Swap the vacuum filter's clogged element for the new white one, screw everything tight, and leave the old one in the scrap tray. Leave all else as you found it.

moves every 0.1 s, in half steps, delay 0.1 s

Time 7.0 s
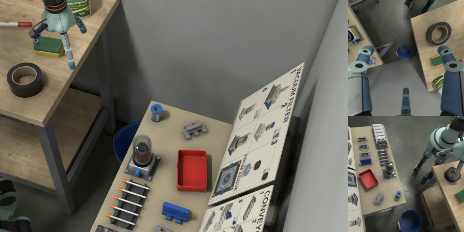C555 R430772501499600500461500592142t500418647i571541647m429541647e356693459

hold
B500499500
B501495500
B502490500
B502485500
B503481500
B504477500
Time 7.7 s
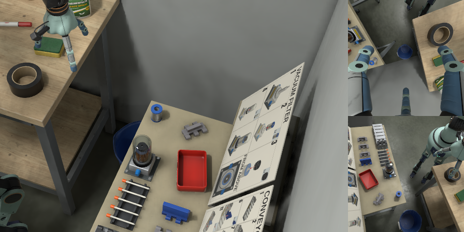C555 R432772498499600500461500592142t500418647i571541647m429541647e358693455

B505473500
B505470500
B505467500
B505465499
B506464499
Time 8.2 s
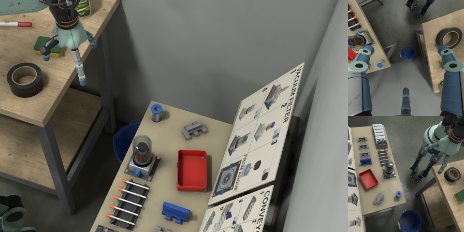C555 R441772485499600500461500592142t500418647i571541647m429541647e367693442

B506463500
B506463500
B506463500
B506465500
B506467500
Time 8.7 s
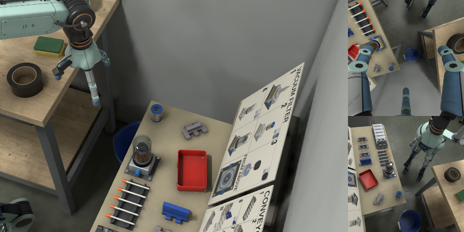C555 R451772467499600500461500592142t500418647i571541647m429541647e377693425

B505469500
B504472500
B504476500
B503480500
B503485500
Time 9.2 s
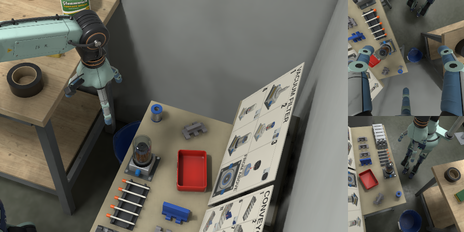C555 R460772453499600500461500592142t500418647i571541647m429541647e386693411

B502489500
hold
hold
hold
hold
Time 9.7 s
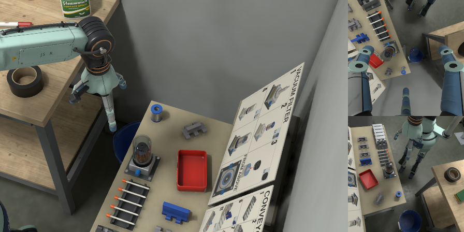C555 R463772449499600500461500592142t500418647i571541647m429541647e389693407

hold
hold
hold
hold
R503502500500522500500t500511500i491495500m509495500
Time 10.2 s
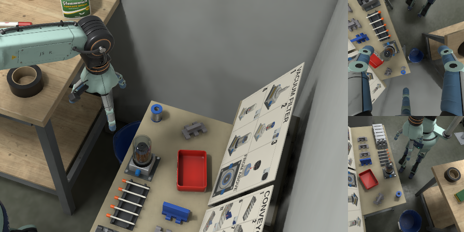C555 R463772449499600500461500592142t500418647i571541647m429541647e389693407

R507506498501550498500t500512500i490494500m510494500
R512510497501578498500t500510499i491495499m509495499
R514510496500598500500t500507499i491495499m509495499
R518512497500608500500t500506500i490495500m510494500
R521516496500610500500t500506500i489494500m511494500
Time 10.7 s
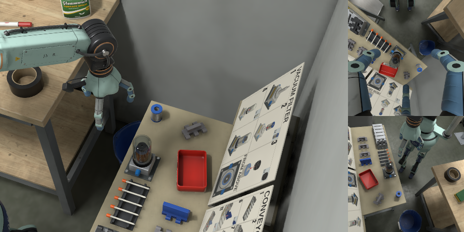C555 R465774448500600500524500597115t500433646i556533646m444533646e390694408

R523518493502610501500t500506500i490494500m510494500
R526520493503610500500t500507500i496497500m504498500
R529522492501610498500t500508500i497498500m503498500
R531524494500610500500t500503500
R531524494500608500500t500508500i483490498m517490498
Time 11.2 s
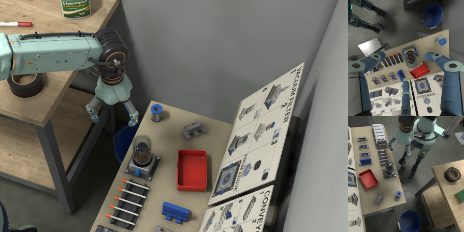C555 R472779447500600500596500529092t500444646i546527647m454527647e396696410

R532526492500610500500t500502500i499499500m501499500
R532524492501610498500t500504500i497498500m503498500
R530524491501608498500t500501500i507504501m493504501
R530524491500610500500t500501500
R531524494500610500500t500499500
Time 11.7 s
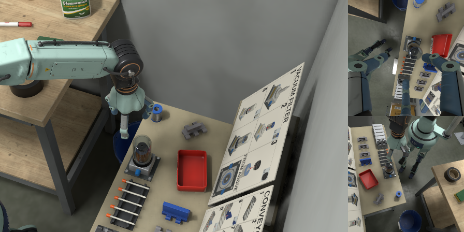C555 R481786444500600500573500432083t500449647i542524647m458524647e403699412

R529524492501608498500
R526522493501608498500
R523518493500610500500
R521516496500610500500
R518514497501608498500
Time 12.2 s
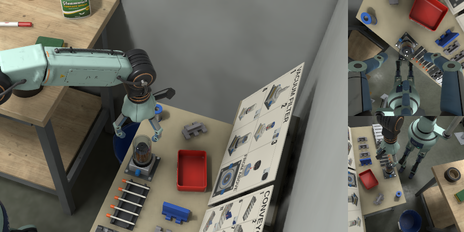C555 R488792442499600500479500402087t500448647i545525647m456525647e410703413

R515512497501606498500
R511510496500586500500
R508508496500564500500
R506502499500534500500
hold
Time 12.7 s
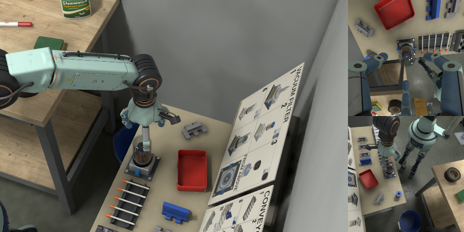C555 R492794442500600500416500446087t500448647i545525647m456525647e414705414

R500500500
hold
R497502500t500505500i496498500m504498500
R489516501
R479536504t500505500i496498500m504498500
R483564505t500505500i496498500m504498500
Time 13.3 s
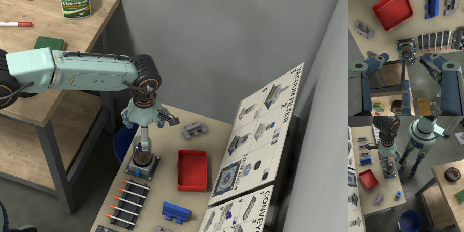C555 R491796442500600500415500447081t500451647i542524647m458524647e413705414

R493582502500498500500t500505500i496498500m504497500
R500578500t500505500i496497500m504497500
R500558500t500505500i495497500m505497500
R498530499t500505500i495497500m505498500
R498510499t500505500i495497500m505498500
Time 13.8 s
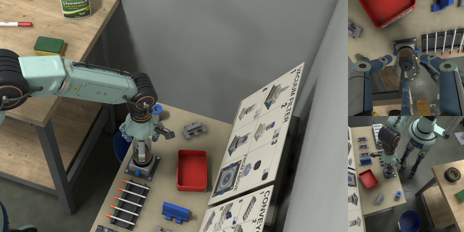C555 R489814442500600500416500446067t500459647i537521647m464521647e418708416

R500500500t500505500i495497500m505497500
Rt500505500i495497500m505497500
Rt500502500i495497500m505497500
Rt500499500i495497500m505497500
Rt500502499i497499499m502499499
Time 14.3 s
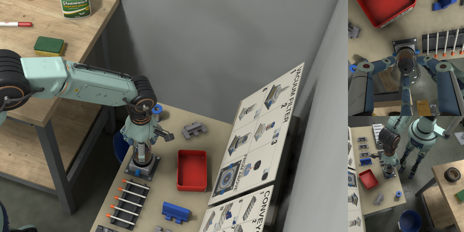C555 R488815442500600500416500446053t500464647i530517647m471517647e418709416

Rt500511497i488493495m512493495
Rt500520494i478488490m522488490
Rt500524491i472484486m528484486
R500498500500498500500
R500498500500486500500
R500498500500470500500t500522492i473483486
R499498502500454500500m528486486
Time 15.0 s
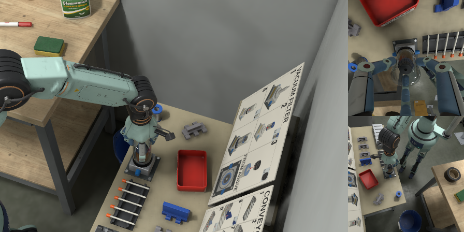C555 R489815442500600500420500441049t500467646i527518646m471515646e418709416

R499498502500438500500i476481487m529487486
R499498502498418499500
R499498502498402499500
R499498502500396500500
R499498502500396500500
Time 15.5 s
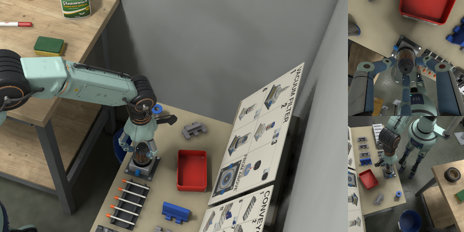C555 R489815442500600500478500403049t500467646i528516647m473517646e418709416

R499498502500394500500
R499498502500396500500
R499498502500396500500
R499498502498396499500
R499498502498396499500i473482486m526483487
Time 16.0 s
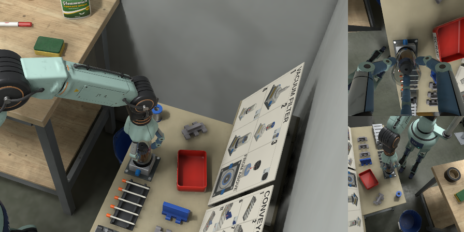C555 R489815442500600500569500428049t500467646i529516647m473517646e418709416

R499498502500396500500
R499498502500396500500
R497498500498396499500
R497498500498396499500
R497498500499398502500
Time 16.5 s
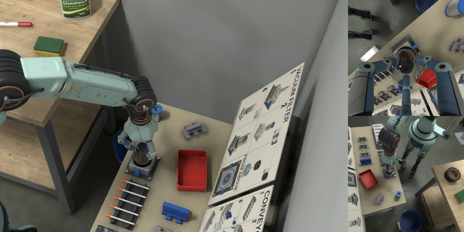C555 R489815442500600500598500518049t500467646i528517647m473517646e418709416

R497498500499398502500
R497498500498396499500
R497498500498396499500
R497498500500396500500
R497498500500394500500
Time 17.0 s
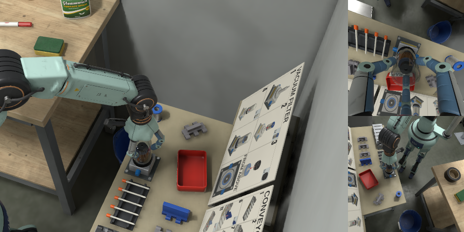C555 R489815442500600500541500591049t500467646i528517647m472516646e418709416

R497498500500396500500
R497498500498396499500
R497498500498398499500
R497498500500398500500
R498498499500396500500
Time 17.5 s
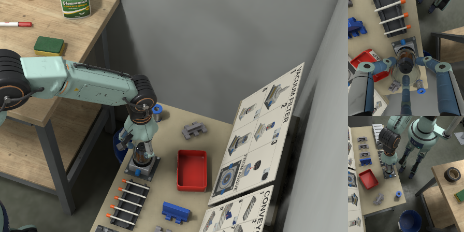C555 R489815442500600500447500585049t500467646i528516646m472516646e418709416

R498498499500394500500
R498498499498394499500
R498498499498396499500
R498498499500404500500
R498498499500440500500
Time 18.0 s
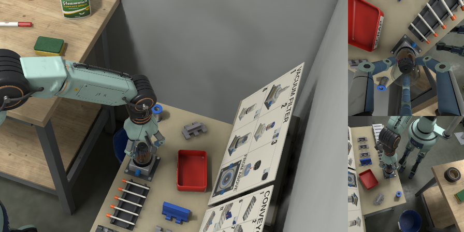C555 R489815442500600500400500503049t500467646i528516646m472516646e418709416

hold
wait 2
Rt500511497i486491495m514492495
Rt500501500i499500500m501500500
R500500500500504500500t500498500i502501500m498501500
R500500500500514500500t500496500i503502500m497502500
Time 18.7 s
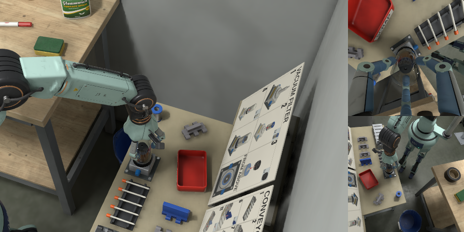C555 R488815442500600500401500486051t500465647i529516647m472516647e418708416

R500500500500550500500t500496500i503502500m497502500
R500500500500588500500m497501500
R500500500502608501500t500499500i502502500m497501500
R500500500502610501500m498501500
R500500500500612500500
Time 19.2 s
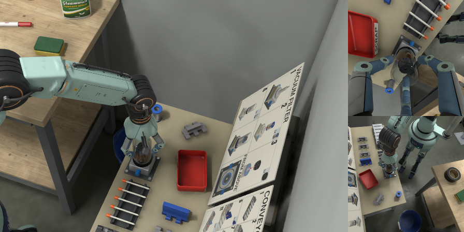C555 R488815442500600500409500542060t500461647i533519647m468519647e418708416

R500500500500612500500
R500500500500610500500
R500500500502610501500
R500500500502610501500
R500500500500610500500
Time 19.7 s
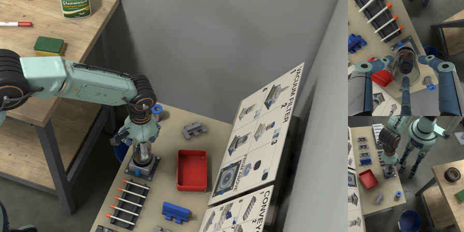C555 R488815442500600500491500600061t500461647i533520647m467519647e418709416

R500500500500610500500
R500500500500610500500
R500500500502610501500
R500500500503610500500
R500500500501610498500
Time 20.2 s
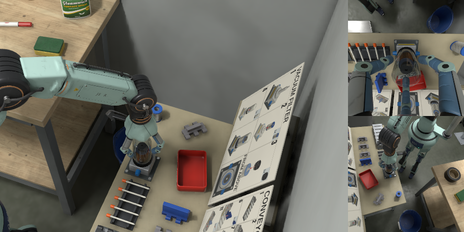C555 R488815442500600500581500558061t500461647i533520647m467519647e418709416

R500500500500610500500
R500500500502610501500
R500500500502612501500
R500500500500610500500
R500500500500610500500
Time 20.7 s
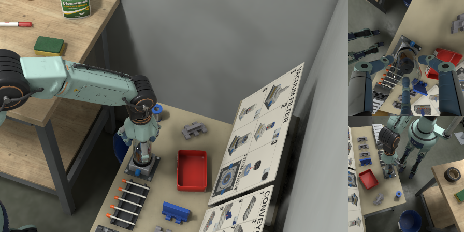C555 R488815442500600500591500460061t500461647i533520647m467519647e418709416

R500500500500612500500
R500500500500610500500
R500500500500610500500
R500500500501610498500
R500500500501612498500
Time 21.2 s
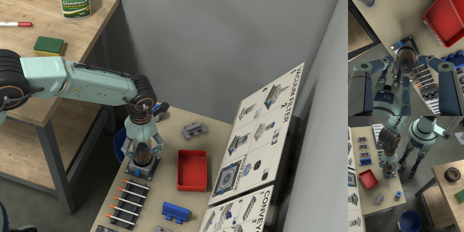C555 R488815442500600500512500401061t500461647i533520647m467519647e418709416

R500500500502610501500
R500500500502610501500
R500500500500604500500
R500498500500564500500
R500500500500522500500
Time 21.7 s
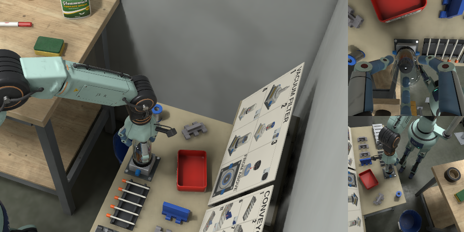C555 R488815442500600500421500439061t500461647i533520647m467519647e418708416

R500500500
hold
R500500500500498500500t500505500i495497500m505497500
R500500500
Rt500505500m505497500
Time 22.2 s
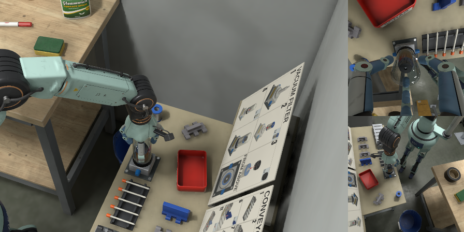C555 R488814442500600500416500446059t500462647i532519647m468519647e418708416

R500500500500498500500t500501500i495497500m505497500
R500500500500490500500t500502499i498499499m502499499
R500500500500454500500t500510497i488493496m511493496
R500500500500414500500t500519493i479487490m521488490
R500500500498396499500t500524491i472483486m528485486
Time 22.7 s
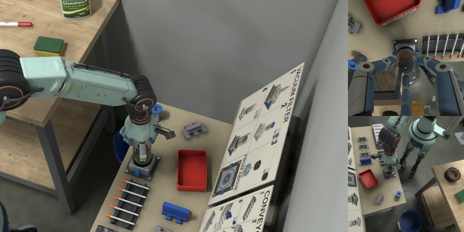C555 R488815442500600500425500434051t500465647i529517647m472516647e418709416

R499498502498390499500
R499498502500388500500t500522492i474483487
R500498500500388500500
R500498500500390500500i473482486
R499498502498390499500
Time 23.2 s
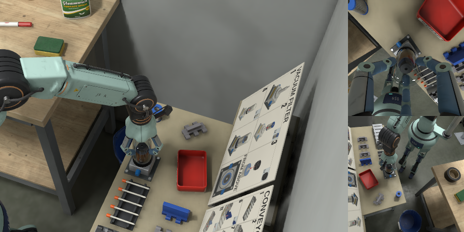C555 R489815442500600500517500402048t500467646i528517646m473516646e418708416

R499498502498388499500
R499498502500388500500
R499498502500388500500
R499498502498390499500
R499498502498388499500
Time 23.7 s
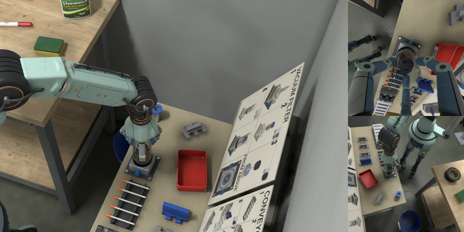C555 R489815442500600500594500465048t500468646i528517646m473516646e418709416

R499498502500388500500
R497498500500388500500
R497498500498390499500
R496498502498390499500
R497498500498390499500
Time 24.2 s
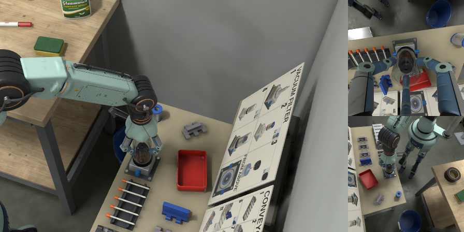C555 R489814442500600500577500564048t500468646i528517646m473516646e418709416

R497498500500388500500
R497498500500388500500
R497498500498390499500
R497498500498388499500
R497498500500390500500
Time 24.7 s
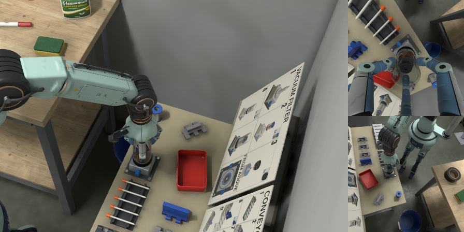C555 R489814442500600500483500599048t500467646i527517646m472516646e418709416

R497498500500388500500i475481486m528486486
R498498499498388499500
R498498499498390499500
R498498499500390500500
R498498499500396500500
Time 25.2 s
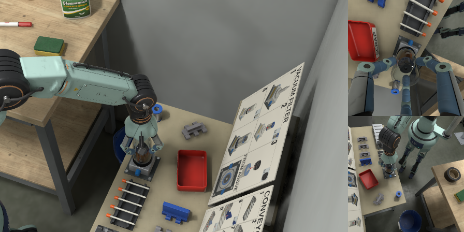C555 R489814442500600500406500535048t500467646i528517646m473516646e418708416

R498498499500436500500
R498498499500476500500
hold
hold
Rt500516494i480486491m521489491
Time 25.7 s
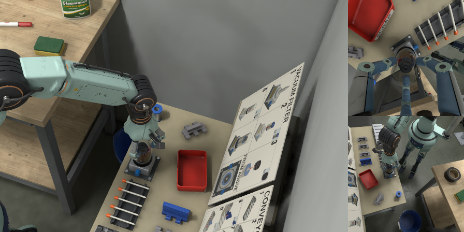C555 R489814442500600500401500486048t500467646i528516646m473516646e418708416

R500498500500502500500t500506499i493495498m507496498
R500498500500504500500t500499500i501501500m499500500
R500498500500514500500t500497500i502502500m497502500
R500500500500550500500t500496500i503502500m496502500
R500500500500588500500
R500500500500606500500t500499500
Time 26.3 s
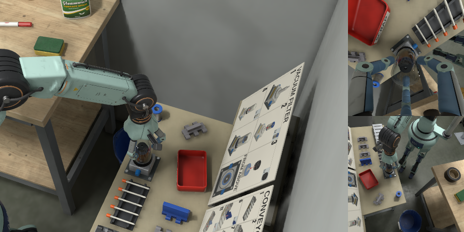C555 R489814442500600500400500503056t500463646i531518647m470518646e418708416

R500500500502610501500i502501500m498501500
R500500500502612501500t500499500
R500500500500610500500
R500500500500610500500
R500500500500610500500
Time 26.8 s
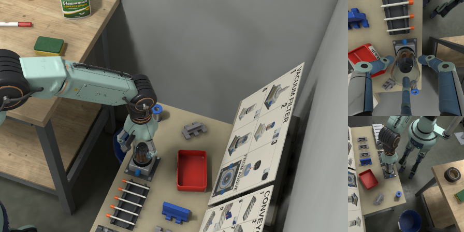C555 R489814442500600500451500587061t500461646i533519647m467519646e418708416

R500500500500610500500m499500500
R500500500502610501500
R500500500503612500500
R500500500500610500500
R500500500500610500500
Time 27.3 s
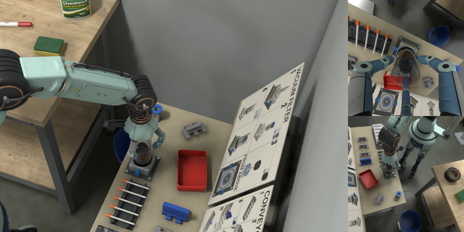C555 R489814442500600500551500586061t500461646i533519647m466519646e418708416

R500500500500610500500
R500500500502610501500
R500500500503610500500
R500500500501610498500
R500500500500610500500
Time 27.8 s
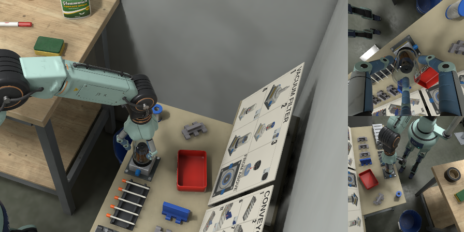C555 R489814442500600500600500500061t500461646i533519647m466519646e418708416

R500500500502610501500
R500500500502610501500
R500500500500610500500
R500500500500610500500
R500500500500612500500
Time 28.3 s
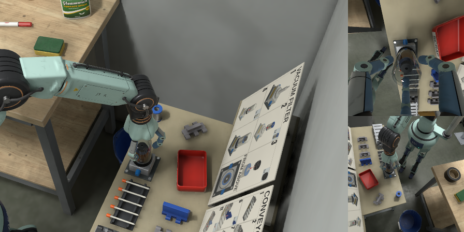C555 R489814442500600500551500414061t500461646i533519647m466519646e418708416

R500500500500612500500
R500500500500610500500
R500500500501608498500
R500500500501610498500
R500500500502604501500
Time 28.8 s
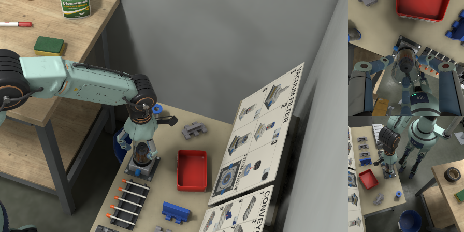C555 R489814442500600500451500413061t500461646i533519647m466519646e418708416

R500500500502564501500
R500500500500522500500
hold
hold
Rt500505500i496497500m504498500
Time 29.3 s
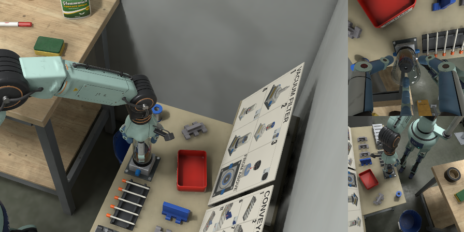C555 R488814442500600500415500447061t500461646i533519647m466519646e418708416

hold
R500500500500498500500t500505500i496498500m504498500
R500500500500490500500t500499500i496498500m504498500
R500500500500454500500t500499500i499500500m504498500
R500500500498414499500t500501500i499499500m501500500
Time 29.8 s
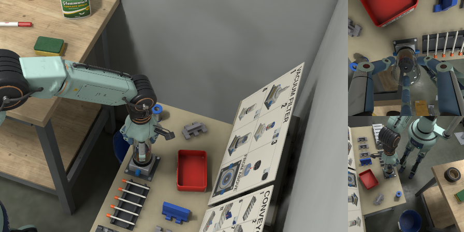C555 R489814442500600500420500440053t500464647i530518647m471517647e418708416

R500500500498396499500t500510497i489493496m510495496
R500500500500390500500t500519494i479487491m521489491
R500500500500388500500t500523492i472483486m527485487
R500498500498388499500
R500498500498388499500
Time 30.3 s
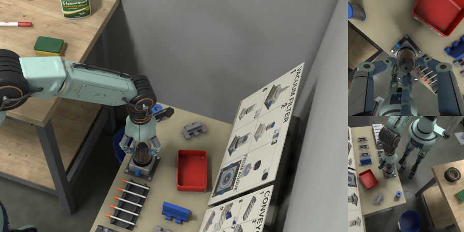C555 R489814442500600500506500400049t500467646i528518646m472515646e418708416

R500498500499388502500
R500498500499390502500
R499498502500390500500
R499498502498388499500
R499498502498388499500
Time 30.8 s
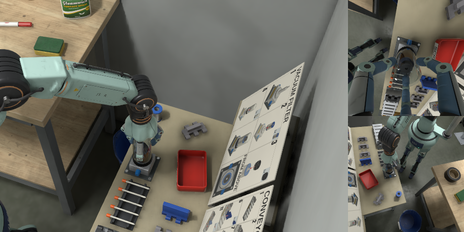C555 R489814442500600500590500455049t500468646i528519646m472516646e418708416

R499498502500390500500
R499498502500388500500
R499498502500388500500
R499498502498388499500
R499498502498388499500i475481487m528486487
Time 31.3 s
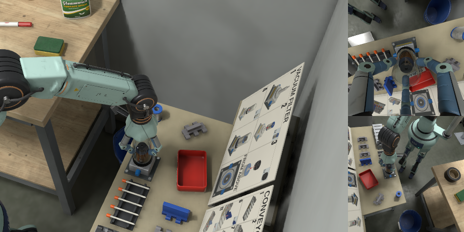C555 R489814442500600500583500555049t500468646i527519646m472515646e418708416

R497498500500388500500
R497498500500390500500
R496498502500390500500
R496498502500388500500
R497498500500390500500
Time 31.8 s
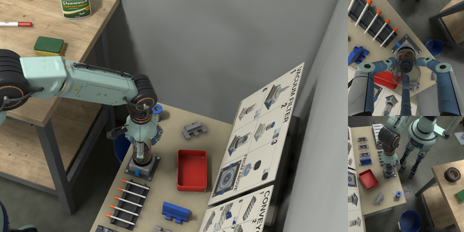C555 R489814442500600500494500600049t500468646i527518646m472515646e418708416

R497498500498390499500
R497498500498390499500
R497498500500390500500
R497498500500388500500
R496498499500390500500
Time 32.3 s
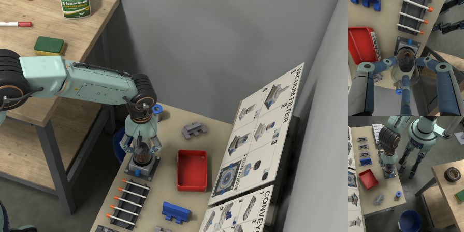C555 R489814442500600500411500545049t500467646i528518646m472515646e418708416

R496498499500396500500
R498498499500436500500i474484487m527488487
R498498499500476500500
hold
hold
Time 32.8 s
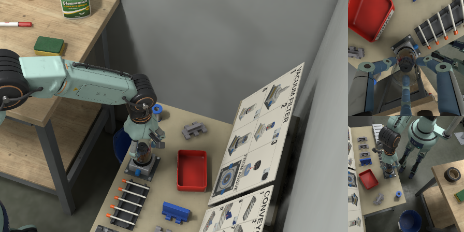C555 R489814442500600500401500486049t500467646i528517646m473516646e418708416

R498498499500502500500t500516494i479487491m521490491
Rt500506499i493496498m507496498
R498498499500504500500t500499500i501501500m499500500
R498500499500514500500t500497500i502502500m497502500
R498500499500544500500t500496500i504502500m496502500
R500500500500576500500i503502500
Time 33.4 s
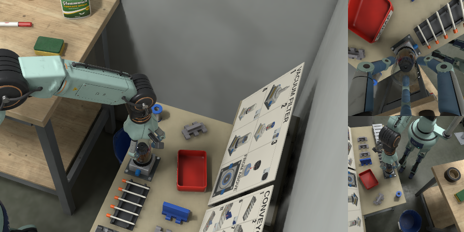C555 R488814442500600500400500491053t500464647i530518646m470517646e417708416

R500500500502592501500
R500500500502592501500m498502500
R500500500500592500500i501500500
R500500500500594500500
R500500500502594501500
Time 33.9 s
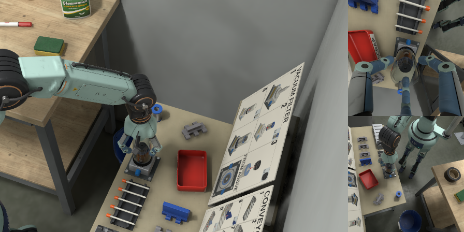C555 R488814442500600500424500565060t500462647i533520646m467519646e417708416

R500500500502594501500
R500500500500594500500t500499500
R500500500500594500500
R500500500502592501500
R500500500502586501500
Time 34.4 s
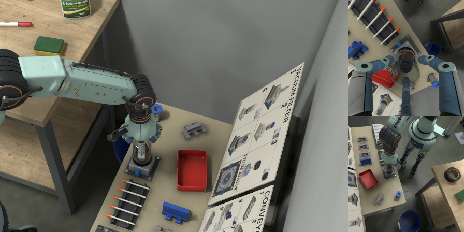C555 R488814442500600500503500600061t500461647i533520646m467519646e417708416

R502500501500554500500
hold
R500500500500502500500
hold
Rt500505500i496497500m504498500
hold
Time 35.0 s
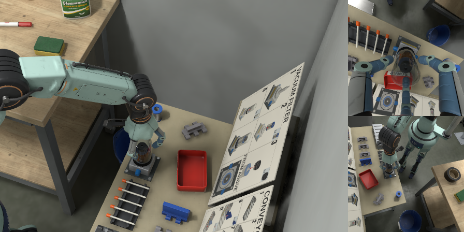C555 R488814442500600500543500590061t500461647i533520646m467519646e418708416

Rt500505500i496497500m504498500
Rt500505500i496498500m499500500
R500500500500492500500t500501500i496498500m499500500
R500500500500460500500t500505499i495497499m506497499
R500500500500426500500t500513495i485491494m517490494
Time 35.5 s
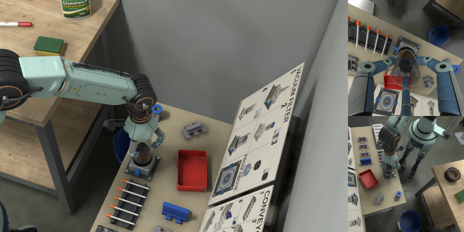C555 R488813442500600500541500591053t500466647i529517647m468518647e418708416

R500498500500410500500t500521492i477485488m526485489
R500498500498404499500t500523491i474484487m528485488
R500496500498406499500i475484487m527485488
R500496500500404500500
R500496500500404500500
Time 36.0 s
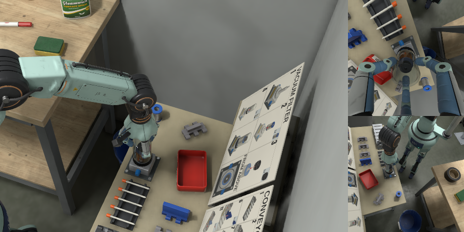C555 R488814442500600500462500593049t500468646i527516646m471517646e417708416

R499496502498404499500
R499496502498404499500
R499494502500406500500
R499496502500404500500
R500500500500412500500
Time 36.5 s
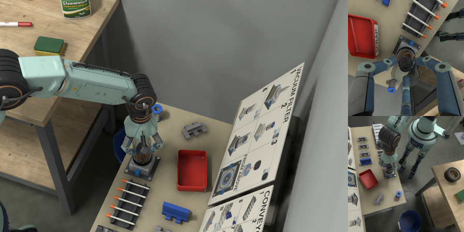C555 R488813442500600500404500528049t500468646i527516646m471517646e417708416

R500500500500446500500
R500500500500482500500
hold
hold
R500482500
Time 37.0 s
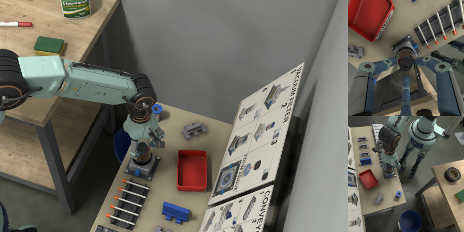C555 R488813442500600500401500486049t500468646i527516646m471517646e417708416

R500462500500504500500
R498438499500524500500i475484487m525484488
R500420500500548500500
R500408500500576500500
R501408498500598500500
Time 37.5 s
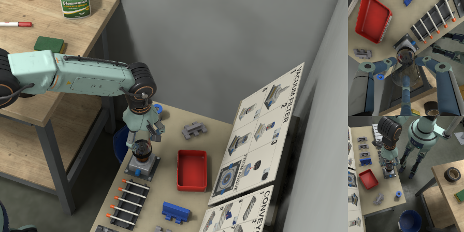C555 R488800442500600500400500504049t500468646i527515646m471517646e413705414

R511418486502608501500
R521442473502612501500
R534498461500610503500
R541548451500610503500
R546572445500612500500
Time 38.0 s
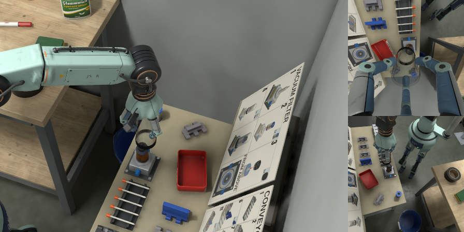C555 R492784437500600500449500586049t500468646i527515646m471517646e412703411

R542574447500610500500
R537578453500610500500
R533584462500610500500
R520590475500612497500
R510590487500606497500
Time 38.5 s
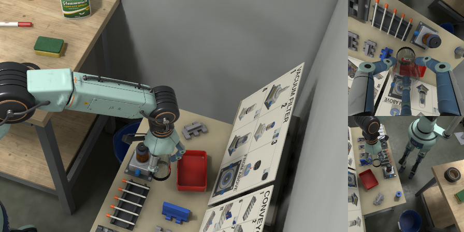C555 R503805424499600500549500587049t500468646i527515646m471517646e424712409

R501576496500586500500m525483488
R500558500500562500500
R500538500501534498500
R499522502
R497510500500502500500
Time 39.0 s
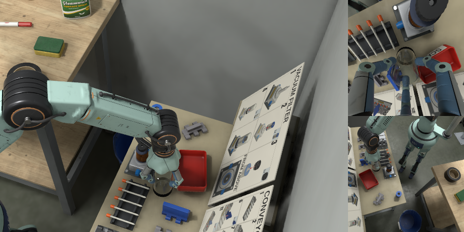C555 R505824422500600500593500535049t500468646i527515646m471517646e431718410

R500502500
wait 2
Rt500517494i481487492m519487492
Rt500506498i493495498m507495498
R500500500t500499500i501500500m499500500
Rt500497500i502502500m497502500
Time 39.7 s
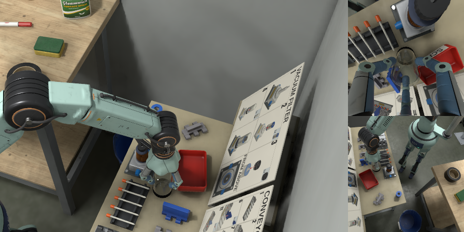C555 R504825422500600500594500535049t500467646i528515646m471517646e431718410

Rt500496500i504502500m496502500
Ri503502500
Rt500498500m499501500
Rt500499500i502501500
Rt500499500
Ri501501500
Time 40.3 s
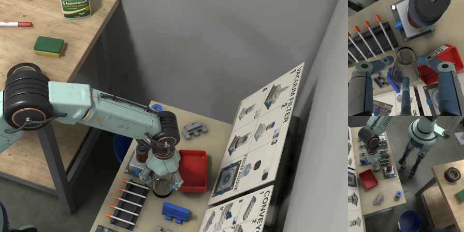C555 R504825422500600500594500535060t500462647i533519646m467519646e431718410

R500498500
R500492500m499500500
R500484500500504500500
R500476500500522500500
R500468500500548500500
R500460500500576500500
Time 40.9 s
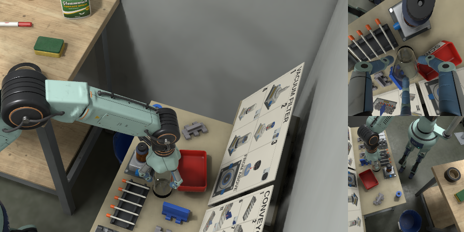C555 R504821422500600500597500523061t500461647i533519646m466519646e430717410

R499454502500598500500
R494452508500608500500
R486452517502610501500
R478462528503610500500
R470478538500612500500
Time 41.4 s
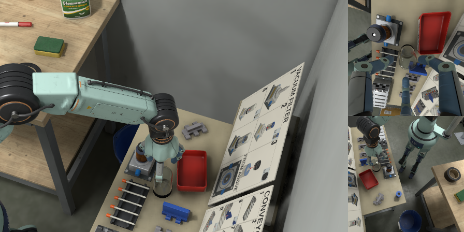C555 R503808425500600500576500435061t500461647i533519646m466519646e425712409

R465490544500612500500
R465498544502612501500
R465500541502612501500
R467500538502612501500
R474500533500610500500
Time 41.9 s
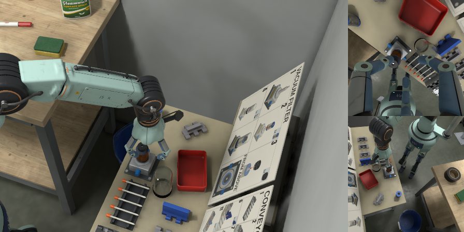C555 R493807436500600500481500402061t500461647i533519646m466519646e418708413

R478502528500608500500
R484500520503586500500
R489500514503562500500
R494500508500534500500
R498500503499512502500
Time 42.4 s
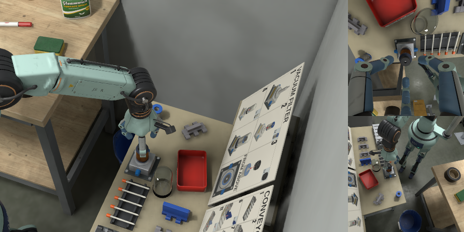C555 R489807442500600500417501444061t500461647i533519646m466519646e415706415

hold
hold
R503514500t500505500i496498500m504498500
R503526500
R502532501t500505500i496498500m504498500
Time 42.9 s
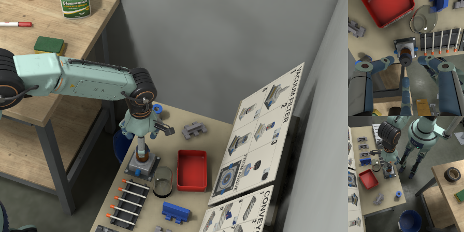C555 R489809442500600500416500446057t500464647i532518646m468518646e416707415

R500530500t500505500i496498500m504498500
R500520500t500505500i496498500m504498500
Rt500505500i496498500m504498500
Rt500505500i496498500m504498500
Rt500505500i496498500m504498500
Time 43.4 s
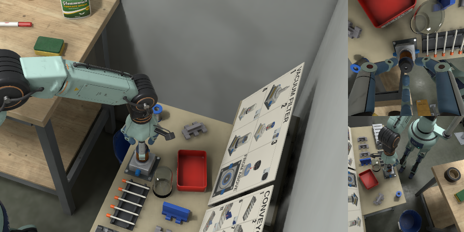C555 R489814442500600500416500446043t500472647i526515646m474515646e418709416

Rt500505500i496498500m504498500
Rt500505500i496497500m503498500
Rt500505500i496497500m504498500
Rt500505500i496497500
Rt500503500i496498500m504498500
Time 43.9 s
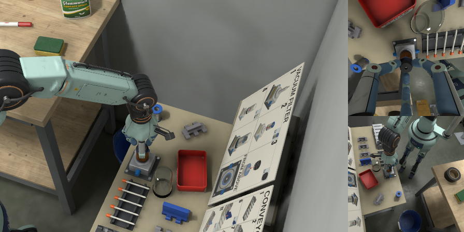C555 R489814442500600500416500446029t500479647i520511646m479512646e418709416

Rt500499499i496498500m503498500
Rt500499499i496498500m503498500
Ri501500500m504498500
R500500500500498500500i499500500m500501500
R500500500500486500500t500508497i489494495m509495496
R500500500500472500500t500514493i481489489m517490490
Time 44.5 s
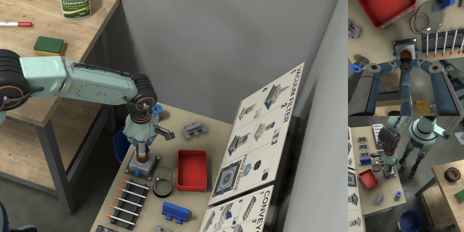C555 R489814442500600500416500446025t500479646i518510647m482510647e418709416

R500500500500456500500t500512495i483490491m516491492
R500500500500440500500t500513494i482489489m518492490
R500500500500420500500
R500500500500404500500
R500498500500396500500t500514494i481487489m520492490
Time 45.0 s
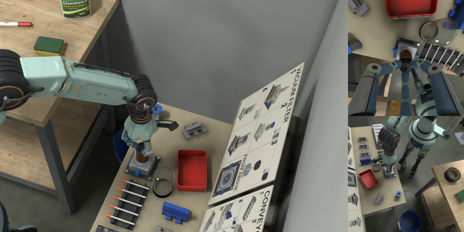C555 R489814442500600500451500413021t500481645i515510646m483508646e418709416

R500498500500396500500t500516492i479486486m522491487
R500500500500396500500t500518491i476485484m524490485
R500500500500396500500t500519490i475484482m525489484
R500498500500396500500i475484483
R500498500500396500500m525489485
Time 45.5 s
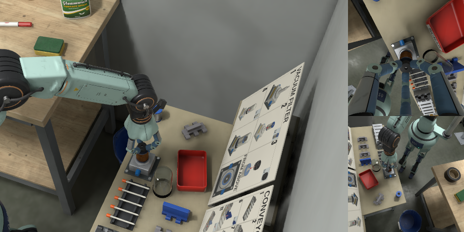C555 R489814442500600500545500411020t500482645i515509646m484508645e418709416

R500498500500396500500
R500498500500396500500
R500498500498396499500
R500498500498396499500
R500498500500396500500
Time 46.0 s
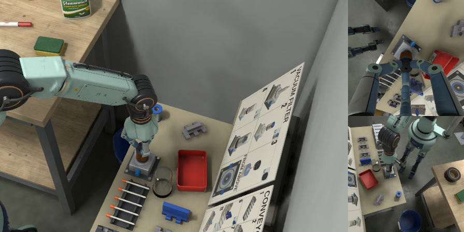C555 R489814442500600500599500487020t500482645i515509646m484508645e418708416

R500500500500394500500t500518491m526490485
R500498500498396499500
R499498502497396500500
R499500502499396502500
R500500500500396500500
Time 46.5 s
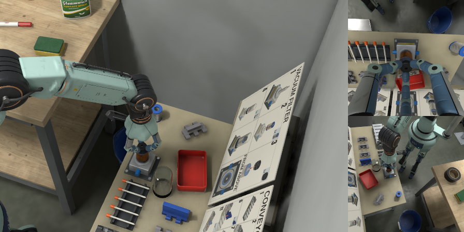C555 R489814442500600500566500575020t500482645i515509646m484509646e418708416

R500498500500396500500
R499498502498394499500
R499500502498396499500
R497500500500396500500
R498498499500396500500
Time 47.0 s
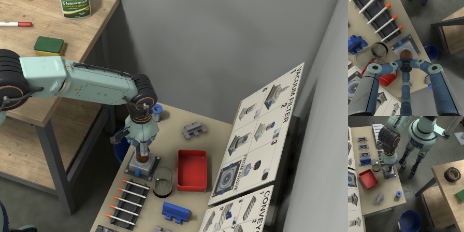C555 R489814442500600500474500597020t500482645i516509646m484509646e418708416

R498500499498396499500
R498500499498396499500
R498498499500396500500i475483482m526491484
R498498499500396500500
R498500499498404499500
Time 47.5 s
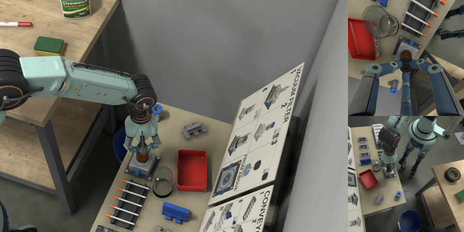C555 R489814442500600500405500532020t500482645i516509646m484509646e418708416

R498500499498438499500
hold
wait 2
Rt500510496i486492493m513495494
Rt500501500i499500500m501500500
R498500499502504501500t500498500i502501500m498501500
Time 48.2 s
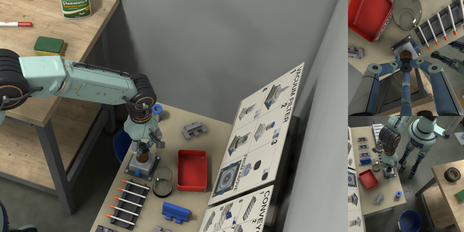C555 R489814442501600500401501486020t500481646i516509646m484509645e418708416

R500500500502514501500t500496500i503502500m497502500
R501500498500552500500t500496499i503502499m497502499
R500500500500590500500m498502500
R500500500500606500500t500499500i503502500m498501500
R500500500502608501500t500499501m498501501
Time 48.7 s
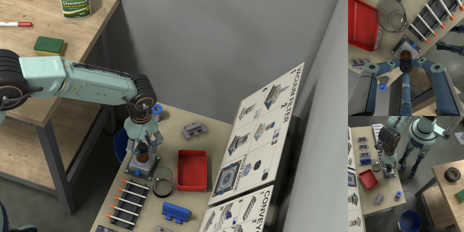C555 R489814442500600500403500523030t500476645i520511646m481511645e418708416

R500500500502612501500t500499501m498501501
R500500500500612500500t500499501m498501501
R500500500500610500500t500499500
R500500500502610501500
R500500500502610501500
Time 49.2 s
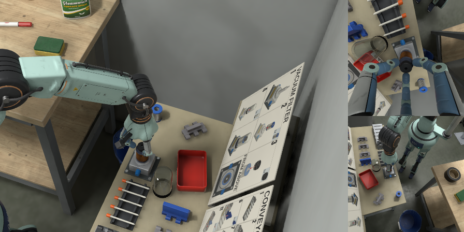C555 R489814442500600500470500596034t500475647i522512646m478513647e418708416

R500500500500612500500
R500500500500610500500
R500500500502608501500
R500500500502610501500
R500502500500610500500
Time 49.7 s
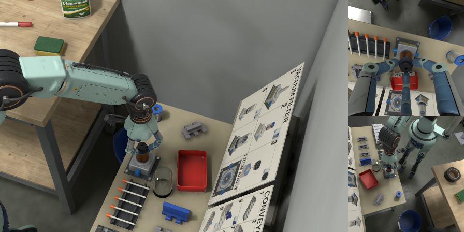C555 R489814442500600500567500574035t500474646i522512646m478513647e418708416

R500502500500610500500
R500500500500610500500
R500498500500610500500
R500500500501610498500
R500500500501610498500
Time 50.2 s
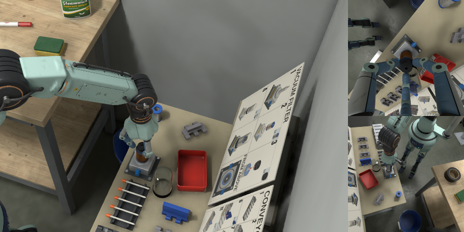C555 R489814442500600500598500480035t500474646i522512646m478513647e418708416

R500500500502608501500
R500500500502612501500
R500500500500612500500
R500500500500608500500
R500500500501608498500
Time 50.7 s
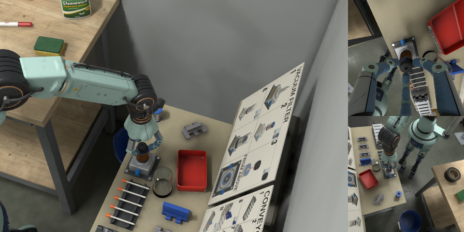C555 R489814442500600500531500405035t500474646i522512646m478513647e418708416

R500500500501612498500
R500500500500612500500
R500500500502612501500
R500500500502602501500
R500500500500564500500
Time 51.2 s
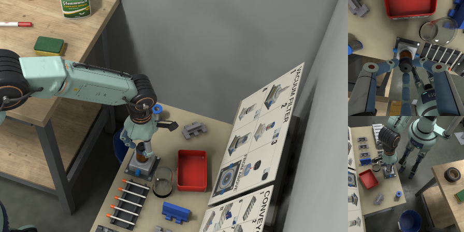C555 R489814442500600500434500425035t500474646i522512646m478513647e418708416

hold
hold
hold
Rt500504500i496498500m504497500
hold
Rt500504500m505497500
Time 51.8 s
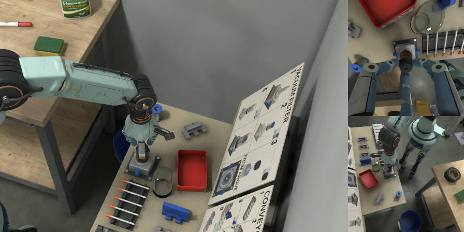C555 R489814442500600500416500446033t500475646i521512646m479512647e418708416

R500500500500492500500t500504500i496498500m505498500
R500500500500454500500t500504500m505498500
R500500500500414500500t500500501i499500500m501500499
R500500500500392500500t500507496i491494495m511494494
R500500500498390499500t500516492i481488489m521489488
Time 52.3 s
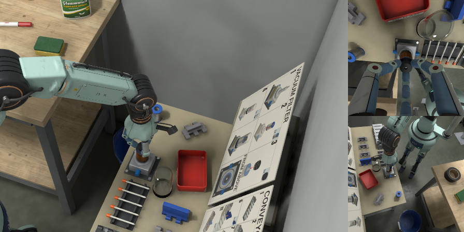C555 R489814442500600500439500421024t500479647i518511647m483509647e418708416

R500500500498390499500t500521488i475484483m527486482
R500498500500390500500t500519490i476485484
R500498500500390500500m526488483
R500498500500388500500i477484484m526489484
R502498501498388499500
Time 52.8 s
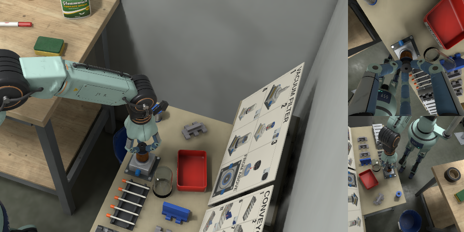C555 R489814442500600500537500407020t500482645i516510646m484507646e418708416

R502498501498388499500
R500498500500390500500
R502498501500390500500
R502498501500388500500m527490484
R499498502500388500500
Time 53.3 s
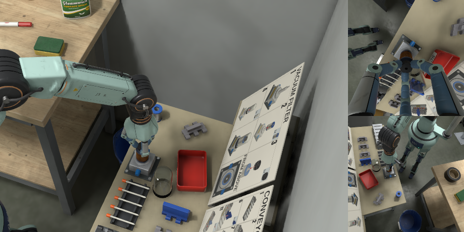C555 R489814442500600500599500486020t500482645i516510646m484507646e418708416

R499498502498390499500
R499498502498390499500
R499498502497388500500
R499498502499388502500
R499498502500390500500i477483483m527491483
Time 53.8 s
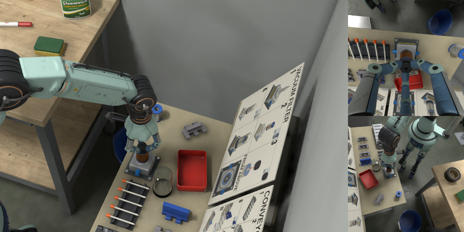C555 R489814442500600500561500579020t500482645i516510646m484507646e418708416

R499498502500390500500
R497498500498390499500
R497498500498390499500
R497498500497390500500
R497498500499388502500
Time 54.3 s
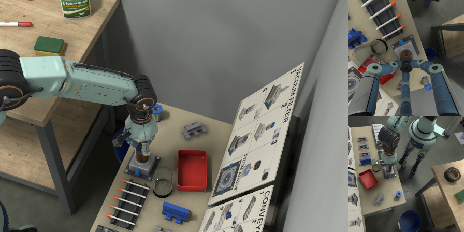C555 R489814442500600500464500593020t500482645i516509646m485508646e418708416

R497498500500388500500
R497498498500390500500
R497498498498390499500
R498498499498396499500
R498498499500436500500
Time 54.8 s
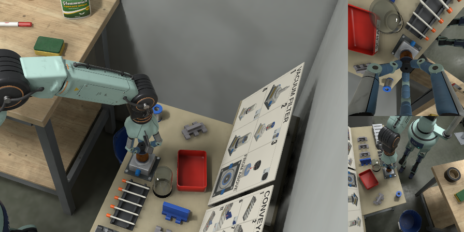C555 R489814443500600500401500515020t500482645i516509646m485508646e418708416

R500498497500476500500
hold
hold
Rt500514493i482487488m520492489
R500498497500502500500t500505498i493495497m508498497
R500498497500506500500t500499500i501500500m499501500
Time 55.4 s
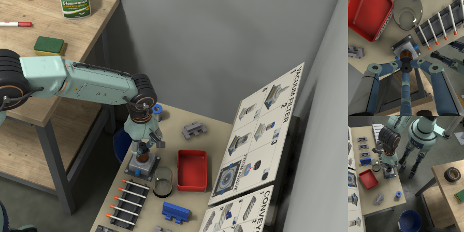C555 R489814443500600500401500485020t500482646i517509646m485508646e418708416

R500498497500516500500t500497500i503501500m498502500
R500500497500552500500t500496500i504502500m497502500
R498500499500588500500
R500500500500606500500
R500500500500612500500
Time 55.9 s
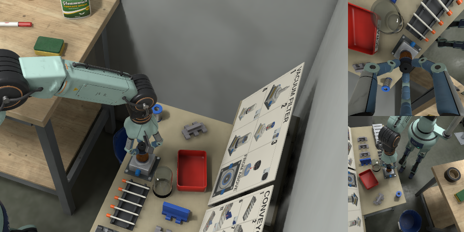C555 R489813442500600500405500532030t500477646i521511646m481510646e418708416

R500500500502610501500
R500500500502610501500m498501500
R500500500500610500500t500499500i501501500m497502500
R500500500500610500500t500498500
R502500501500610500500
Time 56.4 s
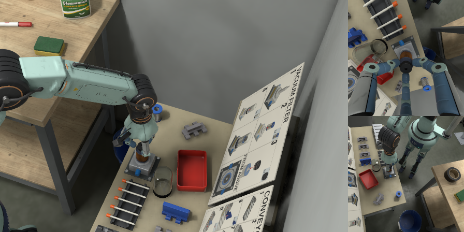C555 R489813442500600500480500598033t500476646i522512646m479512646e418708416

R500500500500612500500
R500500500501610498500
R500500500503610500500
R500500500502612501500
R500500500502612501500
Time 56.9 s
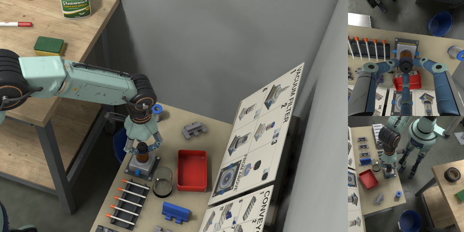C555 R489813442500600500574500567035t500475646i522512646m478512647e418708416

R500500500500610500500
R500500500500610500500
R500500500500610500500
R500500500502612501500
R500500500503610500500
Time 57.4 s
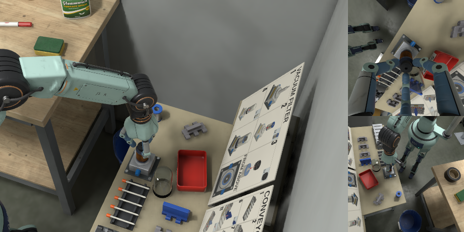C555 R489813442500600500595500470035t500475646i522512646m478512647e418708416

R500500500501610498500
R500500500500612500500
R500500500500610500500
R500500500500610500500
R500500500502610501500
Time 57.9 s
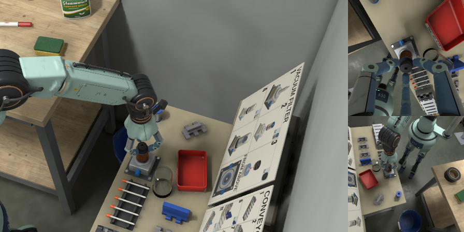C555 R489814442500600500522500402035t500475646i522512646m478512647e418708416

R500500500502610501500
R500500500500610500500
R500500500500612500500
R500500500500602500500
R500500500500562500500
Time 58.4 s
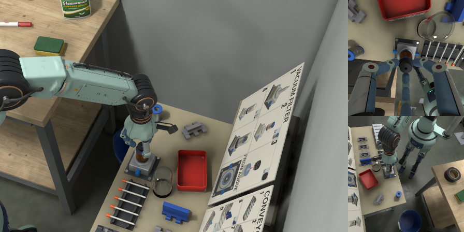C555 R489814442500600500427500432035t500475646i522512646m478512647e418708416

R500500500500522500500
hold
hold
Rt500504500i496498500m504498500
hold
R500500500500498500500m504498500
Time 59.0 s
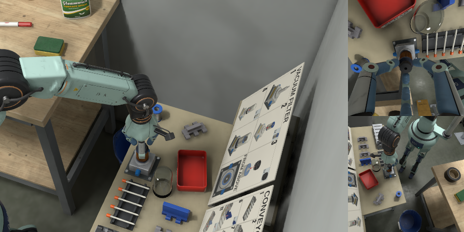C555 R489814442500600500415500447033t500475646i522512646m478512647e418708416

R500500500500490500500t500504500i496498500m504498500
R500500500500454500500i496498500m504498500
R500500500498414499500t500501500m504498500
R499500502498394499500t500503498i495497497m506497497
R499500502500390500500t500512495i486491492m516492491
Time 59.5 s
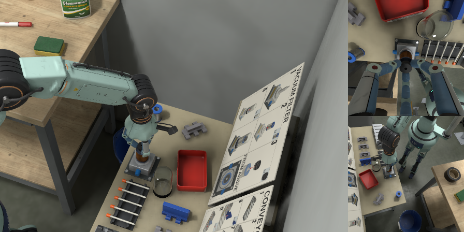C555 R489814442500600500438500421024t500479647i517510647m482509647e418708416

R500500500500390500500t500519490i477486485m524487484
R500500500500390500500t500520489i475484483m525487483
R500500500500388500500t500519490i476484484
R500498500500390500500i477483484m526489484
R500498500498390499500m526490484
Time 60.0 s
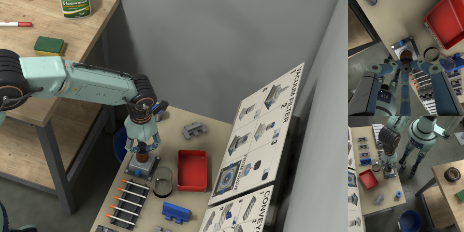C555 R489814442500600500537500407020t500482645i515511646m484507646e418708416

R500498500498390499500
R500498500500388500500
R500498500499388502500i478482484m526490484
R500498500499390502500
R500498500500390500500
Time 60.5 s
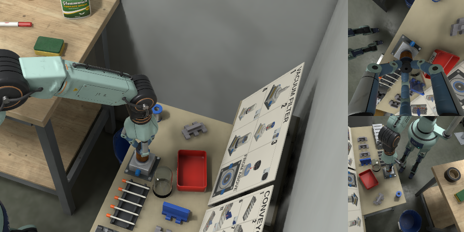C555 R489814442500600500599500486020t500482645i515511646m484507646e418708416

R500498500500388500500
R499498502498388499500i478482483m526491484
R499498502498388499500
R499498502500388500500
R499498502500390500500
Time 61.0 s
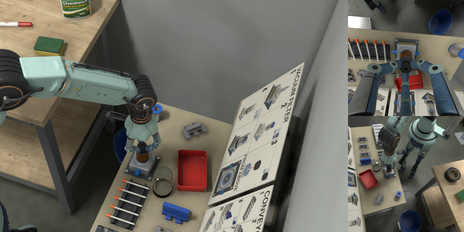C555 R489814442500600500562500579020t500482645i515510646m484507646e418708416

R499498502498388499500
R499498502498390499500i478481484m527492484
R497498500500388500500
R497498500500388500500
R497498500498390499500
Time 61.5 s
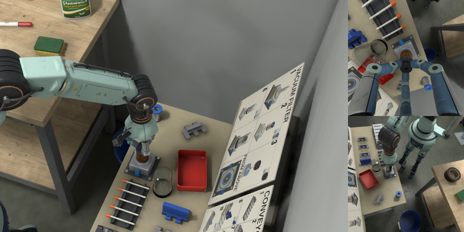C555 R489814442500600500463500593020t500482645i516509646m484508646e418708416

R497498500498390499500
R498498499498388499500
R498498499500388500500
R498498499500396500500
R498498499498436499500
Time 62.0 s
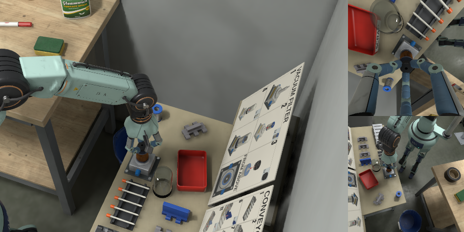C555 R489814443500600500401500514020t500481645i517509646m485508645e418708416

hold
hold
hold
Rt500510496i487491493m513495494
Rt500500499i499501500m500499500
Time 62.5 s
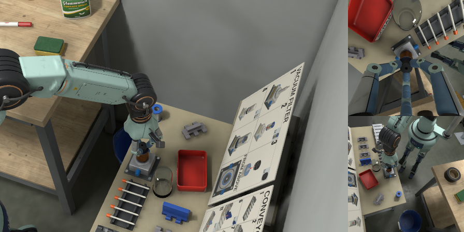C555 R489814443500600500401500486020t500481645i517508646m486510645e418708416

R500500497502504501500t500498500i501502500m497500500
R500500497502514501500t500496500i503503500m496501500
R500500500500550500500
R500500500500588500500
R500500500500606500500t500500499i502502500m498501500
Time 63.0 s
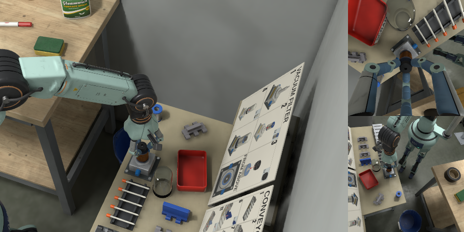C555 R489813442500600500400500504028t500477646i520510646m482511646e418708416

R500500500500610500500t500499500m498501500
R500500500502610501500m498501500
R500500500502610501500m498501500
R500500500500610500500t500499501i500501500m498501500
R500500500500610500500t500499501
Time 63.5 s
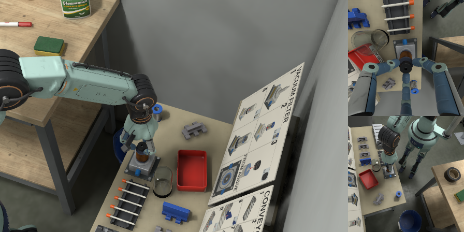C555 R489813442500600500451500587033t500476646i522512646m479512646e418708416

R500500500500610500500
R500500500502610501500t500499500
R502500501502610501500
R500500500500610500500
R500500500500610500500
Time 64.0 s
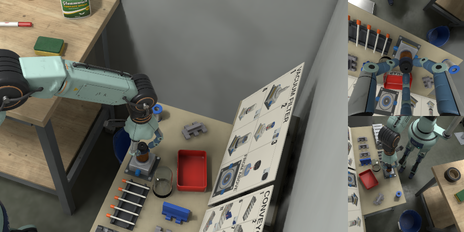C555 R489813442500600500550500587035t500474646i522513646m478513646e418708416

R500500500501610498500
R500500500501610498500
R500500500502610501500
R500500500502610501500
R500500500500612500500
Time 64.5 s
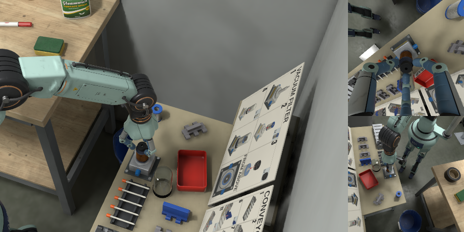C555 R489813442500600500600500501035t500474646i522513646m478513646e418708416

R500500500500610500500
R500500500501608498500
R500500500501610498500
R500500500502610501500
R500500500502610501500
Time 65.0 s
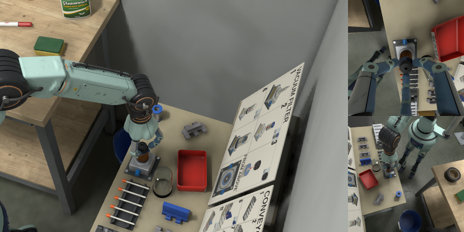C555 R489813442500600500551500414035t500474646i522513646m478513646e418708416

R500500500500610500500
R500500500500610500500
R500500500500610500500
R500500500500610500500
R499500502500602500500
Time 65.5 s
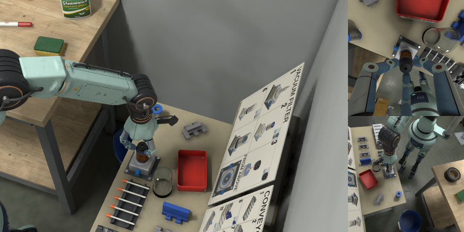C555 R489813442500600500451500413035t500474646i522513646m478513646e418708416

R499500502500562500500
R500500500500522500500
hold
hold
Rt500505500i496498500m503498500
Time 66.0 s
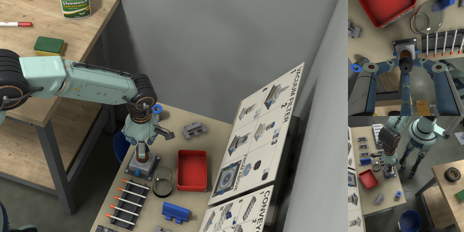C555 R489813442500600500416500446035t500474646i522513646m478513646e418708416

hold
R500500500501498498500t500505500i496498500m503498500
R500500500501490498500t500505500i496498500m504498500
R500500500500454500500t500504500i496498500m503498500
R500500500499414502500t500499500i500499500m504498500
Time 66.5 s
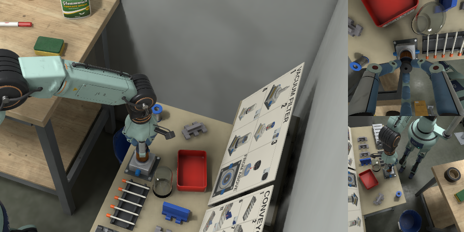C555 R489813442501600500421501439024t500480647i517511647m482511646e417708416

R500500500500394500500t500501500i500498500m500499500
R500500500500390500500t500510496i490493495m509495495
R500500500498388499500t500518492i479487488m519490489
R500500500498390499500t500523487i473485482m526487483
R498498499500388500500t500522488
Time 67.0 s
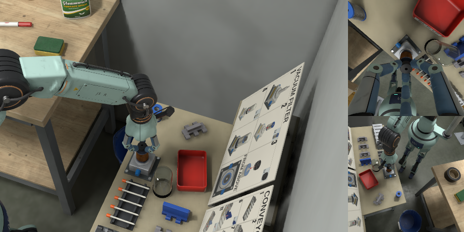C555 R489814442500600500508500400021t500482646i516510646m483508646e418708416

R498498499500388500500t500521489i475484483
R501498498500390500500m526489484
R501498498500390500500i476482482
R501498498498388499500
R501498498498388499500
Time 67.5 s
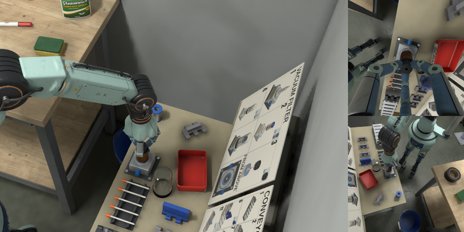C555 R489814442500600500590500456020t500483646i515511646m483507645e418708416

R500498500500390500500m526491485
R500498500500388500500
R502498501498390499500
R502498501498388499500
R502498501498388499500
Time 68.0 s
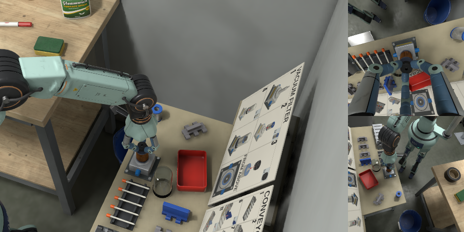C555 R489814442500600500583500556020t500483646i515510646m483508646e418708416

R502498501498388499500
R500498503499390502500
R500498503499390502500t500520489i476482482m527491484
R499498502500388500500
R499498502500388497500
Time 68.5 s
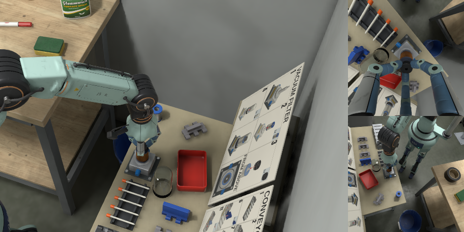C555 R489813442499600500493500600020t500482646i515510646m484508646e418709416

R499498502498390499500
R499498502500390500500
R499498502500388500500m527492484
R497498500498390499500
R497498500498390499500
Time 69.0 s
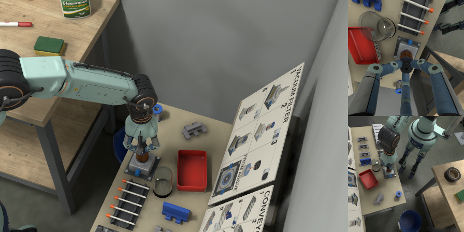C555 R489813442500600500410500544020t500483646i516510646m484508645e418708416

R497498500500398500500
R498498499500436500500
R498498499500476500500
hold
hold
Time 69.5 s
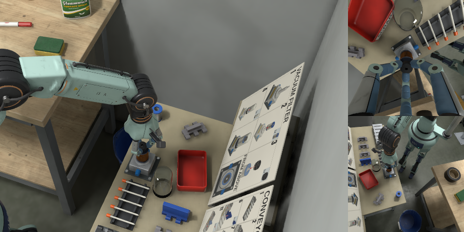C555 R489813442500600500401500485020t500483646i516510646m484509645e418708416

Rt500516492i481486488m520492489
R498498499500502500500t500505498i493495497m507498497
R498498499500506500500t500499500i501500500m499501500
R498498499500514500500t500497500i503501500m498502500
R498500499500548500500t500496500i504502500m496503500
R498500499502584501500t500494500i505503500m495504500
R500500500502602501500m496502501
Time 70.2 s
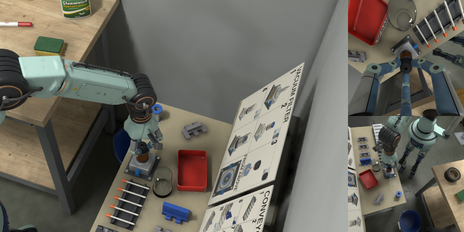C555 R489813442500600500400500502027t500478647i519511647m481510646e417708416

R500500500500604500500i502501500
R500500500500604500500
R500500500500604500500
R500500500500604500500
R500500500502604501500
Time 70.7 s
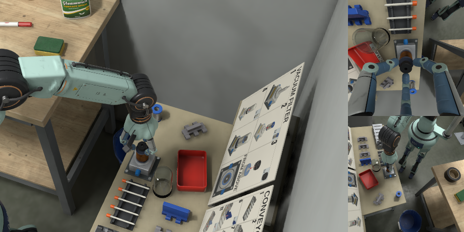C555 R489813442500600500445500584036t500474647i522513647m477513647e417708416

R500500500502606501500
R500500500500606500500
R502500501500604500500
R500500500500604500500
R500500500502606501500
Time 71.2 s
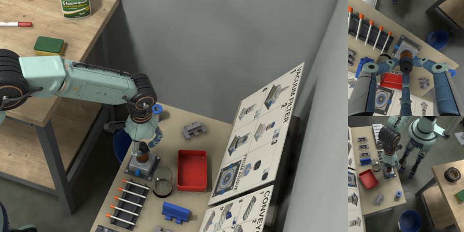C555 R489813442500600500540500592036t500474647i522513647m477513647e418708416

R500500500503604500500
R500500500500604500500
R500500500500604500500
R500500500500604500500
R500500500500606500500
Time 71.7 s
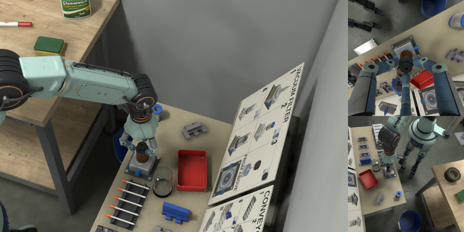C555 R489813442500600500599500517036t500474647i522513647m477513647e418708416

R500500500501604498500
R500500500503598500500
R500500500502562501500
R500500500500522500500
hold
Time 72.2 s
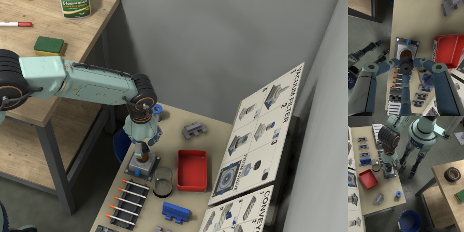C555 R489813442500600500578501437036t500474647i522513647m477513647e418708416

hold
Rt500505500i495497500m505498500
hold
R500500500500498500500t500505500m505498500
R500500500500492500500t500505500i495497500m505497500
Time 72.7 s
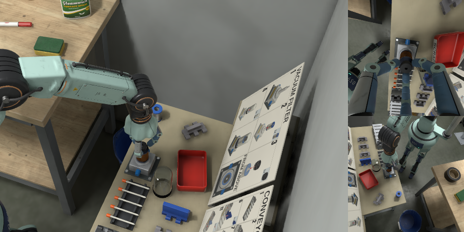C555 R489813442500600500577500436029t500477647i519511647m480511647e418708416

R500500500500456500500t500505500i495497500m505497500
R500500500500418500500t500502499i498499499m502499499
R500500500498400499500t500509495i489493493m512494493
R500500500498396499500t500516491i480487486m522489486
R500498500499394502500t500521489i474483482m528487482
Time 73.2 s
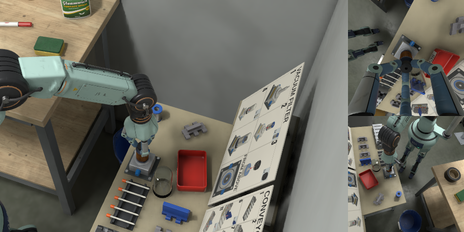C555 R489813442500600500598500483022t500481646i516511647m483508647e417708416

R500498500499396502500t500519490
R500496500500394500500
R499496502500394500500m527489483
R499496502498394499500
R499496502498394499500
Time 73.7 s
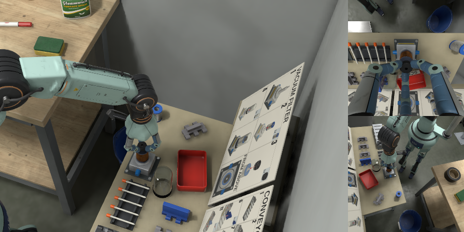C555 R489813442499600500568500573020t500482646i516510646m484507646e418708416

R499496502500394500500
R499496502500394500500
R497496500500396500500i476483483m527490483
R497496500498396499500
R497496500498394499500
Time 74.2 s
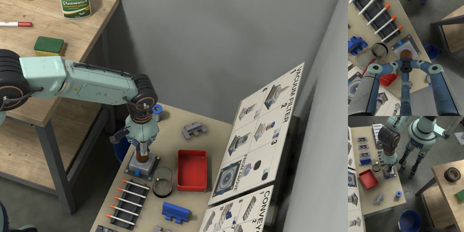C555 R489813442500600500476500597020t500482646i516510646m484507646e418708416

R497494500500394500500i476482482m528491483
R498494499500394500500
R498498499498394499500
R498500499498394499500i474485483m525489485
R498500499499402502500
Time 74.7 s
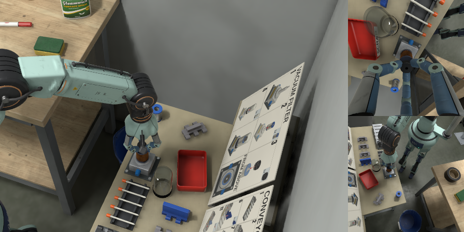C555 R489812442500600500406500533020t500482646i518508646m486509645e417708416

R498500499499438502500
R498502499500478500500i472486482m524489485
hold
R500500497
R500498497
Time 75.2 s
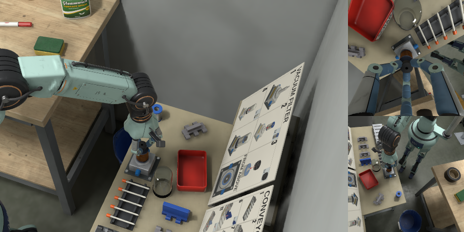C555 R489812443500600500401500485020t500482646i518508646m487509645e417708416

R500490497
R500480497500504500500
R498466499500522500500
R502458504500546500500
R511462522500572500500
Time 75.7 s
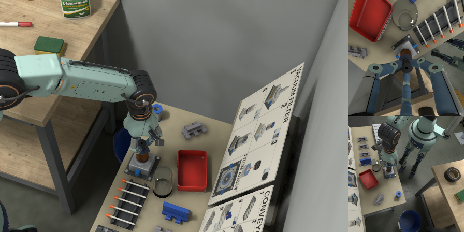C555 R489808442500600500400500492020t500482646i518509646m487509645e416707415

R520478539500594500500
R526504551502604501500i471487481m523489485
R527528552502604501500
R527538552500604500500
R527540552500604500500
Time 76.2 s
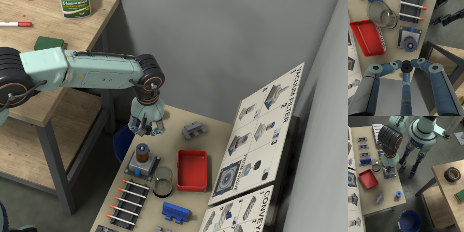C555 R494806452500600500428500569020t500483646i518509646m486509645e420711420

R527542552503606500500
R524548547503606500500
R517556537500604500500
R511564524500604500500
R507566511501604498500
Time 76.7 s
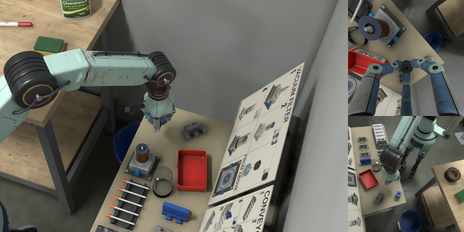C555 R500818465499600499518501598020t500483645i517509646m486509645e429723428

R503566502501604498500
R500562500501604498500
R500552500501602498500
R500538500501582498500
R500528500503558500500
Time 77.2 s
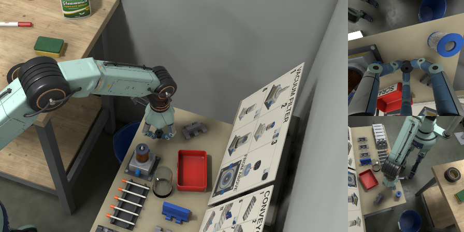C555 R501835466500600499591501540020t500483645i517509646m486509645e434731431

R500518500503532500500
R500512500
hold
Rt501518491i471486481m523489486
hold
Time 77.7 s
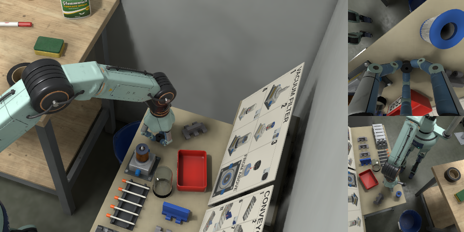C555 R501840467500600500599500513020t500483645i517509646m486509645e435733431

Rt501518491
Rt501513494i477489487m518492490
Rt500505498i492496496m507497497
Rt500499500i501500500m499500500
R500500500t500497500i503501500m498501500
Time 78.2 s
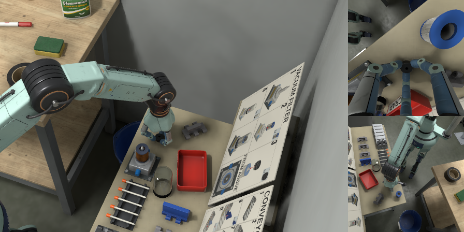C555 R501840467500600501599500514021t500482646i518510646m485509646e435733431

Rt500495500i504502500m496502500
Rt500482500i514508500m484509500
Ri513508500
Rt500489500i509506500m489506500
Ri503502500
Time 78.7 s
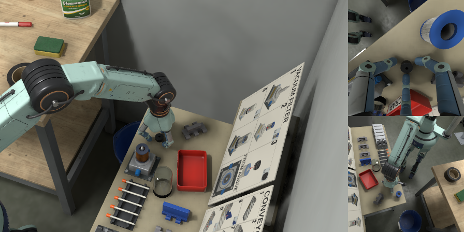C555 R501840467500600500599500514050t500466646i529516647m473516646e435733431

hold
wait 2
R500496500
R500482500
R500464500
R500440500500502500500
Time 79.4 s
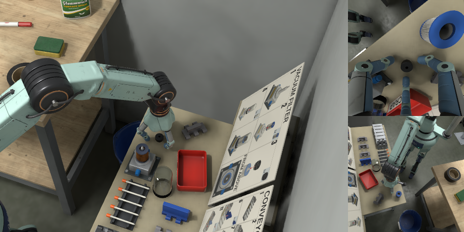C555 R501838467500600500599500514058t500463646i532518647m468519646e435732431

R498422499
R498410496499502502500
R495406491499502502500
R485416470
R474428446500502500500
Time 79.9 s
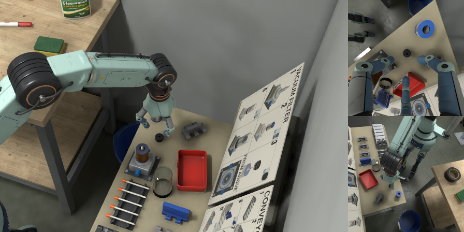C555 R501817466500600500599500512058t500463646i532518647m468519646e429723428

R463446427
R460460422499502502500
R460482425499502502500
R467502435499502502500
R480522458499502502500
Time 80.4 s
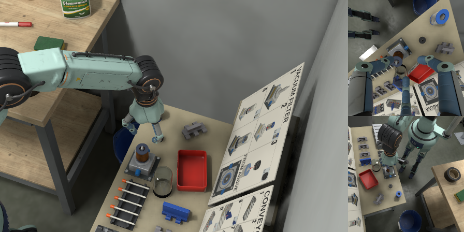C555 R491804448500600501599500511058t500463646i532518647m468519646e417708417

R492532484
R498524499
R500508500
hold
hold
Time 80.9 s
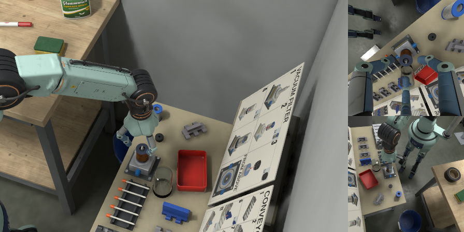C555 R489809442500600500600500510058t500463646i532518647m468519646e416707415

R500520500t500504500i495497500m504498500
R500542500
R502550501t500504500i495497500m504498500
R500546500t500504501i495497500m504498501
R500528500t500504500i495497500m504498500
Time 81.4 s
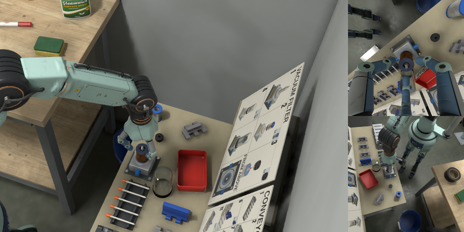C555 R489816442500600500600500510049t500467646i528516647m472517646e419709416

R500510500t500505500i495497500m504497500
Rt500505500i495497500m505497500
Rt500505500i495497500m504497500
Rt500505500i499500500m504497500
Rt500501500i498499499m501499500
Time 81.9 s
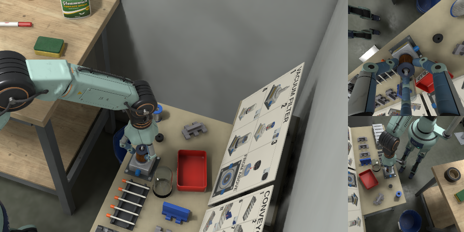C555 R489820442500600500600500510035t500474647i522512647m478513647e420710417

Rt500505498i492495496m507496497
Rt500509496i486492494m512493494
R500498500m512493494
R500482500500502500500
R500460500
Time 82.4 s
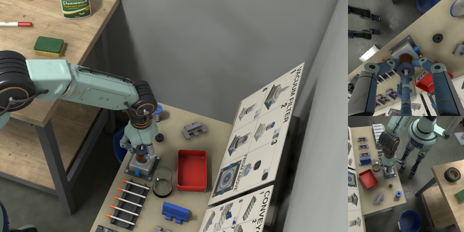C555 R489820442500600500600500510032t500476646i520512646m479512646e420710417

R498436499
R503418500m511495496
R524420496500502500500
R547438492t500509496i487492494m512494495
R573484489t500511496i486491493m514493494
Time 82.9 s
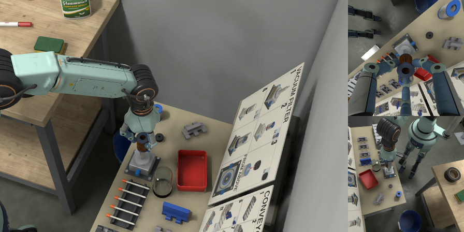C555 R491802442500600500600500508032t500476646i520512647m479512646e415706414

R590522487t500512495i484490492m516492493
R596542485498502499500i483489491m516492492
R594544485
R588548486
R577550487501502498500
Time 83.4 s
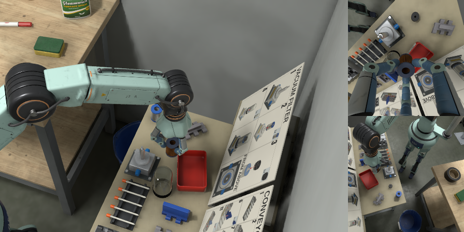C555 R513806438499600500600501507031t500476646i520511646m480512646e433721416

R553546491
R528540494
R511524499t500510496i485491493m512493495
R502508501t500508497i488493495m510495496
hold
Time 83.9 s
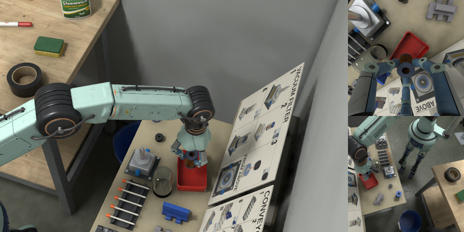C555 R526816436500600500600500506031t500476646i521511646m480512646e443736416

hold
R503520502
R506540505
R505556504
R502560501
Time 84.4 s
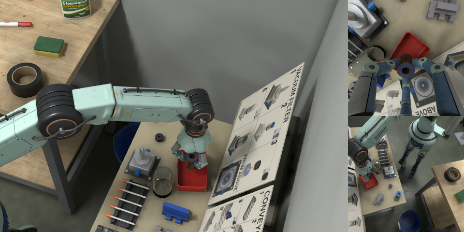C555 R526821437500600500600500506032t500475646i521511647m480512646e444737416

R500550500
R500530500
R499512502
hold
R500500500
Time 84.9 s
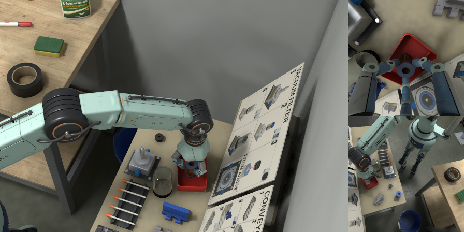C555 R526831437500600500600500506032t500475646i521511647m480512646e446741417

hold
Rt500507498i491494496m508496497
Rt500502499i497498499m503498499
Rt500499500i501501500m499501500
Rt500497500i503502500m497502500
Rt500495500i504502500m496502500
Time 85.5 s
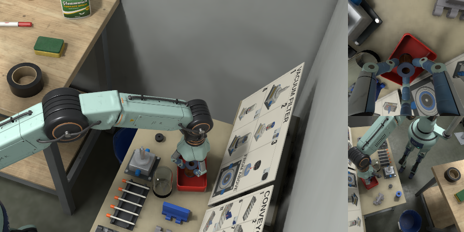C555 R526831437500600500600500506035t500474646i522512647m478513646e446741417

Rt500487500i512507500m489506500
Rt500490500i510506500
hold
hold
hold
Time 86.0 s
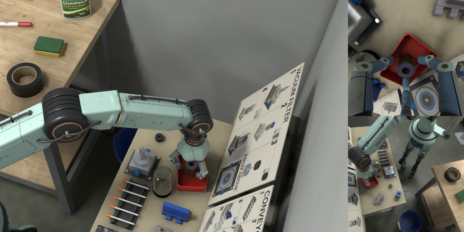C555 R526831437500600500600500506060t500462646i533519647m467519647e446741417

hold
R500498500i499500500
R500496500
R500480500
R500462500
R499438502
R495424509
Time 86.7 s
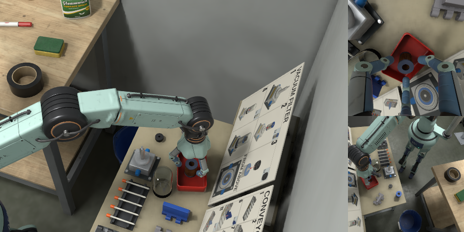C555 R526827437500600500600500506060t500462646i533519647m467519646e445740417

R480436538
R465462567
R454490583
R450510588
R452518589
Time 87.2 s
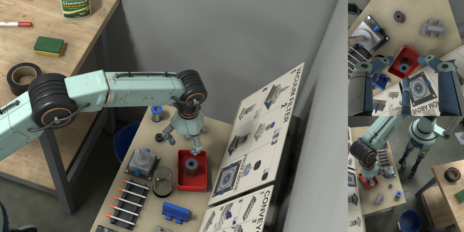C555 R520814449500600500600500506060t500462646i533519647m467519646e439732422

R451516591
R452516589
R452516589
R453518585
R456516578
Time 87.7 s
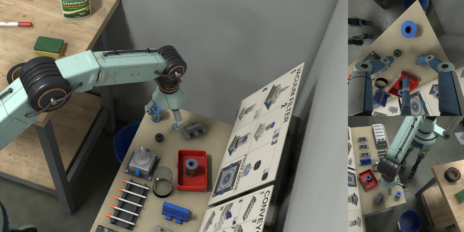C555 R507819474500600500600500506060t500462646i533519647m467519646e434732433

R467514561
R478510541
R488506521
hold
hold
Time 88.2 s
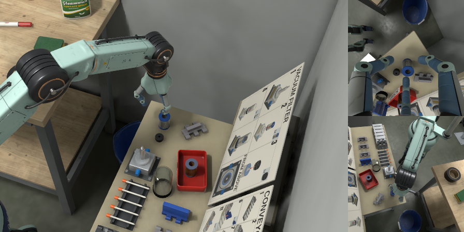C555 R499822488500600500600500506060t500462646i533519647m467519646e431734440

hold
hold
R509500489
R519500479
R528500468
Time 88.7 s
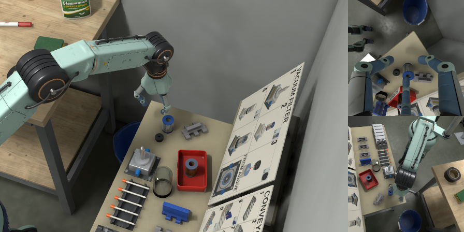C555 R499822488500600500600500506060t500462646i533519647m467519646e431734440

R533500465
R531500468
R522500476
R511500486
R504500495
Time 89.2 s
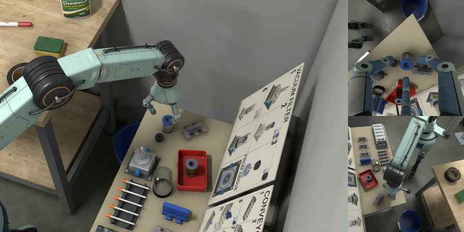C555 R507822480500600500600500506060t500462646i533519647m467519646e435736436

hold
hold
R505518494t500504500i495497500m504497500
R509534489
R506542492t500504500i495497500m504498500
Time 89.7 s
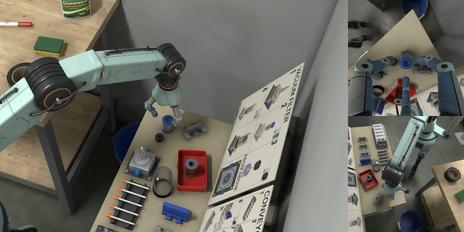C555 R508824478500600500600500506055t500464646i530518647m469518646e436736436

R502538497t500504500i495497500m504498500
R500524500t500504500i495497500m504498500
R500510500t500504500i495497500m504498500
Rt500504500i495497500m504498500
Rt500504500i495497500m504498500
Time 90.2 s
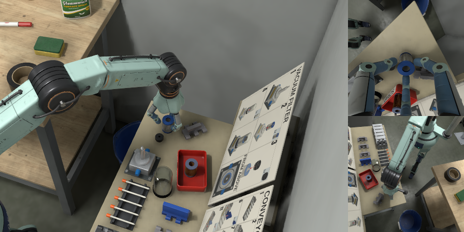C555 R508831477500600500600500506041t500470646i523513647m475515646e437739436

Rt500504500i495497499m504498500
Rt500504500i495497499m504497500
Rt500501500i497498499m502498499
Rt500506498i491495496m509495496
R500496500t500511495i485491492m515492493
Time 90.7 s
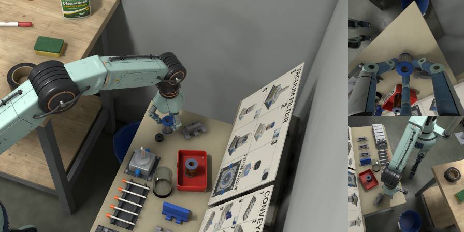C555 R508831477500600500600500506034t500473647i519511647m477513647e437739436

R500482500t500513494i484490491m516491492
R500464500t500512495i485491492
R496442492
R489426481
R477424459
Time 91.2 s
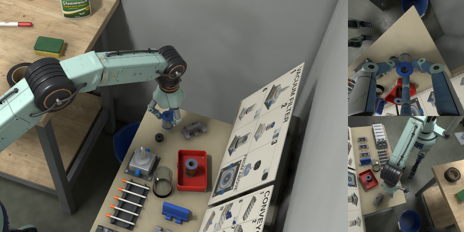C555 R508821476500600500600500506031t500475646i518511646m478512646e436736435

R466434440
R462442429
R459446424
R457448422
R459450424
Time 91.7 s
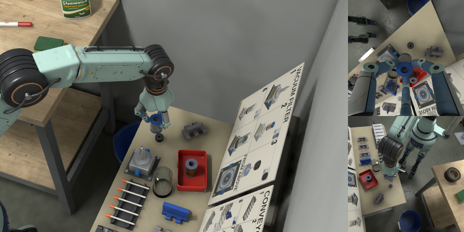C555 R498804459501600501600499506031t500475646i518511646m478512646e425717424

R460458425
R462472432
R475500454
R489522478
R498520493
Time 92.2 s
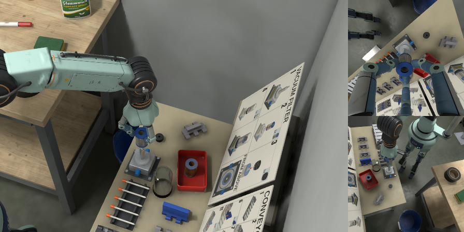C555 R489798443501600501600499506031t500475646i518511646m478512646e413705414

R500508497499500502500
hold
R500500500
R502502501
R502512504
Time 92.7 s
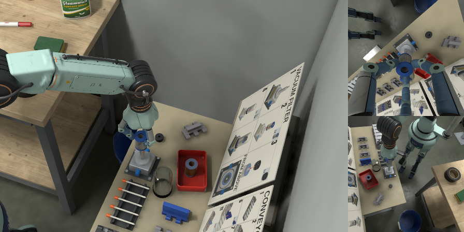C555 R489800442500600500600500506031t500475646i518511646m478512646e413705414

R502526507
R502546507
R500562503
R500564500t500512495i486491493
R500554500
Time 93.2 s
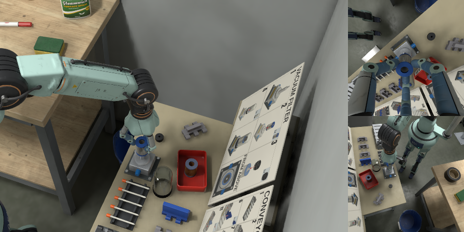C555 R489812443500600500600500506031t500475646i518511646m479512646e417708416

R500538500
R500526500
R500512500
hold
hold
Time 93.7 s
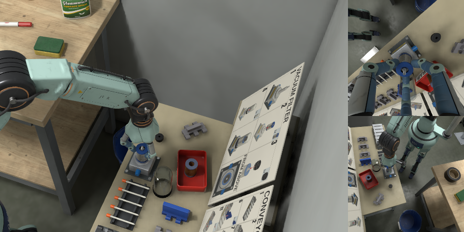C555 R489819443500600500600500506031t500475646i518511646m479513646e420711417

Rt500506498i493495497m508495497
R500500500t500499500i499500500m500499500
Rt500498500i502501500m498501500
R499498502t500496500i503502500m497502500
R499486502t500494500i509505500m495503500
R500470500500496500500t500494500i509505500m495503500
R500452500500476500500t500497500
R502442504500450500500
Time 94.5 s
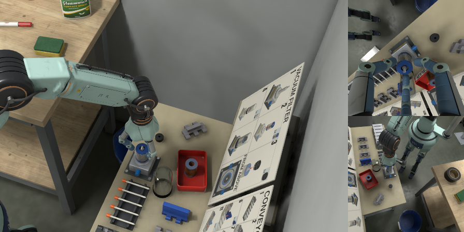C555 R489816443500600500600500507046t500468646i525515646m473516646e419709417

R511446522498420499500
R522460543498398499500t500500501
R532492559499388502500
R536520567499384502500
R536538570500384500500
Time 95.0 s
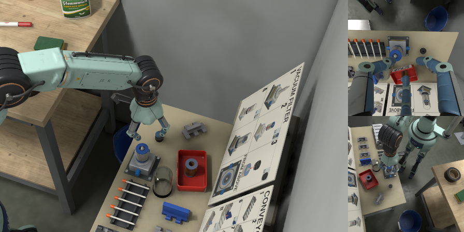C555 R493805451500600500566500575050t500467647i528517646m471517646e419711419

R533544567501384498500
R526556551500386497500
R517570534500386497500
R510572516501384498500
R503566502500388500500
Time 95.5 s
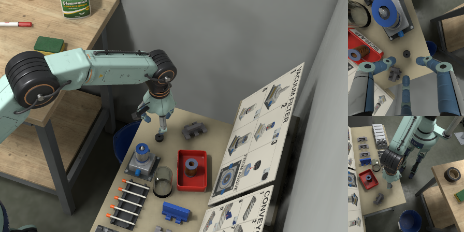C555 R501819466500600499464501593050t500467647i528517646m471517646e430724429

R498552499500408500500
R500536500501434498500
R500518500501466498500
hold
hold
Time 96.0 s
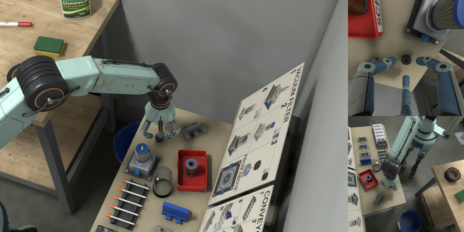C555 R502831467500600500411500546050t500467647i528517646m471517646e433729430

hold
R500516500t500506500i497498501m503498501
R500532500
R499538502t500506500i496497500m504498500
R499534502t500506500i495497500m505497500
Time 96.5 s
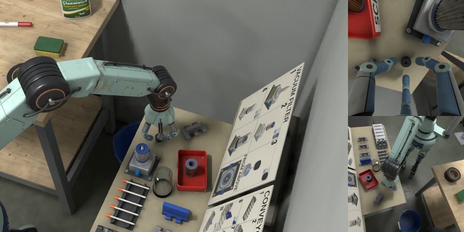C555 R501834467500600500411500546044t500471647i527516647m473516647e434730431

R498522499t500506500i495497500m505497500
Rt500506500i495497500m504497500
R500500500t500506500i495497500m505497500
Rt500506500i495497500m505497500
Rt500506500i495497500m505497500
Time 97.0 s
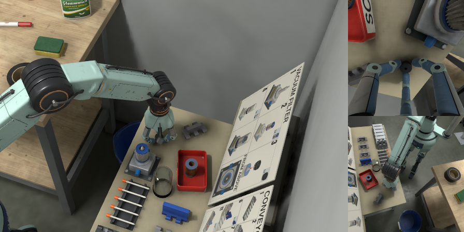C555 R501839467500600500411500546028t500480647i520512647m479512647e435732431

Rt500501499i498499499m502499499
Rt500506497i492495496m508496496
Rt500511494i486492492m514492492
R500498500t500514493i483490490m517490491
R500482500
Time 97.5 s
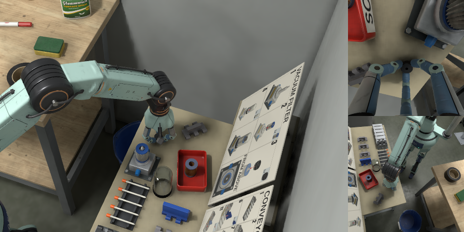C555 R501839467500600500411500546022t500483647i518510647m482510646e435732432

R500464500498498499500m515491492
R500440500498492499500t500512494
R498422499500486500500
R495410491500478500500
R489410478499470502500
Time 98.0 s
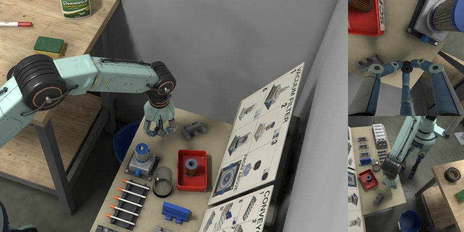C555 R501827467501600500409501541021t500484646i517510646m483510646e432727430

R480422458499468502500
R470434438500468500500
R465442426500468500500
R463452424499468502500
R467480433499468502500
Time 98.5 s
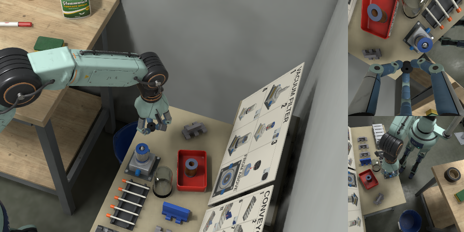C555 R495806454501600501401501512021t500484646i517510646m483510646e421712420

R474508443499470502500
R485528468499476502500
R494534488499482502500
R498524499499490502500
hold
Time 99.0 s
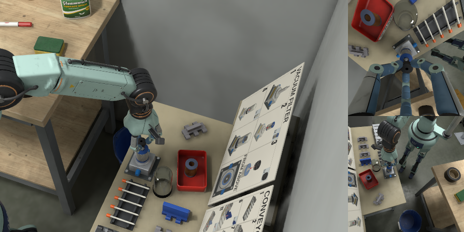C555 R489808442500600501401500487021t500484646i517510646m483510646e416707415

hold
hold
R503504500
R504510501
R503512502
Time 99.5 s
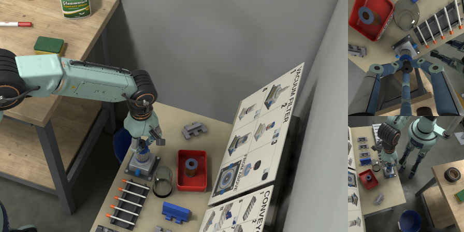C555 R489810442500600500401500486021t500484646i517510646m483510646e417707415

R502512501
R500512500
R500512500
R500508500
hold
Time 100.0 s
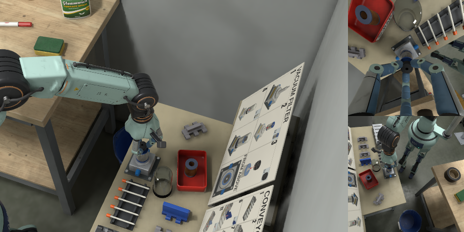C555 R489813442500600500401500486021t500484646i517510646m483510646e418709416

hold
R501502498500546500500
R500502497500592500500
R500502497500610500500
R500502497500612500500
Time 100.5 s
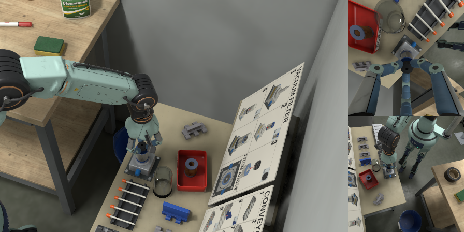C555 R489813442500600500404500529021t500484646i517509646m483510646e418709416

R500502497500614500500
R500502497500614500500
R498502499500610500500
R498502499500612500500
R498502499502612501500
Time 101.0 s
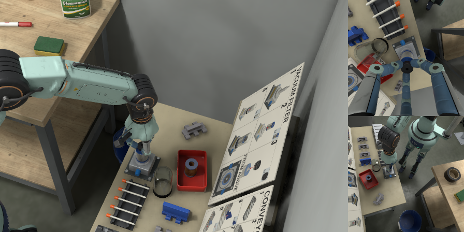C555 R489813442500600499478501597021t500484646i518509646m483510646e418708416

R498502499503612500500
R497502500500614500500i482492491m514491493
R497502500500612500500
R499502502500612500500
R499502502502610501500
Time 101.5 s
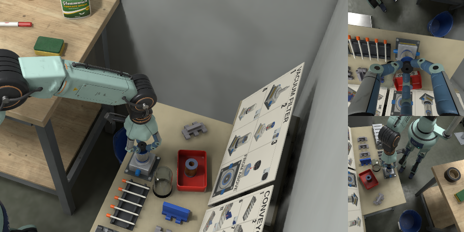C555 R488813442500600500573500568021t500484646i518510646m483510646e418708416

R499502502502610501500
R499502502500612500500
R500502503500612500500
R502502501501610498500
R502502501501612498500
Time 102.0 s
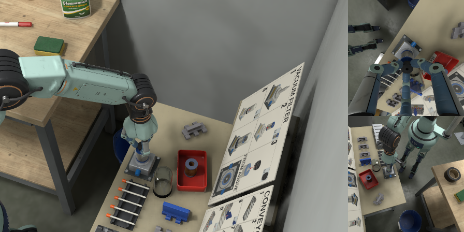C555 R488813442499600500596501471021t500484646i518510646m483510646e418708416

R502502501500612500500
R502502501502612501500
R502502501502610501500
R503502500500610500500
R503502500500612500500t501512495i481493491m513490493
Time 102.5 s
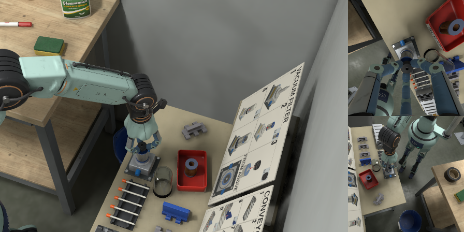C555 R488813443499600500523501403021t500484646i518509646m484510646e418708416

R503502500501612498500
R503502500500612500500
R501502498500612500500
R501502498500602500500
R501502498500564500500
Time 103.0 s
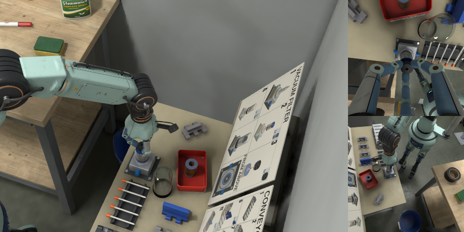C555 R489813443500600500427500431021t500484646i517510646m483509646e418709416

R501502498500524500500t501512494i483491491m515492493
R500502500
hold
Rt501509496i487493494m511494495
R500502500500498500500t500503498i495498498m504498498
Rt500499500i501501500m499500500
R500502500500494500500t500497500i502502500m497501500
R500502500500486500500t500495500i504502500m496502500
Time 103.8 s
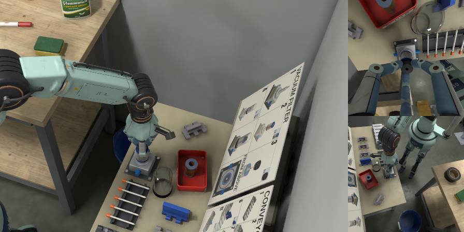C555 R489813443500600500415500447023t500483646i518511646m481510646e418709416

R500502500500450500500t500491500i506503500m495504500
R500500500500410500500t500493500i504501500m497503500
R500500500500392500500i501500500m500501500
R498498499500388500500m501500500
R498500499500388500500
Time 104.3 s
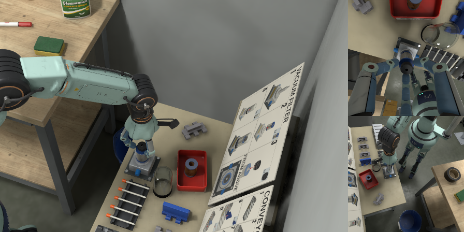C555 R489814443500600500458500409037t500474646i523513646m477513646e418709416

R500500500500388500500
R500500500498390499500
R500500500498390499500
R500500500500392500500
R500500500500390500500
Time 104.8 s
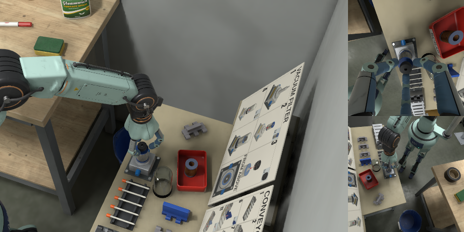C555 R489814442500600500558500418036t500474646i522513646m478513646e418709416

R500500500500390500500
R500500500500390500500
R500500500498390499500
R500500500498390499500
R500500500499390502500
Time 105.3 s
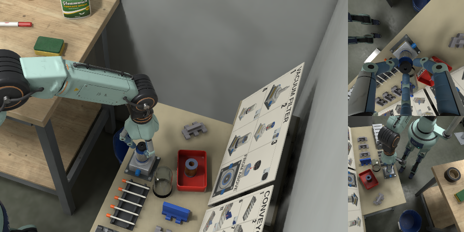C555 R489814442500600500600500509036t500474646i522513646m478513646e418709416

R500500500499390502500
R500500500498392499500
R498500499498390499500
R498500499500390500500
R500500500500390500500
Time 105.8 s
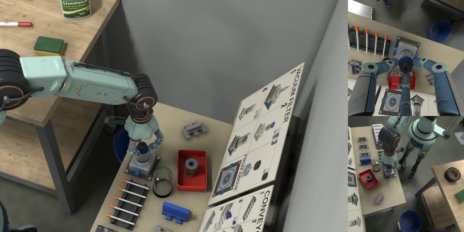C555 R489814442500600500542500591036t500474646i522513646m478513646e418708416

R500500500498390499500
R500498500498390499500
R500498500500390500500
R500500500499390502500
R500500500498388499500
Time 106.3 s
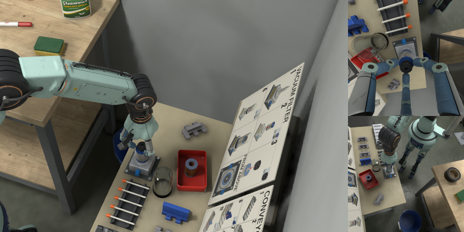C555 R489813442500600500444500583036t500474646i522513646m478513646e418708416

R500500500498390499500
R498500499500392500500
R498500499500396500500
R500500500500434500500
hold
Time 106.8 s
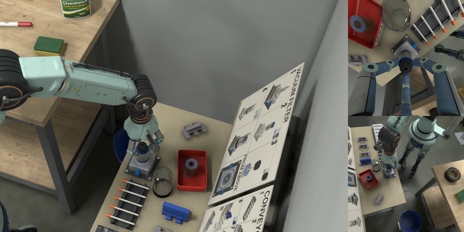C555 R489813442500600500400500495036t500474646i522513646m478513646e418708416

R500500500500496500500
R500500500
hold
Rt500504500i496498500m504498500
R500500500500502500500
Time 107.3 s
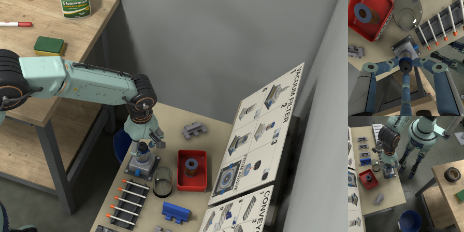C555 R489813442500600500401500484036t500474646i522513646m478513646e418708416

Rt500504500i496498500m504498500
Rt500504500i496498500m504498500
R500500500500510500500t500504500i496498500m504498500
R500500500500546500500t500504500i496497500m504498500
R500500500500586500500t500503499i495497498m504497498
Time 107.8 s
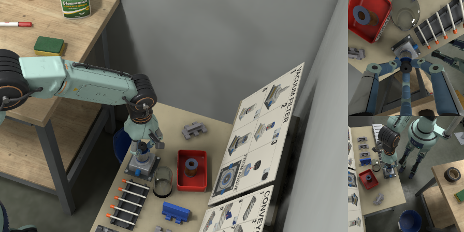C555 R489813442500600500400500493024t500480647i518510647m483511647e418708416

R500500500500606500500t500510495i485492492m514490492
R500502500500610500500t500518490i476488484m523485484
R500500500500612500500t500520489i473487482m525484482
R502500501502610501500t500518490i474488483
R502498501502612501500i474489484m524483483
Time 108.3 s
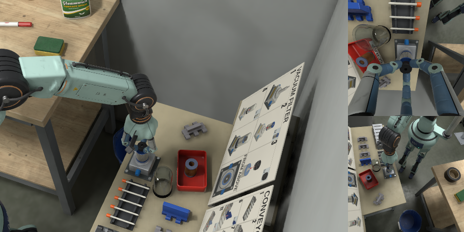C555 R489814442500600499439500579020t500482645i516508646m485510646e418708416

R500498500500612500500
R500498500500612500500
R500498500500610500500
R500498500500610500500
R500498500501610498500
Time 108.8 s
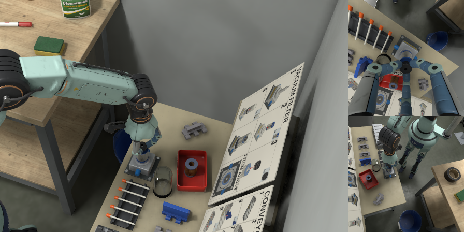C555 R489814442500600499539501592020t500482645i516508646m485510646e418708416

R501498498503610500500
R501498498502610501500
R501498498500610500500i473490484m523483483
R498498499500612500500
R498498499502612501500
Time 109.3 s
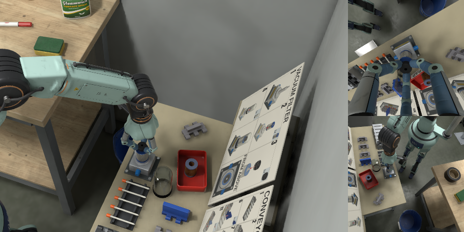C555 R489814442500600500599500514020t500482645i516508646m485510646e418709416

R500498497502612501500
R500498497500612500500
R498498499500612500500
R498498499500612500500
R498498499500612500500
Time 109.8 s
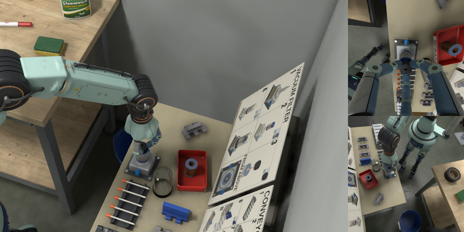C555 R489814442499600500561501421020t500482645i516509646m484510646e418709416

R498498499500610500500
R498498499501612498500
R497498500501612498500
R497498500500610500500
R497498500502610501500
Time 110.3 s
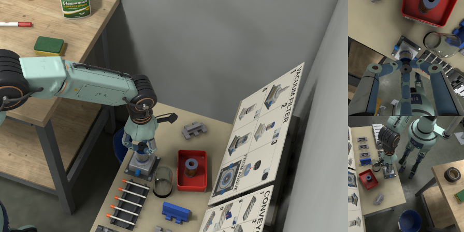C555 R489814442500600500462500407020t500482645i516509646m484510646e418708416

R497498500502604501500i474490484m524482483
R497498500500566500500
hold
R499498502500504500500
hold
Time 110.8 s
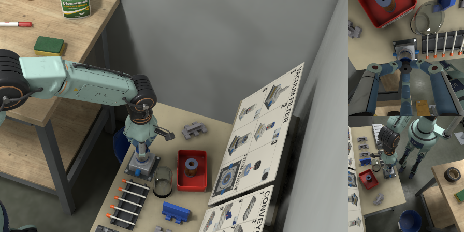C555 R489814442500600500416500446020t500482645i515509646m484509646e418708416

hold
Rt500514493i480492489m519487488
R499498502500496500500t500505498i493497497m507495497
R499498502500494500500t500499500i501500500m499500500
R499498502500486500500t500497500i503502500m498501500
R499500502500450500500t500496500i503502500m497502500
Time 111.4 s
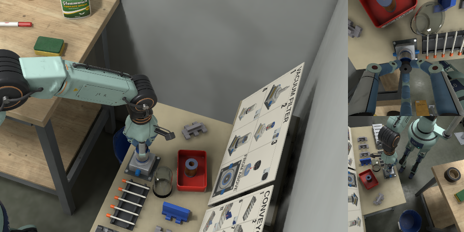C555 R489814442500600500417500444024t500480646i517510646m482510646e418708416

R499500502498410499500
R500500500498394499500
R500500500500390500500t500499500i503501500m498501500
R500500500500390500500t500498500i503501500m498501500
R500500500500390500500m498501500
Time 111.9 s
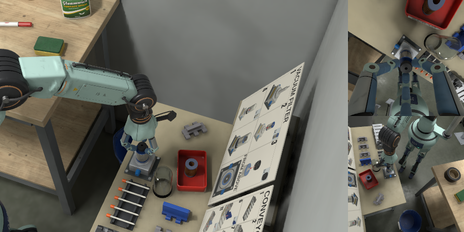C555 R489814442500600500490500401031t500476646i520512646m479512646e418708416

R500500500498390499500
R500500500498390499500t500499501i501501500m499501500
R500500500499390502500
R500500500499390502500
R500500500500388500500
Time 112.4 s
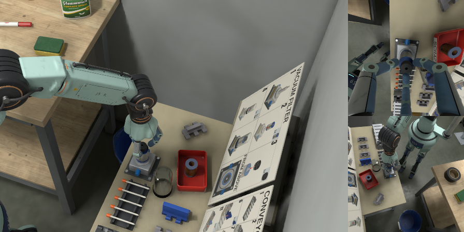C555 R489814442500600500580500441036t500474647i522513646m477513646e418708416

R500500500500390500500
R500500500500390500500
R500500500498392499500
R500500500498392499500
R500500500500390500500
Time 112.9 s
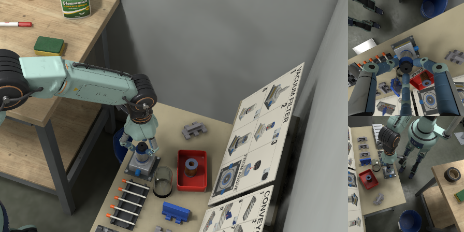C555 R489814442500600500592500539036t500474647i522513646m477513646e418708416

R500500500500390500500
R500500500498390499500
R500500500498390499500
R500500500499388502500
R500500500499388502500
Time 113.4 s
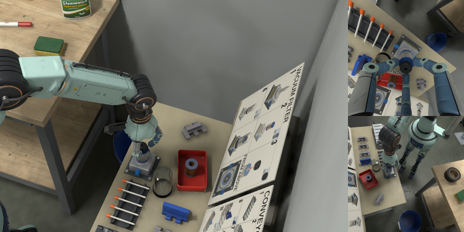C555 R489814442500600500513500599036t500474647i522513646m477513646e418708416

R500500500498390499500
R500500500498390499500
R500500500500392500500
R500500500500392500500
R500500500500388500500
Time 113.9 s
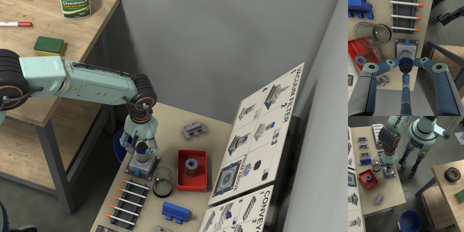C555 R489814442500600500421500561036t500474647i522513646m477513646e418708416

R500500500498390499500
R500500500498398499500
R500500500500436500500
hold
R500500500500498500500
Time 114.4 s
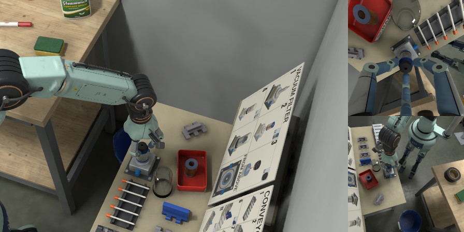C555 R489814442500600500401500486036t500474647i522513646m477513646e418708416

R500500500500500500500
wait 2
Rt500505500i496498500m504498500
hold
R500500500500502500500t500505500i496498500m504498500
R500500500500510500500t500505500i496498500m504498500
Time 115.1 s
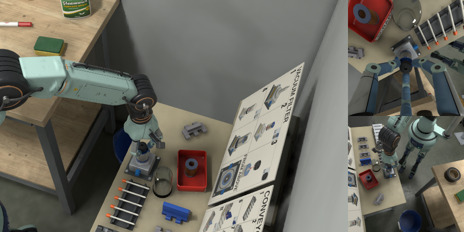C555 R489814442500600500401500486028t500478647i519511646m480511646e418708416

R500500500500546500500t500501500i496498500m504498500
R500500500500586500500i496498500m504497500
R500500500500606500500t500506498i496498498m504497498
R500500500500610500500t500514494i486492492m514491492
R500500500502612501500t500521490i477488485m523486485
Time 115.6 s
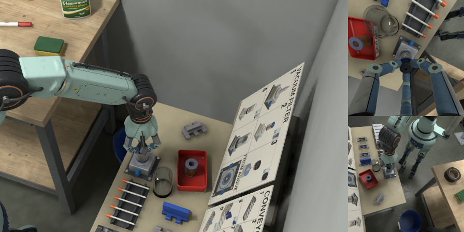C555 R489814442500600499412500548022t500481647i517509647m483511647e418708416

R499500502503612500500t500521488i474487483m525484482
R499500502500610500500
R499498502500610500500t500520489
R502498501502612501500i475489484
R502498501502610501500m524483483
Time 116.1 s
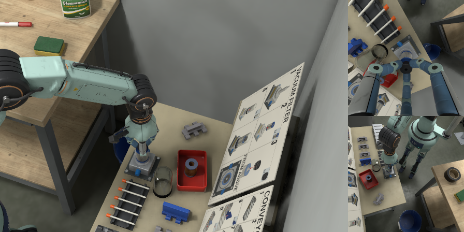C555 R489814442500600500498500600020t500483646i516507645m485511646e418708416

R502498501500612500500
R502498501500612500500
R500498500501612498500
R500498500501612498500i474490484
R500498500502610501500
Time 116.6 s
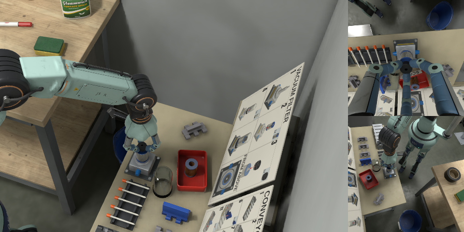C555 R488814442500600500586500551020t500483646i516508645m485511646e418708416

R501498498502610501500
R501498498500610500500
R501498498501610498500
R501498498501612498500
R500498497500612500500
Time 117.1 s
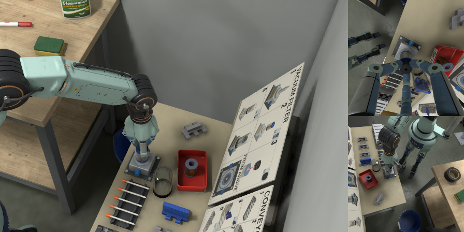C555 R489814442500600500588500452020t500483646i516508645m485511646e418709416

R500498497502610501500i474491484
R500498497500610500500
R498498499500610500500
R498498499500610500500
R497498498500612500500
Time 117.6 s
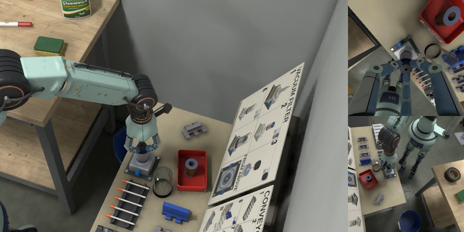C555 R489814442500600500503500400020t500483646i516508645m484511646e418709416

R497498498500612500500
R498498499500610500500
R497498500500602500500
R497498500500564500500
R497498500500524500500
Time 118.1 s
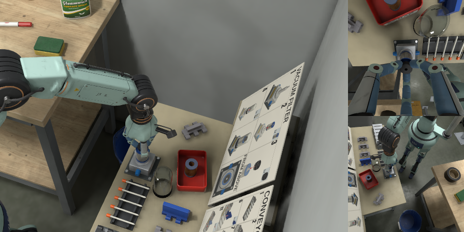C555 R489814442500600500418500442020t500483646i516508645m484511646e418709416

Ri473491484m524483483
hold
Rt500515492i480492489m519487488
Rt500505498i493497497m507495497
R497498500500498500500t500499500i501500500m499501500
R497498500500494500500t500497500i503501500m498502500
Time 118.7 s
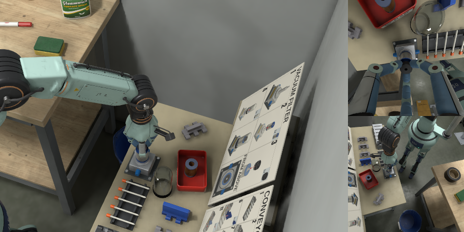C555 R489814442500600500416500446021t500482646i517509646m484511646e418709416

R497500500500486500500t500496500i504503500m496503500
R499500502500450500500t500494500i505504500m495502500
R500500500500410500500t500494500i503503500m496501500
R500500500498394499500t500497500
R500500500498390499500
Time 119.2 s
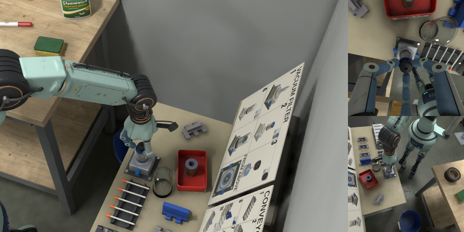C555 R489814442500600500450500414035t500474646i522512646m478513646e418708416

R500500500500388500500
R500500500500390500500
R500500500500390500500
R500500500500390500500
R501500498498390499500
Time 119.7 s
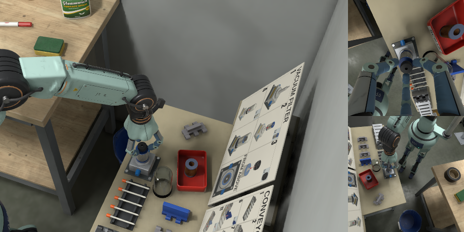C555 R489814442500600501549501413035t500474646i522513646m478513646e418708416

R501500498498388499500
R500500500499390502500
R500500500499392502500
R500500500500390500500
R500500500500390500500
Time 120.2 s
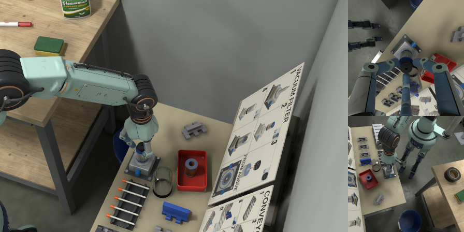C555 R489814442499600500600501498035t500474646i522513646m478513646e418709416

R500500500498390499500
R500500500498388499500
R499500502500388500500
R500500500500392500500
R500500500498392499500
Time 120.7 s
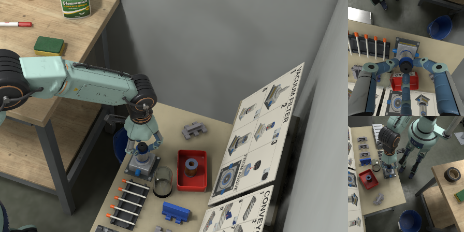C555 R489814442500600500552500585035t500474646i522513646m478513646e418708416

R500500500498388499500
R500500500499388502500
R500500500499390502500
R500500500500390500500
R500500500498388499500
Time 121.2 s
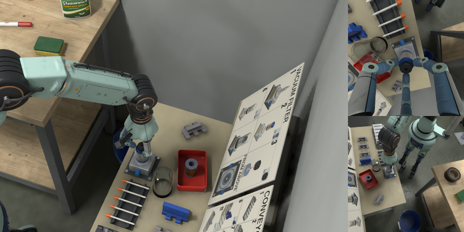C555 R489814442500600500453500588035t500474646i522513646m478513646e418709416

R500500500498390499500
R500500500500392500500
R500500500500390500500
R500500500500396500500
R500500500500436500500
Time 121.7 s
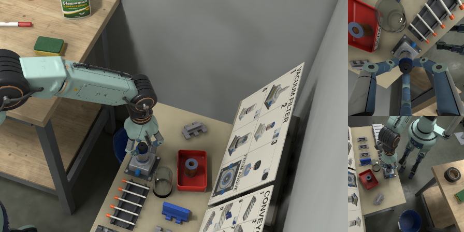C555 R489814442500600500400500505035t500474646i522513646m478513646e418708416

R500500500500478500500
hold
hold
Rt500505500i497498500m504497500
hold
Rt500505500i497498501
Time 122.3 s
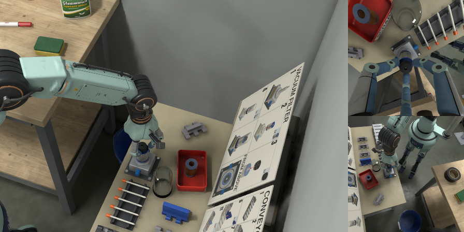C555 R489814442500600500401500486031t500476647i521512646m479512646e418708416

R500500500500508500500t500505500i497498500m504498500
R500500500500546500500t500505500i496498500m504498500
R500500500500588500500t500499500i496498500m504498500
R498500499500606500500t500502499i499500500m501499500
R500500500500610500500t500510496i489495495m510493495
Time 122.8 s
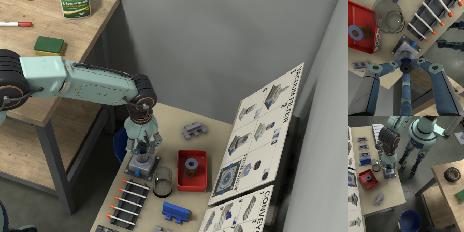C555 R489814442500600500404500529024t500479647i518509647m483511647e418708416

R502500501500612500500t500518492i480489488m520487487
R500500500500612500500t500522488i475485483m526483481
R500500500501612498500
R500498500503610500500m523482483
R500498500502612501500
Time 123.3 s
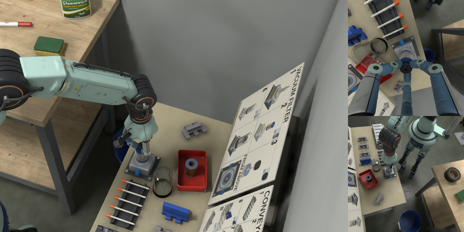C555 R489814442500600499477501597020t500482646i516509646m486512646e418708416

R500498500502612501500
R500498500500612500500
R500498500500612500500
R500498500500610500500
R500498500503612500500
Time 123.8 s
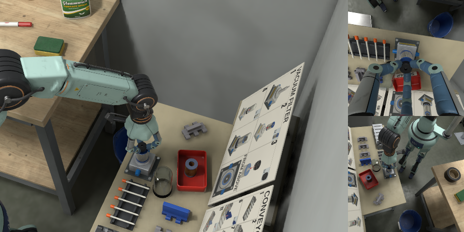C555 R489814442499600499573501568020t500482646i516509646m486512646e418709416

R498498499503612500500m522481483
R498498499500610500500
R500498500500612500500
R498498499500610500500
R498498499500610500500
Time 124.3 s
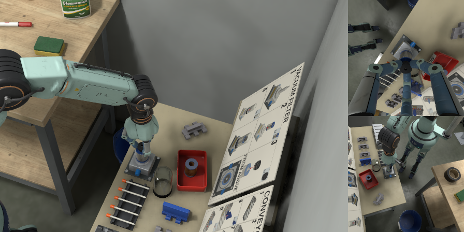C555 R489814442500600500596500471020t500482646i515509646m486511646e418709416

R498498499500612500500
R498498499501612498500i477486484m522480483
R498498499501612498500
R498498499500612500500
R499498502502610501500
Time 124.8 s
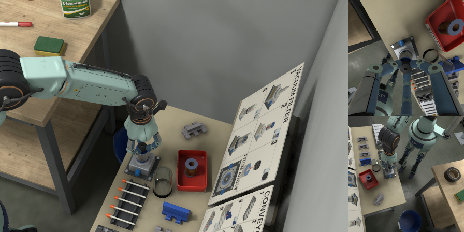C555 R489814442500600500523500403020t500482646i516509646m486511646e418708416

R499498502502612501500
R499498502500610500500
R499498502500612500500
R499498502500604500500
R500498500500566500500i477486485m521480484
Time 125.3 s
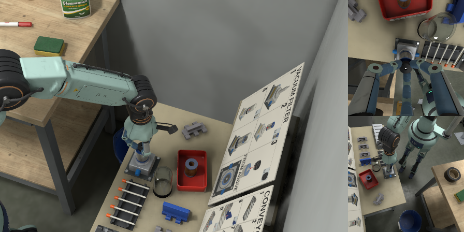C555 R489814442500600500428500431020t500482646i515509646m486511646e418708416

R500498500500524500500
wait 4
R499496502
hold
hold
Rt500511495i488492494m512490493
Rt500499500i499500500m501500500
R500496503500496500500t500498500i502501500m498501500
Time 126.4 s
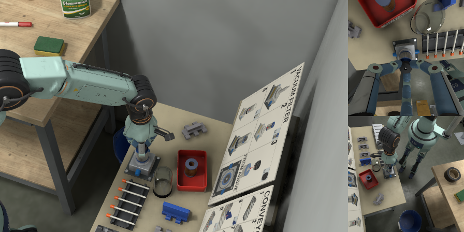C555 R489814442500600500416500446020t500481646i515509646m485511646e418708416

R500498503500486500500t500496500i503502500m496502500
R500500500500450500500t500495499i504502499m494502499
R500500500500412500500t500495500i505502500m494501500
R500500500498396499500i504502500
R500500500498390499500i502501500
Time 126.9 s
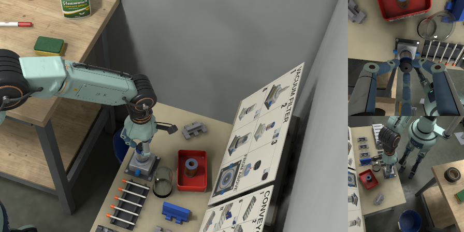C555 R489814442500600501441500419033t500475646i521512646m480513646e418708416

R498500499500392500500
R500500500500390500500
R501500498500390500500
R500500500497390500500
R500500500498392499500
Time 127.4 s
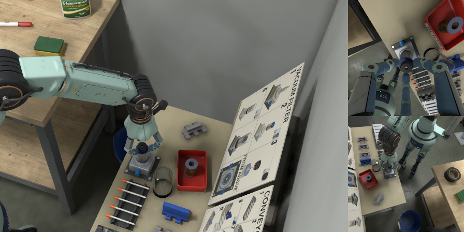C555 R489814442500600501539501408036t500474646i523513646m478513646e418708416

R500500500500392500500
R500500500500392500500
R500500500500392500500
R500500500498390499500
R500500500498390499500
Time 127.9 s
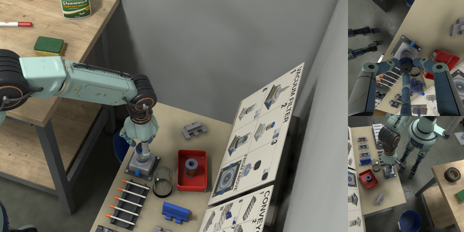C555 R489814442500600501599500485036t500474646i523513646m478513646e418708416

R500500500499392502500
R500500500499390502500
R500500500498392499500
R500500500498390499500
R500500500500390500500
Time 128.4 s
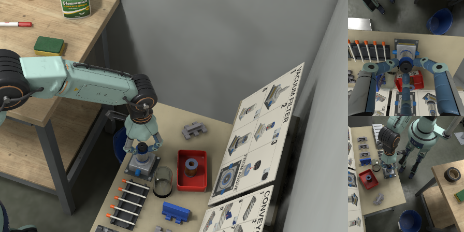C555 R489814442500600500564500577036t500474646i523513646m478513646e418708416

R500500500500390500500
R500500500498390499500
R500498500498392499500
R500498500499390502500
R500500500499390502500
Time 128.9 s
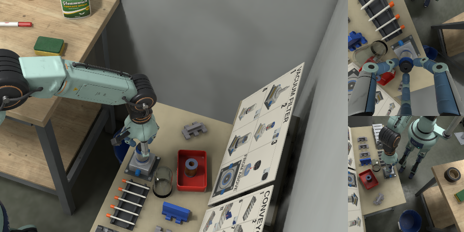C555 R489814442500600500467500594036t500474646i523513646m478513646e418708416

R500502500498390499500
R500500500498392499500
R500498500500392500500
R500500500500400500500
R500500500500436500500
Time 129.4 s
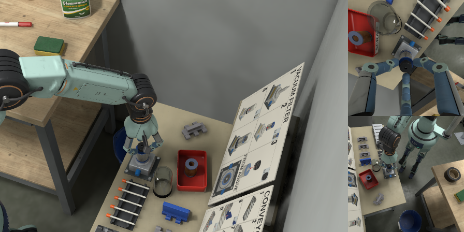C555 R489814442500600500402500519036t500474646i523513646m478513646e418708416

hold
hold
hold
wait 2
R500502500
hold
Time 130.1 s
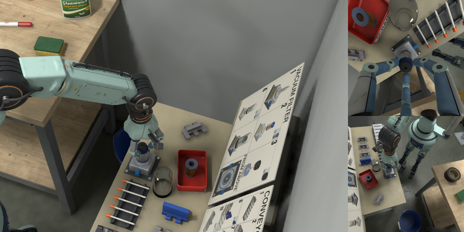C555 R489814442500600500400500492036t500474646i523513646m478513646e418708416

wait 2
Rt500504500i497498500m504498500
hold
Rt500505500i497498500m504498500
R500500500500508500500t500504500i496498500m504498500
R500500500500546500500t500504500m504498500
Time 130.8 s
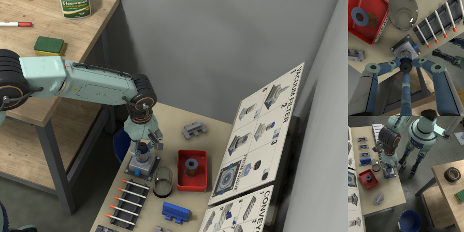C555 R489814442500600500400500492028t500478646i520511646m481511646e418708416

R500500500500584500500t500499500i496498500m504497500
R500500500500600500500t500503498i496498498m504497498
R500500500500606500500t500512495i487493493m513490492
R500500500501606498500t500520490i479488487m522485485
R501500498501606498500t500522489i477487485m524483483
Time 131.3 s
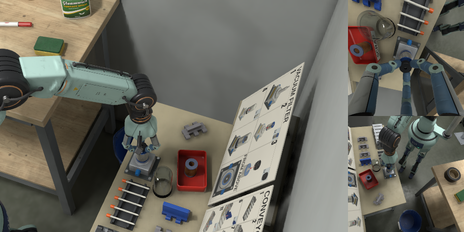C555 R489814442500600499420500560022t500480646i516509645m485511646e418708416

R500498500502608501500
R500498500502608501500t500520490
R500498500502606501500i479486486
R498498499500606500500m522482484
R498498499500606500500
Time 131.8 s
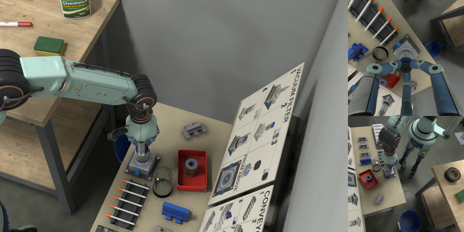C555 R489814442500600500508500600020t500482646i515509645m486511646e418709416

R498498499502606501500
R498498499502608501500
R498498499500606500500m522481483
R498498499501608498500
R498498499501606498500
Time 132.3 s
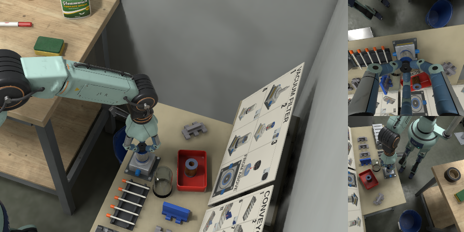C555 R489814442499600499589501547020t500482646i515509645m485511646e418709416

R498498499502606501500
R498498499502600501500
R497498500500562500500
R497498500
Rt500520489m521479483
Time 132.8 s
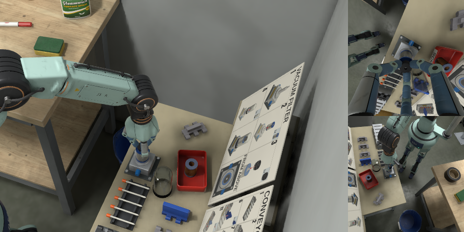C555 R489814442499600500593501463020t500481646i515509645m486511646e418709416

hold
R497498500500506500500
R497498500501530498500
R497498500501556498500
R497498500500570500500
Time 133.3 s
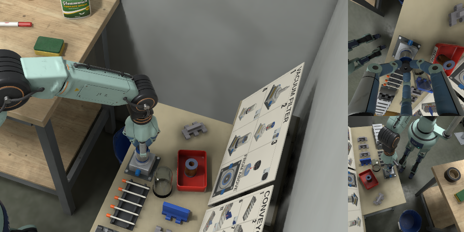C555 R489814442500600500588500453020t500481646i515509645m486511646e418709416

R499498502500572500500
R499498502500564500500i478488486m519477483
R499498502500552500500
R500498503500530500500i476490486m517476483
hold
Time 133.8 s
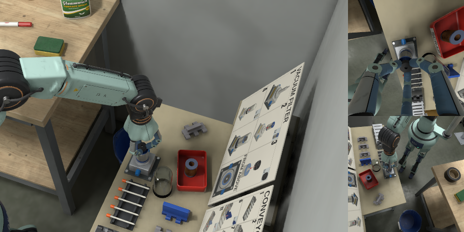C555 R488814442500600500547500412020t500481646i518506645m488512645e418708416

Ri473491484m519483485
Ri472491484m519486486
R503498502501508498500
R503498502501538498500
R503498502502562501500m520487487
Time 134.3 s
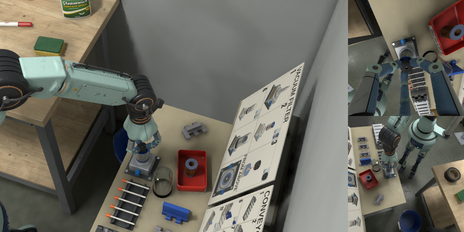C555 R488814442500600500541500409020t500482646i519507646m485504644e418708416

R504498501502548501500
Ri471493484
hold
Ri470495484m520483485
R503500500498506499500
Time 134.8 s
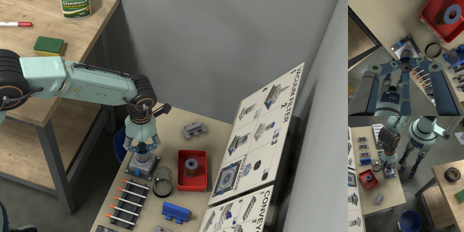C555 R488814442499600501512501401020t500482646i519505646m485508645e418708416

R503500500498536499500
R501500498501564498500
R501500498501548498500i471498485m521481484
R501500498500518500500t500518491i470501485m520478484
Ri470503485m519476484
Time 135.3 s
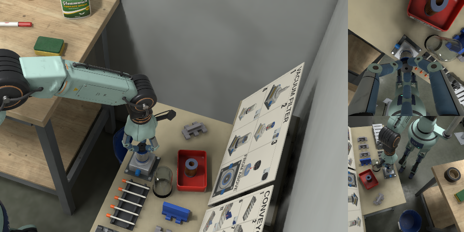C555 R489814442500600500481500402020t500483645i519502645m486512646e418708416

R500500497
Rt500514494i475500489m517483488
R500498497t500505498i492499497m505493497
Rt500499500i501501500m499500500
Rt500497499i502502500m497501500
Rt500496499i503504500m496502500
Rt500483500i514513500m483507500
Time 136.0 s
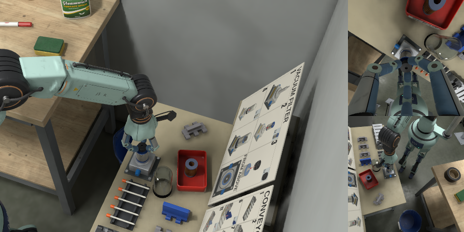C555 R489814442500600500480500402024t500480646i521502645m485513646e418708416

Rt500468500i523521500m474512500
Rt500475501i519518501m477510501
hold
Ri504505500m494502500
Ri501502500
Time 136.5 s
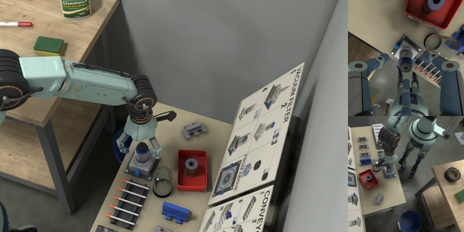C555 R489814442500600500480500402081t500450646i542523646m459524647e418708416

hold
R500498500
R500492500
R500484500500496500500
R500476500500478500500
R502470497500452500500
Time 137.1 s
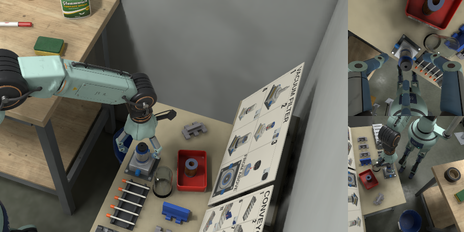C555 R489812442500600500481500402084t500450646i543525646m457525647e417708415

R509468489500422500500
R516468480500400500500
R526480467500390500500
R532496459498388499500
R535508456498388499500
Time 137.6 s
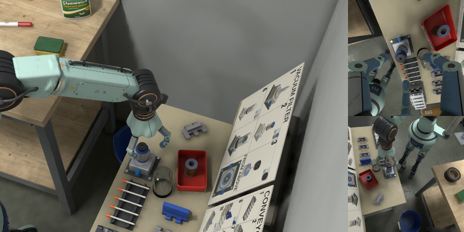C555 R492804438500600501553501415084t500450646i543525646m457525647e416707413

R536512457497388500500
R532514459497388500500
R530512462500388500500
R525510469500388500500
R521510473498392499500
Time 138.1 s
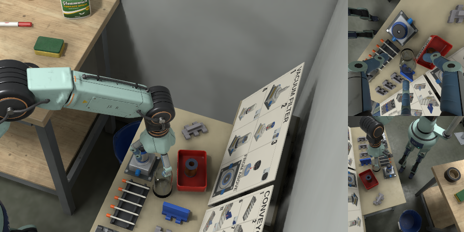C555 R501807427499600500600501504084t500450646i543525646m457525647e423711410

R515510481498412499500
R510508487498438499500
R505506494500466500500
R501502498500488500500
hold
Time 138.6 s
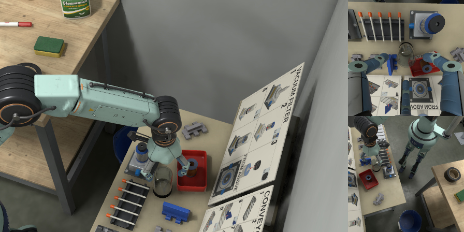C555 R505809422500600500573500568084t500450646i543525646m457525647e426713409

R499500502
hold
hold
R500516500t500505500i495498500m504498500
R497532500
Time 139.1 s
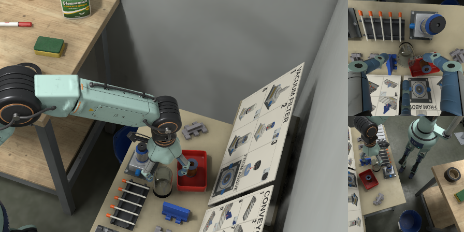C555 R505810422500600500573500569083t500450646i543525646m457525647e426713409

R499550502t500505500i496498500m504498500
R500558500t500505500i496497500m504497500
R500554500t500505500i496497500m504497500
R500540500t500505500i496497500m504497500
R500522500t500505500i496498500m504498500
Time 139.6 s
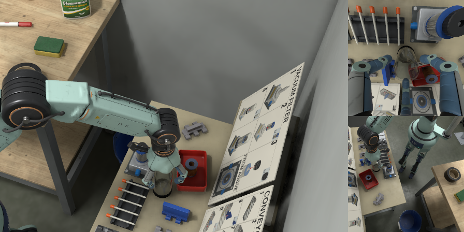C555 R504823422500600500573500569068t500458646i536521646m463521647e430717409

Rt500505500i496498500m505498500
Rt500505500i496498500m505498500
Rt500505500i496498500m505498500
Rt500505500i496498500m504497500
Rt500505500i496498500m504497500
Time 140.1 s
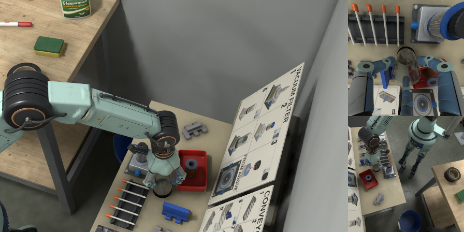C555 R504825422500600500573500569053t500466647i530518647m470518647e431718410

Rt500501500i499500500m501499500
Rt500508497i490494496m511493496
R500498500t500517494i480488492m521488491
R500484500t500523491i473484487m528484486
R500464500500496500500
R498440499500478500500
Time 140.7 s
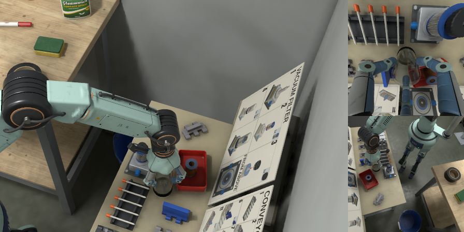C555 R504822422500600500573500569049t500469646i528517646m472517646e430717410

R499422502500452500500t500521492
R491410511500422500500
R483408522499400502500
R471414536497392500500
R463424550498390499500
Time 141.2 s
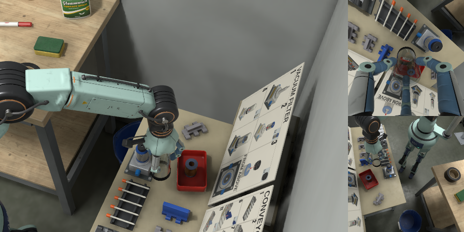C555 R502800425500600500516500599049t500469646i528517646m472517646e422710409

R458426556500388500500
R456432555499388502500
R459460552499388502500
R463492547499388502500
R476534530500388500500
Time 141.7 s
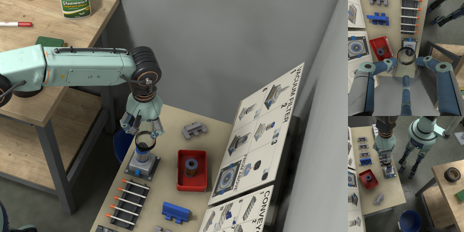C555 R491785440501600500422501562049t500469646i528517646m472517646e411703412

R493566512500392500500
R502566501500414500500
R501546498500438500500
R498522499500466500500
hold
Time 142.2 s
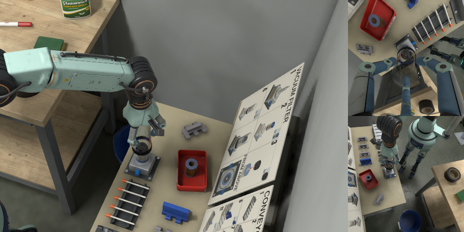C555 R489798442500600500401500488049t500469646i528517646m472517646e412704414

hold
hold
R501516498
R503534500
R502550501
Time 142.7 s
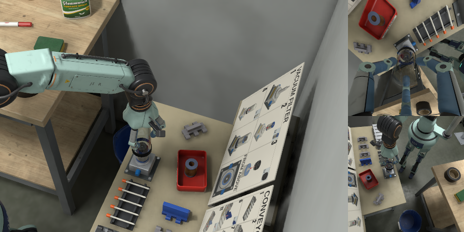C555 R489801442500600500401500486049t500469646i528517646m472517646e413705414

R500554500
R500546500
R500530500
R500520500
R500514500
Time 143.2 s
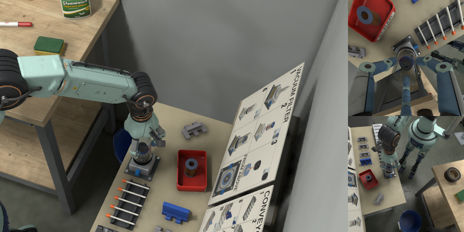C555 R489812442500600500401500486049t500469646i528517646m472517646e417708416

R500508500
hold
hold
R500502500500546500500
R498502499502592501500
R498502499502610501500t500521491m526484488
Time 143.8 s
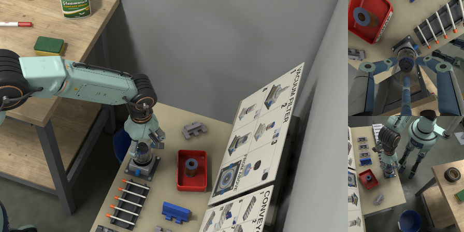C555 R489813442500600500400500499049t500469646i529516646m472517646e418708416

R498502499500610500500
R498502499500614500500
R498502499502614501500
R498502499502612501500
R498502499500612500500
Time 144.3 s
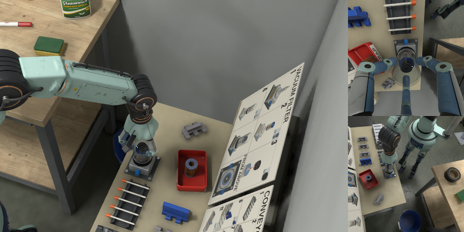C555 R489814442500600500448500586048t500469646i528516646m472517646e418708416

R498502499500614500500
R497502500502612501500
R497502500502612501500
R497502500500610500500
R497502500500612500500
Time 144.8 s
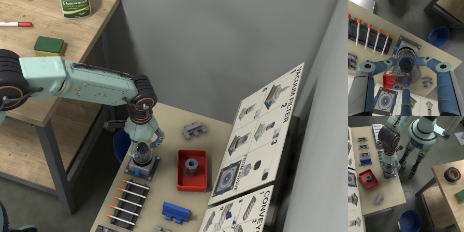C555 R489814442500600500548500588048t500469646i528517646m472517646e418708416

R499502502500612500500
R499502502502612501500
R499502502503612500500
R499502502500612500500
R499502502500612500500
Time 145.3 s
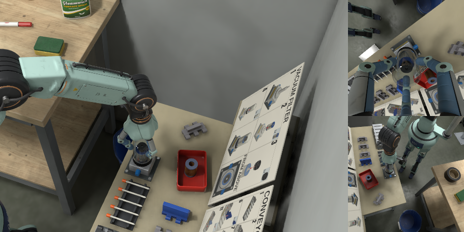C555 R488814442500600500600500502048t500469646i528517646m472518646e418708416

R500502500502612501500
R500502500502610501500
R500502500500610500500
R500502500500612500500
R500502500501610498500
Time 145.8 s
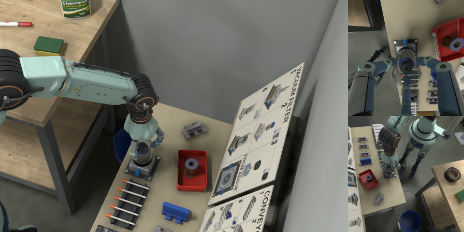C555 R489814442500600500552500414048t500469646i529517646m472518646e418708416

R500502500501612498500m525483488
R500502500502610501500
R500502500502612501500
R500502500500610500500
R500502500501604498500
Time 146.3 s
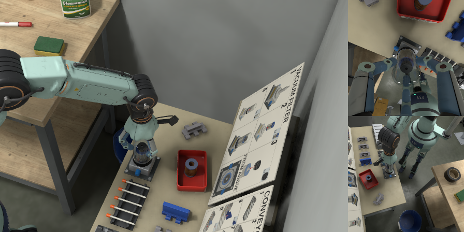C555 R489814442500600500452500412048t500469646i528516646m472517646e418709416

R500502500501564498500
R500500500500522500500
hold
hold
R500502500t500516495i479489492m520487492
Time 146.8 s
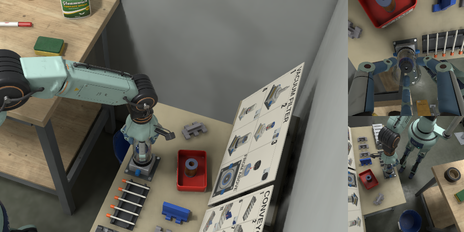C555 R489814442500600500416500446049t500469646i528516646m472517646e418709416

Rt500506498i493496498m507495498
R500502500500496500500t500499500i501500500m499500500
R500502500500486500500t500497500i503501500m498502500
R500502500500450500500t500496500i503502500m497502500
R500500500500410500500
R500500500500392500500
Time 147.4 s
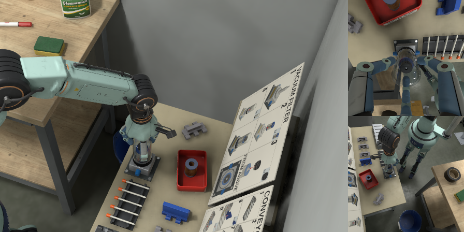C555 R489814442500600500426500432055t500465646i531518646m469518646e418709416

R500500500500390500500t500499500i501500500
R500500500500390500500t500498500i501500500m499500500
R500500500500388500500
R500500500500390500500
R500500500500392500500
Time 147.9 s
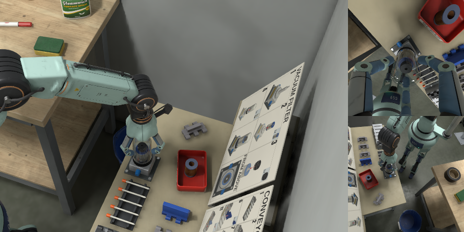C555 R489814442499600500521500402060t500462646i533519646m467519646e418709416

R500500500500390500500
R500500500498388499500
R500500500498390499500
R500498500500390500500i501501501
R500498500500392500500
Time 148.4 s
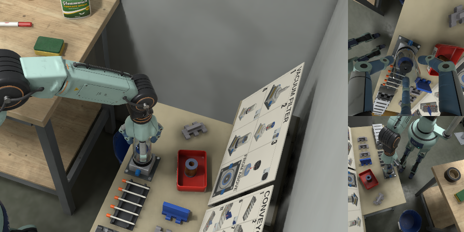C555 R489814442500600499595500468060t500461646i533519646m467519646e418709416

R500500500500390500500
R498500499500390500500
R500500500499390502500
R500500500497388500500
R500500500498388499500
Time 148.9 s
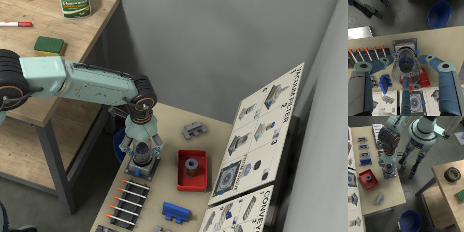C555 R489814442500600500576500565061t500461646i534520647m467519646e418709416

R500500500500390500500
R500500500500392500500
R500500500500390500500
R500500500498390499500
R500500500498388499500
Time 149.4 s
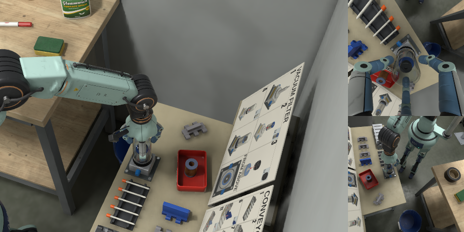C555 R489814442500600500482500598061t500461646i534520647m467519646e418708416

R500500500500390500500
R500500500500390500500
R498500499498390499500
R498498499498390499500
R500498500500396500500
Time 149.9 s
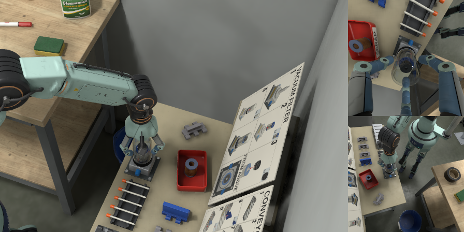C555 R489814442500600500406500534061t500461646i534520647m467519646e418708416

R500500500500436500500
hold
hold
R500500500500500500500
hold
hold
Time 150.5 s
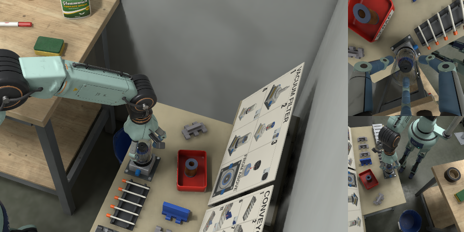C555 R489814442500600500401500485061t500461646i534520647m467519646e418708416

Rt500504501i495497500m504498501
R500500500500502500500
Rt500504500i495497499m504498500
R500500500500510500500t500506500i495497500m505497500
R500500500500546500500t500501500i498499500m501499500
R500500500500586500500t500508497i489494496m511493496
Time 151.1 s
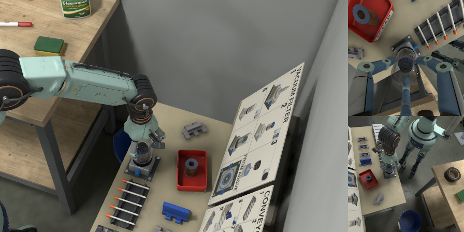C555 R489814442500600500401500489052t500466647i529517647m471518647e418708416

R500500500500606500500t500517494i479488491m521487491
R500500500500608500500t500523491i472484486m528483486
R500500500502610501500
R500500500502612501500
R500498500500612500500i473485487
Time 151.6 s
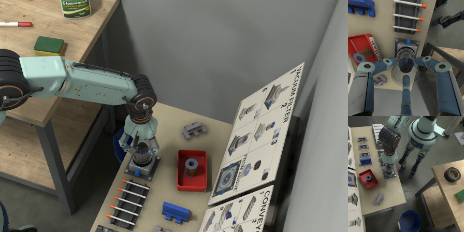C555 R489814442500600500432500573049t500467646i528516646m472517646e418708416

R500498500500612500500
R500500500500612500500
R500500500502612501500
R500498500503612500500
R500498500501610498500
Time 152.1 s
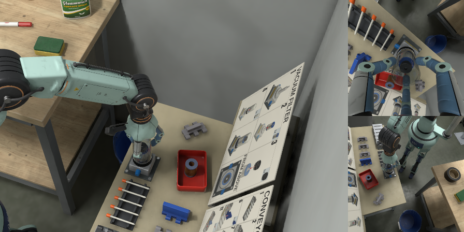C555 R489814442500600500530500596048t500468646i528516646m472517646e418709416

R500500500500610500500
R500500500502610501500
R500498500502612501500
R500498500500612500500
R500500500501610498500
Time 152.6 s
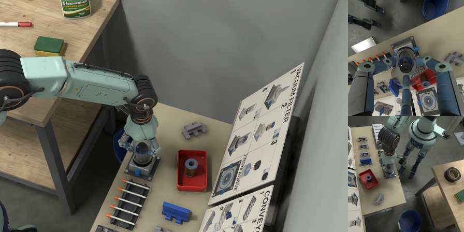C555 R489814442499600500597501523048t500468646i528516646m472517646e418709416

R498500499501612498500
R498498499500612500500t500521492i472486486m526482486
R500498500500610500500
R500500500501612498500
R498500499501610498500
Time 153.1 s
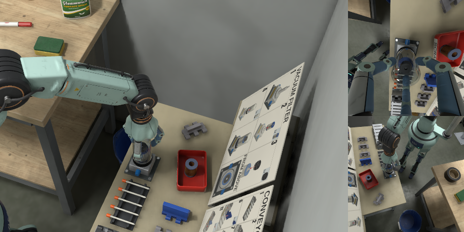C555 R489814442500600500568500427048t500468646i528516646m472517646e418709416

R498498499502610501500
R500498500502612501500
R500498500500612500500
R499498502500612500500
R499500502500610500500
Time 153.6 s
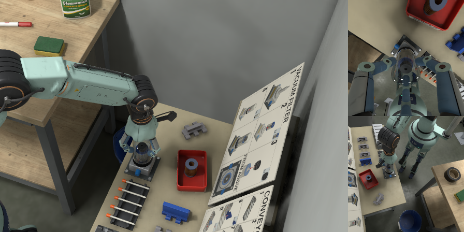C555 R489814442500600500471500404048t500467646i527516646m472516646e418709416

R500500500500602500500
R500498500500564500500
R499498502500524500500
hold
hold
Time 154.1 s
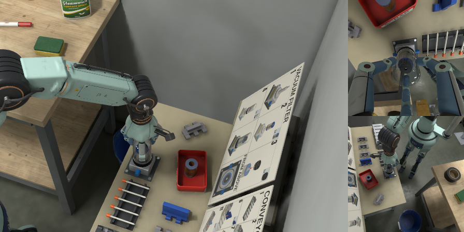C555 R489814442500600500416500446048t500468646i528516646m472516646e418709416

Rt500516495i479489491m521487491
R500498500500498500500t500506499i492496498m507495498
R500498500500496500500t500499500i501500500m499500500
R499500502500486500500t500497500i503501500m498501500
R499500502498450499500t500496500i504502500m497502500
R500500500498410499500m497502500
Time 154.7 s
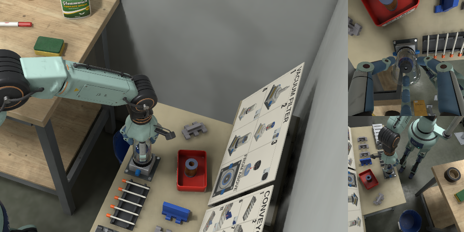C555 R489814442500600500421500438054t500464647i530518647m470517647e418709416

R500500500500392500500
R500500500500392500500i501501500m498501500
R500500500500390500500t500499500i501501500
R500500500500388500500i501500500
R500500500500392500500t500499500i501500500
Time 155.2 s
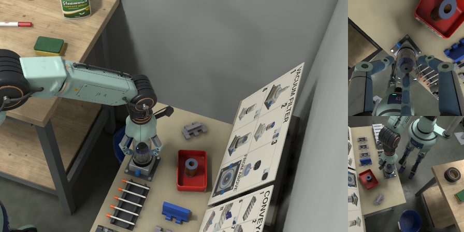C555 R489814442500600500510500401060t500462647i533520647m467519647e418708416

R501500498498390499500
R501500498498390499500
R500500500500390500500
R500500500499392502500
R500500500499388502500
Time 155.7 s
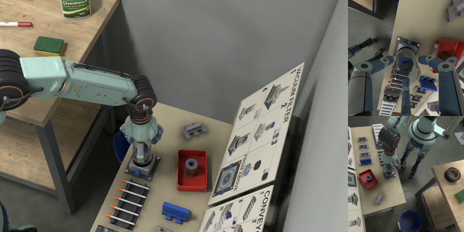C555 R489814442500600500591500458061t500461647i533519647m466519647e418708416

R500500500500390500500
R500500500500390500500
R500500500498390499500
R500500500498390499500
R500500500500390500500
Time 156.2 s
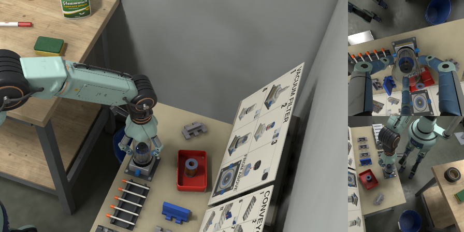C555 R489814442500600500582500557061t500461647i533519647m466519647e418709416

R500500500500390500500
R500500500498390499500
R500500500498390499500
R499500502499388502500
R500500500499390502500
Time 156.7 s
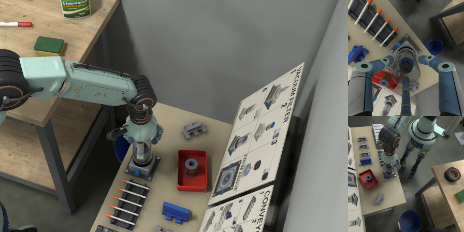C555 R489814442500600500492500600061t500461647i533519647m466519647e418708416

R500500500498390499500
R500500500498390499500
R500500500500390500500
R500500500500390500500
R500500500500388500500
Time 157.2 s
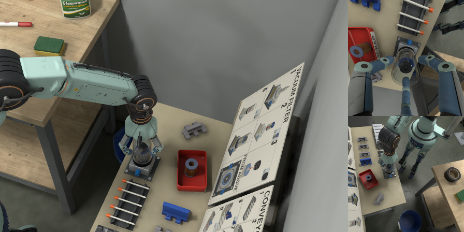C555 R489814442500600500410500544061t500461647i533519647m466519647e418709416

R500500500498398499500
R500500500498436499500
hold
hold
hold
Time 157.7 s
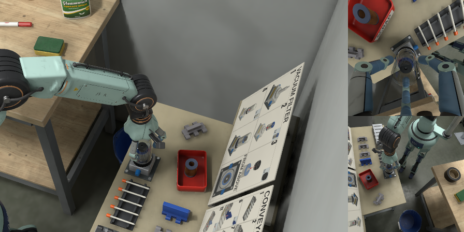C555 R489814442500600500401500486061t500461647i533519647m466519647e418709416

Rt500505500i496497500m505497500
hold
Rt500505500i496497500m505497500
R500500500502508501500t500501500i495498500m505497500
R500500500502546501500t500504499i494497498m506497498
R500500500500588500500t500513496i484491494m516491494
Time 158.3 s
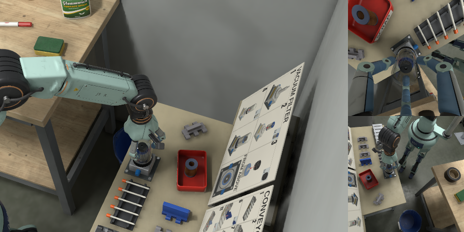C555 R489814442500600500400500493052t500465647i530517647m471517647e418709416

R500500500500606500500t500521492i475486488m525485487
R500500500500608500500t500523491i473485487m527483486
R500500500500612500500t500522492i473486487
R500498500503612500500
R500498500503612500500
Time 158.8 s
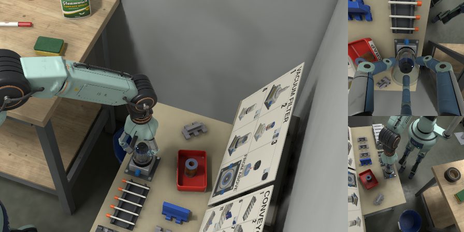C555 R489814442500600500440500580049t500467646i529516646m472517646e418709416

R500498500500612500500m526483487
R500500500500610500500
R500500500502610501500
R500498500502612501500
R500498500501612498500
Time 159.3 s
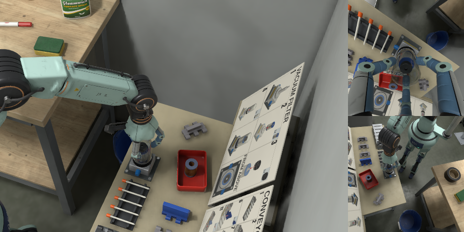C555 R489815442500600500539500592049t500468646i529516646m472517646e418709416

R500500500501612498500
R500498500503610500500
R500498500502612501500
R500500500500612500500
R500500500500612500500
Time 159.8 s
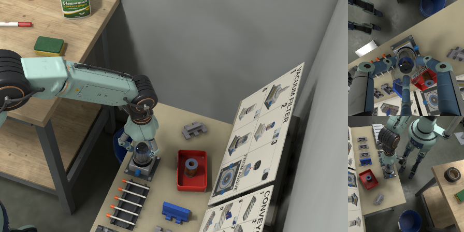C555 R489815442499600500599501512049t500468646i528516646m472517646e418709416

R500498500501610498500
R500498500501612498500
R500500500501610498500
R500500500500610500500
R500498500500612500500
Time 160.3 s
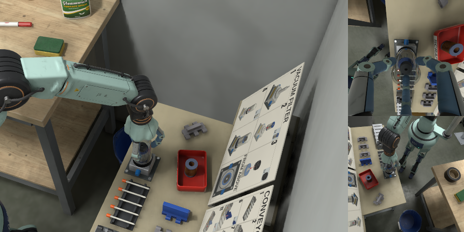C555 R489815442500600500561500421049t500468646i528516646m472517646e418709416

R500498500500612500500
R500500500501610498500t500521492i473486487m525482487
R500500500501612498500
R500498500500610500500
R500498500500610500500
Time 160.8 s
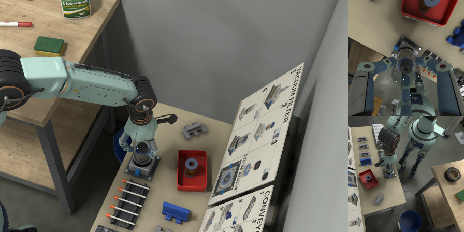C555 R489815442500600500461500408049t500467646i528516646m472516646e418709416

R500500500500604500500
R500498500500564500500
R500498500500524500500
hold
hold
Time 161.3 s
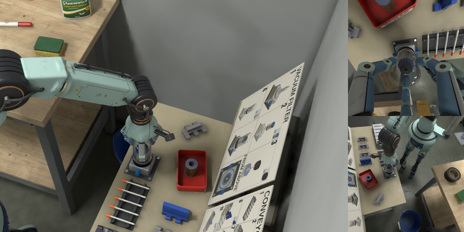C555 R489815442500600500416500446049t500468646i528516646m472516646e418709416

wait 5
Rt500511497i486492495m514491495
R500496500500498500500t500499500i499500500m501500500
R500498500500496500500t500498500i502501500m498501500
R499498502500488500500t500496500i503502500m497502500
R499498502500450500500i503501500m497502500
R500500500500412500500i502501500m498501500
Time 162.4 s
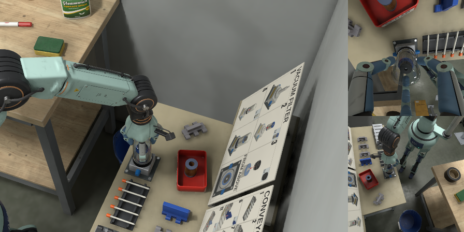C555 R489814442500600500418500442055t500464646i530518646m469517647e418709416

R500500500498398499500
R500500500498394499500i501500500m499501500
R500500500500392500500t500499500i501500500m499501500
R500500500500394500500
R500500500500392500500t500499500i501501500
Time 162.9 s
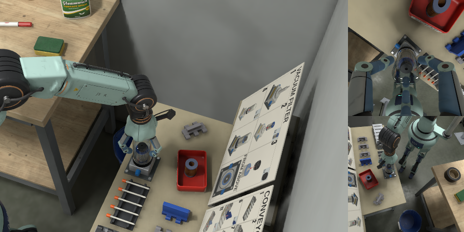C555 R489814442500600500497500400059t500462646i533519647m467519647e418709416

R500500500500392500500
R500500500498394499500
R500500500498392499500
R500500500499392502500
R500500500499400502500
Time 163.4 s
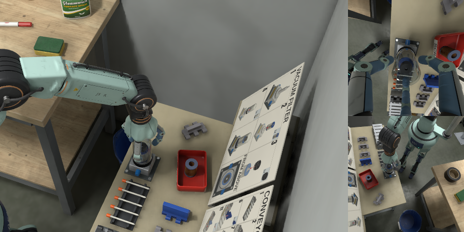C555 R489814442500600500583500445061t500462646i533520646m467519647e418708416

R500500500500436500500
R500500500
hold
hold
hold
hold
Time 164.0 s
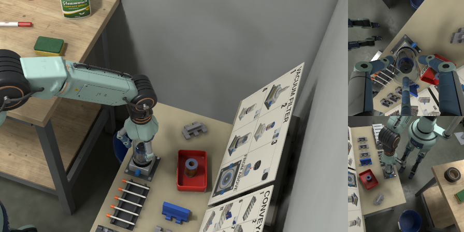C555 R489814442500600500599500490061t500462646i533520646m467519647e418709416

R500502500
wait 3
Rt500504500i496497500m505497500
hold
Rt500505500i496497500
R500500500500508500500t500504500i496498500m501500500
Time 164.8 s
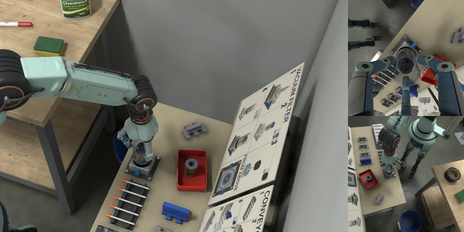C555 R489815442500600500599500489055t500464646i531518646m469518647e418709416

R500500500500538500500t500501500i499500500m502499499
R500500500500568500500t500508498i489494497m512493496
R500500500500582500500t500516494i479488491m522486490
R500500500500586500500t500522491i472485486m528483486
R500500500500588500500t500521492
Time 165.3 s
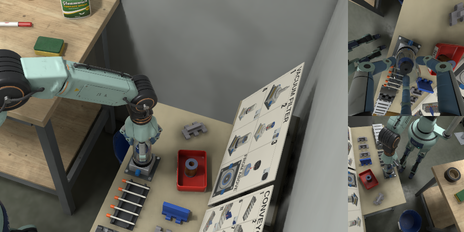C555 R489815442500600500586500449050t500467646i529516646m472517646e418709416

R500500500501588498500i473486487m526484487
R500500500501588498500
R500498500500586500500
R500498500502578501500
R500500500500568500500
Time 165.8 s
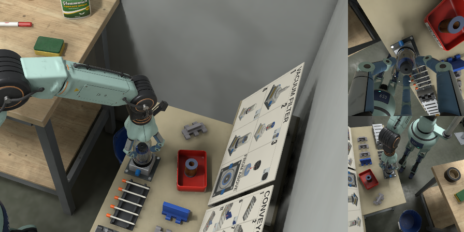C555 R489815442500600500522500402049t500468646i529515646m473518646e418709416

R500498500500552500500i471488487m524481487
R503498500500538500500i470490487m522480488
R504498498500524500500i466494487m518477489
Ri464497487m515474489
Ri463497486m515472488
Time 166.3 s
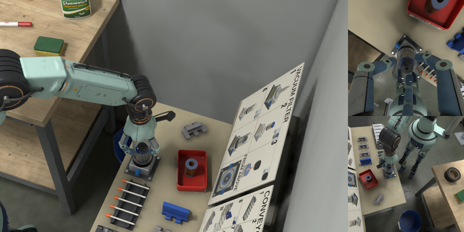C555 R488815442500600500481500402050t500467646i534510646m478522646e418709416

Ri465499486m517471487
R500500500501506498500i466500487m517470487
R500500500501518498500
R498500499500528500500i465501486m517468486
R498500499500522500500i465503487m516467486
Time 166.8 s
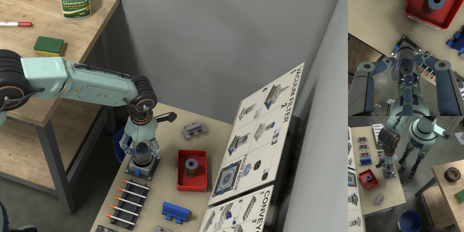C555 R489815442500600500476500403049t500468646i531509646m476523646e418709416

Rt501521492i465506487m515465486
Rt501521492i465508487m515464486
hold
Rt501516494i472504491m514472490
R497498500t500505498i492499498m506493498
Rt500499500i501501500m499500500
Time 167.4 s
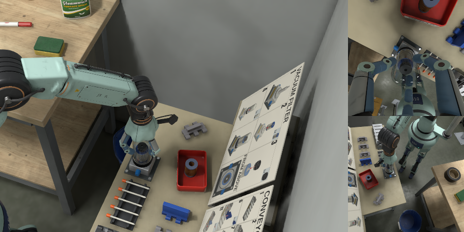C555 R489815442500600500470500405049t500467646i531507646m476524646e418709416

Rt500497500i502502500m497501500
Rt500495500i503504500m495501500
Rt500483500i514513500m483506500
Ri518516500m481503501
Ri509514500m485500500
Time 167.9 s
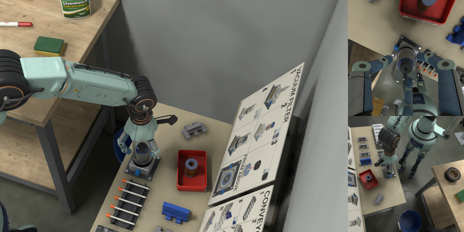C555 R489815442500600500467500405073t500455646i541515646m466528646e418709416

Rt500496500i501508500m493498500
Rm498498500
Rm499499500
hold
R500496500i499500500
R500482500
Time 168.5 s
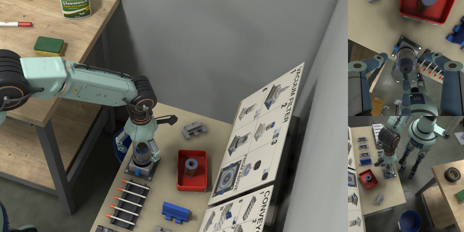C555 R489815442500600500467500406088t500448646i546526646m455526647e418709416

R500466500
R497446500
R494428498
R476420491
R457426484
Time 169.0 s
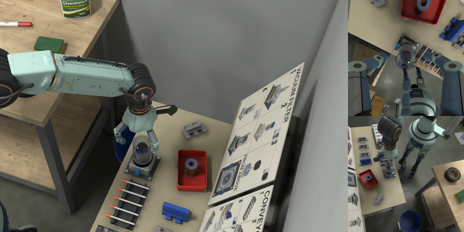C555 R488801442500600501467501406088t500448646i545526646m455526647e413705414

R443440478
R442454477
R451470481
R464480487
R482490493
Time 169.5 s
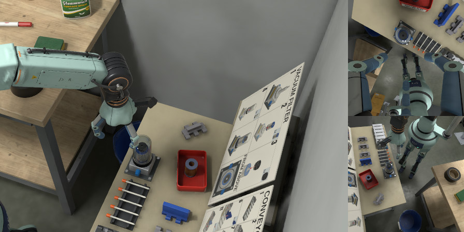C555 R474788437501600501467501406088t500448646i545526646m455526647e398696408

hold
hold
hold
hold
hold
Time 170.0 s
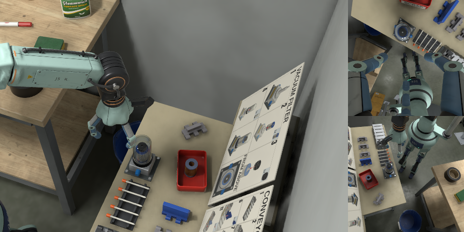C555 R472787436500600500467500406088t500448646i545526646m455526647e395695407

hold
hold
hold
hold
hold
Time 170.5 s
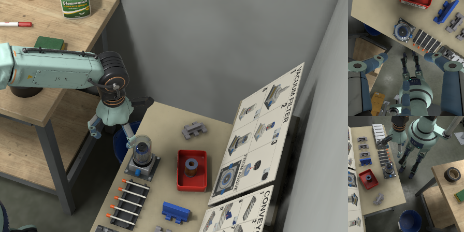C555 R472787436500600500467500406088t500448646i545526646m455526647e395695407

done
